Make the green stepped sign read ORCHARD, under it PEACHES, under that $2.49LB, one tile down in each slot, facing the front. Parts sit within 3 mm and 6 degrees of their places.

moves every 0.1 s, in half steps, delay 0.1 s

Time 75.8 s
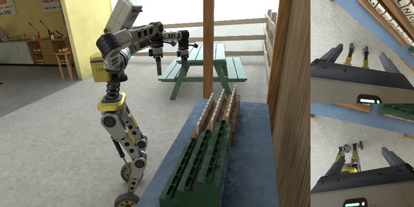C524 R497571532500600500502500400110e449525479 L538590608500600500502500400110e504542671

hold
B500500498
B500500494
B500500488
B500500482
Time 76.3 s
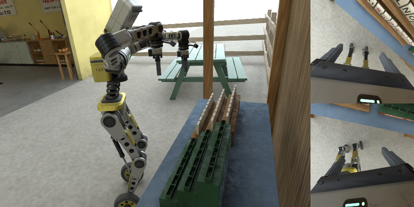C524 R496571530500600500500500400110e447525478 L539590606500600500501500400110e506542670

B500500476
B500500471
R499500498 L499500498 B500500465
B500500459
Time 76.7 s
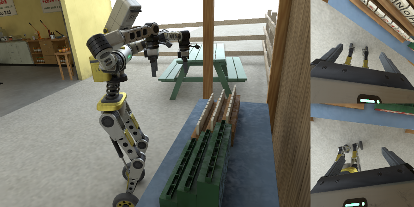C524 R491571525500600500493500400110e439525477 L539590598500600500493500400110e510542665

B500500454
B500500450
B500500445
L502500499 B500500440
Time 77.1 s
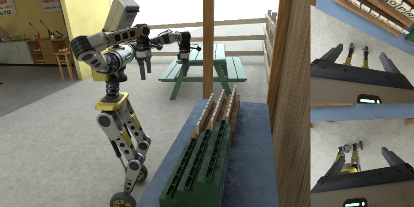C524 R479571516500600500478500402110e422525476 L537590581500600500479500402110e518542652

B500500436
L499500499 B500500432
B500500429
R497500500 B500500426
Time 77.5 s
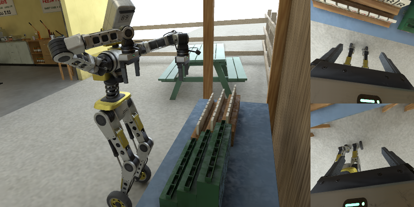C524 R459571505500600500457500410110e392525480 L530590555500600500457500410110e528542626

B500500423
B500500421
R500500500 B500500419
B500500417
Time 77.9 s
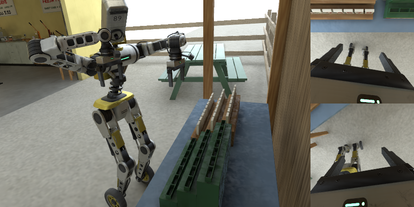C524 R438571499500600500439500421110e371525487 L518590533500600500439500421110e531542607

B500500416
B500500416
B500500416
B500500416
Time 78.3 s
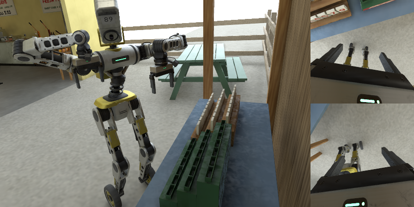C524 R412571499501600500421500439110e344525504 L498590511500600500421500439110e529542579

B500500417
B500500418
B500500419
B500500420
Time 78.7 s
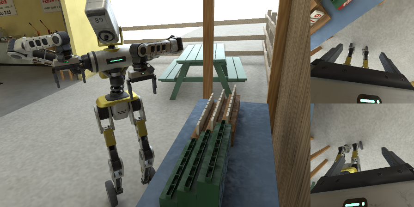C524 R384571506501600500407500464110e318525533 L470590493500600500407500464110e518542546

B500500423
B500500426
B500500429
B500500432
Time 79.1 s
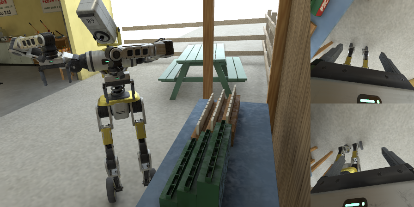C524 R366571515501600500401500484110e308525553 L447590486500600500401500483110e507542531

B500500436
B500500441
B500500445
R502500499 B500500450
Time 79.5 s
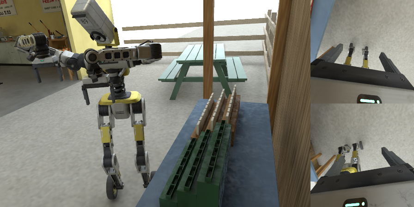C524 R351571528500600500400500503110e301525576 L425590483500600500400500502110e492541515

B500500454
B500500459
L502500499 B500500465
B500500471
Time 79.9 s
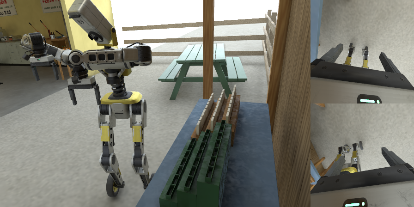C524 R342571538500600500401500517110e299525594 L409590484500600500401500516110e479541506

B500500477
B500500482
R502500499 L503500500 B500500488
B500500494
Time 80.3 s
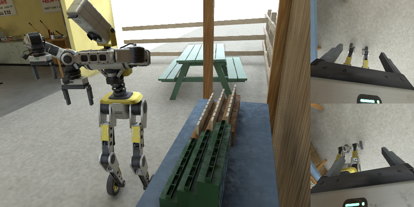C524 R338571544500600500403500523110e299525603 L402590485500600500403500523110e472542502

B502500501
B508500510
B517500521
B525501532
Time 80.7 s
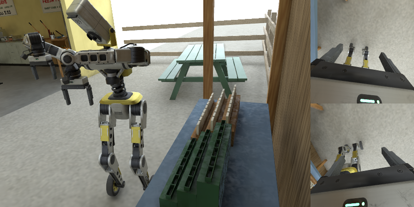C524 R339571540500600499402500522110e299525601 L403589483500600500402500521110e472542501

R501500494 B532501542
R502500496 B539502550
L502500499 B546502557
B551503564
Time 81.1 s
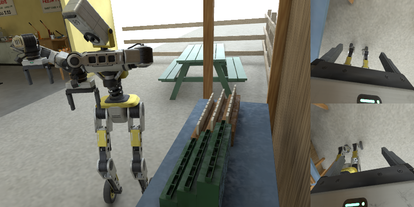C524 R345571514500600500400500508110e297525573 L417590466500600500400500508110e481542494

B555504570
B557504574
B560504577
L502500499 B561504579
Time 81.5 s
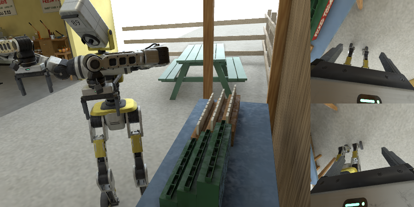C524 R365571470500600500401500483110e306525510 L447590441500600500401500483110e504542484

B561505579
B560505577
B558504574
L500500502 B554503570
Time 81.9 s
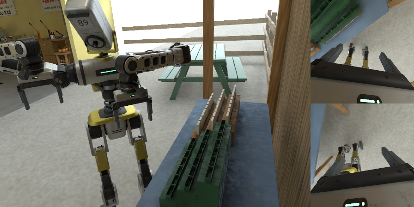C524 R391571437500600500407500463110e321525470 L477590426500600500407500463110e521542480

L498500502 B549503564
B544503557
B539502549
B532501541
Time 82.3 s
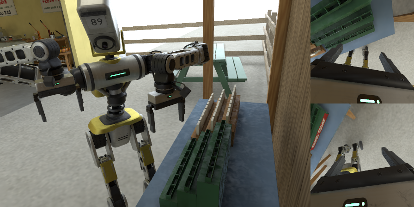C524 R419571413500600500416500446110e346525431 L506590418500600500416500446110e540542481

L498500500 B524501531
B516500521
L498498502 B508500511
R496500501 L496498499
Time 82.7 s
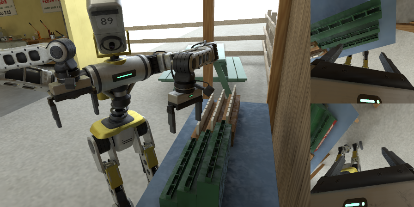C524 R433571404500600500421500439110e361525413 L519590417500600500421500439110e549542482

hold
hold
hold
hold
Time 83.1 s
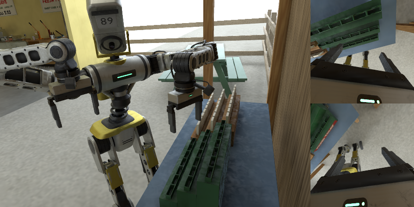C524 R433571404500600500421500439110e361525412 L519590417500600500421500439110e549542482

E508501
E530504
E561509
E593513
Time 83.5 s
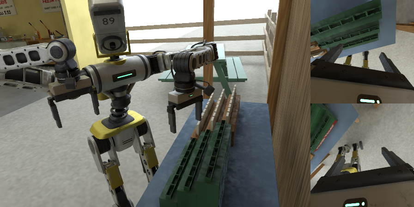C524 R433571404500600500421500439110e362525412 L519590417500600500421500439110e549542482

E621517
E639520
E647521
E643520
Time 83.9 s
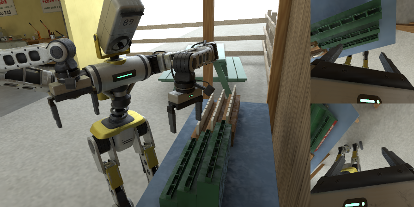C524 R433571404500600500421500439110e362525412 L519590417500600500421500439110e549542482

E627518
E602514
E568510
hold
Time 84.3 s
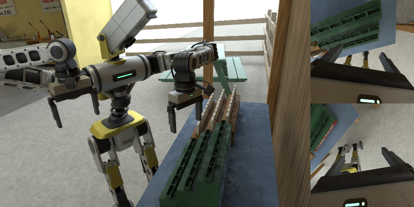C524 R433571404500600500421500439110e362525412 L519590417500600500421500439110e549542482

hold
hold
hold
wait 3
L507500517500494500497
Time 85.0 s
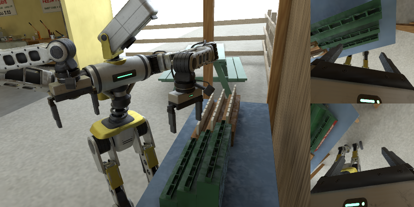C524 R433571404500600500421500439110e362525412 L519590417500600500421500439110e549542482

L517502537500486500489
L527506556500476500500
L531512567500468500492
L534516573500464500500
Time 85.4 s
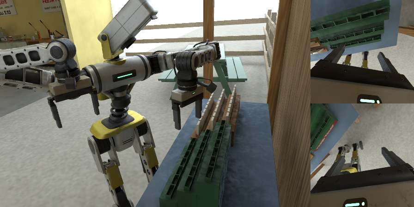C524 R433571404500600500421500439110e362525412 L522590424500600500428500431099e554542488

L535516577500464500491
L537518578502464502500
L537518578502464502492
L535518579502462500500
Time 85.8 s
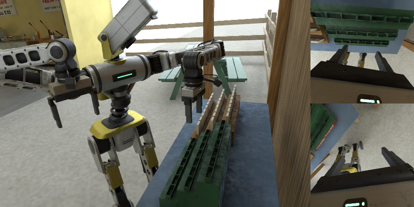C524 R433571404500600500421500439110e362525412 L530594441500600499449500414082e563544505

L535518577502462500492e518506584
L537518576500464500500
L537518576500464500491
L535518579502462500500
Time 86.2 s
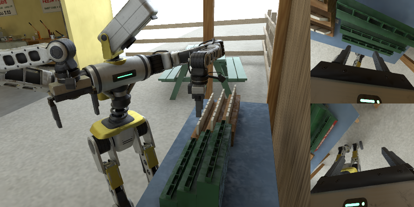C524 R433571404500600500421500439110e362525412 L538598458500600499476499403066e568546524

L535518579502462500492
L535518579502464500500
L535518579500464500492
L537518576500464500500
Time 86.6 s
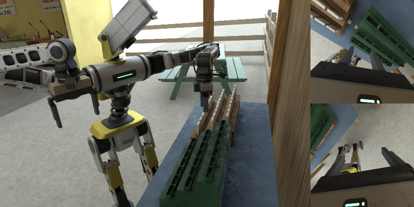C524 R433571404500600500421500439110e362525412 L546602475500600500504500400049e567551544

L537518576502464500492
L535518577502462500500
L535518579500462500496
L535518579500464500500
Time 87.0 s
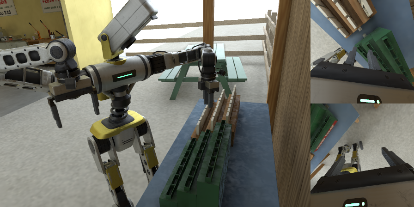C524 R433571404500600500421500439110e362525412 L554606492500600500532500405033e560556564

L537518576502464500500
L537518576502462500500
L535518577500462500500e443522556
L535518579500464500500e443524552
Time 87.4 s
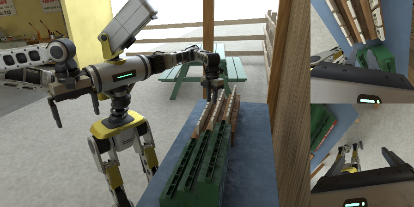C524 R433571404500600500421500439110e362525412 L562610509500600500558500418029e549561580

L537518578500464500500e445520543
L535518579502462500500
L535518577502462500500
L535522577502464500500
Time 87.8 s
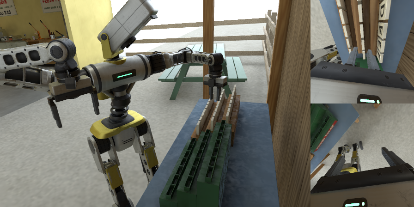C524 R433571404500600500421500439110e362525412 L570614526500600500578500438029e536565590

L534526573500466500500
L529536564500474498500e470512514
L524544548500484498500
L513544526
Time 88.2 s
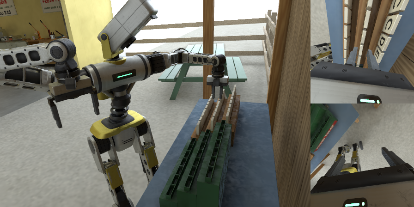C524 R433571404500600500421500439110e362525412 L578622543500600500592500460029e527567595

L504538509
L500522500502500500500
hold
hold
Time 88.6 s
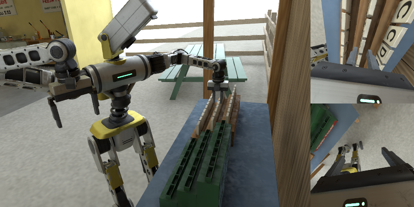C524 R433571404500600500421500439110e362525412 L579628546500600500592500462029e527566595

hold
L501524504
L502546508
L501548506e504506497
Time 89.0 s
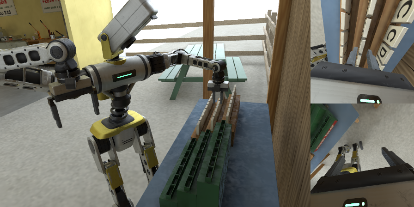C524 R433571404500600500421500439110e362525412 L579630546500600500592500462029e527566595

L500538500
L500520498
L500506500
hold
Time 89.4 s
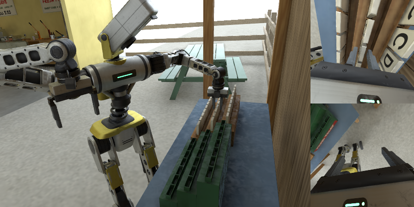C524 R433571404500600500421500439110e362525412 L579638546500600500592500462029e528567595

L500500500500500500471
hold
hold
hold
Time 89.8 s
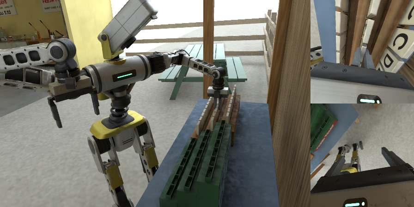C524 R433571404500600500421500439110e362525412 L579638546500600500592500462011e528567595

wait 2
L500486500
L500468500
L500446500
L500430500e493502503
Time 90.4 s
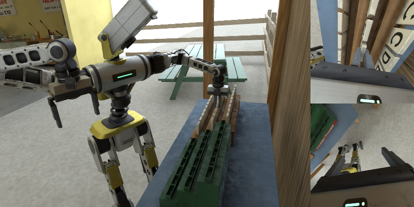C524 R433571404500600500421500439110e362525412 L579632546500600500592500462011e527566595

L499414496e494504503
L498406488e507498497
L492420459e528494486
L488440427e552492472
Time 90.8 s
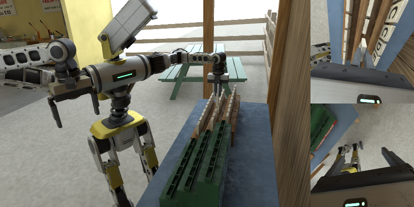C524 R433571404500600500421500439110e362525412 L579615544500600500592500462011e527566595

L486458407
L485470399
L483476399
L483478399
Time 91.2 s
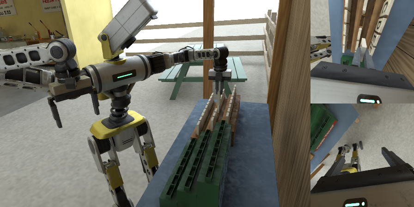C524 R433571404500600500421500439110e362525412 L575606524500600501592500462011e540563588

L483476399
L483476399
L483476399
L483478399
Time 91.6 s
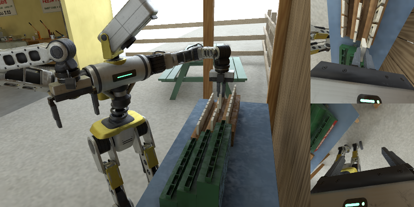C524 R433571404500600500421500439110e362525412 L571601502500600501592500462011e554558573

L484480397
L485482399e537472407
L484490405
L484496418
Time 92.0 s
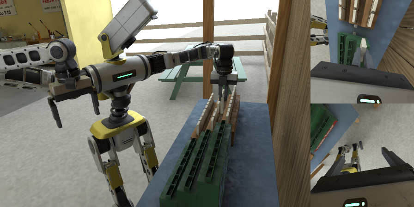C524 R433571404500600500421500439110e362525412 L568597480500600501592500462011e565553553

L489510441
L495518462
L499514482
hold
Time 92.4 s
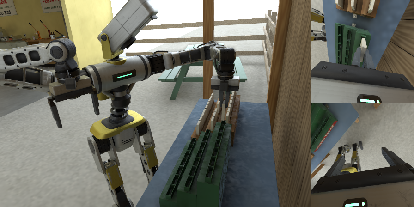C524 R433571404500600500421500439110e362525412 L566599468500600501592500462011e568551539

hold
hold
hold
L500514502
L499528504
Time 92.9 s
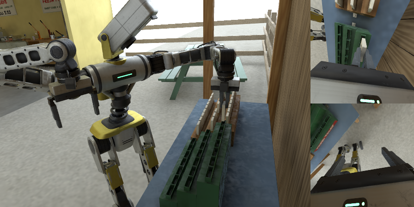C524 R433571404500600500421500439110e362525412 L566599468500600500592500462011e568551539

L499534504
L500532500
L500528500
L500524500
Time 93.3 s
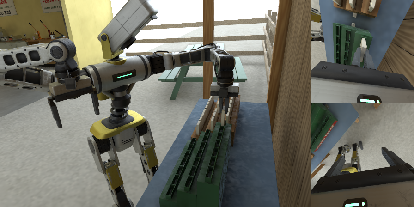C524 R433571404500600500421500439110e362525412 L565606468500600500592500462011e568553540

L500514500
hold
hold
L500500500500500500518
hold
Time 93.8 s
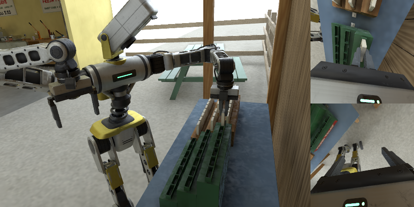C524 R433571404500600500421500439110e362525412 L565609468500600500592500462011e568554540

hold
hold
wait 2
L500478500
L501454504
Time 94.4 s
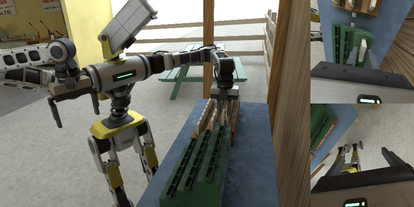C524 R433571404500600500421500439110e362525412 L565609468500600500592500462029e568554540

L501444524
L503452548
L503482571
L504518585
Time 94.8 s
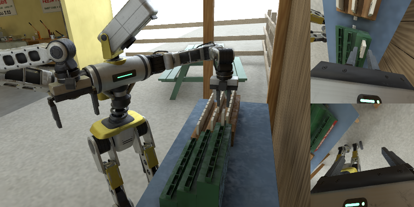C524 R433571404500600500421500439110e362525412 L566598474500600500592500462029e567552545

L504542587
L506552582
L503556581
L503558581
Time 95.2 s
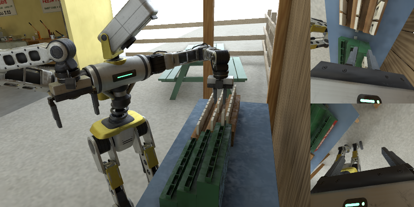C524 R433571404500600500421500439110e362525412 L567607494500600500592500462029e558558568

L505558578
L504558577
L504556573e447512555
L502552565e452510546
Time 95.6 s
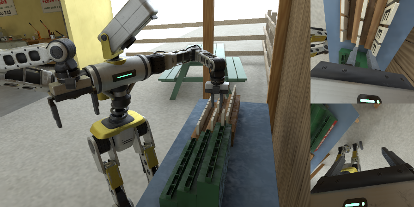C524 R433571404500600500421500439110e362525412 L568618509500600500592500462029e549560579

L503544546e467504531
L501536528e481502516
L501522514
hold
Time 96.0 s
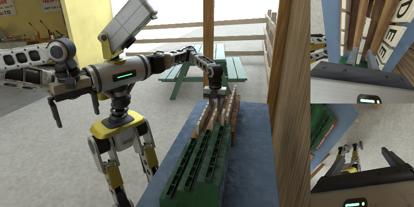C524 R433571404500600500421500439110e362525412 L568629520500600500592500462029e542561586

hold
hold
L500520500
L500540500
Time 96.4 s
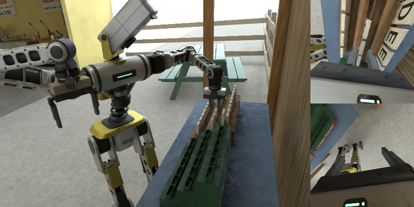C524 R433571404500600500421500439110e362525412 L568631521500600500592500462029e542561586

L500544500
L500534500
L500518500
hold
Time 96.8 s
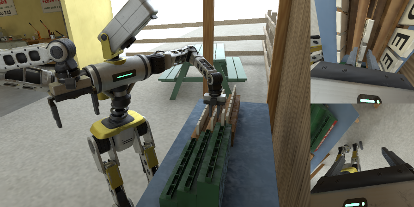C524 R433571404500600500421500439110e362525412 L568638521500600501592500462029e544561585

hold
L500500500500500500471
hold
hold
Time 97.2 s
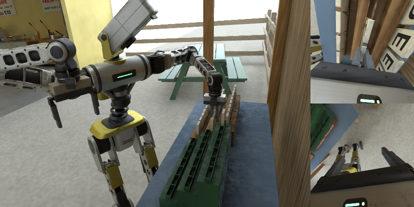C524 R433571404500600500421500439110e362525412 L568638520500600500592500462011e544561584

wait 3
L500486500
L500468500
L498448500
L500432500
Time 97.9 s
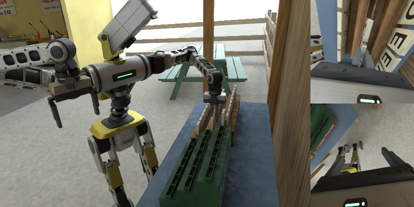C524 R433571404500600500421500439110e362525412 L568633521500600500592500462011e542561586

L500416500e489508508
L498406492e500510500
L496410468
L491422443
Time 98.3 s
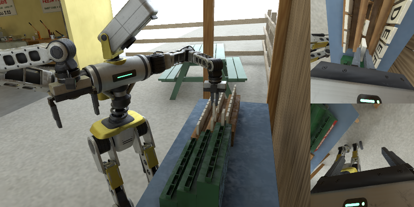C524 R433571404500600500421500439110e362525412 L568617520500600500592500462011e541562587

L488436425
L484446416
L481450412
L481450412
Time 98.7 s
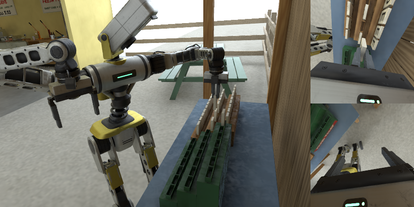C524 R433571404500600500421500439110e362525412 L565602505500600501592500462011e553559575

L483450414
L483450414
L485452411e531462407
L487454409e523462408
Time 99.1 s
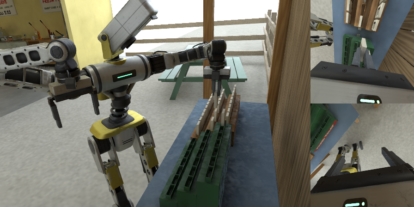C524 R433571404500600500421500439110e362525412 L561591486500600501592500462011e564553555

L493460408
L496472407
L501502412
L506536424
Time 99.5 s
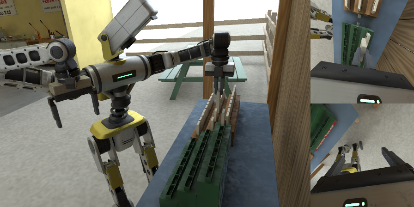C524 R433571404500600500421500439110e362525412 L559582465500600501592501462011e568546534

L506562456
L504574487
L500566502
L500548502
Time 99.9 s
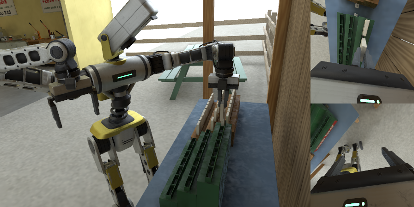C524 R433571404500600500421500439110e362525412 L560596455500600501592500462011e568551526

L500526502
hold
hold
hold
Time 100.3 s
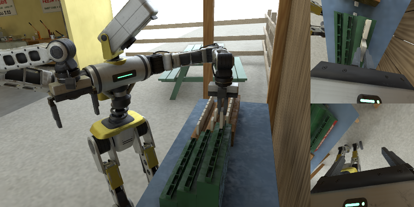C524 R433571404500600500421500439110e362525412 L560600455500600500592500462011e568552526

L500512500
L500524500
L500528500
L500526500
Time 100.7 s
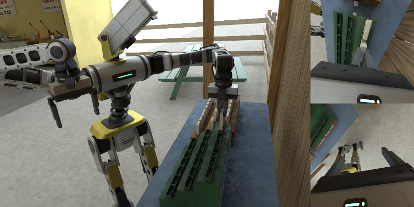C524 R433571404500600500421500439110e362525412 L560603455500600501592500462011e569553526

L500524500
L500522500
L500512500
L500504500
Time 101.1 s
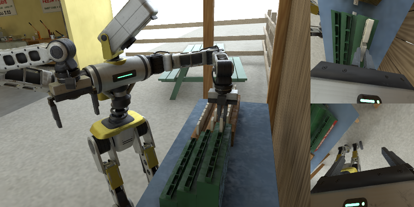C524 R433571404500600500421500439110e362525412 L560608455500600501592500462011e569555526

hold
hold
L500500500500500500518
hold
hold
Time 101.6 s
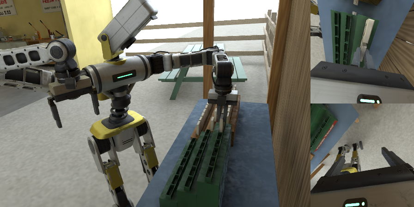C524 R433571404500600500421500439110e362525412 L560608455500600501592500462025e569555526

hold
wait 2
L500474500e498480500
L503450506e498476502
L512444532e499484529
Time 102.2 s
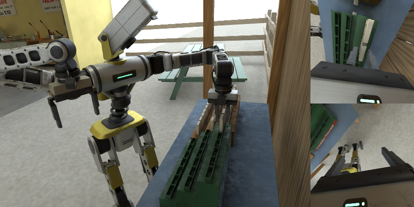C524 R433571404500600500421500439110e362525412 L560605455500600500592500462029e568552527

L527456564e498490562
L537474587
L541494598
L544506602
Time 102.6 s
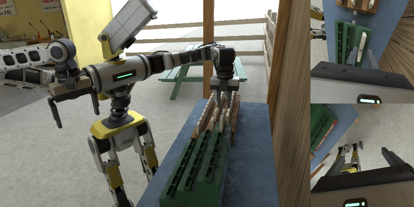C524 R433571404500600500421500439110e362525412 L565597467500600500592500462029e568552539

L544514602
L542518602
L542522600
L544524600
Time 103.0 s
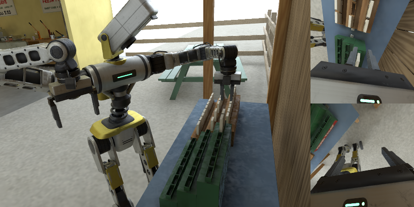C524 R433571404500600500421500439110e362525412 L575599490500600500592500462029e562556560

L544524600
L542524600
L542524600
L542524600e454514546
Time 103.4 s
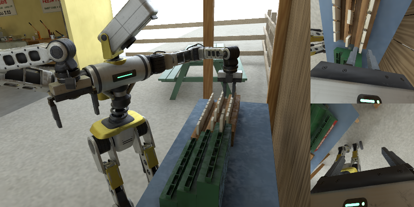C524 R433571404500600500421500439110e362525412 L584605512500600500592500462029e552559576

L544524600500500500500e459514540
L543524598e464510533
L542524600e468508526
L542524600
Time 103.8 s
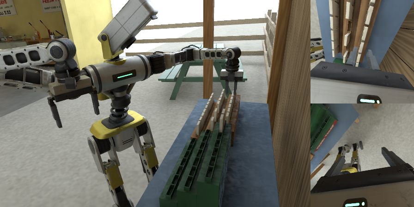C524 R433571404500600500421500439110e362525412 L595611536500600500592500462029e542562586

L541522598
L538524592
L536526583
L526528562
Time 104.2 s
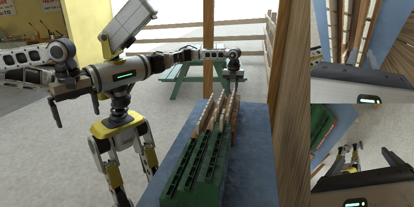C524 R433571404500600500421500439110e362525412 L604616557500600500592500462029e539562589

L518524541
L510514520
hold
hold
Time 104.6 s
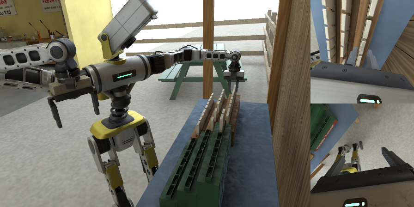C524 R433571404500600500421500439110e362525412 L607620565500600500592500462029e539561589

L500500498
hold
hold
L500522500
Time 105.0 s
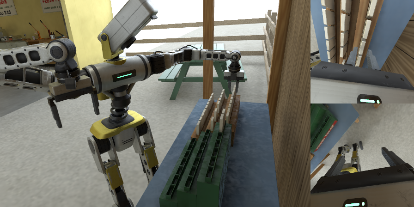C524 R433571404500600500421500439110e362525412 L607620565500600500592500462029e539561589

L500542500e502508498
L500544500
L500534500
L498520500
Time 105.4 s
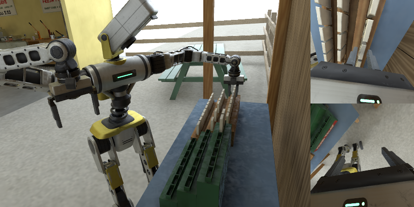C524 R433571404500600500421500439110e362525412 L607629565500600500592500462029e540562588

hold
hold
L500498500500500500471
hold
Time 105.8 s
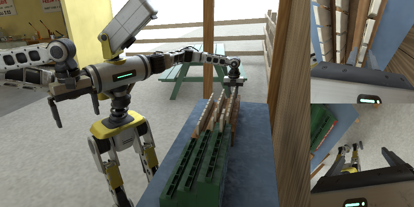C524 R433571404500600500421500439110e362525412 L607630565500600500592500462029e540562588

L500500500
hold
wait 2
L500486500
L500466500
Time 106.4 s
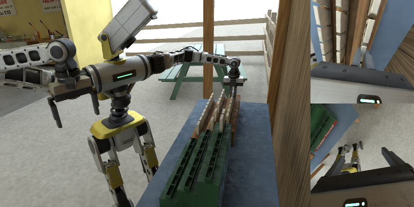C524 R433571404500600500421500439110e362525412 L607630565500600500592500462011e540562588

L500444500
L500426498
L497408494e500500500
L493402483e504500497
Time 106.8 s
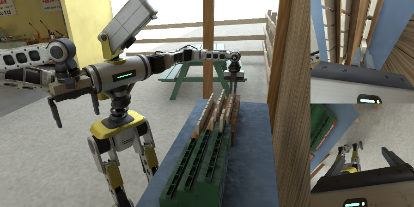C524 R433571404500600500421500439110e362525412 L607618565500600500592500462011e539561589

L481420453e507498495
L468444421e514500489
L461460404
L458470398
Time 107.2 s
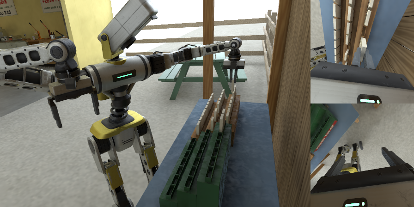C524 R433571404500600500421500439110e362525412 L603601555500600500592500462011e540561588

L456476398
L458476398
L458476398
L458476398
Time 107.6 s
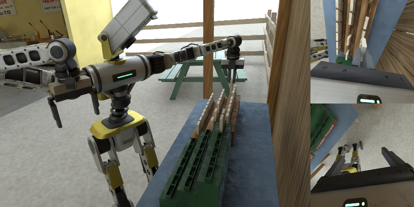C524 R433571404500600500421500439110e362525412 L593594533500600501592500462011e546560583

L458476400
L456474400
L456474400
L458476398
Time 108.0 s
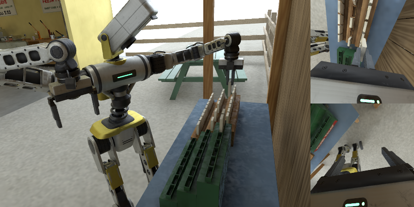C524 R433571404500600500421500439110e362525412 L584589511500600501592500462011e555557572

L458476398e539480425
L458478400e535474418
L458480400e530474413
L458486398
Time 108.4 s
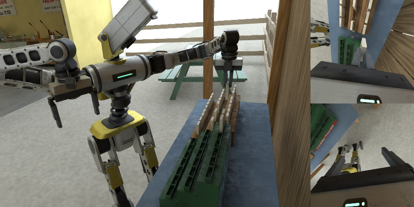C524 R433571404500600500421500439110e362525412 L575584489500600501592500462011e564553555

L458492396
L456498396
L456500398
L458502398
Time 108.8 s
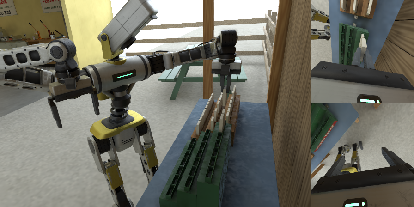C524 R433571404500600500421500439110e362525412 L565582466500600501592500462011e568549534

L458514400
L462532409e488500417
L477558445e494514456
L492576481e501526494
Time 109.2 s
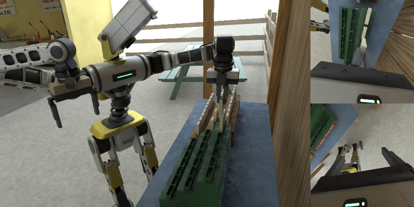C524 R433571404500600500421500439110e362525412 L556585445500600501592501462011e566548513

L500572500
L502550502
L500526500
hold
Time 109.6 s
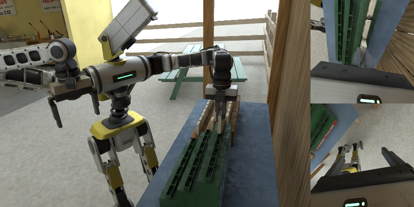C524 R433571404500600500421500439110e362525412 L555599442500600500592500462011e567553512

hold
hold
L500512500
L500526502
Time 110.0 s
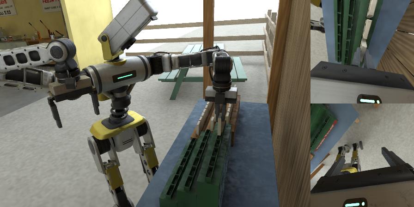C524 R433571404500600500421500439110e362525412 L555600442500600500592500462011e567554513

L500530502
L500526500
L500524500
L500522500
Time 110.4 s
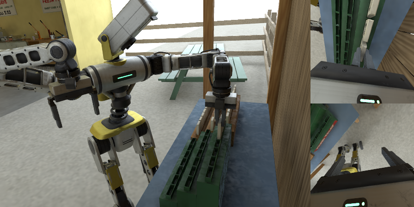C524 R433571404500600500421500439110e362525412 L555607442500600500592500462011e567557513

hold
L500504500
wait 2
L500502500500500500518
L500500500
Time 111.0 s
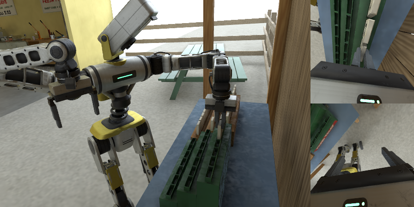C524 R433571404500600500421500439110e362525412 L555609442500600500592500462011e567557513

hold
hold
hold
hold
L500476500
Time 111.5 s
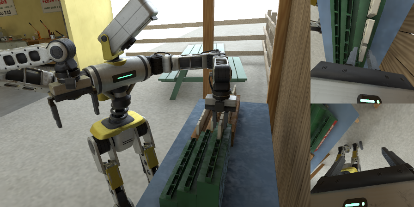C524 R433571404500600500421500439110e362525412 L555609442500600500592500462029e567557513

L503452506
L510444533
L518452564
L525470587
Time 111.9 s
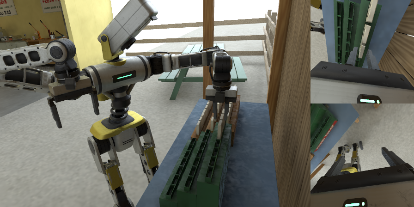C524 R433571404500600500421500439110e362525412 L556599447500600500592500462029e567554516

L529490600
L530498604
L530502604
L530506602
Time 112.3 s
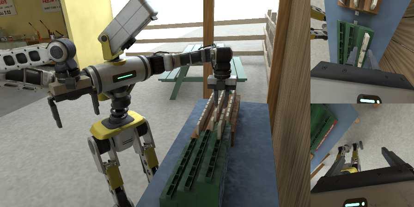C524 R433571404500600500421500439110e362525412 L563597469500600500592500462029e568554537

L530512602e472506599
L530518602
L530522602
L529524600
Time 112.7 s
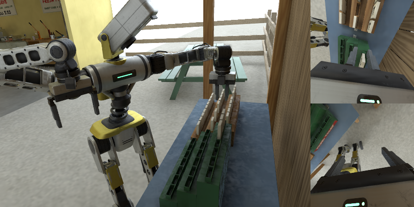C524 R433571404500600500421500439110e362525412 L570600494500600500592500462029e560557565

L529524600
L529524600
L529526600
L529526600e440506560
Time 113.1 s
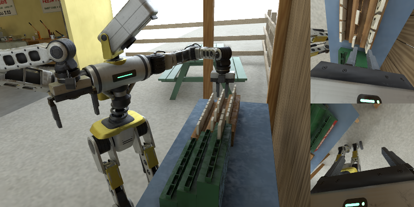C524 R433571404500600500421500439110e362525412 L576605513500600500592500462029e550559578

L530526602e441508552
Re500502500 L530524602e443508543
L529524600e448502534
L529524600e453500529
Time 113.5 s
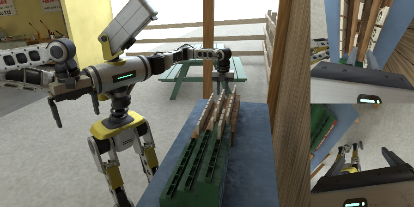C524 R433571404500600500421500439110e362525412 L583611539500600500592500462029e534560592

L527526601e461502522
L527526601e463506519
L529524600
L529524600
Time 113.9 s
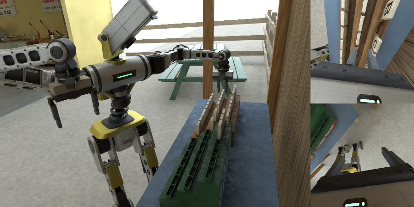C524 R433571404500600500421500439110e362525412 L589616558500600500592500462029e528561595

L529526600
L529526600e498508500
L529526600
L528526592
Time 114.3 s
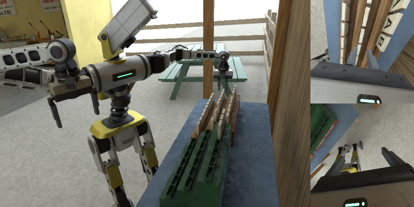C524 R433571404500600500421500439110e361525412 L595622580500600500592500462029e525561597

L524526583
L518526562
L514524540
L508514519
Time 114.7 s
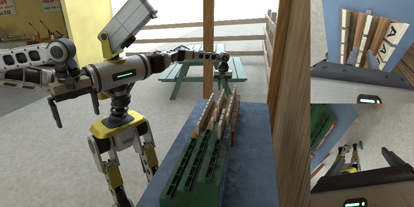C524 R433571404500600500421500439110e361525412 L600629597500600500592500462029e529562595

L503504506
hold
hold
L500522498e504512499
L500542498
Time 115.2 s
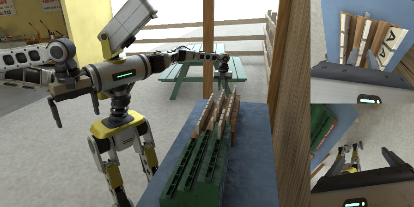C524 R433571404500600500421500439110e361525412 L600629598500600500592500462029e529562595

L502544498
L500534500
L500520500
hold
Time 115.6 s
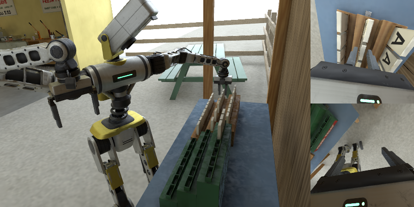C524 R433571404500600500421500439110e362525412 L600638598500600500592500462029e531565594

hold
L500500500500500500471
hold
hold
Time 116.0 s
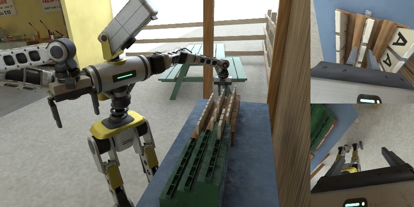C524 R433571404500600500421500439110e362525412 L600639598500600500592500462027e531565594

hold
hold
hold
L500484500
L500466500
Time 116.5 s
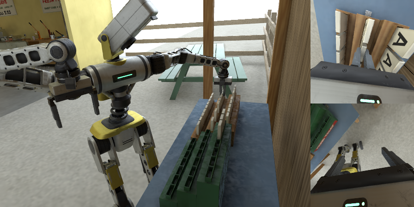C524 R433571404500600500421500439110e362525412 L600638598500600500592500462011e531565594

L498446500
L500428498e489488506
L499410494e489486506
L495404485e489482506
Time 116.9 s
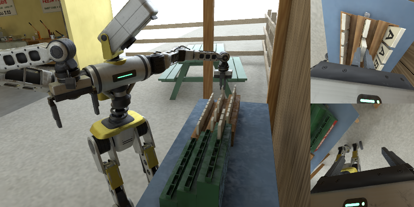C524 R433571404500600500421500439110e362525412 L600625598500600500592500462011e529562595

L485422454
L475444423
L469464404
L468474398
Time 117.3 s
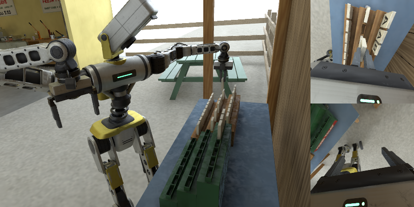C524 R433571404500600500421500439110e362525412 L596608583501600501592500462011e525558597

L468478396e502504500
L466480397e509506496
L466478397e515502491
L466478397e524498487
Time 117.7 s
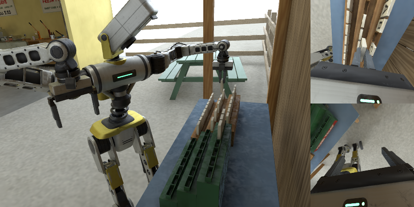C524 R433571404500600500421500439110e362525412 L589604564501600501592500462011e525558597

L466480397e532500484
L466480397e539500478
L466478397e546500473
L464478399e550500466
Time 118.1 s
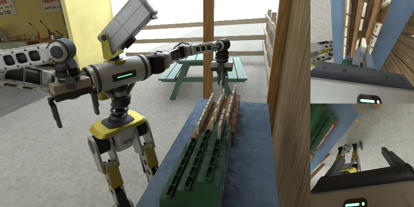C524 R433571404500600500421500439110e362525412 L582599541500600501592500462011e532558593

L466478399
L466478399
L466478399
L466478399
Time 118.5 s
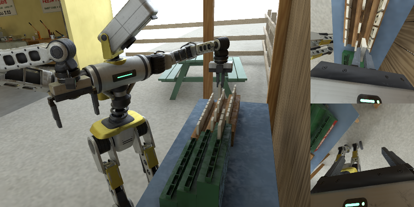C524 R433571404500600500421500439110e362525412 L574594519500600500592500462011e544558584

L466478399
L468478398
L468478398
L468478398
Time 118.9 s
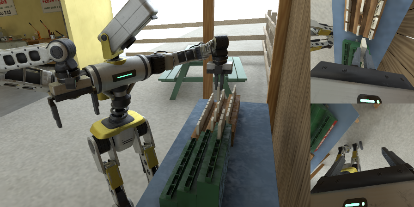C524 R433571404500600500421500439110e362525412 L567589496500600500592500462011e558557567

L470478398e538488399
L470478398e529484397
L470480398e519476399
L472484397e508458405
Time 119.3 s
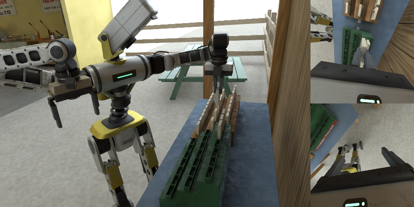C524 R433571404500600500421500439110e362525412 L560584474500600501592500462011e567555544

L474488395e500458402
L474492395e493472401
L476498395e487486401
L478502394e479490402
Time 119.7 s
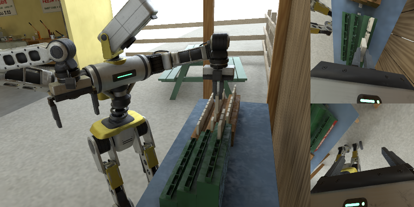C524 R433571404500600500421500439110e362525412 L553582448500600501592500462011e567546516

L478516398e474494407
L482534408e475510421
L491560443e487526456
L498578480e500532490
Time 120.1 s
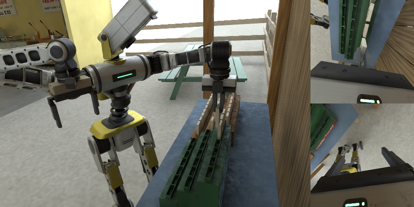C524 R433571404500600500421500439110e362525412 L549589429500600501592500462011e562548499

L502570500e508534509
L502550502e505524505
L502526500
hold
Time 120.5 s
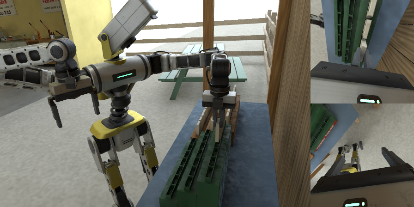C524 R433571404500600500421500439110e362525412 L549601429500600500592500462011e562552499

hold
hold
L498512502
L498526502
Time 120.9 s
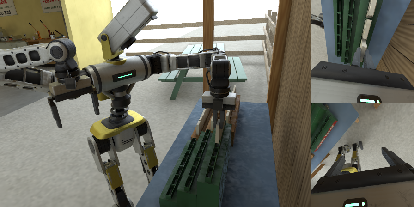C524 R433571404500600500421500439110e362525412 L549601429500600500592500462011e563553500

L500530502
L500526500
L500524500
L500522500
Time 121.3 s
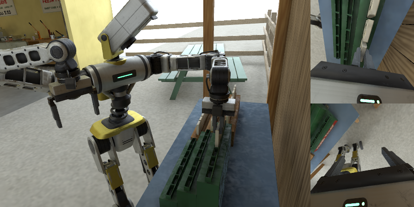C524 R433571404500600500421500439110e362525412 L549607429500600500592500462011e563556500

hold
hold
L500502500500500500518
L500500500
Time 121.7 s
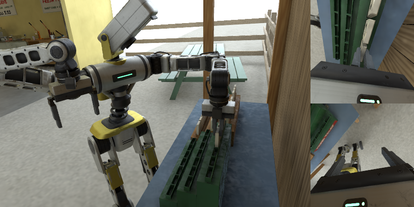C524 R433571404500600500421500439110e362525412 L549609429500600500592500462016e563557500

hold
hold
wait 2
L500476500
L503452506
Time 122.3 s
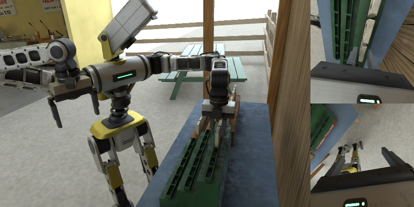C524 R433571404500600500421500439110e362525412 L549609429500600500592500462029e563557500

L512444530
L526452560
L534470583
L540488594
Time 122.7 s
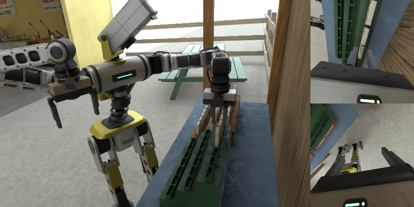C524 R433571404500600500421500439110e362525412 L552598436500600500592500462029e565552506

L542498600
L542500600
L542502600
L542502600
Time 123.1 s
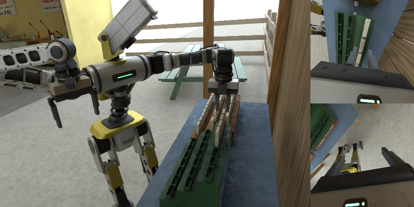C524 R433571404500600500421500439110e362525412 L561597457500600499592499462029e569554528

L541504598
L541506598
L541510598
L541514598
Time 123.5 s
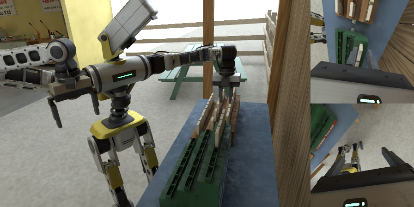C524 R433571404500600500421500439110e362525412 L570597479500600500592500462029e566556550

L541516598
L541518598
L541518598
L541518598
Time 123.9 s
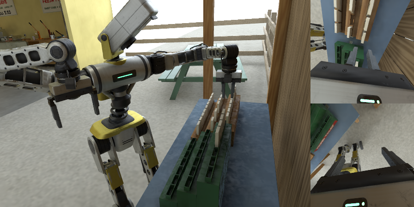C524 R433571404500600500421500439110e362525412 L580601501500600500592500462029e557558569

L543518598
Re500498500 L543518596e458508547
L541518598
L541518598
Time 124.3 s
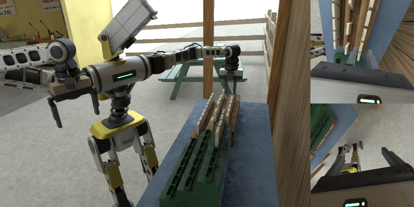C524 R433571404500600500421500439110e362525412 L589605522500600500592500462029e548559581

L541518598
L541518596
L541518598
L541518598e483506509
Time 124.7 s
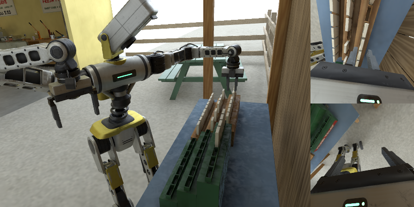C524 R433571404500600500421500439110e362525412 L598609544500600500592500462029e541559587

L541518598e491506506
L541518598e500502500
L541518598e507500495
L541518596e516500489
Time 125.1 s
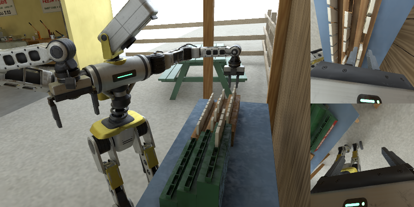C524 R433571404500600500421500439110e362525412 L607613566500600500592500462029e539560589

L539518588e523500481
L533520579
L526522560
L518524541
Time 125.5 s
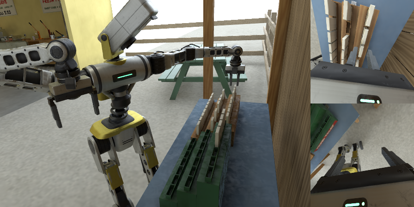C524 R433571404500600500421500439110e362525412 L615617585500600499592500462029e543560585

L512516518
hold
hold
hold
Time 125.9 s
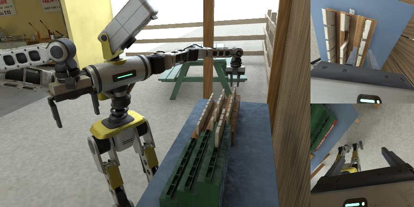C524 R433571404500600500421500439110e362525412 L618621591500600500592500462029e546560582

L500520500
L500540500
L500542500
L500534500
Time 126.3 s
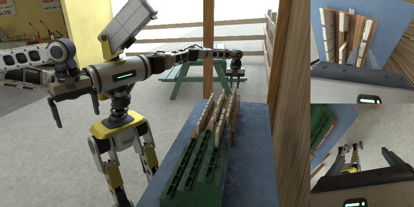C524 R433571404500600500421500439110e362525412 L618625591500600500592500462029e547560582

L500518500
hold
L500500500
L500500500500500500471
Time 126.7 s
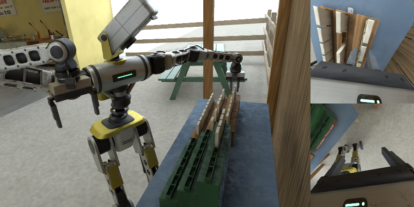C524 R433571404500600500421500439110e362525412 L618629591500600500592500462029e548561581

hold
hold
hold
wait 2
L500486500
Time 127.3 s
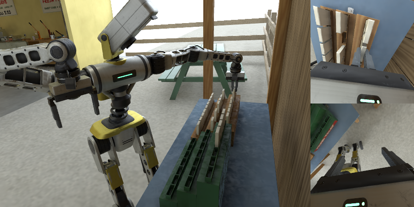C524 R433571404500600500421500439110e362525412 L618629591500600500592500462011e548561581

L500466500
L500446500
L500428498
L499410494
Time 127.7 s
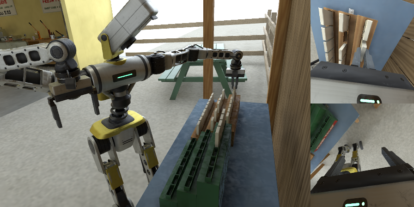C524 R433571404500600500421500439110e362525412 L618623591500600500592500462011e547560582

L495404485e499496504
L489424451e493500507
L484450418e490502510
L478470398e491500508
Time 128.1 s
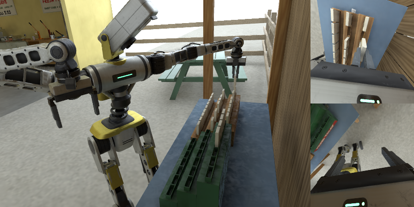C524 R433571404500600500421500439110e362525412 L617604586500600500592500462011e545559584

L474480395e497502505
L473486393e504502499
L473486391e509500494
L471486392e514500487
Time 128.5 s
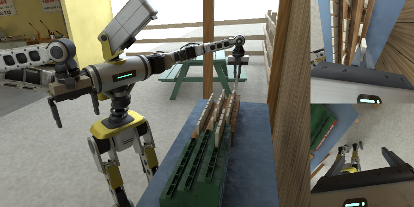C524 R433571404500600500421500439110e362525412 L611598561501600501592500462011e544559584

L469486394e519500482
L468486394
L466486397
L466486397
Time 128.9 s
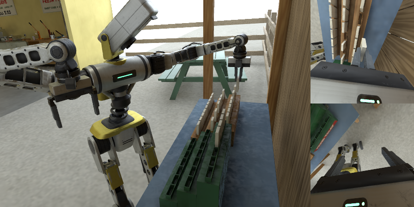C524 R433571404500600500421500439110e362525412 L605595541501600500592500462011e548559581

L466486397
L462486399
L460484400
L460484400
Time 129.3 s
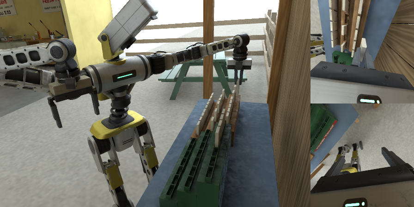C524 R433571404500600500421500439110e362525412 L597592518500600500592500462011e555558573

L460486400
L458486400e530486435
L456486400
L457484402
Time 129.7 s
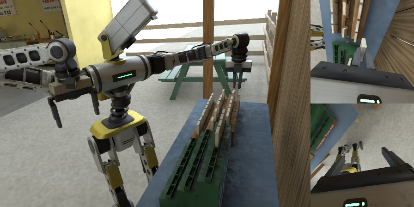C524 R433571404500600500421500439110e362525412 L588589496500600500592500462011e562556559

L455486403
L455486403
L453486403
L451484404e507482411
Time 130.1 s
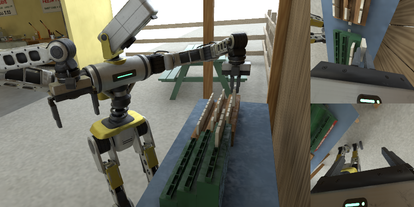C524 R433571404500600500421500439110e362525412 L577585472500600501592500462011e568553537

L449484404e500470414
L449488404e494468414
L447490406e487474413
L445494407
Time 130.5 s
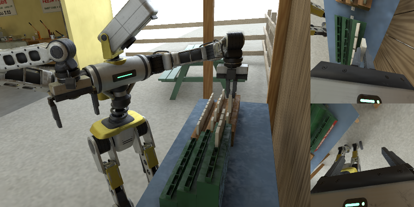C524 R433571404500600500421500439110e362525412 L567582453500600501592500462011e568548522

L445496407
L445498407
L443502407
L444516411
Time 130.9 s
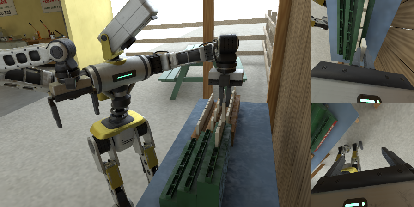C524 R433571404500600500421500439110e362525412 L555582432500600501592500462011e562545502

L450534422
L471560453
L491578483
L500570500
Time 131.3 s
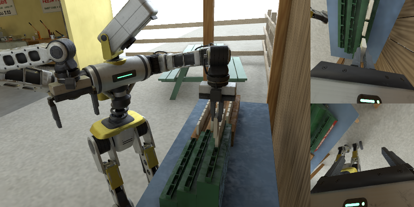C524 R433571404500600500421500439110e362525412 L544591416500600501592500462011e555549486

L500548502
L500524500
L500508500
hold
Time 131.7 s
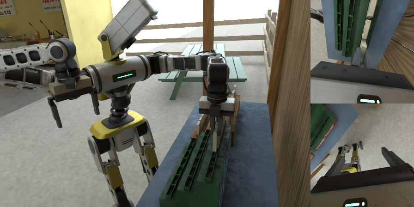C524 R433571404500600500421500439110e362525412 L544600416500600500592500462011e556553487

hold
L500512502
L498524502
L498530502
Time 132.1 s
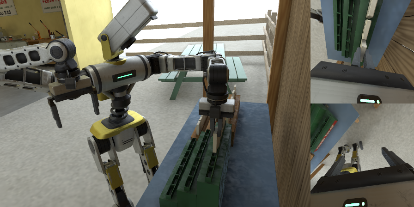C524 R433571404500600500421500439110e362525412 L544602416500600500592500462011e556553487

L500528500
L500524500
L500520500
L500512500
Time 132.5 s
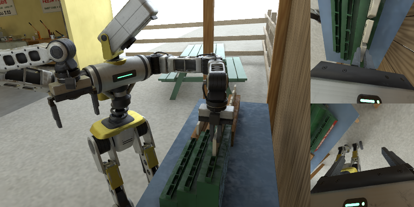C524 R433571404500600500421500439110e362525412 L544608417500600500592500462011e556557488

hold
hold
L500502500500500500518
L500500500
hold
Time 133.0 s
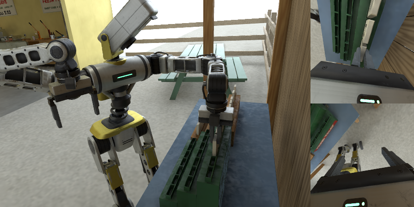C524 R433571404500600500421500439110e362525412 L544608417500600500592500462013e556557487

hold
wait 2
L500476500
L501454506
L500446531
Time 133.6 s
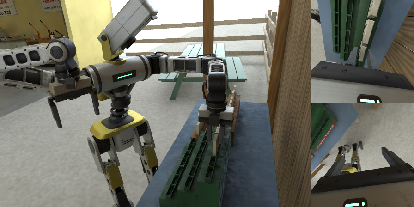C524 R433571404500600500421500439110e362525412 L544607417500600500592500462029e556556488

L501452561
L504470587
L507490599
L507500602e535500597
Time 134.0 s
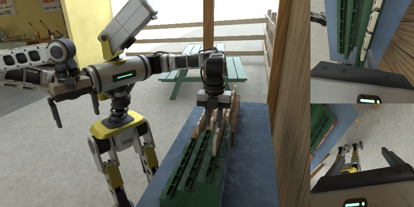C524 R433571404500600500421500439110e362525412 L545597431501600500592499462029e564552503

L509504602e527500597
L513512601
L515522601
L519532598
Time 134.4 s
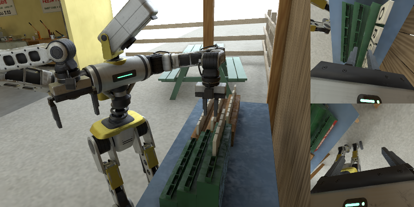C524 R433571404500600500421500439110e362525412 L547598451501600499592499462029e568553519

L520542594
L519546590
L521548590
L523550589
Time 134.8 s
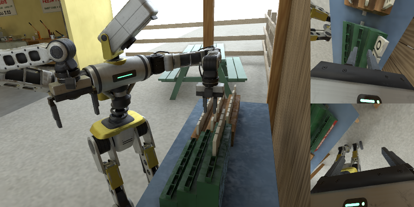C524 R433571404500600500421500439110e362525412 L551606471500600500592499462029e568557541

L525550589
L529548586
L528548584
L527548578
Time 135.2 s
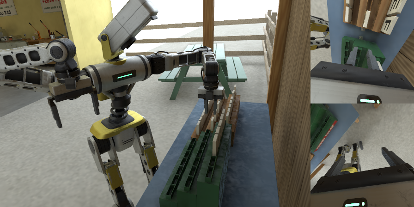C524 R433571404500600500421500439110e362525412 L557617491500600500592500462029e561560563

L526544570
L520540553
L514534532
L507520515
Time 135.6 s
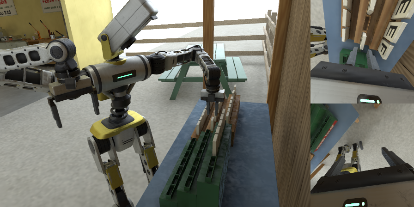C524 R433571404500600500421500439110e362525412 L562628507500600500592500462029e551559577

hold
hold
hold
L500520500
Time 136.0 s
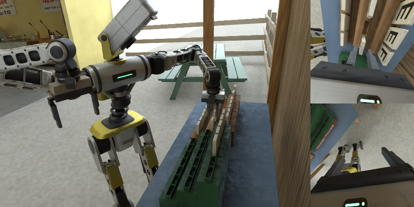C524 R433571404500600500421500439110e362525412 L563629508500600500592500462029e551559577

L500540500
L500542500
L500534500
L498520500
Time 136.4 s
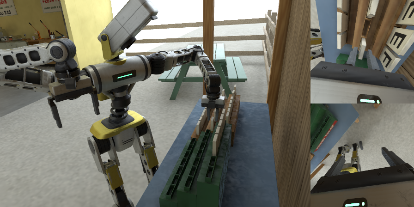C524 R433571404500600500421500439110e362525412 L563637508500600500592500462029e552559576

hold
hold
L500498500500500500471
hold
L500500500
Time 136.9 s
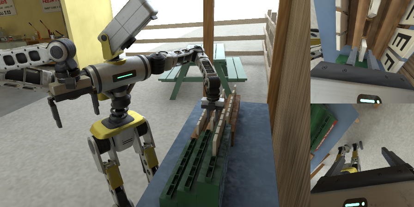C524 R433571404500600500421500439110e362525412 L563638508500600500592500462024e553559575

hold
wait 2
L500486500
L500468498
L496448491
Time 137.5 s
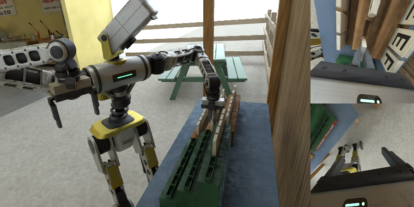C524 R433571404500600500421500439110e362525412 L563637508500600500592500462011e553559575

L492434477
L483428454
L477430435
L475434423
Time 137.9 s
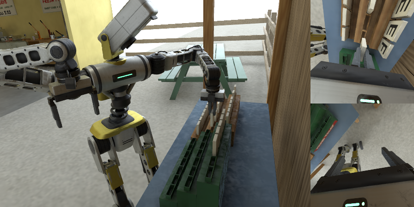C524 R433571404500600500421500439110e362525412 L560622500500600500592500462011e556559570

Re500498500 L474438417e545492418
L475442413
L477444411
L476450409
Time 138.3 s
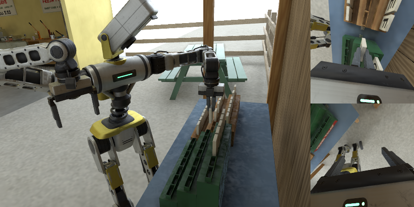C524 R433571404500600500421500439110e362525412 L555608482500600500592500462011e566557550

L478450406
L480450406
L480452408
L482452408
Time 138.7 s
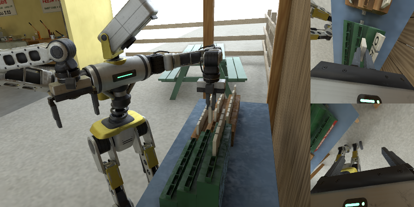C524 R433571404500600500421500439110e362525412 L550598464500600501592500462011e569554533

L484450407
L484452405
L484456403e472468410
L483464401e465472411
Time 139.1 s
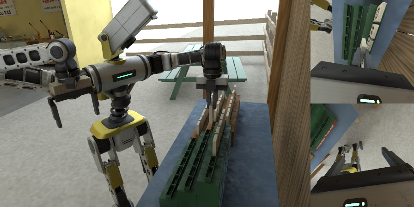C524 R433571404500600500421500439110e362525412 L547588444500600501592500462011e566549511

L483476399e456478409
L482488397
L482498396
L481516400
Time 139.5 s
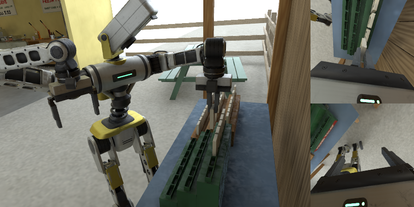C524 R433571404500600500421500439110e362525412 L542582422500600501592501462011e556544490

L483538410
L491562445
L498578480
L504570499
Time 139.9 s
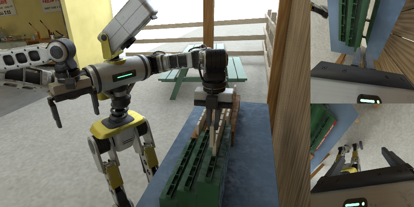C524 R433571404500600500421500439110e362525412 L538591403500600501592500462011e544548474

L502550502
L500526500
hold
hold
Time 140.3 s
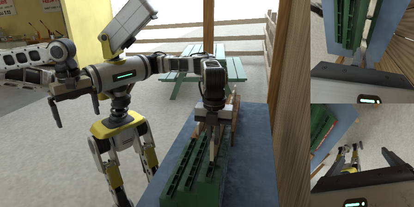C524 R433571404500600500421500439110e362525412 L539600403500600500592500462011e545552475

hold
L500512502
L500524502
L500530502
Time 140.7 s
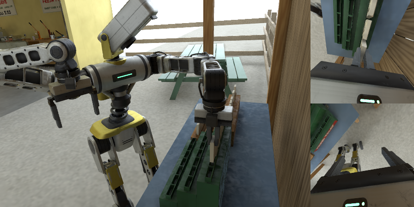C524 R433571404500600500421500439110e362525412 L539602404500600500592500462011e545552475

L500528500
L500524500
L502520500
L500512500
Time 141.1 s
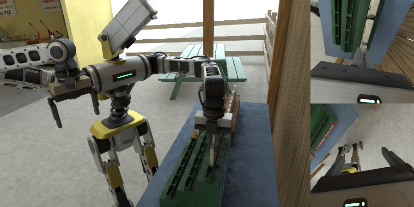C524 R433571404500600500421500439110e362525412 L539608403500600500592500462011e546555475

hold
hold
L500502500500500502518
L500500500
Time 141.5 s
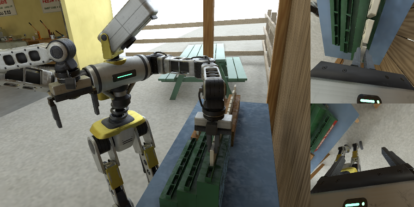C524 R433571404500600500421500439110e362525412 L539608403500600500592500462011e546556475

hold
hold
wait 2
L500476500
L503452506
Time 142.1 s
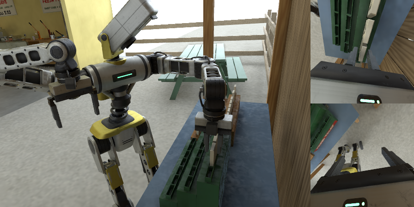C524 R433571404500600500421500439110e362525412 L539608404500600500592500462029e546555475

L512444530
L526452560498500500500
L536470581496500501500
L538488592
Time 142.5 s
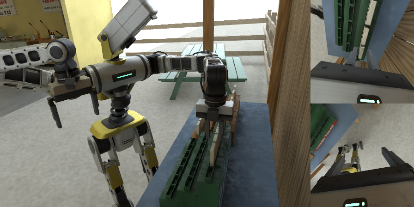C524 R433571404500600500421500439110e362525412 L542598410500600499592500462029e551551482

L539498598496500503500
L542500600496500503500
L542502600496500503500
L541502598
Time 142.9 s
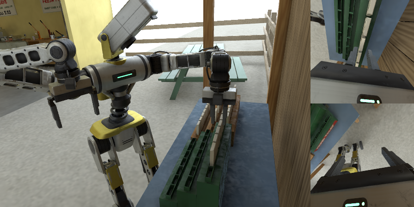C524 R433571404500600500421500439110e361525412 L550596431499600496592499462029e564552503

L541502598498500502500
L541502598496500503500
L542502600496500503500
L542500600498500502500
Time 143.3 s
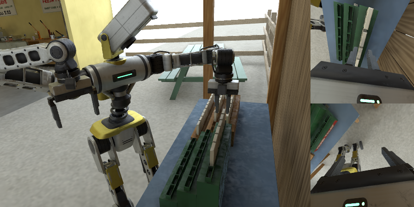C524 R433571404500600500421500439110e362525412 L561596455497600492592499462029e569555533

L539502598498500502500
L541506596496500503500
L541512596496500503500
L541518596
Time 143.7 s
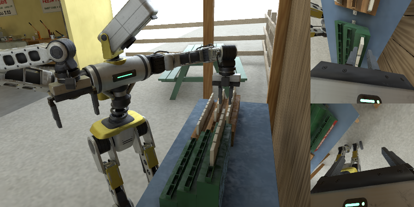C524 R433571404500600500421500439110e362525412 L569597474496599490593500462029e566557550

L538524594498500500500
L540528592496500501500
L538532594496500503500
L538532594496500503500
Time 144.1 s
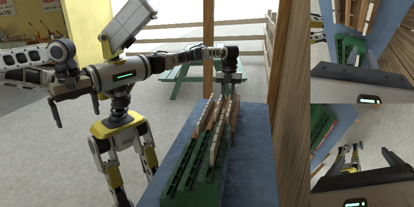C524 R433571404500600500421500439110e362525412 L577602495495599487592500462029e557558570

L540532592496500501500e456504555
L540532592496500501500e458506547
L538532592496500501500e461502540
L538532592496500501500e466500533
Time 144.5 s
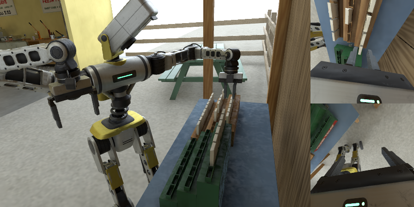C524 R433571404500600500421500439110e362525412 L587610518493598483592500462029e544558584

L537534587e474500523
L533534577498500502500e483500516
L523532557e490500510
L515530536e495502505
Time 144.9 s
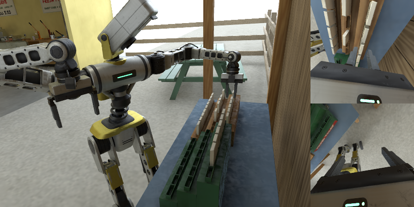C524 R433571404500600500421500439110e362525412 L594616534492598481592500462029e540559587

L507518517
hold
L500500500
hold
L500504500
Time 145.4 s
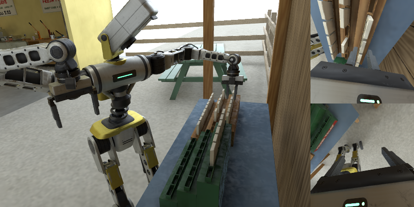C524 R433571404500600500421500439110e362525412 L596621539492598481592500462029e540559588

L500520498
L502538498
L502542498
L500534500
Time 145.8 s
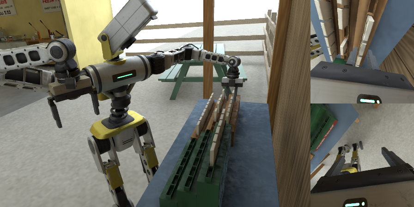C524 R433571404500600500421500439110e362525412 L596625539492598481592501462029e541559587

L500520502
hold
hold
L500498498498500500471
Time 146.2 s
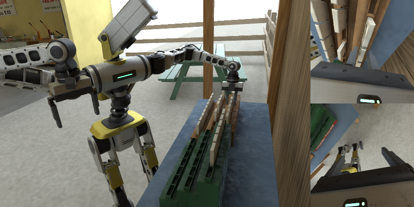C524 R433571404500600500421500439110e362525412 L596630539492598481592500462029e541559587

hold
L500500500
hold
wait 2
L500486500
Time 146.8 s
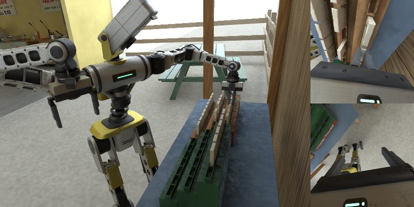C524 R433571404500600500421500439110e362525412 L596630539492598480592500462011e541559587

L500468500
L500446500
L500428500
L497410496e495502505
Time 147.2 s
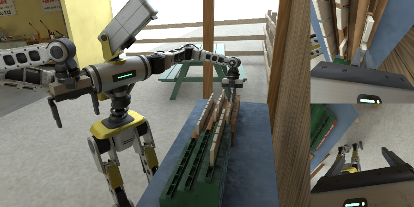C524 R433571404500600500421500439110e362525412 L596623539492598480592500462011e540558588

L493402487e502506500
L484416460e513504491
L472436430
L465452411
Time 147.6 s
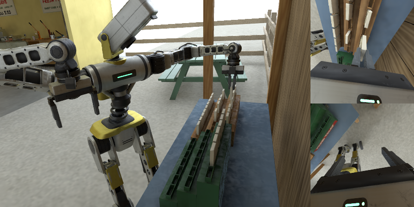C524 R433571404500600500421500439110e362525412 L595603535492598480592500462011e540559587

L462462408500500500500
L460466406
L459468404
L459468404
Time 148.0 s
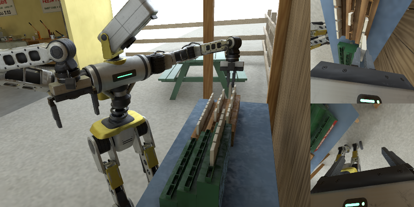C524 R433571404500600500421500439110e362525412 L586594515492598481592500462011e547558581

L462466406
L462466406
L460468406
L459472404
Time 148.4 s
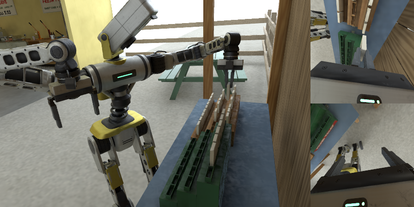C524 R433571404500600500421500439110e362525412 L577587495492598481592500462011e557557569

L459478402
L461486402e530486415
L461494402e524482414
L459498402e518484413
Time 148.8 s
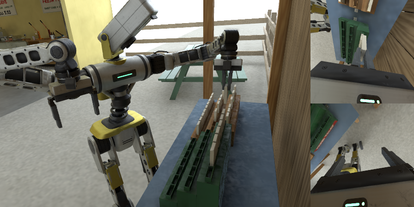C524 R433571404500600500421500439110e362525412 L567582470492598481592500462011e567554545

L458500400
L458500400
L458500400
L459500402
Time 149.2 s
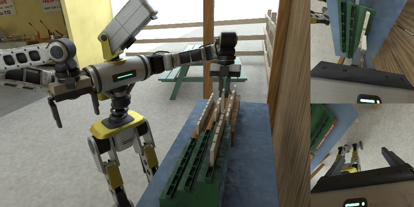C524 R433571404500600500421500439110e362525412 L559581451492598481592500462011e568552530

L459500402
L459500402
L456498400
L458498400
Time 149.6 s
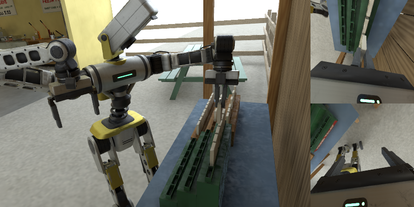C524 R433571404500600500421500439110e362525412 L550582429492598481592500462011e565550508

L459500402
L459500402
L461502402
L462516406
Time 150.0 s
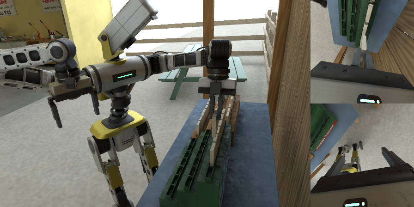C524 R433571404500600500421500439110e362525412 L541582408492598481592501462011e555547487

L465534415
L480558447
L496574480
L504568499
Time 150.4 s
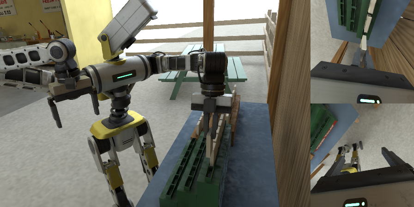C524 R433571404500600500421500439110e362525412 L533589390492598481592500462011e541549472

L502550502498500500500
L500526500
hold
hold
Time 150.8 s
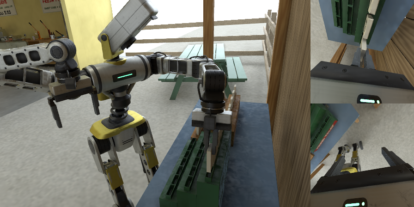C524 R433571404500600500421500439110e362525412 L533600390492598480592500462011e543555473

L500512502
L500526502
L500530502
L500526500
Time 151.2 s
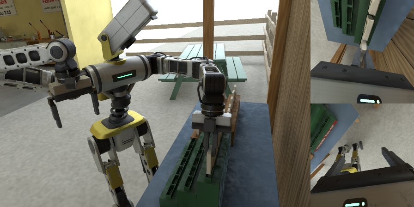C524 R433571404500600500421500439110e362525412 L533603390492598480592500462011e543557473

L500524500
L500522500
L500512500
L500504500
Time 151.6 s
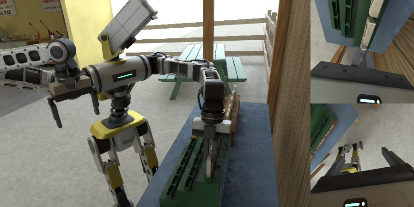C524 R433571404500600500421500439110e362525412 L533608390492598480592500462011e544559473

hold
hold
L500500500500500500518
hold
hold
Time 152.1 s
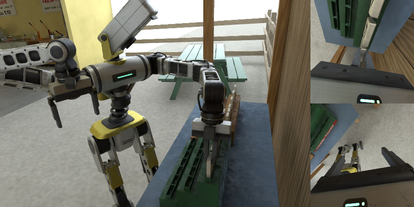C524 R433571404500600500421500439110e362525412 L533609390492598480592500462016e544560473

hold
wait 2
L500474500
L501452506
L504442532
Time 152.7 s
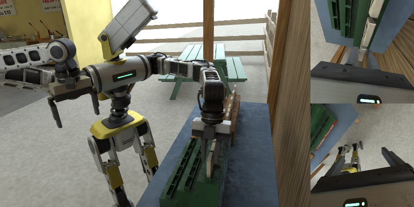C524 R433571404500600500421500439110e362525412 L533607390492598480592500462029e544559473

L510450561502500500500
L515468587
L518488603504500499500
L519498608506500499500
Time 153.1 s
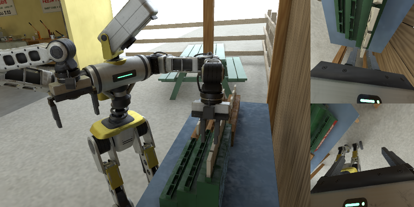C524 R433571404500600500421500439110e362525412 L535596402493598480592499462029e553554483

L521500608506500499500e547496587
L521502608506500499500e540494590
L523502608506500501500
L523504610506500501500
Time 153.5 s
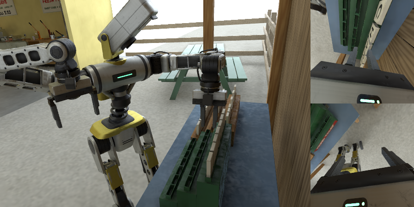C524 R433571404500600500421500439110e362525412 L540596426495598483592499462029e564554503

L525504607506500499500
L527512607506500499500
L526520605506500499500
L528528605506500499500
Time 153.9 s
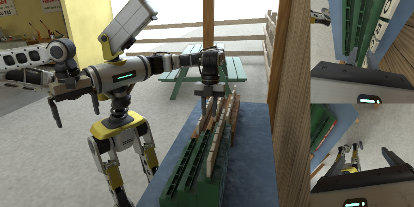C524 R433571404500600500421500439110e362525412 L545597449495599486593499462029e569555524

L528532603506500499500
L529534600506500499500
L529536598506500499500
L531536598506500499500
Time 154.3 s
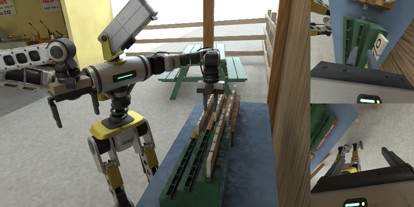C524 R433571404500600500421500439110e362525412 L551604471496599490593499462029e566558547

L531536598506500499500
L531534598506500499500
L533534598506500499500
L535536597506500497500
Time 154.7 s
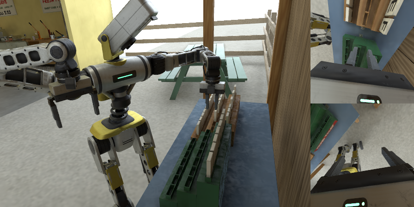C524 R433571404500600500421500439110e362525412 L558612493497600493592500462029e557559569

L535536597
L535534597504500499500
L537534595506500499500
L535534589506500497500e452492538
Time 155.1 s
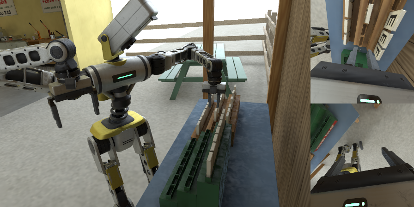C524 R433571404500600500421500439110e362525412 L567620517498600497592500462029e541556587

L532534579504500497500e459496530
L523534559e476496515
L515532538502500500500e487496509
L507518517
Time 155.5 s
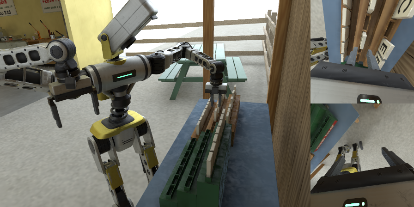C524 R433571404500600500421500439110e362525412 L573627531499600499592500462029e535555591

L501504504
hold
L500500500
L500504500
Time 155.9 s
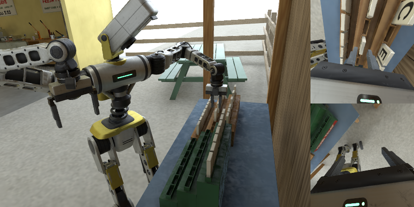C524 R433571404500600500421500439110e362525412 L574629533500600499592500462029e535555591

L500522500
L500538500
L500540500
L500534500
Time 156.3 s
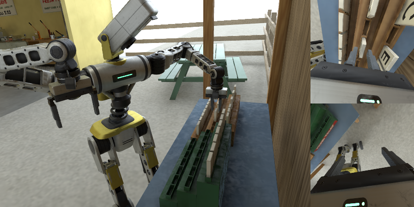C524 R433571404500600500421500439110e362525412 L574635534499600499592500462029e536555591

L500520500
hold
hold
L500498500500500500471
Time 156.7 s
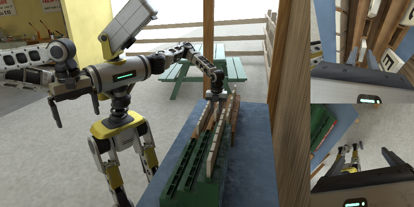C524 R433571404500600500421500439110e362525412 L574639534500600499592500462029e538555589

hold
hold
hold
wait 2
L500486500
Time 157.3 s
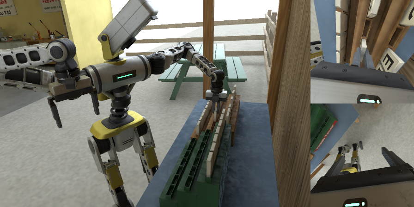C524 R433571404500600500421500439110e362525412 L574638534500600500592500462011e538555589

L499468496
L493450483
L485442466e502508500
L476446439
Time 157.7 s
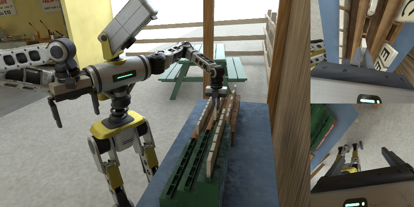C524 R433571404500600500421500439110e362525412 L573630531500600499592500462011e536555590

L468454417
L462460406
L459464402
L459466402
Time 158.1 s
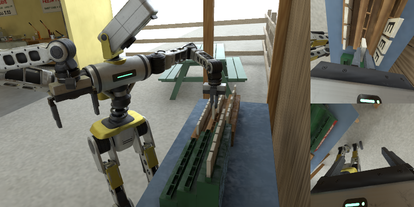C524 R433571404500600500421500439110e362525412 L564619510500600500592500462011e548557580

L461466402
L461470402
L459476402
L462488408
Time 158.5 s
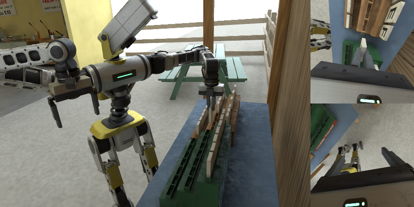C524 R433571404500600500421500439110e362525412 L556613491500600500592500462011e559559566

L466500419e534502412
L477514441e521502439
L485522464e511502463
L493516485e504506487
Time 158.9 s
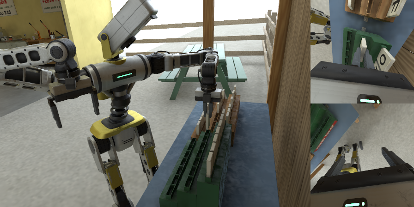C524 R433571404500600500421500439110e362525412 L550614476500600500592500462011e567560547

L499504496e502500498
Le500498500
hold
L500502500
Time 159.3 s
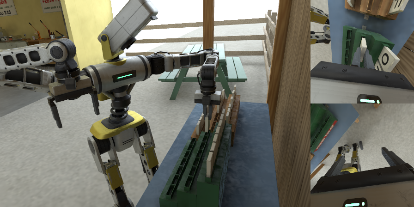C524 R433571404500600500421500439110e362525412 L549616475500600500592500462011e567560545

L500512502
L500524502
L500528500
L500526500
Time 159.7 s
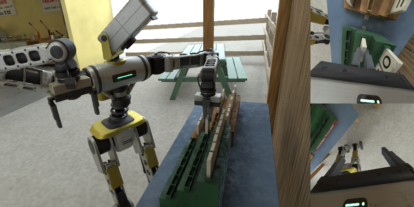C524 R433571404500600500421500439110e362525412 L549619475499600500592500462011e567561545

L500524500
L500520500
L500512500
hold
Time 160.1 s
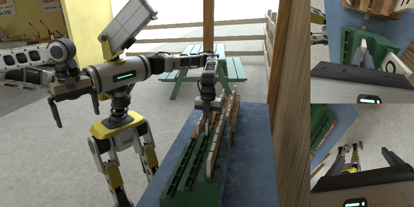C524 R433571404500600500421500439110e362525412 L549624475500600500592500462011e567563545

hold
hold
L500502500500500500518
L500500500
hold
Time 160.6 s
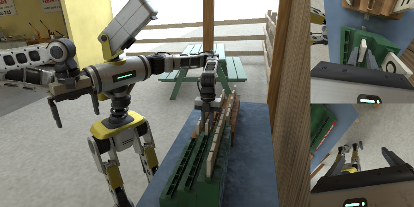C524 R433571404500600500421500439110e362525412 L549624475500600500592500462029e567563545

hold
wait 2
L500476500
L503454504
L516446521
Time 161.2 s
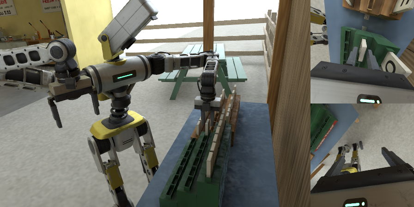C524 R433571404500600500421500439110e362525412 L549622475500600500592500462029e567563545

L535450542
L551472564
L559496576
L564508581
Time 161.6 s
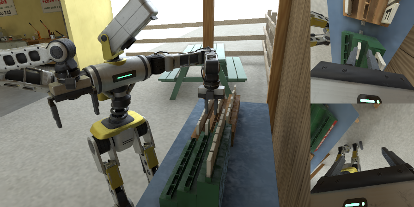C524 R433571404500600500421500439110e362525412 L558612486500600499592500462029e562560560

L566512581
L564512579
L564512579
L564512581
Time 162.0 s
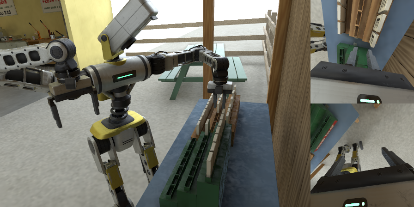C524 R433571404500600500421500439110e362525412 L570614501500600499592500462029e555559572

L564512579
L559512574
L554514567
L540518551502500498500
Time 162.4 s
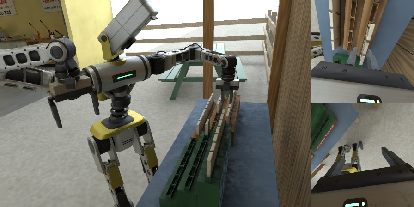C524 R433571404500600500421500439110e362525412 L586617520499600499592500462029e547557582

L527520534
L516514517
hold
hold
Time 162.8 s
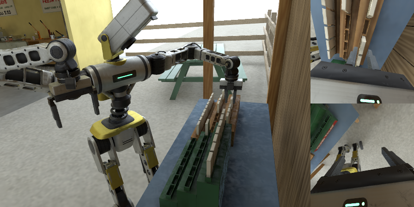C524 R433571404500600500421500439110e362525412 L591621526500600500592500462029e546557582

hold
hold
L498520498
L498540498
L500544498
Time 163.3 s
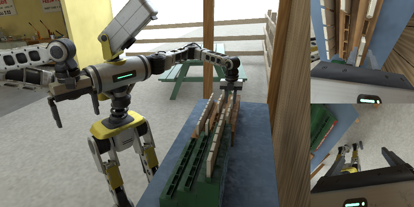C524 R433571404500600500421500439110e362525412 L591622526500600500592500462029e546557582

L500534500
L500518500
hold
hold
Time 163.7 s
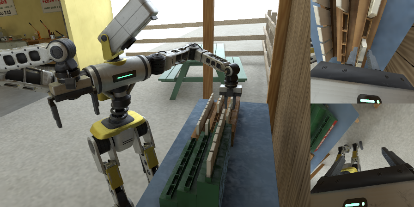C524 R433571404500600500421500439110e362525412 L591630526500600500592500462029e547557581

L500500500500500500471
hold
hold
hold
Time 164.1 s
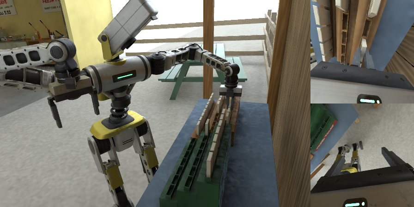C524 R433571404500600500421500439110e362525412 L591630526500600500592500462011e547557581

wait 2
L500486500
L500468500
Re500500498 L500446500e493506507
L500428498
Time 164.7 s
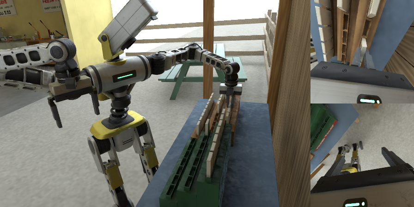C524 R433571404500600500421500439110e362525412 L591626526500600500592500462011e547557582

L497412496
L492408489
L472426463
L453450434
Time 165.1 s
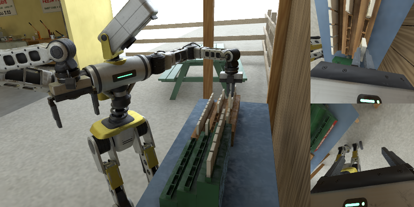C524 R433571404500600500421500439110e362525412 L590608525501600500592499462011e546557583

L442470420
L439484416
L439490414
L439490414
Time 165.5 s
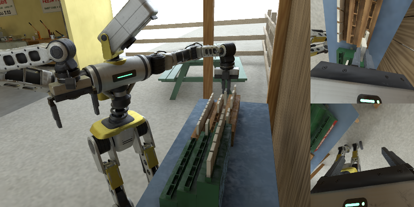C524 R433571404500600500421500439110e362525412 L578600509501600500592499462011e552558575

L439488414
Re498500500 L439488414e539494427
L439492414
L439492414
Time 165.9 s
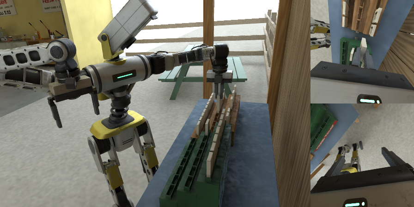C524 R433571404500600500421500439110e362525412 L565598490500600500592500462011e562558561

L437496416
L439500416
L442518420
L450538428
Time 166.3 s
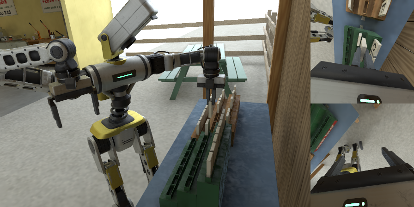C524 R433571404500600500421500439110e362525412 L551597472501600500592500462011e568557540

L469560457
L489574486
L500566500
L502548502
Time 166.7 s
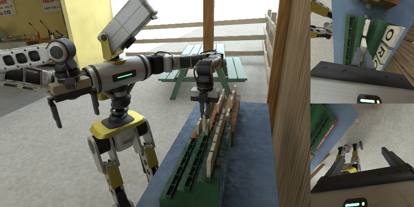C524 R433571404500600500421500439110e362525412 L544609461500600500592500462011e569561528

L500524500
hold
hold
L500512502
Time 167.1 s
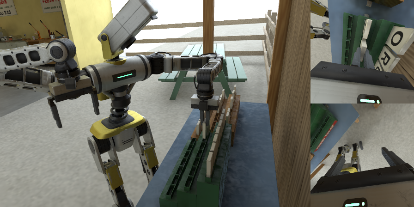C524 R433571404500600500421500439110e362525412 L544615461500600500592500462011e569564529

L500524502
L500528502
L502526500e500500502
L500526500e500502502
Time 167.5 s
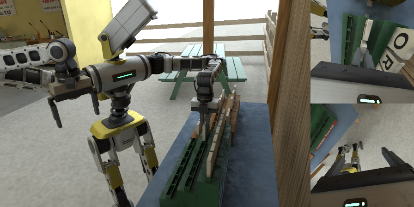C524 R433571404500600500421500439110e362525412 L544620462500600500592500462011e569565530

L500520500
L500512500
hold
hold
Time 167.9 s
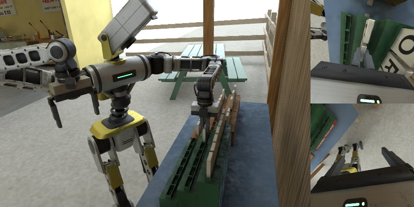C524 R433571404500600500421500439110e362525412 L544624462500600500592500462011e568566529

L500502500500500500518
L500500500
hold
hold
hold
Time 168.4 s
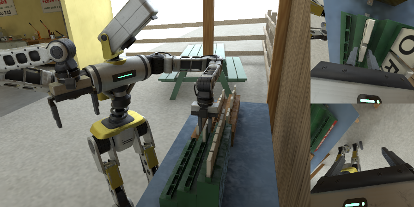C524 R433571404500600500421500439110e362525412 L544624462500600500592500462029e568566529

hold
L500476500
L503452506
L515446528
L531452553502500500500
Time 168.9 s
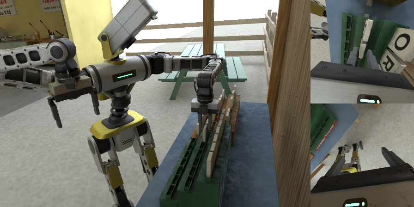C524 R433571404500600500421500439110e362525412 L544617463501600500592499462029e569563533

L541470576504500499500
L548486589506500499500
L552498592508500498500
L552502592508500498500
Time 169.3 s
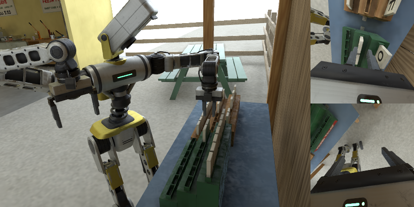C524 R433571404500600500421500439110e362525412 L552611477501600502592500462029e567561547

L553504594506500497500
L551504594506500497500
L551504594507500497500
L552504592507500497500
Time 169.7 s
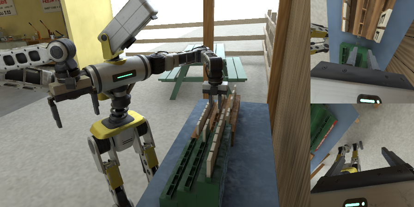C524 R433571404500600500421500439110e362525412 L564612498503600506592500462029e559559566

L552504592506500499500
L553504594506500499500
L551506594506500497500e456496547
L550506592507500497500e459500540
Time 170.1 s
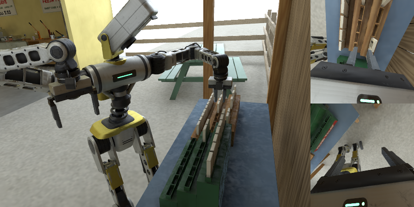C524 R433571404500600500421500439110e362525412 L575613518504599511592500462029e548557580

L552504592507500497500
L552504592506500497500
L552504592506500497500
L551504594506500497500
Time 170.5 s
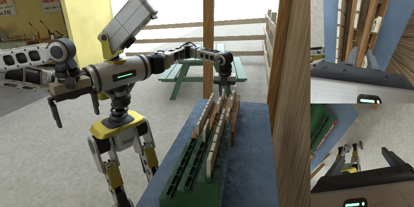C524 R433571404500600500421500439110e362525412 L587614539506599515592500462029e540556588

L551504594507500497500e484500511
L553504594507500497500e487502509
L552504592506500497500e491500506
L550504592506500497500e496500503
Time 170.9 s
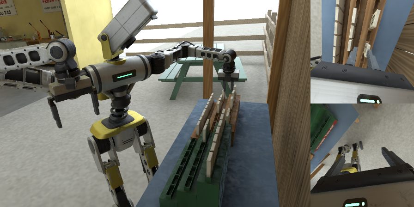C524 R433571404500600500421500439110e362525412 L598615559508598520592500462029e536555591

L550504592507500497500e504498497
L552504592507500497500e515500491
L552504592506500497500e518504488
L552506590506500497500e525504483
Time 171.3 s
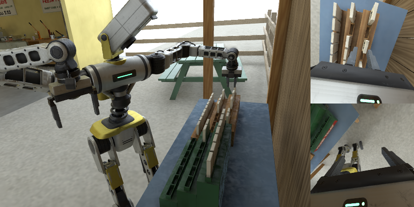C524 R433571404500600500421500439110e362525412 L610616580510597524592500462029e536555590

L549508584506500497500e529508480
L545512573506500497500
L535518554
L523522534
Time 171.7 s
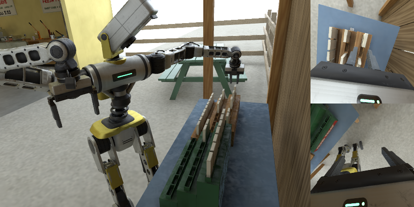C524 R433571404500600500421500439110e361525412 L620618599511596527592500462029e542557586

L511514516
hold
hold
hold
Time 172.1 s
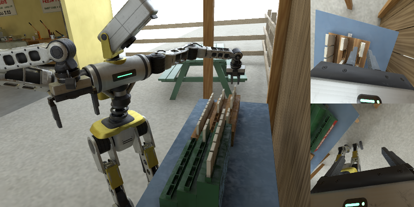C524 R433571404500600500421500439110e361525412 L623621604511595528592500462029e546557583

L502522498
L502540498
L502542500
L502532502
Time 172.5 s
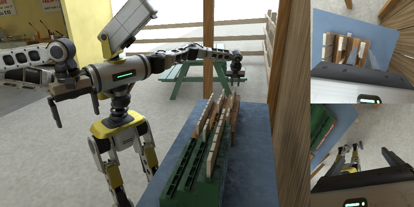C524 R433571404500600500421500439110e361525412 L623625604511595528592500462029e547558582

L500518500
hold
hold
L500500500502500500471
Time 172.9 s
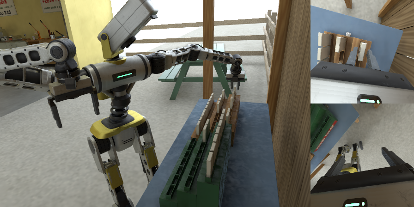C524 R433571404500600500421500439110e361525412 L623630604511595528592500462029e548558581

hold
hold
hold
hold
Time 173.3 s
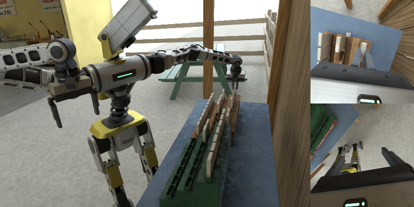C524 R433571404500600500421500439110e361525412 L623630604512595529592500462011e548558581

hold
L500484500
L500466498
L494448491
L489432484
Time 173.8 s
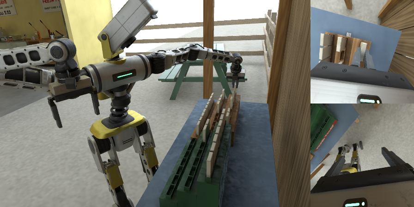C524 R433571404500600500421500439110e362525412 L623626604512595529592500462011e547558582

L478422468498500500500e468492526
L466420450e465494529
L455430433500500500500e466490527
L448448422e470490522
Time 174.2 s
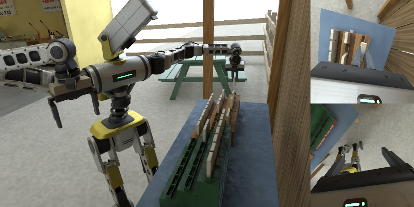C524 R433571404500600500421500439110e362525412 L618610597512595528592500462011e540556588

L443472413e475496517
L442488407e482498512
L441494405e491500506
L441496405e500500500
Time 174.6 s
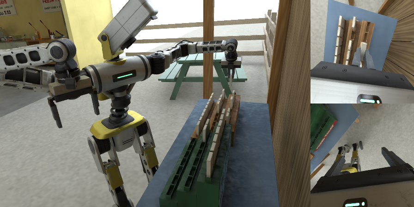C524 R433571404500600500421500439110e362525412 L606602578513595529592499461011e534554592

L441498403e506502497
L441498403e515506491
L443496403
L444496401
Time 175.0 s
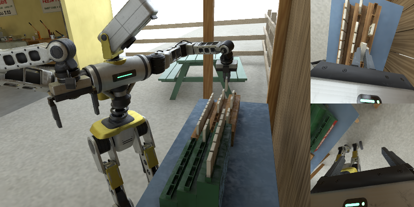C524 R433571404500600500421500439110e362525412 L594601558513595529592499462011e534555592

L442498401e539494470
L442498401
L445498403500500502500
L449496406
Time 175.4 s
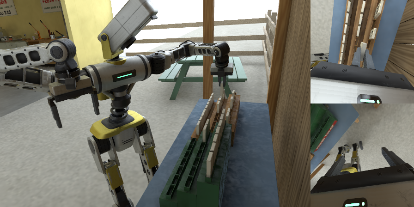C524 R433571404500600500421500439110e362525412 L580599534513595529592499462011e546555583

L462498430
L475500454
L481498465
L481498465
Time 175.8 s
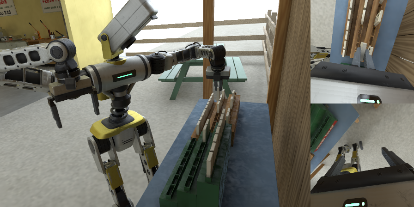C524 R433571404500600500421500439110e362525412 L572599520512595529592500462011e553557574

L481500465
L480500461
Re502500500 L477498454e527492458
L471496446e527482450
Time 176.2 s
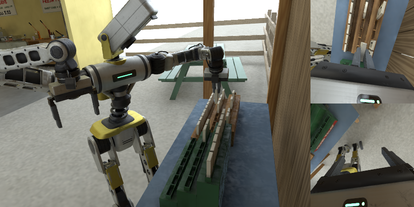C524 R433571404500600500421500439110e362525412 L569599513512595529592500462011e557558569

L467494435e532478435
L461494422e535480418
L454496411e533476404
L453496401e527466395
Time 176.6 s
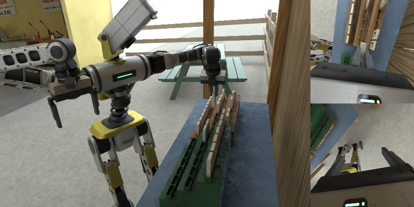C524 R433571404500600500421500439110e362525412 L562598500512595529592500462011e564555555

L452496399e516454391
L452498399e503446389
L455500401e491448392
L456500400e481454392
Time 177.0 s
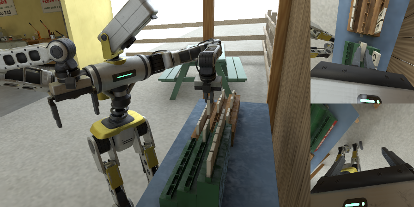C524 R433571404500600500421500439110e362525412 L551597478512595529592500462011e568545530

L456502400e475470393
L459514402
L463532411
L477558443
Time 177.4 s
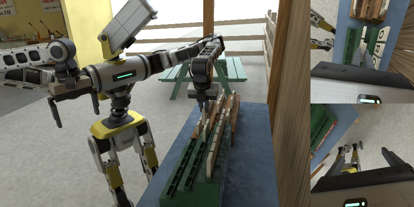C524 R433571404500600500421500439110e362525412 L542598457512595530592500462011e562538506

L492576477
L499572496
L500554500
L500528500
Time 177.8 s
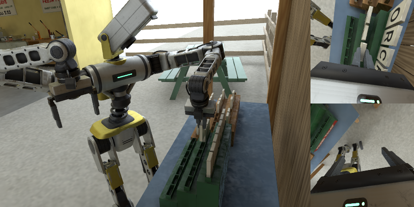C524 R433571404500600500421500439110e362525412 L538612449512595529592500462011e560545497

hold
hold
L502512502
L503524504
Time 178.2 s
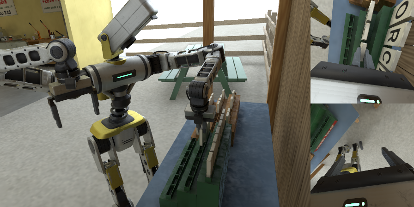C524 R433571404500600500421500439110e362525412 L538616449512595529592500462011e561547497

L503528504
L500526500
L500524500
L500522502
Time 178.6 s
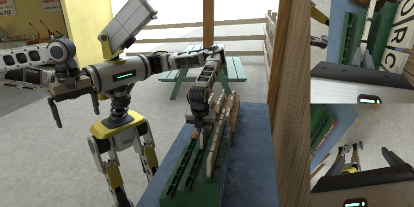C524 R433571404500600500421500439110e362525412 L539621449512595528592500462011e561550497

L502512502
hold
hold
hold
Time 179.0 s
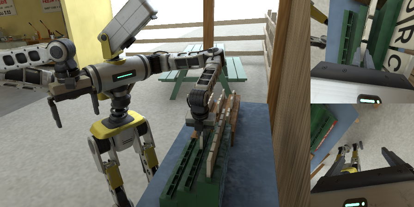C524 R433571404500600500421500439110e362525412 L539624449512595529592500462011e561551496

L500502502500500500518
hold
hold
L500498500
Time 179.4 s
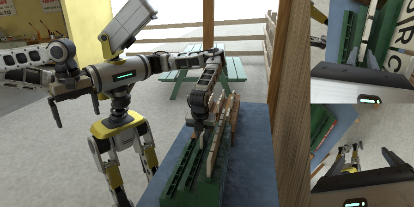C524 R433571404500600500421500439110e362525412 L539624449512595529592500462029e561551497

hold
hold
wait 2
L500476500
L503454504
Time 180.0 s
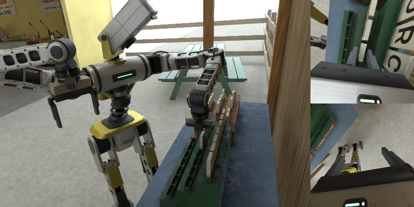C524 R433571404500600500421500439110e362525412 L539623449512595529592500462029e561551497

L511444524e508464531
L522450551498500500500
L534468573496500503500
L541486586494500503500
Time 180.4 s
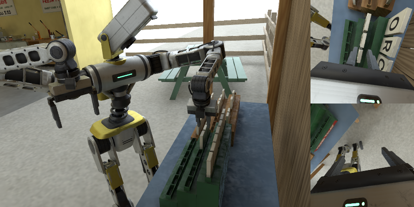C524 R433571404500600500421500439110e362525412 L542612457512596527592500462029e563545504

L546496591493500503500
L548500589493500503500
L549502588494500503500
L551502588494500503500
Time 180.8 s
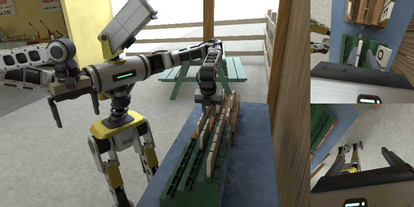C524 R433571404500600500421500439110e362525412 L552611476509597521592500462029e568547530

L553502588494500503500
L553504586494500501500
L553506586494500501500
L555508585494500503500
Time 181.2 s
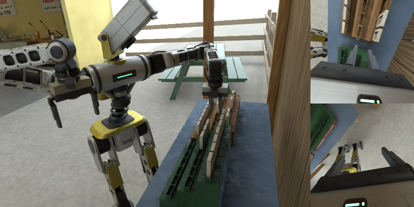C524 R433571404500600500421500439110e362525412 L564612495507598516592500461029e564553556

L557508583493500503500
L557508583493500503500
L557508585494500501500e449534561
L557508585494500501500e453532550
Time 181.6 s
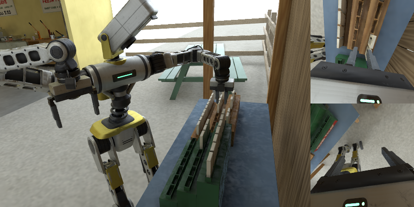C524 R433571404500600500421500439110e362525412 L578614516504599510592500461029e550563578

L557508583494500503500e457528541
L557508583494500503500
L555508583494500501500
L555508583492500502500
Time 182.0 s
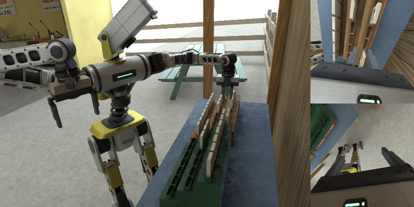C524 R433571404500600500421500439110e362525412 L590616535502600505592500462029e542567586

L552510578494500503500
L546514571494500503500e491508506
L534518552e494510503
L521520535
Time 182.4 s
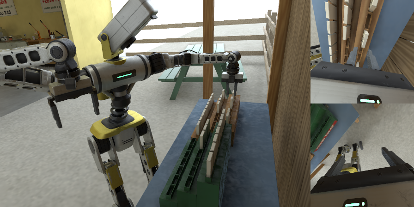C524 R433571404500600500421500439110e361525412 L600618549500600500592500462029e539568587

L510514519
hold
hold
hold
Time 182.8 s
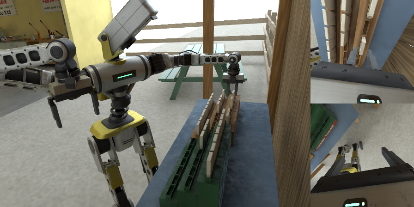C524 R433571404500600500421500439110e362525412 L602621552500600500592500462029e539569588

L502520498
L502540498
L500542498
L500534498
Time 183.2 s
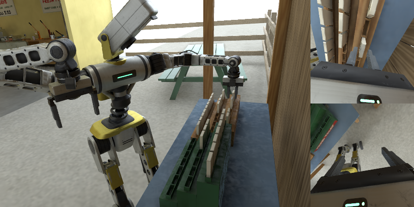C524 R433571404500600500421500439110e362525412 L602626552500600501592500462029e539569588

L500518500
hold
L500500500
L500500500500500500471
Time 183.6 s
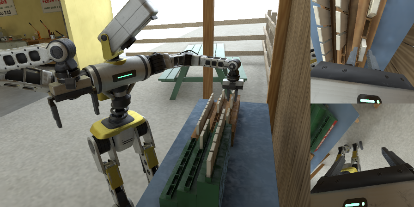C524 R433571404500600500421500439110e362525412 L602630552500600501592500462029e539568587

hold
hold
hold
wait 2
L500484500
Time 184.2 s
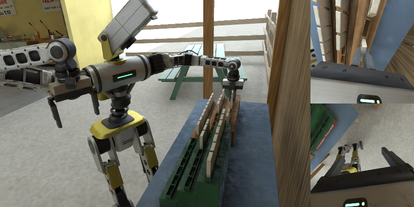C524 R433571404500600500421500439110e362525412 L602630552500600501592500462011e539568587

L499468496
L489452486e498506500
L476442470
L459446447
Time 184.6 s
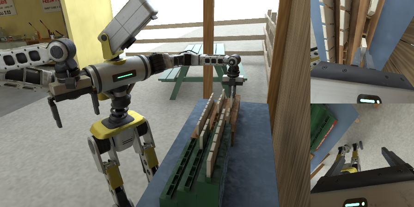C524 R433571404500600500421500439110e362525412 L600621550500600500592500462011e539569588

L445458425
L441466414e514498489
L440470412e521496484
L442472411498500500500e528486478
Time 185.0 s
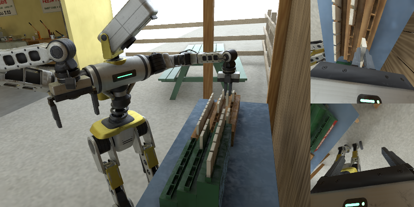C524 R433571404500600500421500439110e362525412 L588612533500600501592500462011e540568587

L442472409e535482471
L443470407
L445470407
L447472406
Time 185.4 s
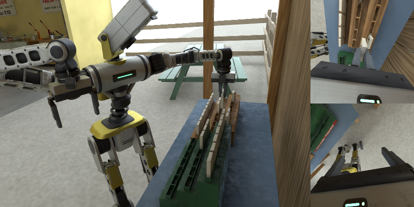C524 R433571404500600500421500439110e362525412 L576606514501600501592500462011e548564581

L447472406
L447472406
L449474406e543452418
L449478404e538448411
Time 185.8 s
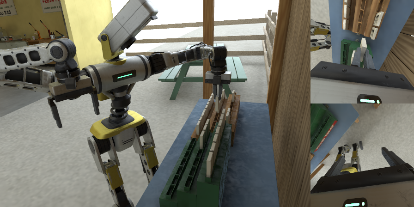C524 R433571404500600500421500439110e362525412 L563599490500600501592500461011e561553562

L449484404
L449492404
L449496402
L449500402
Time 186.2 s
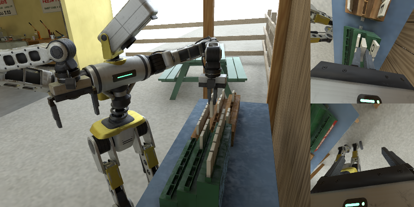C524 R433571404500600500421500439110e362525412 L553597472500600501592500462011e566546545

L449500402e500472392
L449500402e489472392
L449502404
L450516408
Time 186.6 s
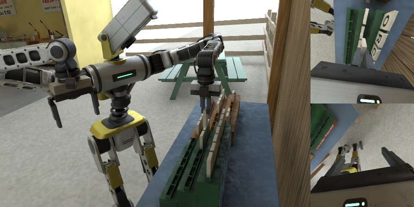C524 R433571404500600500421500439110e362525412 L541597450500600501592500462011e566539521

L454534417
L471558446
L490576480
L502570498
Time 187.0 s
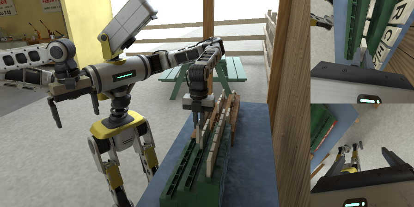C524 R433571404500600500421500439110e362525412 L532606436500600501592500462011e561541502

L502550502
L502526502
hold
hold
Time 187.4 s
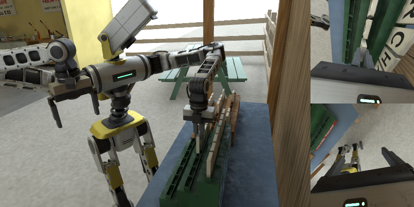C524 R433571404500600500421500439110e362525412 L533616436500600500592500462011e562546500

hold
L502510500
L502524500
L502528500e499508494
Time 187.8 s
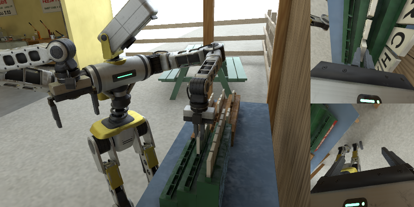C524 R433571404500600500421500439110e362525412 L533617436500600500592500462011e562547500

L500526500e499508494
L500524500e499508496
L500520500
L500510500
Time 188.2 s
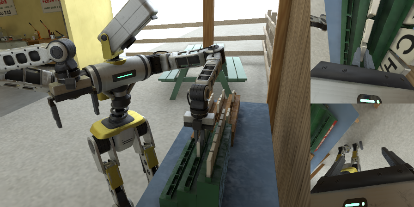C524 R433571404500600500421500439110e362525412 L533623436500600500592500462011e562549499

L500504500
hold
hold
L500500500500500500518
hold
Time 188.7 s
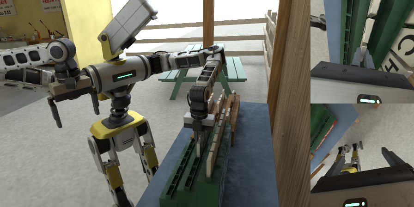C524 R433571404500600500421500439110e362525412 L533624436500600500592500462011e562549499

hold
L500498500
hold
hold
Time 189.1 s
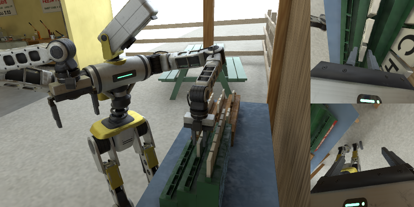C524 R433571404500600500421500439110e362525412 L533623436500600500592500462029e562549499

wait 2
L500476500
L503454506
L514446530
L524454561
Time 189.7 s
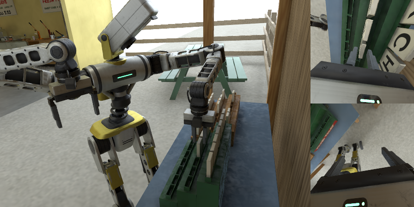C524 R433571404500600500421500439110e362525412 L533618436500600500592500462029e562547500

L534472583
L538490594
L541498598
L541500598e507510611
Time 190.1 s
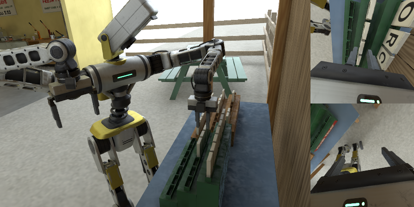C524 R433571404500600500421500439110e362525412 L540612453500600500592499462029e567545519

L539500598e497512611
L539502596e489522610
L539504596e479528614
L541504598
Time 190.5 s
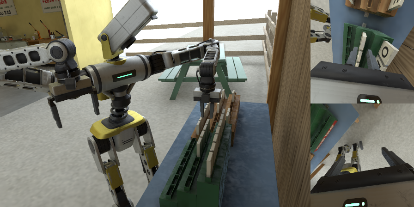C524 R433571404500600500421500439110e362525412 L550612477500600500592500462029e565550550

L541508598
L541510598
L541512596
L541514596
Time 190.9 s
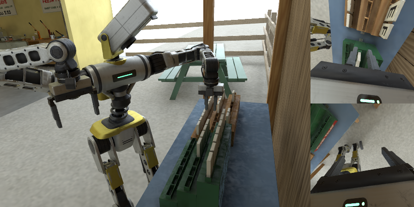C524 R433571404500600500421500439110e362525412 L558613496500600500592500461029e558558568

L541514598
L539514598
L541514596e433538552
L541514596
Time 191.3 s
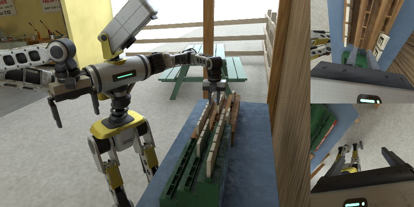C524 R433571404500600500421500439110e362525412 L567616517500600499592500461029e542566585

L539516596
L539516598
L541514596e457514520
L541512596e464514515
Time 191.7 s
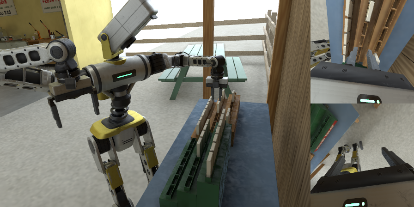C524 R433571404500600500421500439110e362525412 L576620539500600500592500462029e529571594

L541514596e472506512
L541514596e481500508
L541514596e491500504
L538514594e494498503
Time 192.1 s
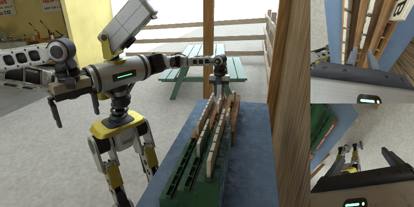C524 R433571404500600500421500439110e362525412 L586623563500600500592500462029e522573596

L535516589e502498500
L534516581e509500496
L528520560
L518522539
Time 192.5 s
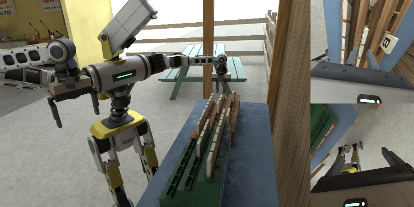C524 R433571404500600500421500439110e362525412 L593626580500600500592500462029e523573596

L508514521
hold
hold
hold
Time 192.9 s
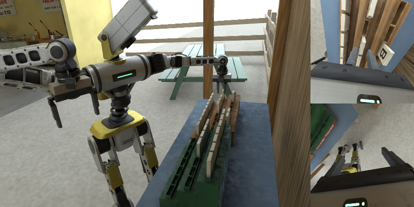C524 R433571404500600500421500439110e362525412 L595629585500600500592500462029e524573596

L502522498
L502542498
L502542498
L500532500e502510498
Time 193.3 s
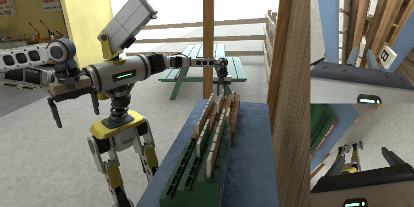C524 R433571404500600500421500439110e362525412 L595634585500600500592500462029e524573596

L500518500e500510498
hold
hold
L500500500500500500471
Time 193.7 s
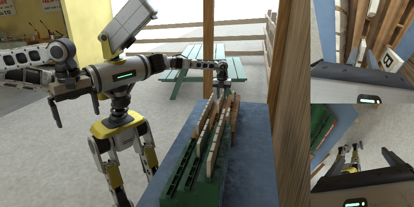C524 R433571404500600500421500439110e362525412 L595638585500600500592500462029e524575595

hold
hold
hold
L500500500
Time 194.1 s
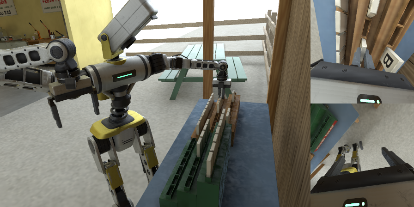C524 R433571404500600500421500439110e362525412 L595638585500600500592500462011e524575595

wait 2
L500486500
L500468500
L500446500
L500428498e500490502
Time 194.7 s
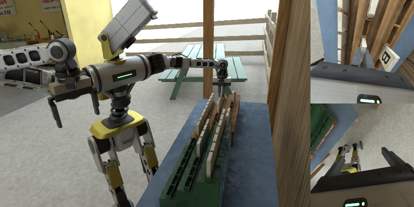C524 R433571404500600500421500439110e362525412 L595633585500600500592500462011e524574596

L497412494e502488502
L495406487
L482422457e499468506
L469448424e495464507
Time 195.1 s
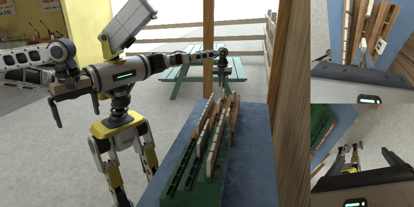C524 R433571404500600500421500439110e362525412 L594614582501600500592499462011e524570596

L462470408e497470505
L459480402e506482499
L458486400e508482498
L458486400e515478495
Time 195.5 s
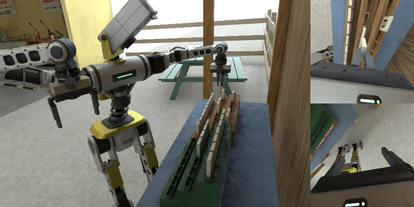C524 R433571404500600500421500439110e362525412 L586608563501600501592500461011e523564597

L458488400e526484489
L458486400e535492483
L458486400e543498478
L458486400e550498472
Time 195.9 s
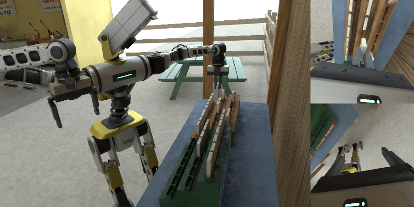C524 R433571404500600500421500439110e362525412 L577604541501600501592500462011e529561595

L460486400e558494464
L460486400e564494453
L458486400
L459484402
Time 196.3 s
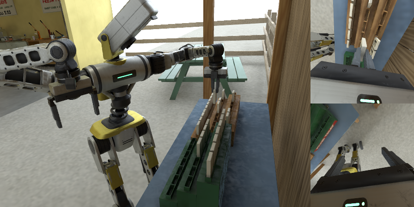C524 R433571404500600500421500439110e362525412 L568601519501600501592500461011e541560587

L459486402
L461486402
L459488402
L459490402e551482403
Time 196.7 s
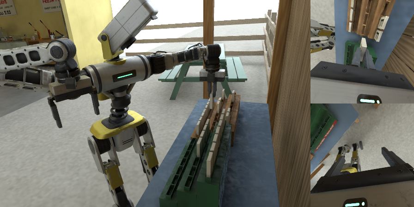C524 R433571404500600500421500439110e362525412 L559598497500600501592500461011e556558570

L459492402e544478398
L461494402
L460498400
L458500400
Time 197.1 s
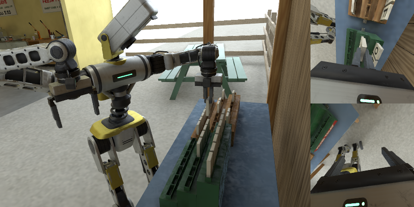C524 R433571404500600500421500439110e362525412 L550597476500600501592500462011e566554547

L459500402
L459500402
L458500400
L460500400e480488394
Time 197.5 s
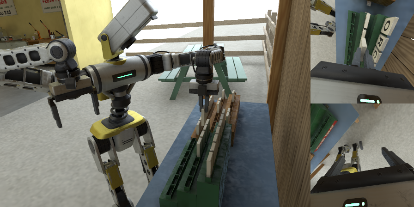C524 R433571404500600500421500439110e362525412 L540597454500600501592500462011e568552522

L461500402e473488401
L461504402e465494403
L462518406e460502408
L466536417
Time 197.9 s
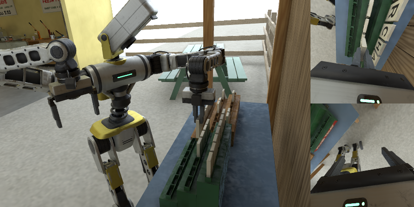C524 R433571404500600500421500439110e362525412 L531597432500600501592500462011e562550499

L480558449
L495574483
L502568500
L502550502
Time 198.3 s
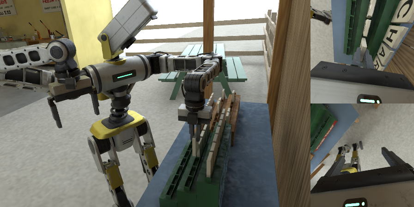C524 R433571404500600500421500439110e362525412 L527611423500600501592500462011e557555488

L502526500
hold
L500500502
hold
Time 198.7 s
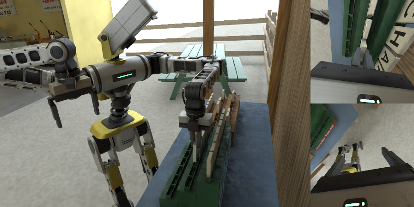C524 R433571404500600500421500439110e362525412 L528615423500600500592500462011e557558488

L500502502
L502512502
L502524502
L500528502
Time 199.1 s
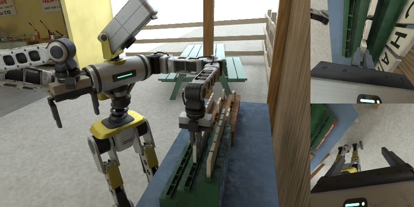C524 R433571404500600500421500439110e362525412 L528617423500600500592500461011e557559489

L500526500
L500524500
L500522502
L500512502
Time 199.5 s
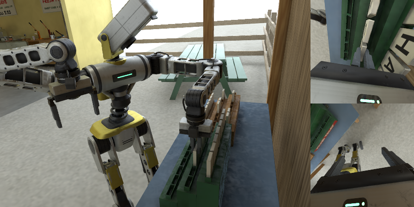C524 R433571404500600500421500439110e362525412 L528623423500600500592500462011e557562489

hold
hold
L500502502502500500518
L500500502
hold
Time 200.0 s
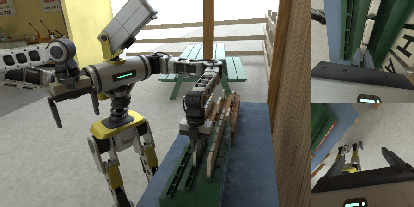C524 R433571404500600500421500439110e362525412 L528624423500600500592500462027e557562489

hold
hold
hold
L500474498
L503450504
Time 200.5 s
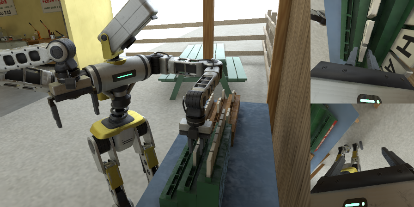C524 R433571404500600500421500439110e362525412 L528623423500600501592500462029e557562489

L518446531
L536456560
L546472583
L549488595
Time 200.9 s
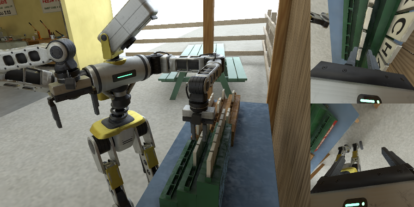C524 R433571404500600500421500439110e362525412 L533612432501600500592500462029e561557496

L547498599
L546500601
L544502602
L546502601
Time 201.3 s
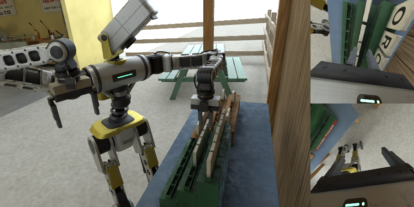C524 R433571404500600500421500439110e362525412 L543611454501600500592499462029e568557518

L547502599
L547500599
L549502598
L553506596
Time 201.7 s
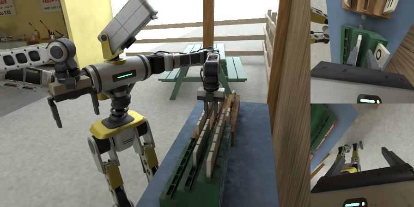C524 R433571404500600500421500439110e362525412 L554612476500600500592500462029e567558544

L558510593
L562512590
L567514585
L570516580
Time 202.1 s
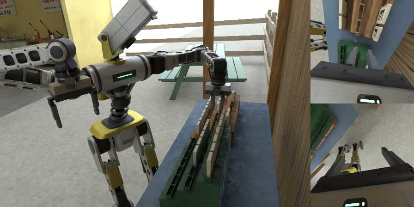C524 R433571404500600500421500439110e362525412 L567614496500600500592500461029e559559566

L573516572500500500500
L569518560
L553522545
L536524530
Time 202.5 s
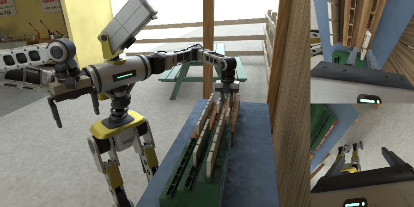C524 R433571404500600500421500439110e362525412 L582618511500600500592500462029e552558576

L519514515
hold
hold
hold
hold
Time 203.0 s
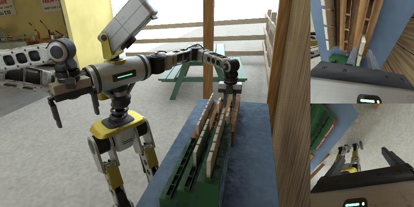C524 R433571404500600500421500439110e362525412 L586620513500600500592500461029e551558577

L500522498
L498542498
L500544498
L500534500
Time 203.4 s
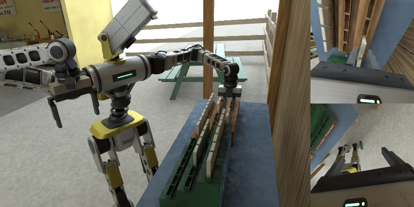C524 R433571404500600500421500439110e362525412 L585627513500600500592500462029e552559576

L500520500
hold
hold
L500498500500500500471
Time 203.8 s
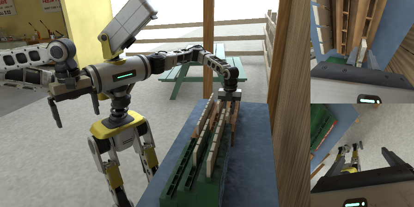C524 R433571404500600500421500439110e362525412 L585630513500600500592500462029e552559575

hold
L500500500
hold
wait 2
L500484500
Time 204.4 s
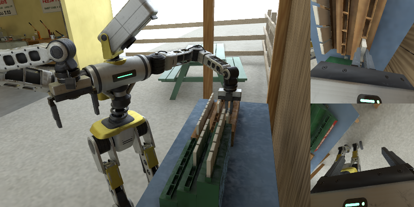C524 R433571404500600500421500439110e362525412 L585630513500600500592500462011e552559575

L500466500
L500444500
L500426498
L495410495
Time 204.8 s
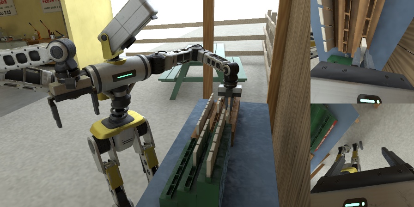C524 R433571404500600500421500439110e362525412 L585620513500600500592500461011e551558577

L489404486
L468422459
L448448433
L439468416
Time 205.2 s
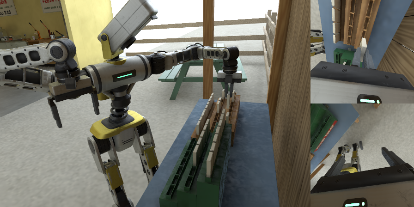C524 R433571404500600500421500439110e362525412 L582604509500600500592500462011e553558575

L436478410
L438482410
Re500500500 L440484408e539492415
L441488405
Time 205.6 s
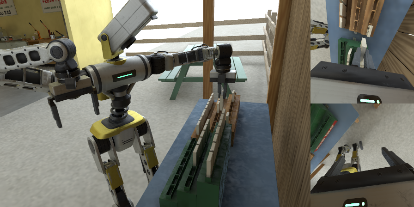C524 R433571404500600500421500439110e362525412 L567597488500600500592500462011e564558555

L443492405
L445498407
L445500405
L447500402
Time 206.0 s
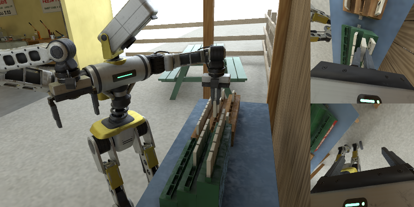C524 R433571404500600500421500439110e362525412 L556596469500600501592500462011e568557538

L447502402e497492397
L447502404e486488395
L447502404
L449502402
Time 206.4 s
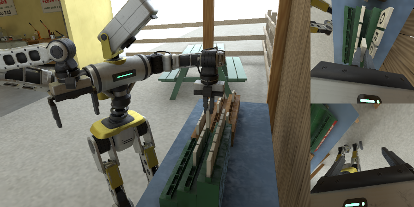C524 R433571404500600500421500439110e362525412 L544596448500600501592500462011e567555514

L449500402
L447502404
L447506404
L448518408
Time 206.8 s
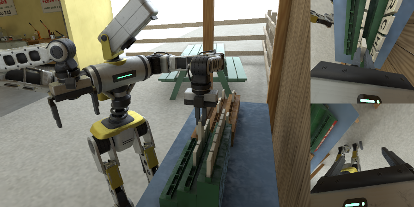C524 R433571404500600500421500439110e362525412 L530597424500600501592500462011e556554487

L454534417
L472560448
L490576481
L502570500
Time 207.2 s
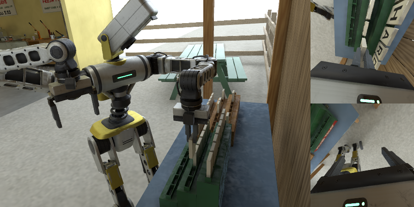C524 R433571404500600500421500439110e362525412 L522604410500600501592500462011e548557477

L502552502
L500526500
L500508500
hold
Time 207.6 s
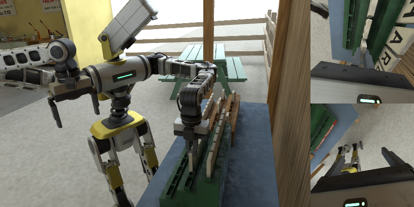C524 R433571404500600500421500439110e362525412 L522616410500600500592500462011e548563477

hold
L502512502
L503524504
L503528504
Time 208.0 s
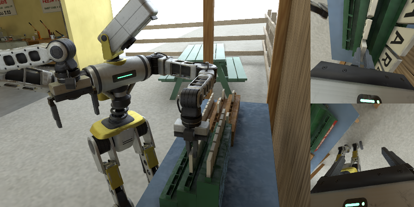C524 R433571404500600500421500439110e362525412 L522617410500600500592500462011e548563477

L500526500
L500524500
L500522502
L500514500
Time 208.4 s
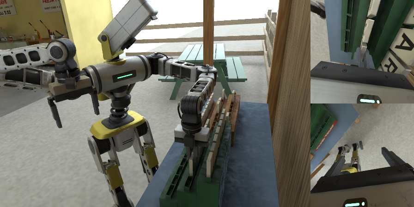C524 R433571404500600500421500439110e362525412 L522624410500600500592500461011e548567478

hold
hold
L502504502
L502504502500500500518
L502502502
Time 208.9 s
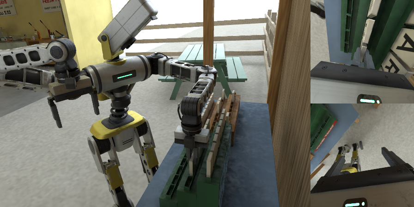C524 R433571404500600500421500439110e362525412 L522624410500600500592500461013e548567478

hold
hold
hold
L498498498
hold
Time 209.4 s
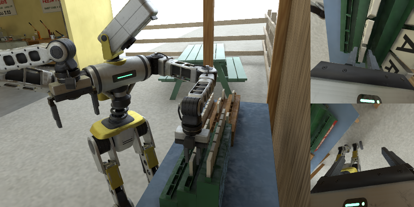C524 R433571404500600500421500439110e362525412 L523624410500600500592500462029e548567478

hold
hold
L502474500
L503450506
L511444535
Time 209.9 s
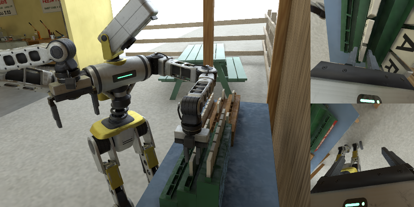C524 R433571404500600500421500439110e362525412 L523622410500600500592500461029e548566478

L521454567
L529472590
L532490602
L533498608
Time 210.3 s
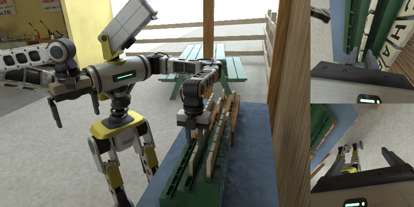C524 R433571404500600500421500439110e362525412 L527612423500600499592499461029e557561488

L533500608
L533502608
L533502610
L535502609
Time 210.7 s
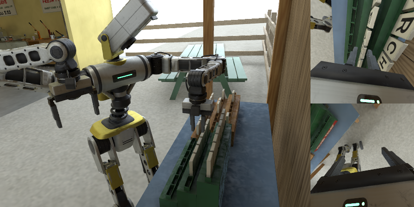C524 R433571404500600500421500439110e362525412 L534612446501600499592499461029e566562510

L535502607
L533502608
L533502608e487486625
L533504608
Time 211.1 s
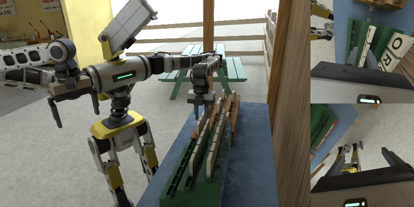C524 R433571404500600500421500439110e362526412 L542612472500600499592499461029e567560543

L533506608
L533510608
L534514605
L534516603
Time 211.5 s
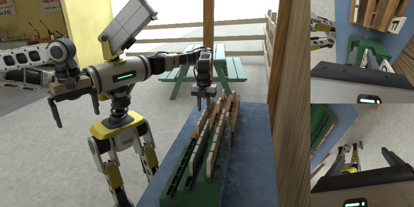C524 R433571404500600500421500439110e362526412 L549613493500600499592500461029e560560565

L532518604
L532518606
L532518606
L532518606
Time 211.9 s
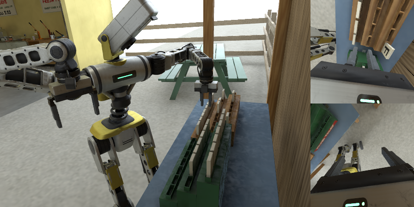C524 R433571404500600500421500439110e362526412 L556617516500600499592500461029e541557587

L534518605
L532518604
L532518604e437494524
L532518606e445498519
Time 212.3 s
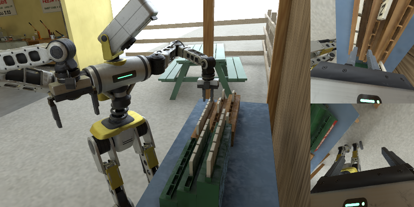C524 R433571404500600500421500439110e362526412 L563621539500600500592500462029e523553597

L532520604e458498512
L532518604e467498508
L534518603e475504507
L533518606e486508503
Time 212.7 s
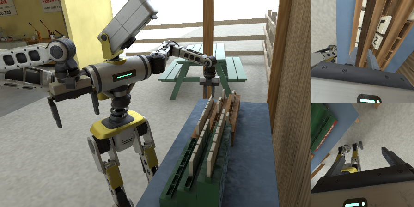C524 R433571404500600500421500439110e362525412 L571625562500600499592500462029e512552601

L532518606e496504501
L534518603e504508499
L534518603e510516500
L532518604e516518497
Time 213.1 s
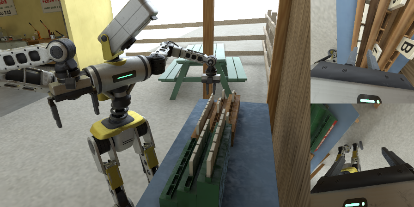C524 R433571404500600500421500439110e362526412 L578629585500600499592500462029e511554601

L532518602e527518495
L531520596e533524492
L529520586e538520487
L523524565e534524487
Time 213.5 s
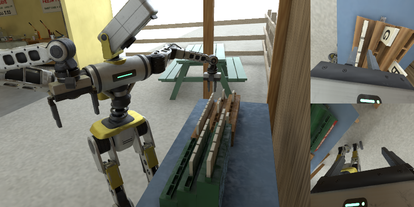C524 R433571404501600500421500439110e362525412 L585633608500600499592500462029e516558600

L516522542
L508514521
hold
hold
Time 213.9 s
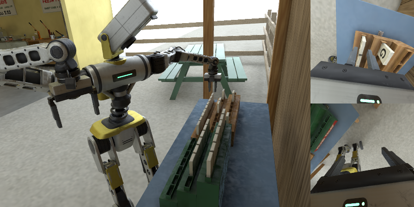C524 R433571404500600500421500439110e362525412 L588638618500600500592500462029e522563598

hold
L502522498
L502544498
L502546500
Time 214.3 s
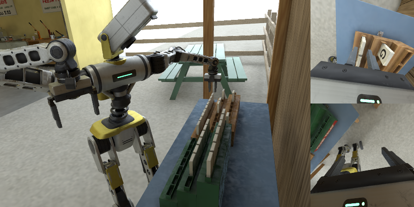C524 R433571404500600500421500439110e362525412 L589641618500600500592500461029e523565597

L500534500
L500518498
hold
L500500500
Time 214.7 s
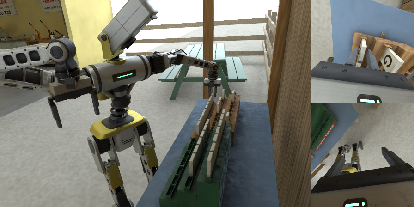C524 R433571404500600500421500439110e362525412 L589647618500600500592500462029e524567597

L500500500500500500471
hold
hold
hold
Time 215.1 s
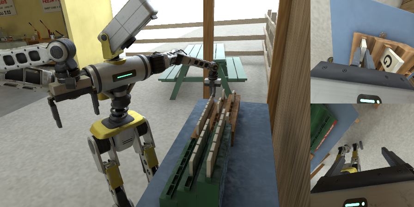C524 R433571404500600500421500439110e362525412 L589647618500600500592500462011e525567597

hold
hold
L500484500
L500466500
L500444500
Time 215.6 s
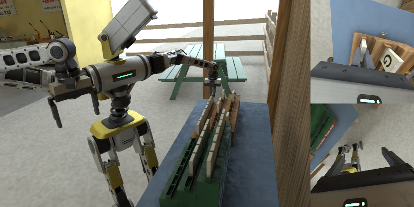C524 R433571404500600500421500439110e362525412 L589645618500600500592500462011e524565597

L500426498e483470509
L497410494e478466510
Re500496500 L495404483e475460509
L486424450e467464510
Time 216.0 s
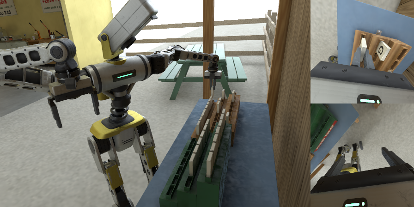C524 R433571404500600500421500439110e362525412 L588630617500600500592500461011e520559599

L480452414
L474470397
L471482393
L469488392e480492504
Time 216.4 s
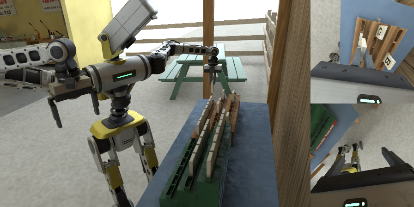C524 R433571404500600500421500439110e362525412 L584618602501600501592500461011e513552601

L469488392
L467488392
L465488393
L465488391e515498495
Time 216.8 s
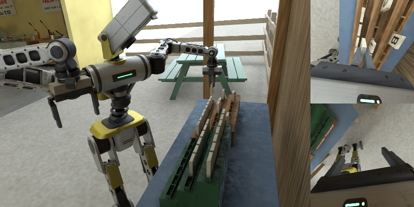C524 R433571404500600500421500439110e362525412 L578615578501600501592500461011e510549601

L465488391e520502496
L465486393e531502492
L466486395e542502488
L464488395e550504484
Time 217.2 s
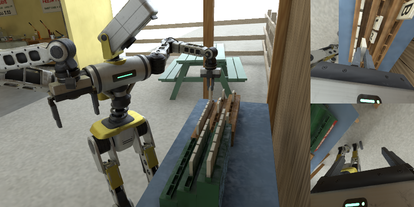C524 R433571404500600500421500439110e362525412 L570611555500600501592500462011e514548600

L463488393e559508480
L464486395
L464486395
L462486395
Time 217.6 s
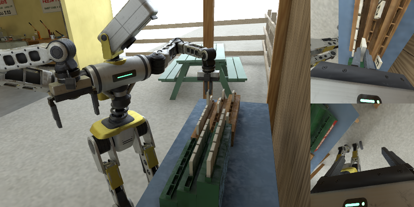C524 R433571404500600500421500439110e362525412 L562608532501600500592500461011e527550595

L462486395
L462486395
L464486397
L464486397
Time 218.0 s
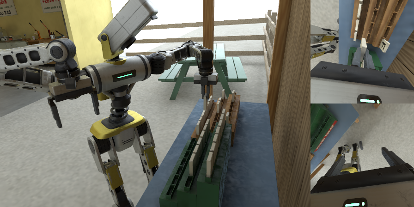C524 R433571404500600500421500439110e362525412 L553605509500600500592500461011e548555580

L462486395
L462486395e561524372
L464486395e546516367
L464486395e532512368
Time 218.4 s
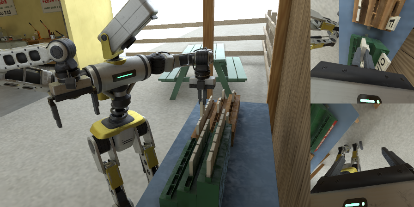C524 R433571404500600500421500439110e362525412 L545602486500600500592500462011e564562554

L462486395e518506372
L464486395e506484381
L464488395e495468387
Re500496500 L464488395e486466393
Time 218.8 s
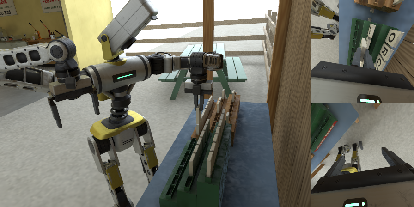C524 R433571404500600500421500439110e362525412 L537599463500600501592500462011e569562525

L466492395498500500500e476474397
L468494394
L467496392
L469500392
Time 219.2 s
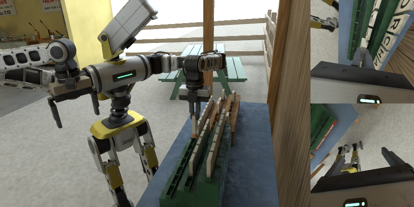C524 R433571404500600500421500439110e362525412 L529597440500600501592500462011e563556501

L471502392
L471502392
L471504392
L474516395
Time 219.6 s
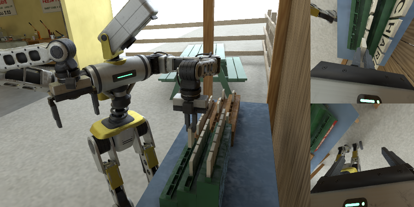C524 R433571404500600500421500439110e362525412 L522597416500600501593500462011e551554481

L480534406
L489560441
L499578476
L503572495
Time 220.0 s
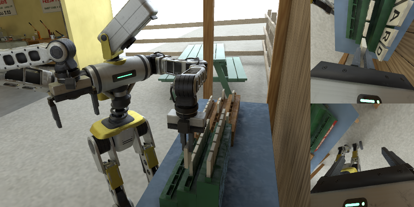C524 R433571404500600500421500439110e362525412 L517604398500600501592500462011e535556467

L504552499
L502526500
L500508500
hold
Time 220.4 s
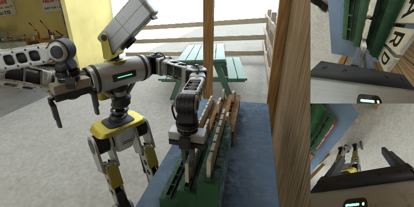C524 R433571404500600500421500439110e362525412 L517615397500600500592500462011e535562467

hold
L500512502
L500526502
L500530502
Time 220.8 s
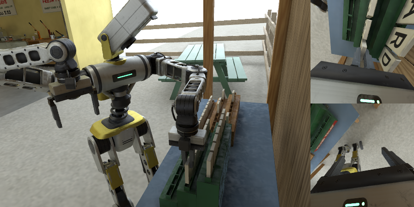C524 R433571404500600500421500439110e362525412 L517618397500600500592500462011e535564467

L500526500
L500522500
L500520500
L500512500
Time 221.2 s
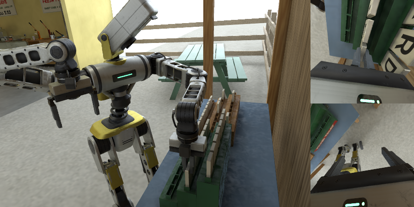C524 R433571404500600500421500439110e362525412 L517623397500600500592500462011e535566467

hold
hold
L500502502500500500518
hold
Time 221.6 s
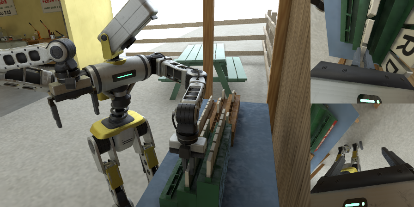C524 R433571404500600500421500439110e362525412 L517624397500600500592500462016e535566467

hold
L500498498
hold
hold
hold
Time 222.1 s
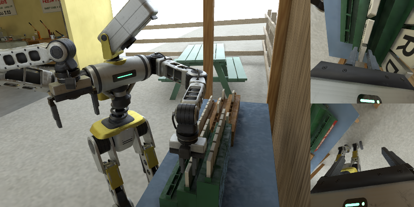C524 R433571404500600500421500439110e362525412 L517624397500600500592500462029e535566467

hold
Le500490498
Le502472500
Le499458494
Re500500500 Le495454497
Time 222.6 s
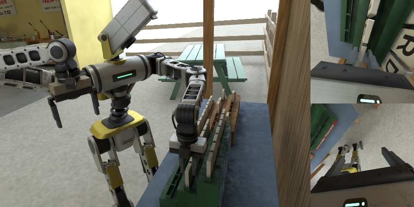C524 R433571404500600500421500439110e362525412 L517624397500600500592500462029e535563467

Le493456497
Le489456496
Le484458493
Le480458494
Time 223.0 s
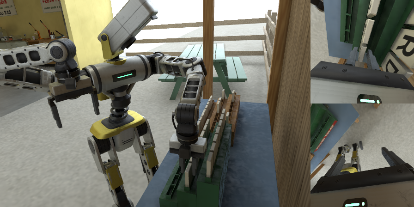C524 R433571404500600500421500439110e362525412 L517624397500600500592500462029e534554466

Le478460494
Le477464494
Le475466495
Le470468493
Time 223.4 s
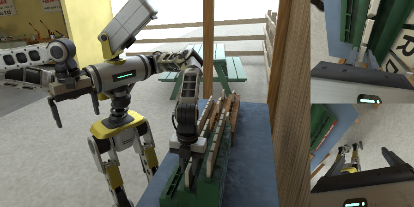C524 R433571404500600500421500439110e362525412 L517624397500600500592500462029e529545464

Le475476495
hold
hold
L500474500e509492506
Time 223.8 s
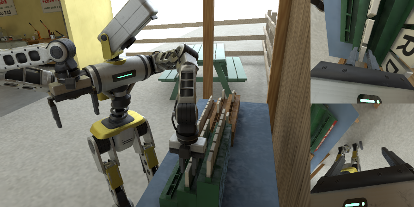C524 R433571404500600500421500439110e362525412 L517624397500600500592500462029e524540463

L501450506e521482516
L511446535e548468538
L521454567e566456557
L529470588e568448570
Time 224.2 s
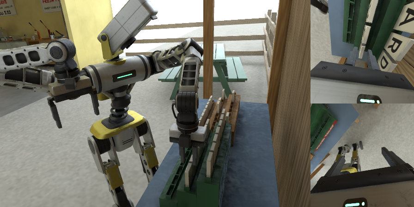C524 R433571404500600500421500439110e362525412 L519614402500600500592500462029e530536467

L532488602e566454577
L532498606e569474583
L534500605e563484586
L535502607e558492589
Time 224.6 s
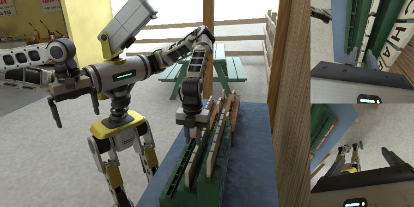C524 R433571404500600500421500439110e361525412 L527612427500600499592499462029e548526489

L535502607e557502597
L537502607e559522605
L537502607e554534612
L536502605e545540616
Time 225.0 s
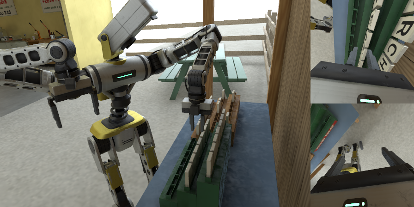C524 R433571404500600500421500439110e362525412 L534612447500600499592500462029e558528506

L536500605e536548621
L537500607e522550626
L537502607e508560629
L537506607
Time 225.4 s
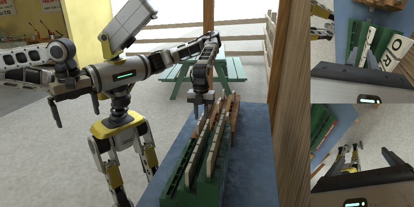C524 R433571404500600500421500439110e361525412 L541611470500600499592499462029e566537533

L537510607
L537512607
L535516607
L535522607
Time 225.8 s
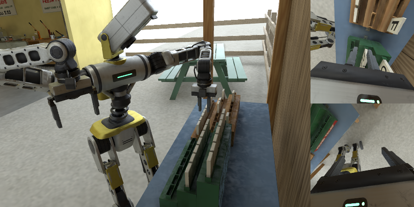C524 R433571404500600500421500439110e361525412 L549613493500600499592499462029e561552562

L534524605
L532526606
L533526608
L533526608e406526561
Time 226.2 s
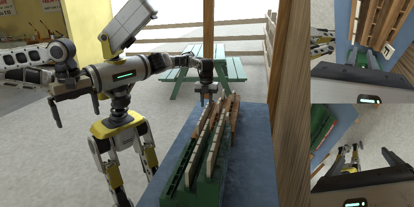C524 R433571404500600500421500439110e361525412 L556618516500600499592499462029e543570584

L533524608e408514552
L533524608e416512539
L533524608e424510529
L531524608e433506521
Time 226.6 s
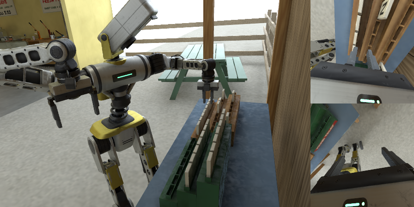C524 R433571404500600500421500439110e362525412 L563623539500600499592500462029e522576596

L529524607e445488519
L526524605e456474517
L527522607e467482510
L527522607e474496505
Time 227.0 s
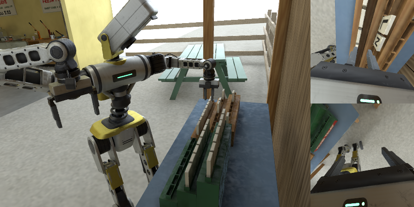C524 R433571404500600500421500439110e362525412 L570629562500600500592500462029e510574600

L526524605e482498503
L523524597e492498502
L519524588e500502500
L515526566e502508498
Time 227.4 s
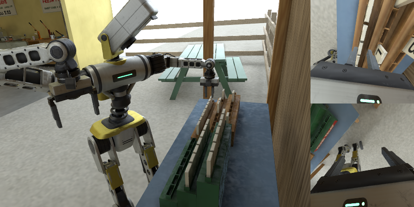C524 R433571404500600500421500439110e362525412 L575634584500600499592500462029e505573601

L510526543
L506516521
hold
L500500500
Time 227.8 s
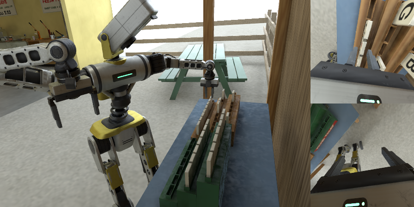C524 R433571404500600500421500439110e362525412 L577638593500600500592500462029e506574601

hold
L500504500
L502522498
L506540497
L504542497
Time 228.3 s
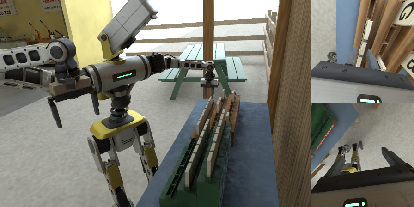C524 R433571404500600500421500439110e362525412 L577640593500600500592500462029e506575601

L502532498e506512497
L500518500e504512497
hold
hold
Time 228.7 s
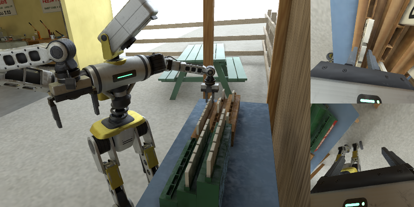C524 R433571404500600500421500439110e362525412 L578647592500600500592500462029e507577600

L500500500500500500471
hold
hold
hold
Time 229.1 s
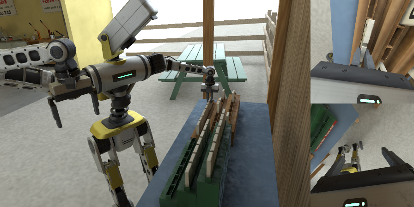C524 R433571404500600500421500439110e362525412 L578647592500600500592500462011e508577600

hold
hold
L500484500
L500466500
L500444500e497482505
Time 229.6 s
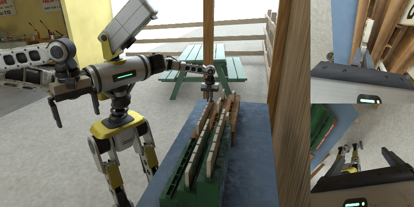C524 R433571404500600500421500439110e362525412 L578645592500600500592500462011e507577600

L500426498e495480505
L498410492e497476505
L498406478e501476504
L495430442
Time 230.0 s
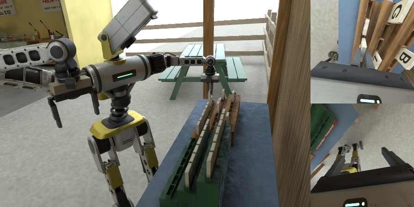C524 R433571404500600500421500439110e362525412 L578628591500600500592500462011e506572601

L489462409
L486484393e524498495
L483492391e527502495
L479496390e533504492
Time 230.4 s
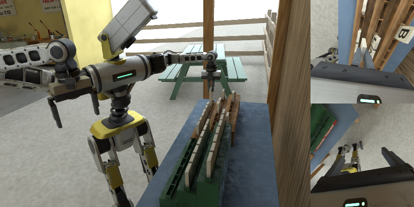C524 R433571404500600500421500439110e362525412 L575620571500600501592500462011e509569601

L475496391e540502488
L471496392e544498487
L467496392e552494484
L465496393e559498479
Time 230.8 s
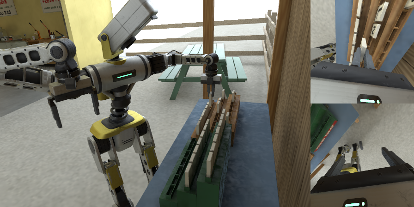C524 R433571404500600500421500439110e362525412 L568619544500600501592500462011e520569598

L464496395
L460496398
L456496398
L452496399
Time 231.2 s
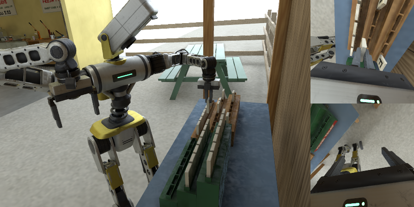C524 R433571404500600500421500439110e362525412 L560618524500600501592500462011e532567593

L448496400
L445496403
L443498405498498502500
L442512409
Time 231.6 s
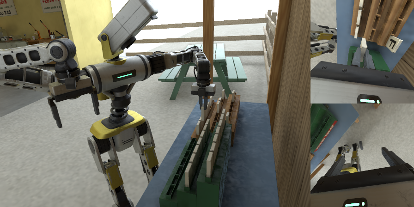C524 R433571404500600500421500439110e362525412 L549617503500600501592500462011e551561577

Re502500500 L443528415e562474386
L449542426
L458548439
L470546459
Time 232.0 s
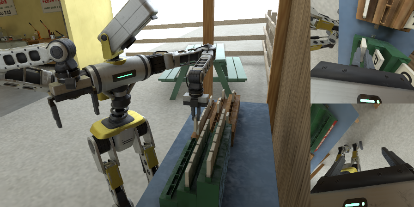C524 R433571404500600500421500439110e362525412 L537624486499600501593501462011e565556553

L483538477
L494522491
L500508498
hold
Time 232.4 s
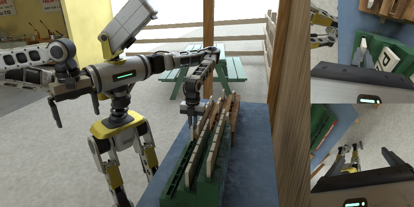C524 R433571404500600500421500439110e362525412 L533631481499600500593501462011e568557542

hold
L502512500
L500524502
L500528502
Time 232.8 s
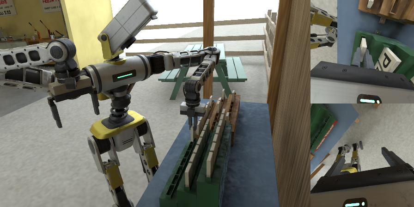C524 R433571404500600500421500439110e362525412 L533633481499600500593501462011e568558542

L500526500
L500524500
L500520500
L500512500
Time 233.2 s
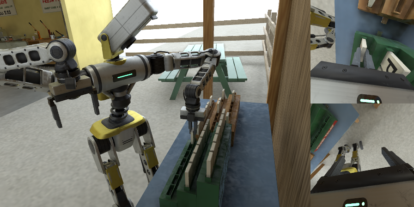C524 R433571404500600500421500439110e362525412 L533638481499600500593501462011e568560541

hold
hold
hold
L500502500500500500518
L500500500
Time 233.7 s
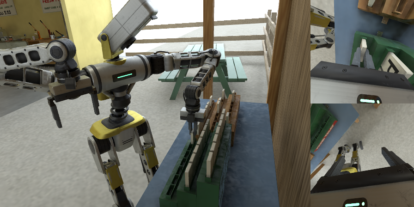C524 R433571404500600500421500439110e362525412 L533639481499600500593501462013e568561540

hold
hold
hold
hold
L500474500
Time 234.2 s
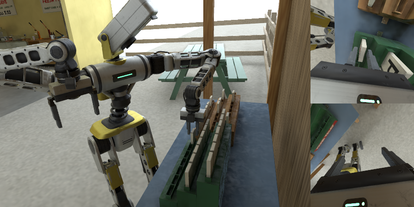C524 R433571404500600500421500439110e362525412 L533639481499600500593501462029e568561540

L503450504
L520444521
L541452543
L556474567
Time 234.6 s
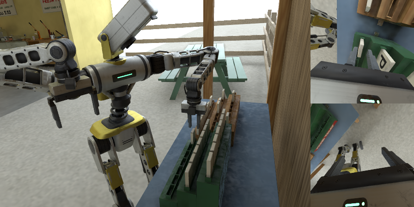C524 R433571404500600500421500439110e362525412 L536629484500600500593500462029e567558546

L563498582
L562510588
L558512591
L555510593e422518590
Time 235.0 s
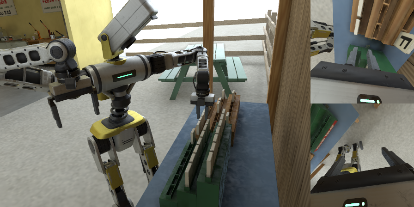C524 R433571404500600500421500439110e362525412 L549628502499600500593501462029e556560571

L549510596e416522583
L542512600e414522570
L538512603
L532512604
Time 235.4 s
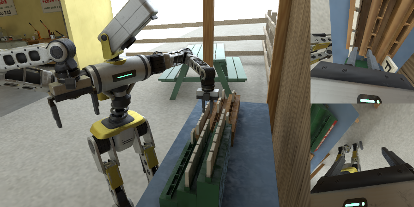C524 R433571404500600500421500439110e362525412 L560631524499600500593501462029e538564589

L528510605
L522510606e423502533
L516512605e428504526
L511512600e438500518
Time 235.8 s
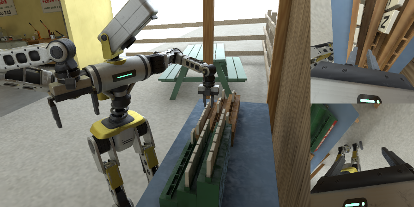C524 R433571404500600500421500439110e362525412 L565633547499600499593501462029e520565599

L507514590502502500500e448496514
L503518569
L501520547
L500514522
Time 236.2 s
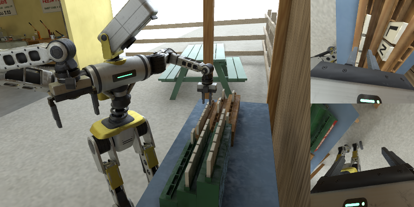C524 R433571404500600500421500439110e362525412 L567637565499600500592501462029e508565602

hold
L500500500
hold
L502502500
L502522500
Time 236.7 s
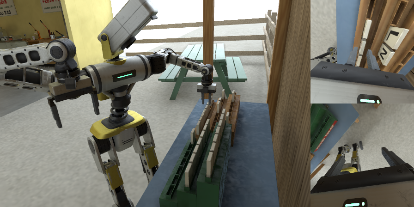C524 R433571404500600500421500439110e362525412 L567638566499600500592501462029e507564602

L502540500e509516496
L500542500
L500534500
L500518500
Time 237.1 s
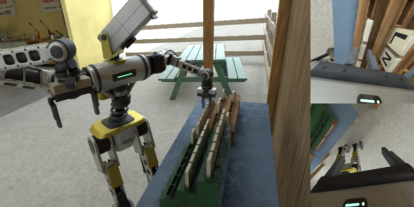C524 R433571404500600500421500439110e362524412 L567646566499600500592501462029e509567602

L500506500
hold
L500500500500500500471
hold
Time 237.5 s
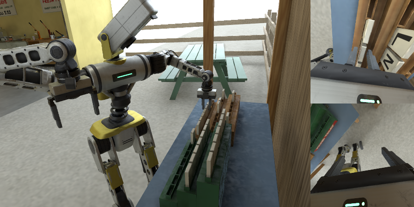C524 R433571404500600500421500439110e361525412 L567647566499600500592501462024e510567601

hold
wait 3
L500484500
L500466500
L500444500e485488505
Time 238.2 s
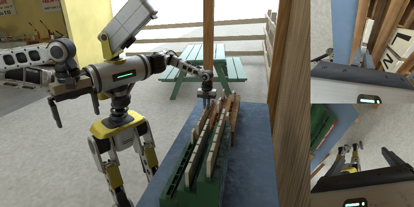C524 R433571404500600500421500439110e361525412 L567646566499600500592501462011e509566601

L500428500e481488506
L499410494e485484505
L499404482e494482503
L496426448500500500500
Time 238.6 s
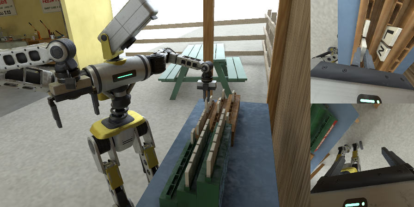C524 R433571404500600500421500439110e362525412 L567628566500600500592500462011e506562602

L494454414
L490476396
L485486391e575500477
L479490392e576508473
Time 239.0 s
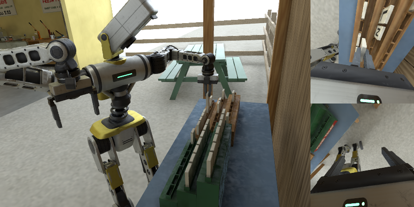C524 R433571404500600500421500439110e362525412 L566618550500600501592500462011e515561601

L477488392
L473488393
L470490396
L466490397
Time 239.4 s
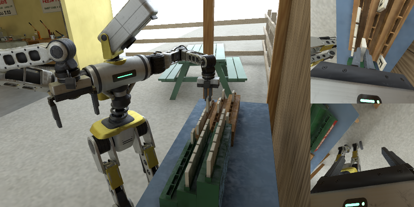C524 R433571404500600500421500439110e362525412 L560616526500600501592500462011e533561593

L460490398
L456490400
L453490403
L447490404
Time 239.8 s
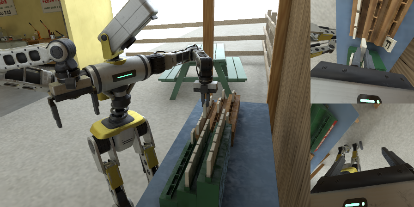C524 R433571404500600500421500439110e362525412 L551613501500600501592500462011e557559570

L445490405e557488385
L442494407e548486381
L438498412e536488377
L438514418e521496378
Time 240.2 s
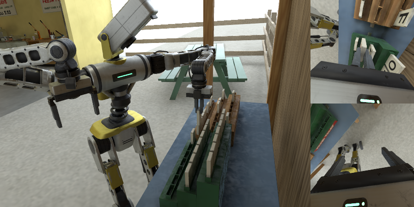C524 R433571404500600500421500439110e362524412 L540612483500600501592500462011e566557550

L441534428
L463558456
L487574484
L500570500
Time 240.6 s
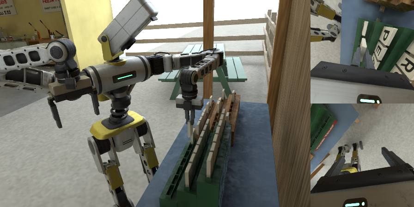C524 R433571404500600500421500439110e362525412 L528621468500600501592500462011e569561526

L502550502
L500526502
hold
hold
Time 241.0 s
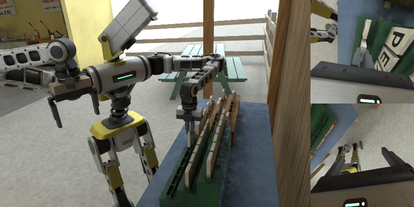C524 R433571404500600500421500439110e362525412 L528630468500600500592500462011e569564526

hold
L500512500
L500524500
L500528502
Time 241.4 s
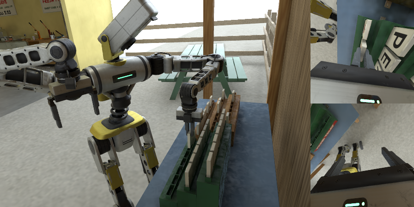C524 R433571404500600500421500439110e362525412 L528632468500600500592500462011e569564527

L500526502
L500524500
L500520500
L500512500
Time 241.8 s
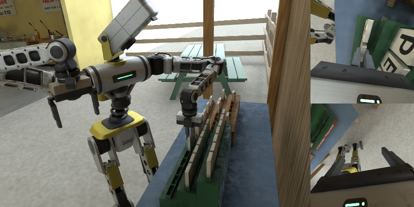C524 R433571404500600500421500439110e362525412 L528638469500600500592500462011e568568526

hold
hold
L500500500500500500518
hold
L500498500
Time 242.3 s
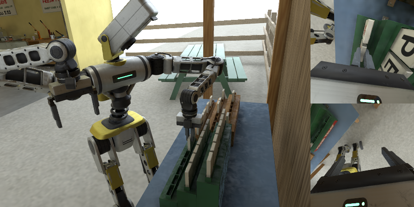C524 R433571404500600500421500439110e362525412 L528639469500600500592500462025e568568526

hold
hold
L500500500
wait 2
L500476500
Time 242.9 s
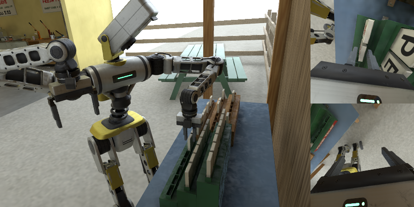C524 R433571404500600500421500439110e362525412 L528638469500600500592500462029e568568526

L503452506
L522446528
L541454553
L551472576
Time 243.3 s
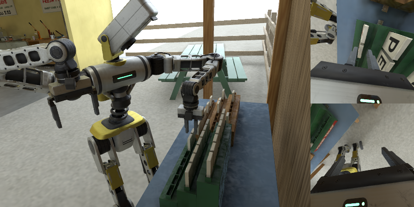C524 R433571404500600500421500439110e362525412 L531629473500600500592500462029e569564531

L556490589
L553502596
L549506598
L546508601
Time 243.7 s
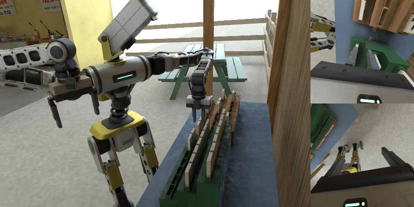C524 R433571404500600500421500439110e362525412 L543627492500600500592500462029e563562558

L544508602
L540510602e415494598
L536510603e409496589
L532508604e406498575
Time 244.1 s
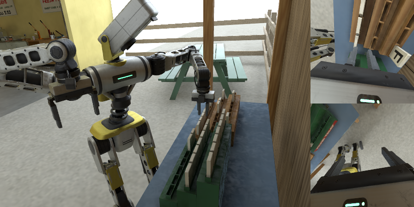C524 R433571404500600500421500439110e362526412 L552629515500600500592500462029e546560582

L532510604
L530512604
L531510606
L531508606e426490528
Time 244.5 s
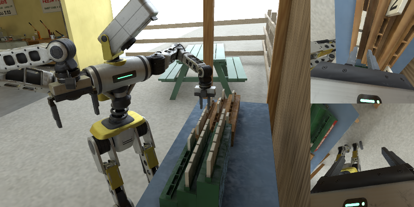C524 R433571404500600500421500439110e362525412 L559631538500600500592500462029e526558597

L531510606e437498520
L530510604e450496514
L532510604e461498509
L531510598
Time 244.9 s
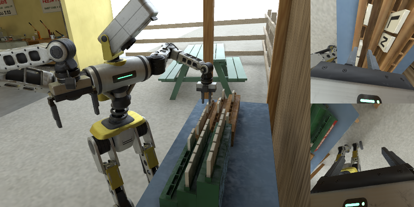C524 R433571404500600500421500439110e362525412 L566633561500600500592500462029e511557601

L529512586
L523518565
L517520544
L510512520
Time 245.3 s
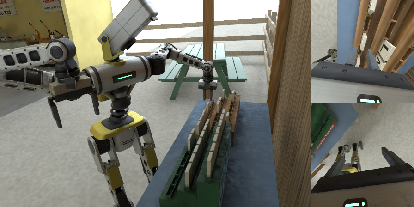C524 R433571404500600500421500439110e362526412 L572637579500600500592500462029e509557602

L503504506
hold
L500500500
L500504500
Re500498500 L500522500e504512499
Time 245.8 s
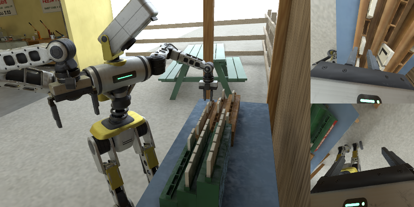C524 R433571404500600500421500439110e362526412 L572638579500600500592500462029e509557602

L502540500e510520500
L500542500
L500534500
L500520498
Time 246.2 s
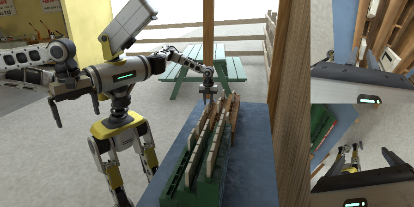C524 R433571404500600500421500439110e362525412 L572646579500600500592500462029e511560601

hold
hold
L500498500500500500471
hold
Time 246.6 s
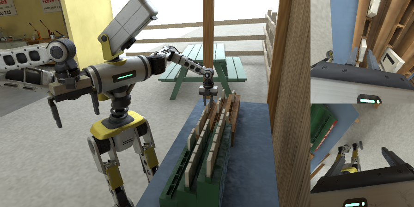C524 R433571404500600500421500439110e362525412 L572647579500600500592500462029e512560601

hold
hold
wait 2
L500486500
L500468500
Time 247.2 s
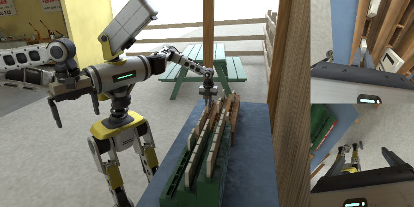C524 R433571404500600500421500439110e362525412 L572647579500600500592500462011e512560601

L499448494
L499432482e482484503
L495422462e486486503
L491420443e500482498
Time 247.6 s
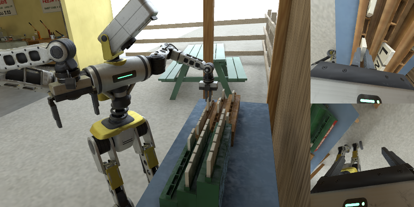C524 R433571404500600500421500439110e362525412 L572636577500600500592500462011e509557602

L489432423e515484495
L485448411e527496493
L484464403
L480480398
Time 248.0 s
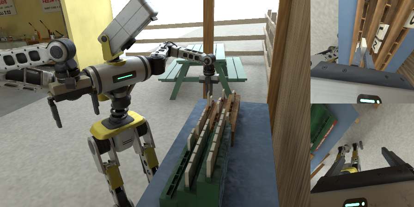C524 R433571404500600500421500439110e362525412 L570621562500600501592500462011e511554601

L478488396
L474490397e563508478
L470490398e570514470
L470490398
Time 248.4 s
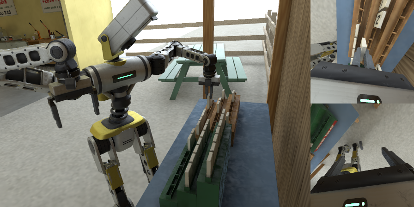C524 R433571404500600500421500439110e362525412 L565618539500600501592500462011e523554597

L468490398
L464492399
L462492399
L461490402
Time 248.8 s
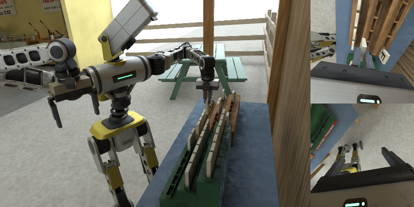C524 R433571404500600500421500439110e362525412 L557616517500600501592500462011e541557587

L457490402
L455492403
L453492405
L452490407e553508384
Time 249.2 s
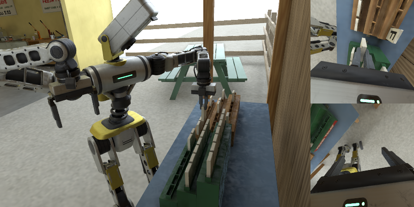C524 R433571404500600500421500439110e362525412 L548613495500600501592500462011e559561566

L447492406e542502378
L446494409
L442498409
L440502412
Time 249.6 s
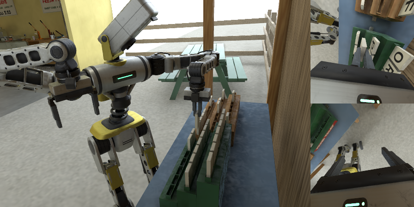C524 R433571404500600500421500439110e362525412 L535612473500600501592500462011e569563532

L441518418
L448536429
L467560457
L489574484
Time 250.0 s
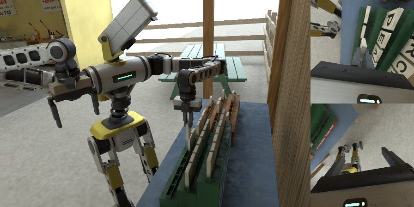C524 R433571404500600500421500439110e362525412 L524616457500600501592500462011e567565514

L500568500
L502548502e499516506
L500526502
hold
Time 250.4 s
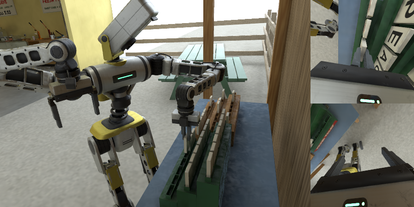C524 R433571404500600500421500439110e362525412 L523630455500600500592500462011e566572512

hold
hold
L500512500
L500524502
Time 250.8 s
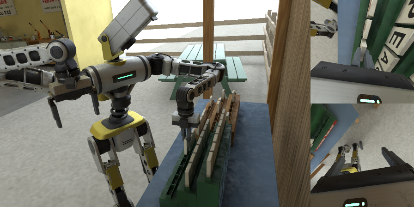C524 R433571404500600500421500439110e362525412 L522631455500600500592500462011e566572513

L500528502
L500526500
L500524500
L500520500
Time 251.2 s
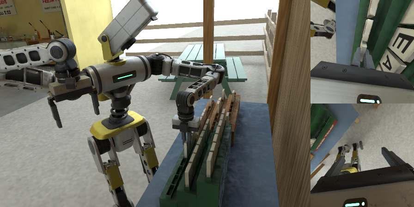C524 R433571404500600500421500439110e362525412 L522637456500600500592500462011e565575513

L500512500
hold
hold
L500500500500500500518
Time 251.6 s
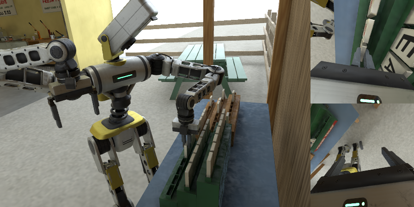C524 R433571404500600500421500439110e362525412 L522639455500600500592500462011e565576513

hold
hold
hold
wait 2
L500474500
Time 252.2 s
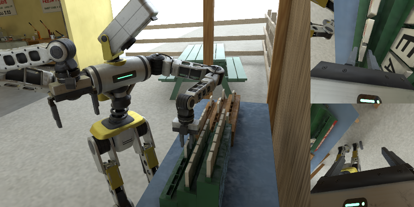C524 R433571404500600500421500439110e362525412 L522639455500600500592500462029e565576513

L503452506
L514446532
L528454562
L541472584
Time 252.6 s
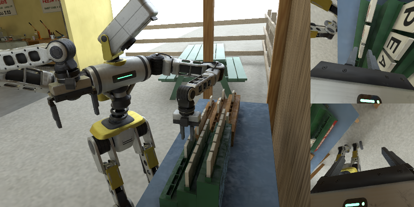C524 R433571404500600500421500439110e362525412 L525629460500600500592500462029e567572516

L544490593
L547498597
L549500596
L551504594
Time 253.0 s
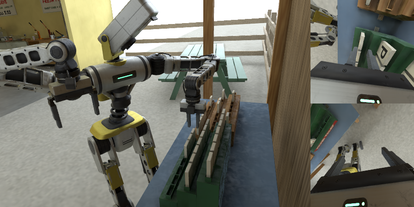C524 R433571404500600500421500439110e362525412 L535627481500600500592500462029e567567542

L551506594
L549510596
L549512596
L547512597
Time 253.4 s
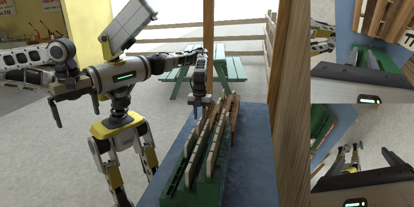C524 R433571404500600500421500439110e362525412 L546628502500600500592500462029e557561569

L545512599e419472585
L540514600e416476573
L536514601e419476556
L532514602
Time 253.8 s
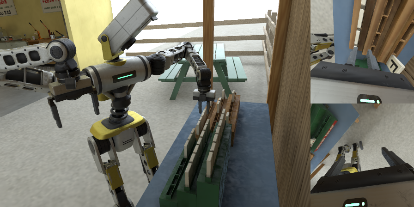C524 R433571404500600500421500439110e362525412 L555631523500600500592500462029e539555588

L528512603
L521514598
L515516589e445486521
L509520568
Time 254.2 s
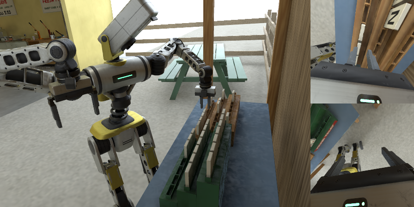C524 R433571404500600500421500439110e362525412 L561634545500600500592500462029e523548597

L505522546
L503514524
hold
hold
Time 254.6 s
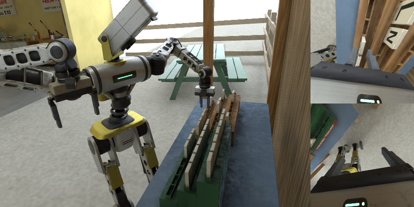C524 R433571404500600500421500439110e362525412 L562638554500600500592500462029e518547599

hold
L498522498
L498542498
L502544500
L500534500
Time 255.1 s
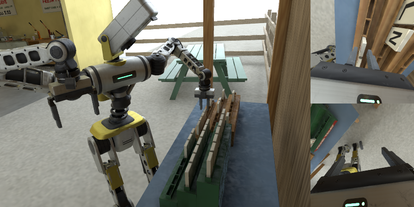C524 R433571404500600500421500439110e362525412 L561642553500600500592500462029e520548598

L500518500
L500506500
hold
L500500500500500500471
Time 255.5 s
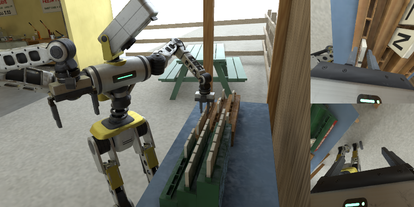C524 R433571404500600500421500439110e362525412 L561647554500600500592500462029e523549597

hold
hold
hold
hold
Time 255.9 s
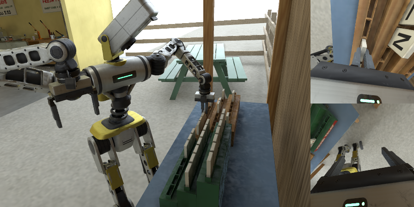C524 R433571404500600500421500439110e362525412 L561647554500600500592500462011e523549597

hold
L500484500e485504507
L500466500e477498508
L500444500e469486510
L498426498e465482509
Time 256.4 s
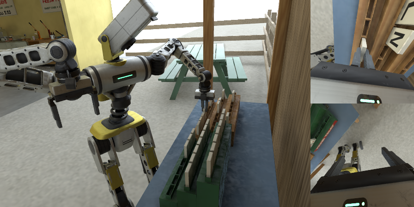C524 R433571404500600500421500439110e362525412 L561642554500600500592500462011e520549598

L499410494e465482507
L499404482e473484505
L494424448e509496496
L489450412e550508486
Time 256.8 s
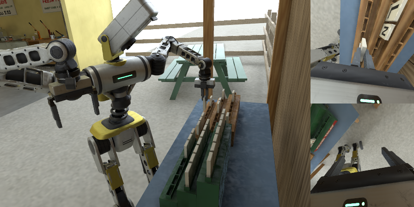C524 R433571404500600500421500439110e362525412 L561623551501600500592500462011e513545600

L488472394
L485482391
L479486392
L475486393
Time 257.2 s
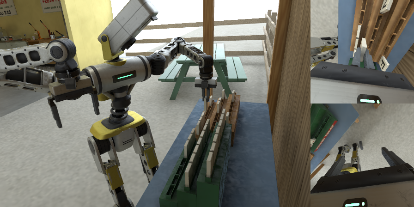C524 R433571404500600500421500439110e362525412 L557616525500600501592500462011e533549592

L473484393
L469484394
L468486394
L464486397
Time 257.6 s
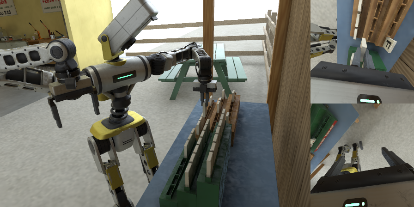C524 R433571404500600500421500439110e362525412 L551613505500600501592500462011e549556579

L460488398
L458492398e555534373
L454496399e542524370
L450500400
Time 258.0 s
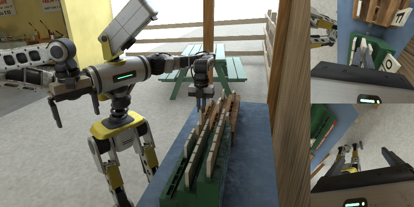C524 R433571404500600500421500439110e362525412 L543611482500600501592500462011e565565553

L447502402
L443502405
L440504408
L438506408
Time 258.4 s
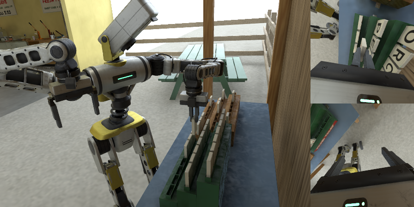C524 R433571404500600500421500439110e362526412 L531611461500600501592500462011e568569524

L439518414
L443536423
L464560452
L486576482
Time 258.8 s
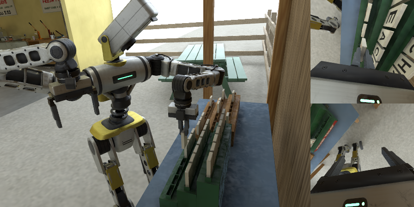C524 R433571404500600500421500439110e362526412 L518617443500600501592500462011e562573500

L498570500
L500552502
L500526500
L500508502
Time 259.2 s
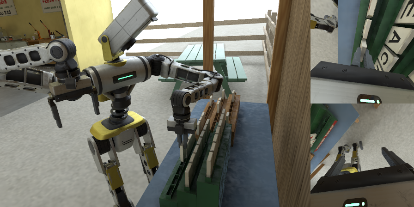C524 R433571404500600500421500439110e362526412 L517630442500600500592500462011e560580500

hold
hold
Re500492498 L500512500e497498505
L500524500
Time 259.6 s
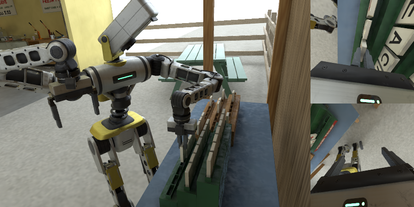C524 R433571404500600500421500439110e362526412 L517631442500600500592500462011e560580500

L500528500
L500528502
L500524500
L500520500
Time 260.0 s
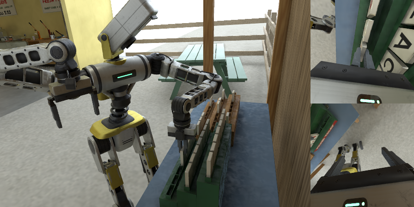C524 R433571404500600500421500439110e362525412 L517637443500600500592500462011e559582501

L500512500
hold
hold
L500502500500500500518
L500500500
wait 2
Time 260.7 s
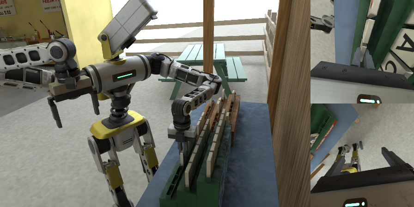C524 R433571404500600500421500439110e362525412 L517639443500600500592500462011e559583501

hold
hold
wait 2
L500476500
L503452506
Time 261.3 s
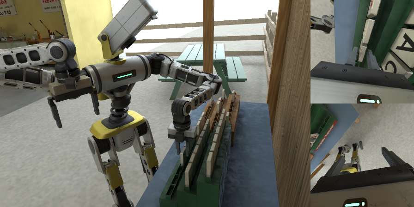C524 R433571404500600500421500439110e362525412 L517639443500600500592500462029e559583501

L514444530498500500500
L527450556496500503500
L539468578493500503500
L548488589489500504500
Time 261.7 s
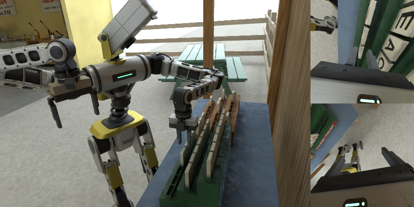C524 R433571404500600500421500439110e362525412 L520628449499600499592500462029e563578508

L550498592489500506500
L552500592489500506500
L550502592489500504500
L551502594489500504500
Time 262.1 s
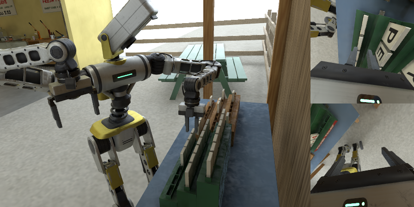C524 R433571404500600500421500439110e361525412 L532626471495599488592500462029e566571547

L547504595491500506500
L543508596491500506500
L535516597489500504500
L527524599489500504500
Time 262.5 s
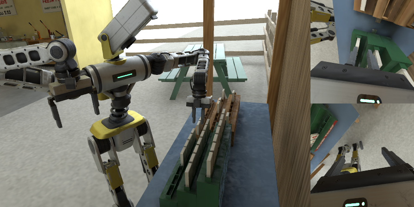C524 R433571404500600500421500439110e361525412 L541627489492598481592501462029e556561570

L518530594489500504500e419438575
L512532583491498504500e431452554
L503534560494500503500e459474528
L499532539498500500500e483486509
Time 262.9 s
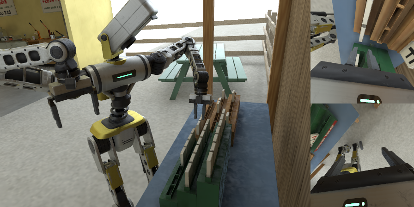C524 R433571404500600500421500439110e362525412 L545633510489595473593500462029e539547587

L499520518
L501506506500500500500
hold
L500500500
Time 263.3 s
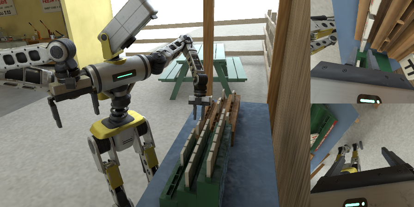C524 R433571404500600500421500439110e362524412 L545638515488595471593500462029e537545588

L500504500
L500522500
L500540500
L500542500
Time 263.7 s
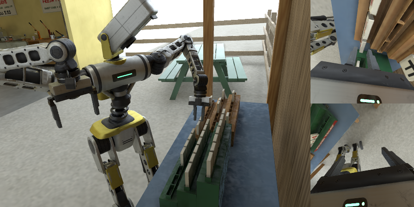C524 R433571404500600500421500439110e362524412 L545640515488595471593500462029e538545588

L500534500
L500520500
hold
hold
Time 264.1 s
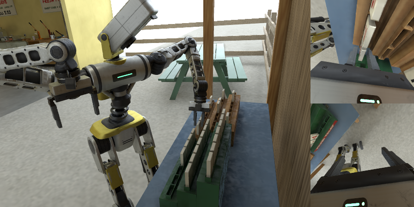C524 R433571404500600500421500439110e362525412 L546647515488595471593500462029e543548585

L500500500500500500471
hold
hold
hold
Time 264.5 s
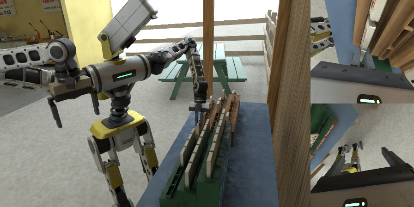C524 R433571404500600500421500439110e362524412 L546647515488595471593500462011e543548585

hold
hold
L500484500
L500466500
L500444500
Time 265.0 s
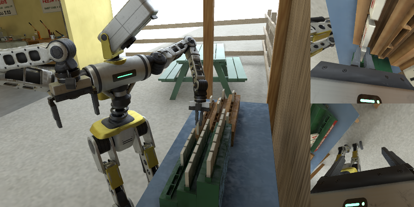C524 R433571404500600500421500439110e362525412 L546645515488595471593500462011e542548585

L500426498
L501410494e454480527
L499402486e461492520
L498414456
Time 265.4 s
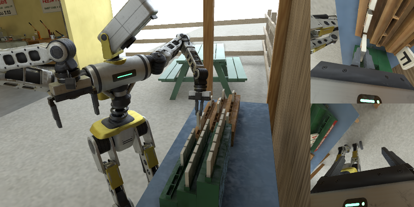C524 R433571404500600500421500439110e362524412 L546628514489595471593500462011e534543590

L496434423
L493452401
L490462396
L484472393
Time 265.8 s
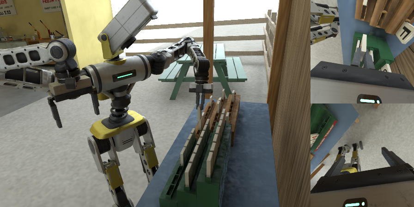C524 R433571404500600500421500439110e362525412 L544614497488595472592500462011e542548585

L479480392
L473490393
L468494394
L462498395e544548369
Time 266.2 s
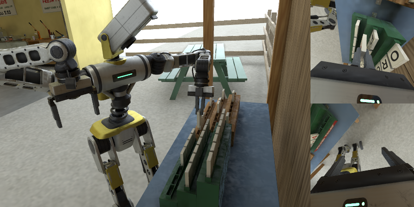C524 R433571404500600500421500439110e362525412 L539610474488595472592500462011e561563563

L456500398
L451502402
L445504405
L440506410
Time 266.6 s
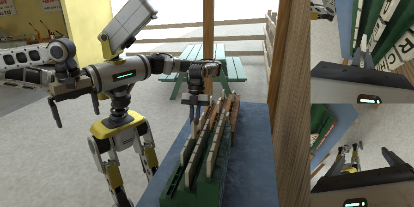C524 R433571404500600500421500439110e362524412 L529610452488595472593500462011e567572534

L434510413
L434522419
L440538430
L462562459
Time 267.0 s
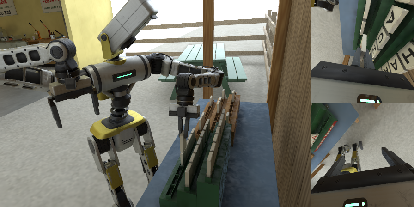C524 R433571404500600500421500439110e362524412 L514615431489595472593500462011e561579504

L485578485
L498570498
L500550502
L500526502
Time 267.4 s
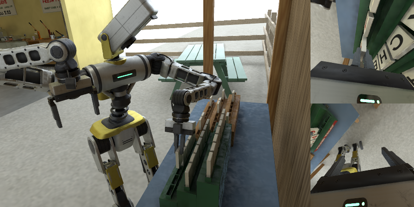C524 R433571404500600500421500439110e362525412 L512629429488595471593500462011e559585503

hold
hold
hold
L500512500
L500524500
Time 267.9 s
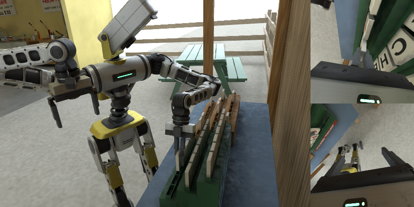C524 R433571404500600500421500439110e362525412 L512631430488595471592500462011e559586504

L500528500
L500526502
L500524502
L500520500e500502502
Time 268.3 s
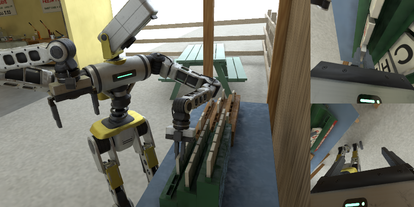C524 R433571404500600500421500439110e362525412 L512636430488595471592500462011e558589505

L500512500
hold
hold
L500500500500500500518
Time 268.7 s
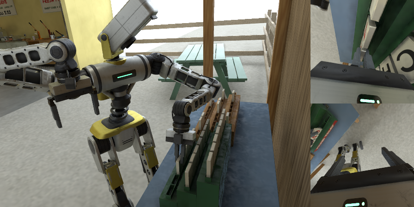C524 R433571404500600500421500439110e362525412 L512639430488595471592500462011e558589505

hold
hold
L500498500
hold
hold
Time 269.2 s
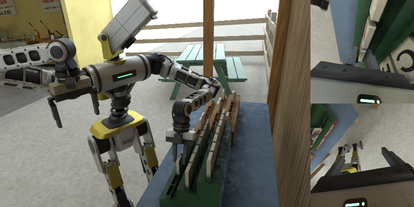C524 R433571404500600500421500439110e362525412 L512639430488595471592500462029e558589505

hold
hold
L500476500
L503454504
L515444526502500500500
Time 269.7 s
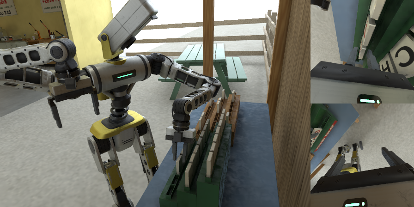C524 R433571404500600500421500439110e362525412 L512634430488595471592500462029e559587505

L526448552
L539466574504500499500
L546488589506500499500
L548498593506500499500
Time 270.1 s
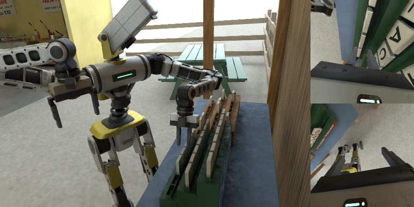C524 R433571404500600500421500439110e362525412 L520626445489596474593500462029e565581520

L549500595506500497500
L547500595507500497500
L547502595508500498500
L547502595506500499500
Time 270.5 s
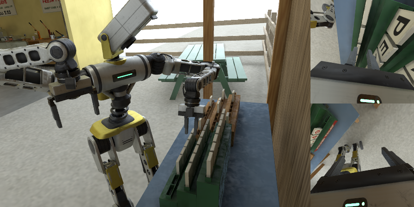C524 R433571404500600500421500439110e362525412 L529626463491597477593500462029e566577537

L547500597506500497500
L547500597507502497500
L547500595508502498500
L549500595506500499500
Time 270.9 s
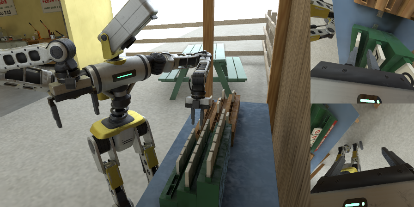C524 R433571404500600500421500439110e362525412 L539626484493598482592500462029e561566562

L549500595506500497500
L547502595507500497500e438446571
L549502595
L551500594506500499500
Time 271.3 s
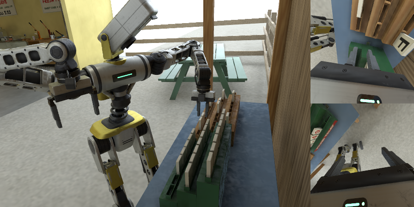C524 R433571404500600500421500439110e362525412 L550626505494599486592500462029e548552580

L549500596508500498500
L549500595507500497500
L551500594507500497500
L552500592506500497500e459482520
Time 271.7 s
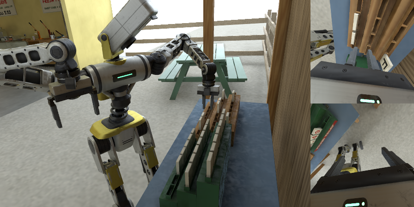C524 R433571404500600500421500439110e362525412 L563626529496600491592500462029e532541590

L552500592506500497500e465490517
L553500594506500497500e474492511
L555500593508500498500e483494507
L556500591508500498500e493500503
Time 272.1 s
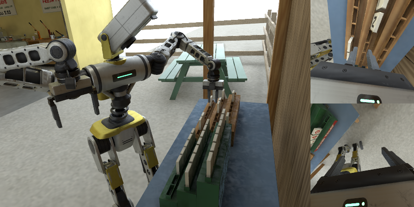C524 R433571404500600500421500439110e362525412 L573626547498600494593500462029e527539593

L555500587506500497500e496504503
L555502583506500497500e500506502
L549506574506500497500
L539514556
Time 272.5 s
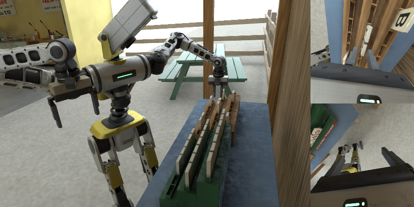C524 R433571404500600500421500439110e361525412 L586627567499600499593500462029e527540593

L525518536504500499500
L514512518
hold
L500500500
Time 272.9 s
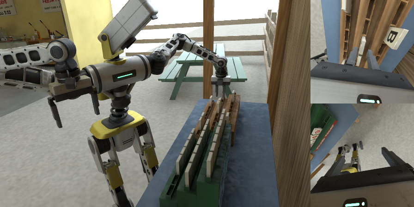C524 R433571404500600500421500439110e361525412 L590629572499600500593501462029e529542593

hold
L500504500
L500522500
L500540500
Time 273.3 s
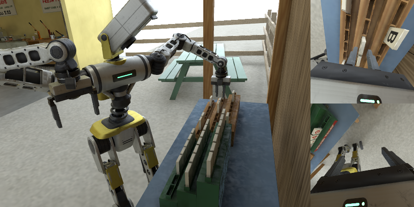C524 R433571404500600500421500439110e362525412 L590630572500600500593500462029e529542593

L500542500
L500534500
L500518500
L500506500
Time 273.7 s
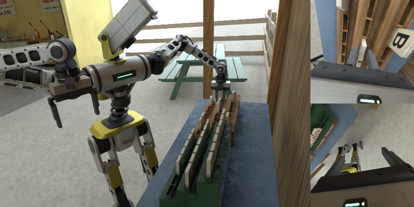C524 R433571404500600500421500439110e362525412 L590638572499600500593501462029e532544591

hold
L500500500500500500471
hold
hold
hold
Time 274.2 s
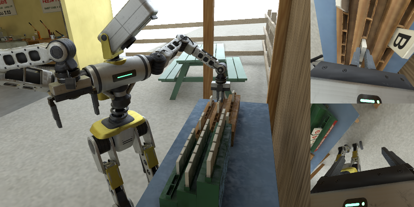C524 R433571404500600500421500439110e362525412 L590639572500600500593500462011e532544591

hold
hold
L500484500
L500466500
L498446500e476488511
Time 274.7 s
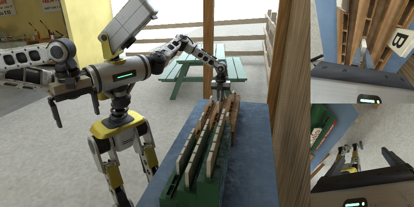C524 R433571404500600500421500439110e362525412 L590636572500600500593500462011e532544591

L498430498e472486512
L499412494e469480510
L493406485
L475430456
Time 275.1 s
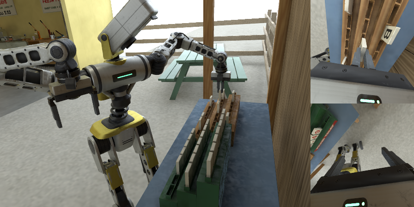C524 R433571404500600500421500439110e362525412 L589619571500600500593500462011e526540594

L459460426
L452482409
L449496406
L451500404e515504495
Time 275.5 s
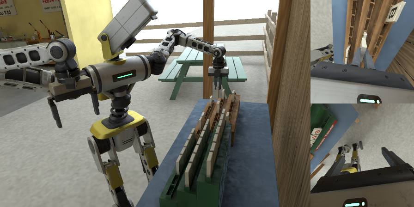C524 R433571404500600500421500439110e362525412 L580611555500600501593500462011e523535594

L451500405
L449500406
L449500406
L449500404
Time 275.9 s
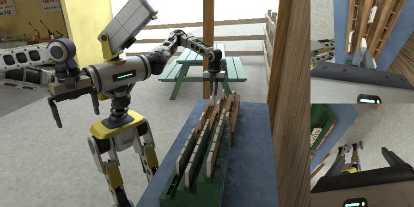C524 R433571404500600500421500439110e362525412 L568611532500600501593500462011e531537590

L449500406
L449500406
L451500405
L451500405
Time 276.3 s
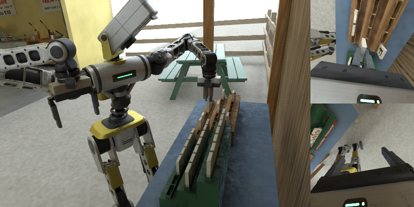C524 R433571404500600500421500439110e362525412 L558611514500600501592500462011e541543584

L449500406
L449500406
L449500404e563592382
L449500404
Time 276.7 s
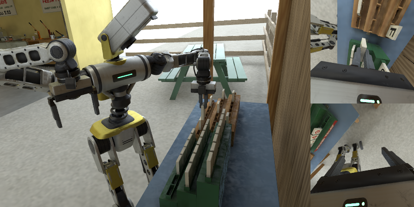C524 R433571404500600500421500439110e362525412 L547611493500600500593500462011e559562567

L449500404e534558367
L449502404e525526375
L449502406e515496379
L449500406e506480383
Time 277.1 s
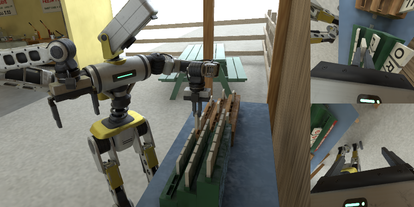C524 R433571404500600500421500439110e362525412 L536611472500600501593500462011e567574538

L449500406e497478389
L449502406e488478392
L449502406e478476394
L449500406
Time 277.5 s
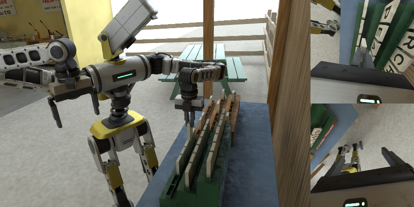C524 R433571404500600500421500439110e362525412 L525611451500600501593500462011e566570512

L449500406
L449502406
L449506406
L452520409
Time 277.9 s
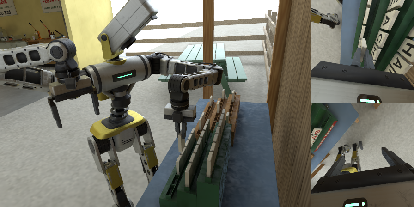C524 R433571404500600500421500439110e362525412 L514612431500600501593500462011e557568490

L458538420
L474560452
L490576481
L500570498
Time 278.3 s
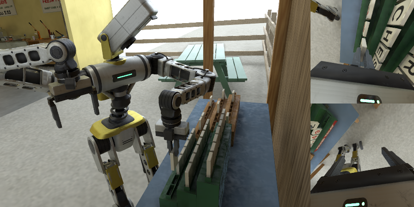C524 R433571404500600500421500439110e362525412 L506624417500600501593500462011e546573477

L500550502
L500526500
hold
hold
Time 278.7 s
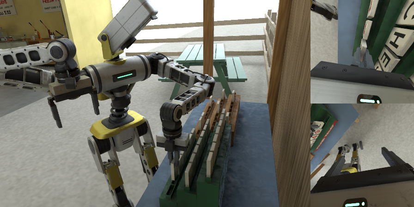C524 R433571404500600500421500439110e362525412 L506631417500600500593500462011e545576477

hold
L502512502
L502526502
L502530500
L500526500
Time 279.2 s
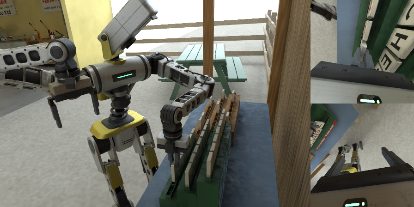C524 R433571404500600500421500439110e362525412 L506633417500600501593500462011e545577478

L498524500
L500522500
L500512500
hold
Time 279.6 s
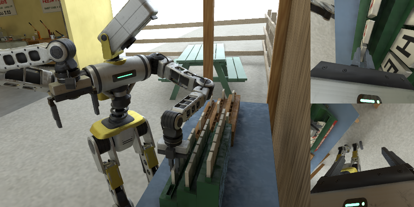C524 R433571404500600500421500439110e362525412 L506639417500600500593500462011e545580478

hold
L500502502500500500518
hold
L502500500
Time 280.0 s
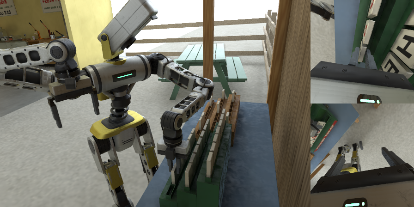C524 R433571404500600500421500439110e362525412 L506639417500600500593500462029e544580478

hold
hold
hold
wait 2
L500474500
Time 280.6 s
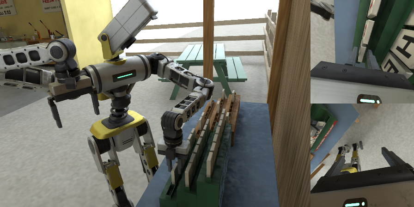C524 R433571404500600500421500439110e362525412 L507639417500600500593500462029e545580478

L501450506
L512438528
L525438556
L537450578
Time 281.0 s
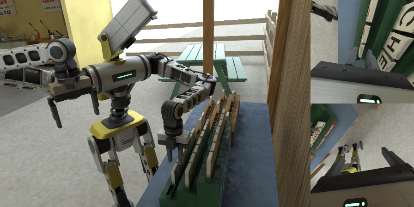C524 R433571404500600500421500439110e362525412 L508628421500600500593500462029e548576480

L542464592
L547470597
L549472598
L553474598
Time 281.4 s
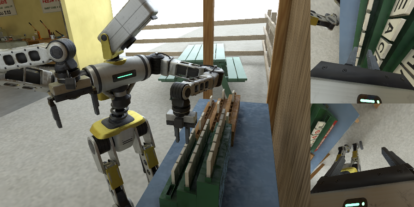C524 R433571404500600500421500439110e362525412 L518620441500600499593500462029e560572496

L553474596
L555476595
L557478595
L559482595
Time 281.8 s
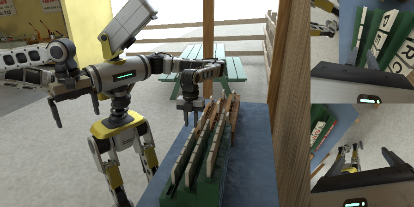C524 R433571404500600500421500439110e361525412 L531613464500600500593500462029e568568526

L561488594
L561496594
L562500592
L564502592
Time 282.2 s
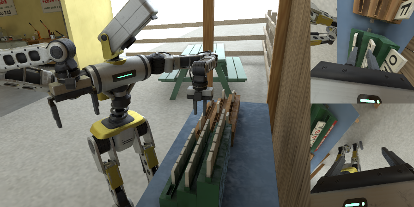C524 R433571404500600500421500439110e361525412 L543612482500600500593500462029e566564547

L564504592
L564504592
L564506590
L566506589
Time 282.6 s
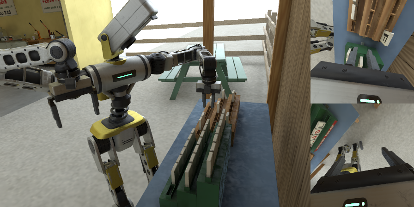C524 R433571404500600500421500439110e361525412 L557613502500600500593500462029e555558572

L566506589e442482560
L566506589
L566506589
L566506589
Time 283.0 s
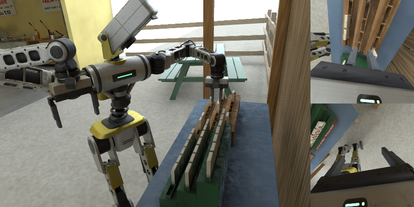C524 R433571404500600500421500439110e362525412 L574614524499600500593500462029e540552588

L566506589
L566506589
L566506589e484500511
L566506589e493506505
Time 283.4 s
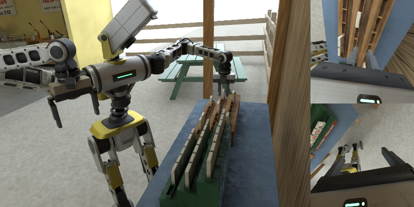C524 R433571404500600500421500439110e361525412 L588616544499600500593500462029e535551591

L566506589e502506500
L564506590
L564506588
L561508584
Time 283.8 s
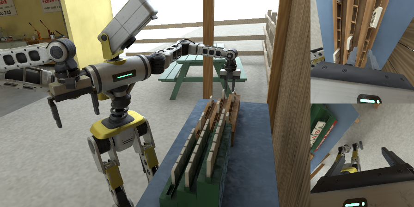C524 R433571404500600500421500439110e361525412 L601617562499600500593501462029e535551591

L553510575
L542516557
L528518537
L514512518
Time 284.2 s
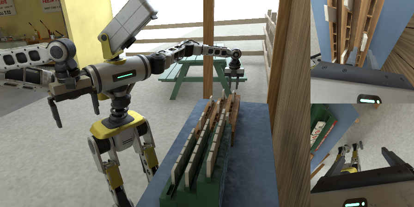C524 R433571404500600500421500439110e361525412 L611619577499600500593500462029e540553587

L505504505
hold
L500500498500502500500
hold
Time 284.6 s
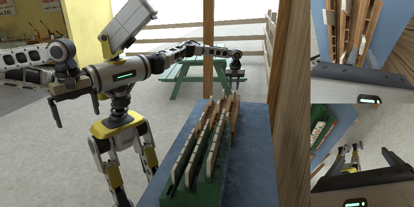C524 R433571404500600500421500439110e362525412 L612620578500600500592500462029e542553586

L500500500
L500504500
L500522500
L500540498
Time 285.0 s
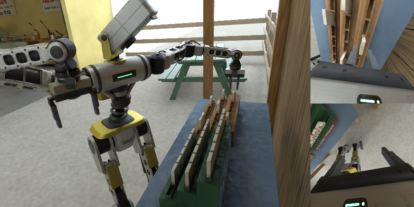C524 R433571404500600500421500439110e362525412 L612621578500600500592500461029e542553586

L500542498
L500534500
L500518500
hold
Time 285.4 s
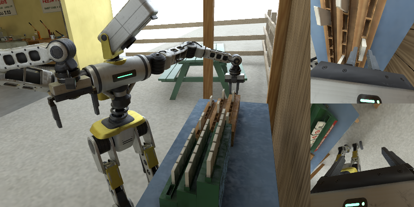C524 R433571404500600500421500439110e362525412 L612630578499600500592501461029e543554585

L500500500
L500500500500500500471
hold
hold
hold
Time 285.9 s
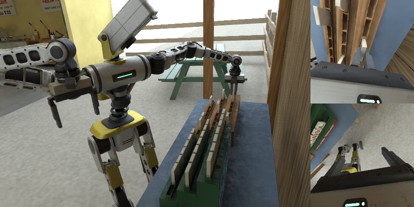C524 R433571404500600500421500439110e362525412 L612630578500600500592500461011e544554585

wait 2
L500484500e495504505
L500468498
L489456486
L477450466
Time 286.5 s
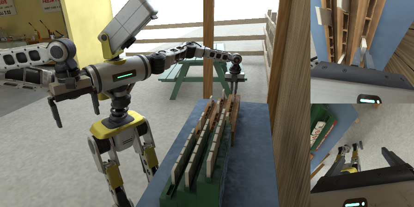C524 R433571404500600500421500439110e362525412 L612626578500600500592500461011e543555585

L460460440
L446478421
L438488412e475496517
L436492410
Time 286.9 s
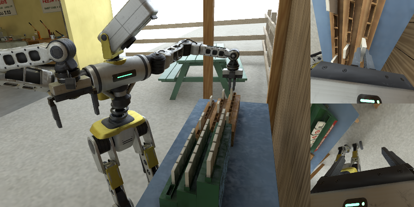C524 R433571404500600500421500439110e362525412 L602618563500600501592500461011e536551590

L434494411
L432494411
L432494413
L432494413e507506497
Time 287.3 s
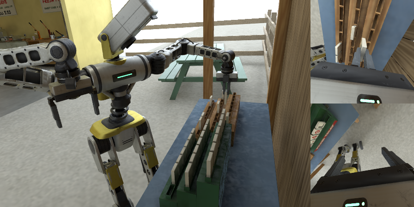C524 R433571404500600500421500439110e362525412 L590616546500600501592500461011e534550591

L432496413
L432494413
L430494414
L430494414
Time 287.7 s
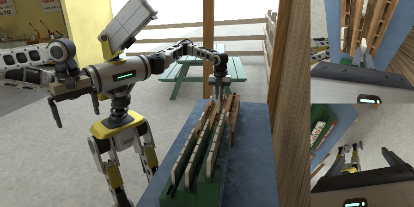C524 R433571404500600500421500439110e362525412 L575615528500600500592500461011e538551589

L431494416
L433494415
L433494415
L432494413
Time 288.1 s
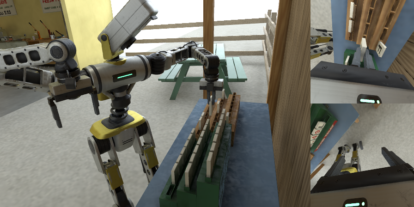C524 R433571404500600500421500439110e362525412 L560613509500600500592500461011e548555580

L434494413
L434494413e559528395
L434496413e549522385
L436496412e539522374
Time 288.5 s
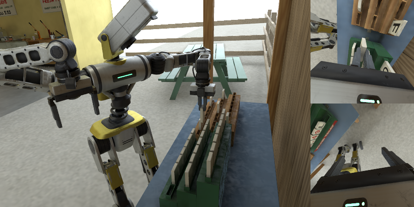C524 R433571404500600500421500439110e362525412 L545612490500600500592500461011e562562560

L438498410e528522372
L440498410e516516373
L440500410
L442500407
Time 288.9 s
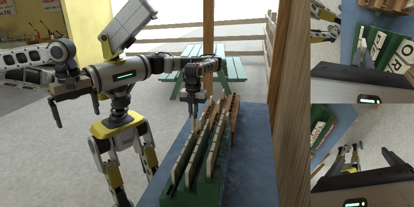C524 R433571404500600500421500439110e362525412 L531612470500600501592501461011e568566531

L443500405
L445500405
L449500404
L453500403
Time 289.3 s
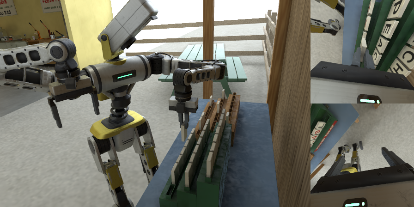C524 R433571404500600500421500439110e362525412 L518612450500600501592501461011e564568504

L455500401
L458500398
L462500397
L468502396
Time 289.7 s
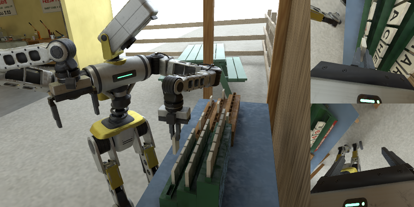C524 R433571404500600500421500439110e362525412 L508612428500600501592501462011e553568483

L473516399
L478534408
L487560443
L498576478
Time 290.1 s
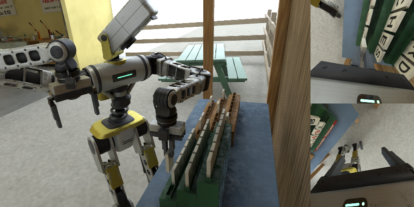C524 R433571404500600500421500439110e362525412 L501615407500600501592501462011e537567468

L503570495
L504552499498500500500
L502528500
hold
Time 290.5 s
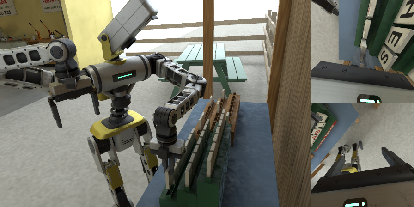C524 R433571404500600500421500439110e362525412 L501629404500600500592500461011e534573468

hold
L500512502
L500524502
L500530502
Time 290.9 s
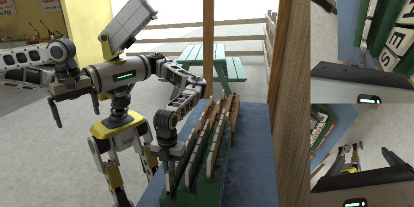C524 R433571404500600500421500439110e362525412 L501631404500600500592500461011e534574468

L500528500
L500524500
L500520500
L500512500
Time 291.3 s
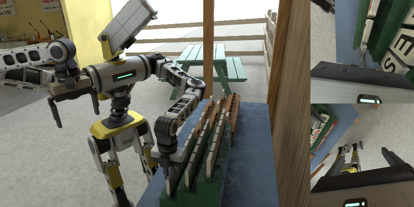C524 R433571404500600500421500439110e362525412 L501637404500600499592500461011e534577468

hold
hold
L500502502500500500518
L500500502
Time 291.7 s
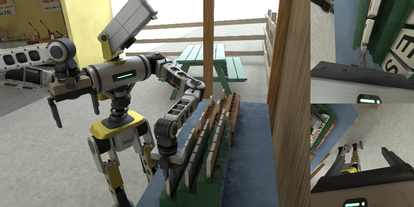C524 R433571404500600500421500439110e362525412 L501639404500600500592500461011e533578468

hold
hold
hold
hold
L500480500
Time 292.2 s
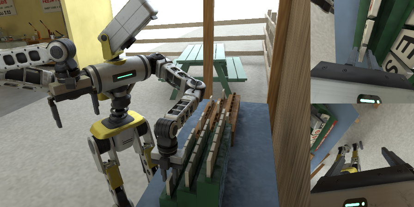C524 R433571404500600500421500439110e362525412 L501639404500600500592500461029e534578468

L500458500
L500436500
L500424500500500500513
L498416500
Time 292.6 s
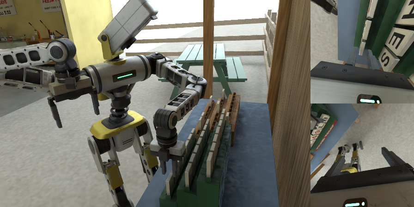C524 R433571404500600500421500439110e362525412 L501628404500600499592500462030e535574468

L498412502500500500515
L497412505
L497414507502500500503
L495420507
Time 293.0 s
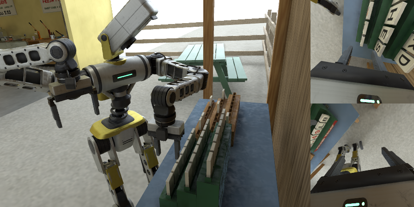C524 R433571404500600500421500439110e362525412 L501609405500600499592500462060e536564467

L495428507
L495444507e500456502
L497462505e501460504
L498480502e501480504
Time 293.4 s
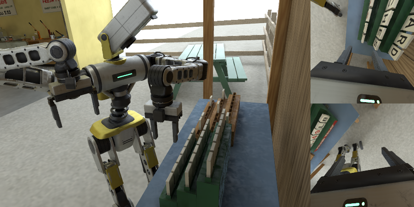C524 R433571404500600500421500439110e362524412 L500594406500600500592500461060e536555467

hold
hold
hold
hold
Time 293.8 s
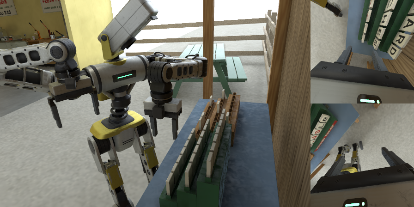C524 R433571404500600500421500439110e362525412 L500593407500600500592500461060e536552467

hold
hold
hold
hold
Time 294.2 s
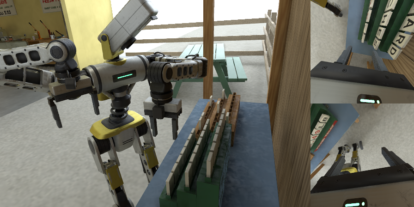C524 R433571404500600500421500439110e362525412 L500593407500600500592500461060e536552467

hold
hold
hold
hold
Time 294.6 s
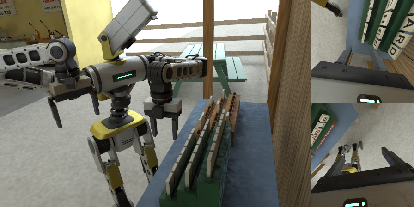C524 R433571404500600500421500439110e362525412 L500593407500600500592500461060e536552467

done
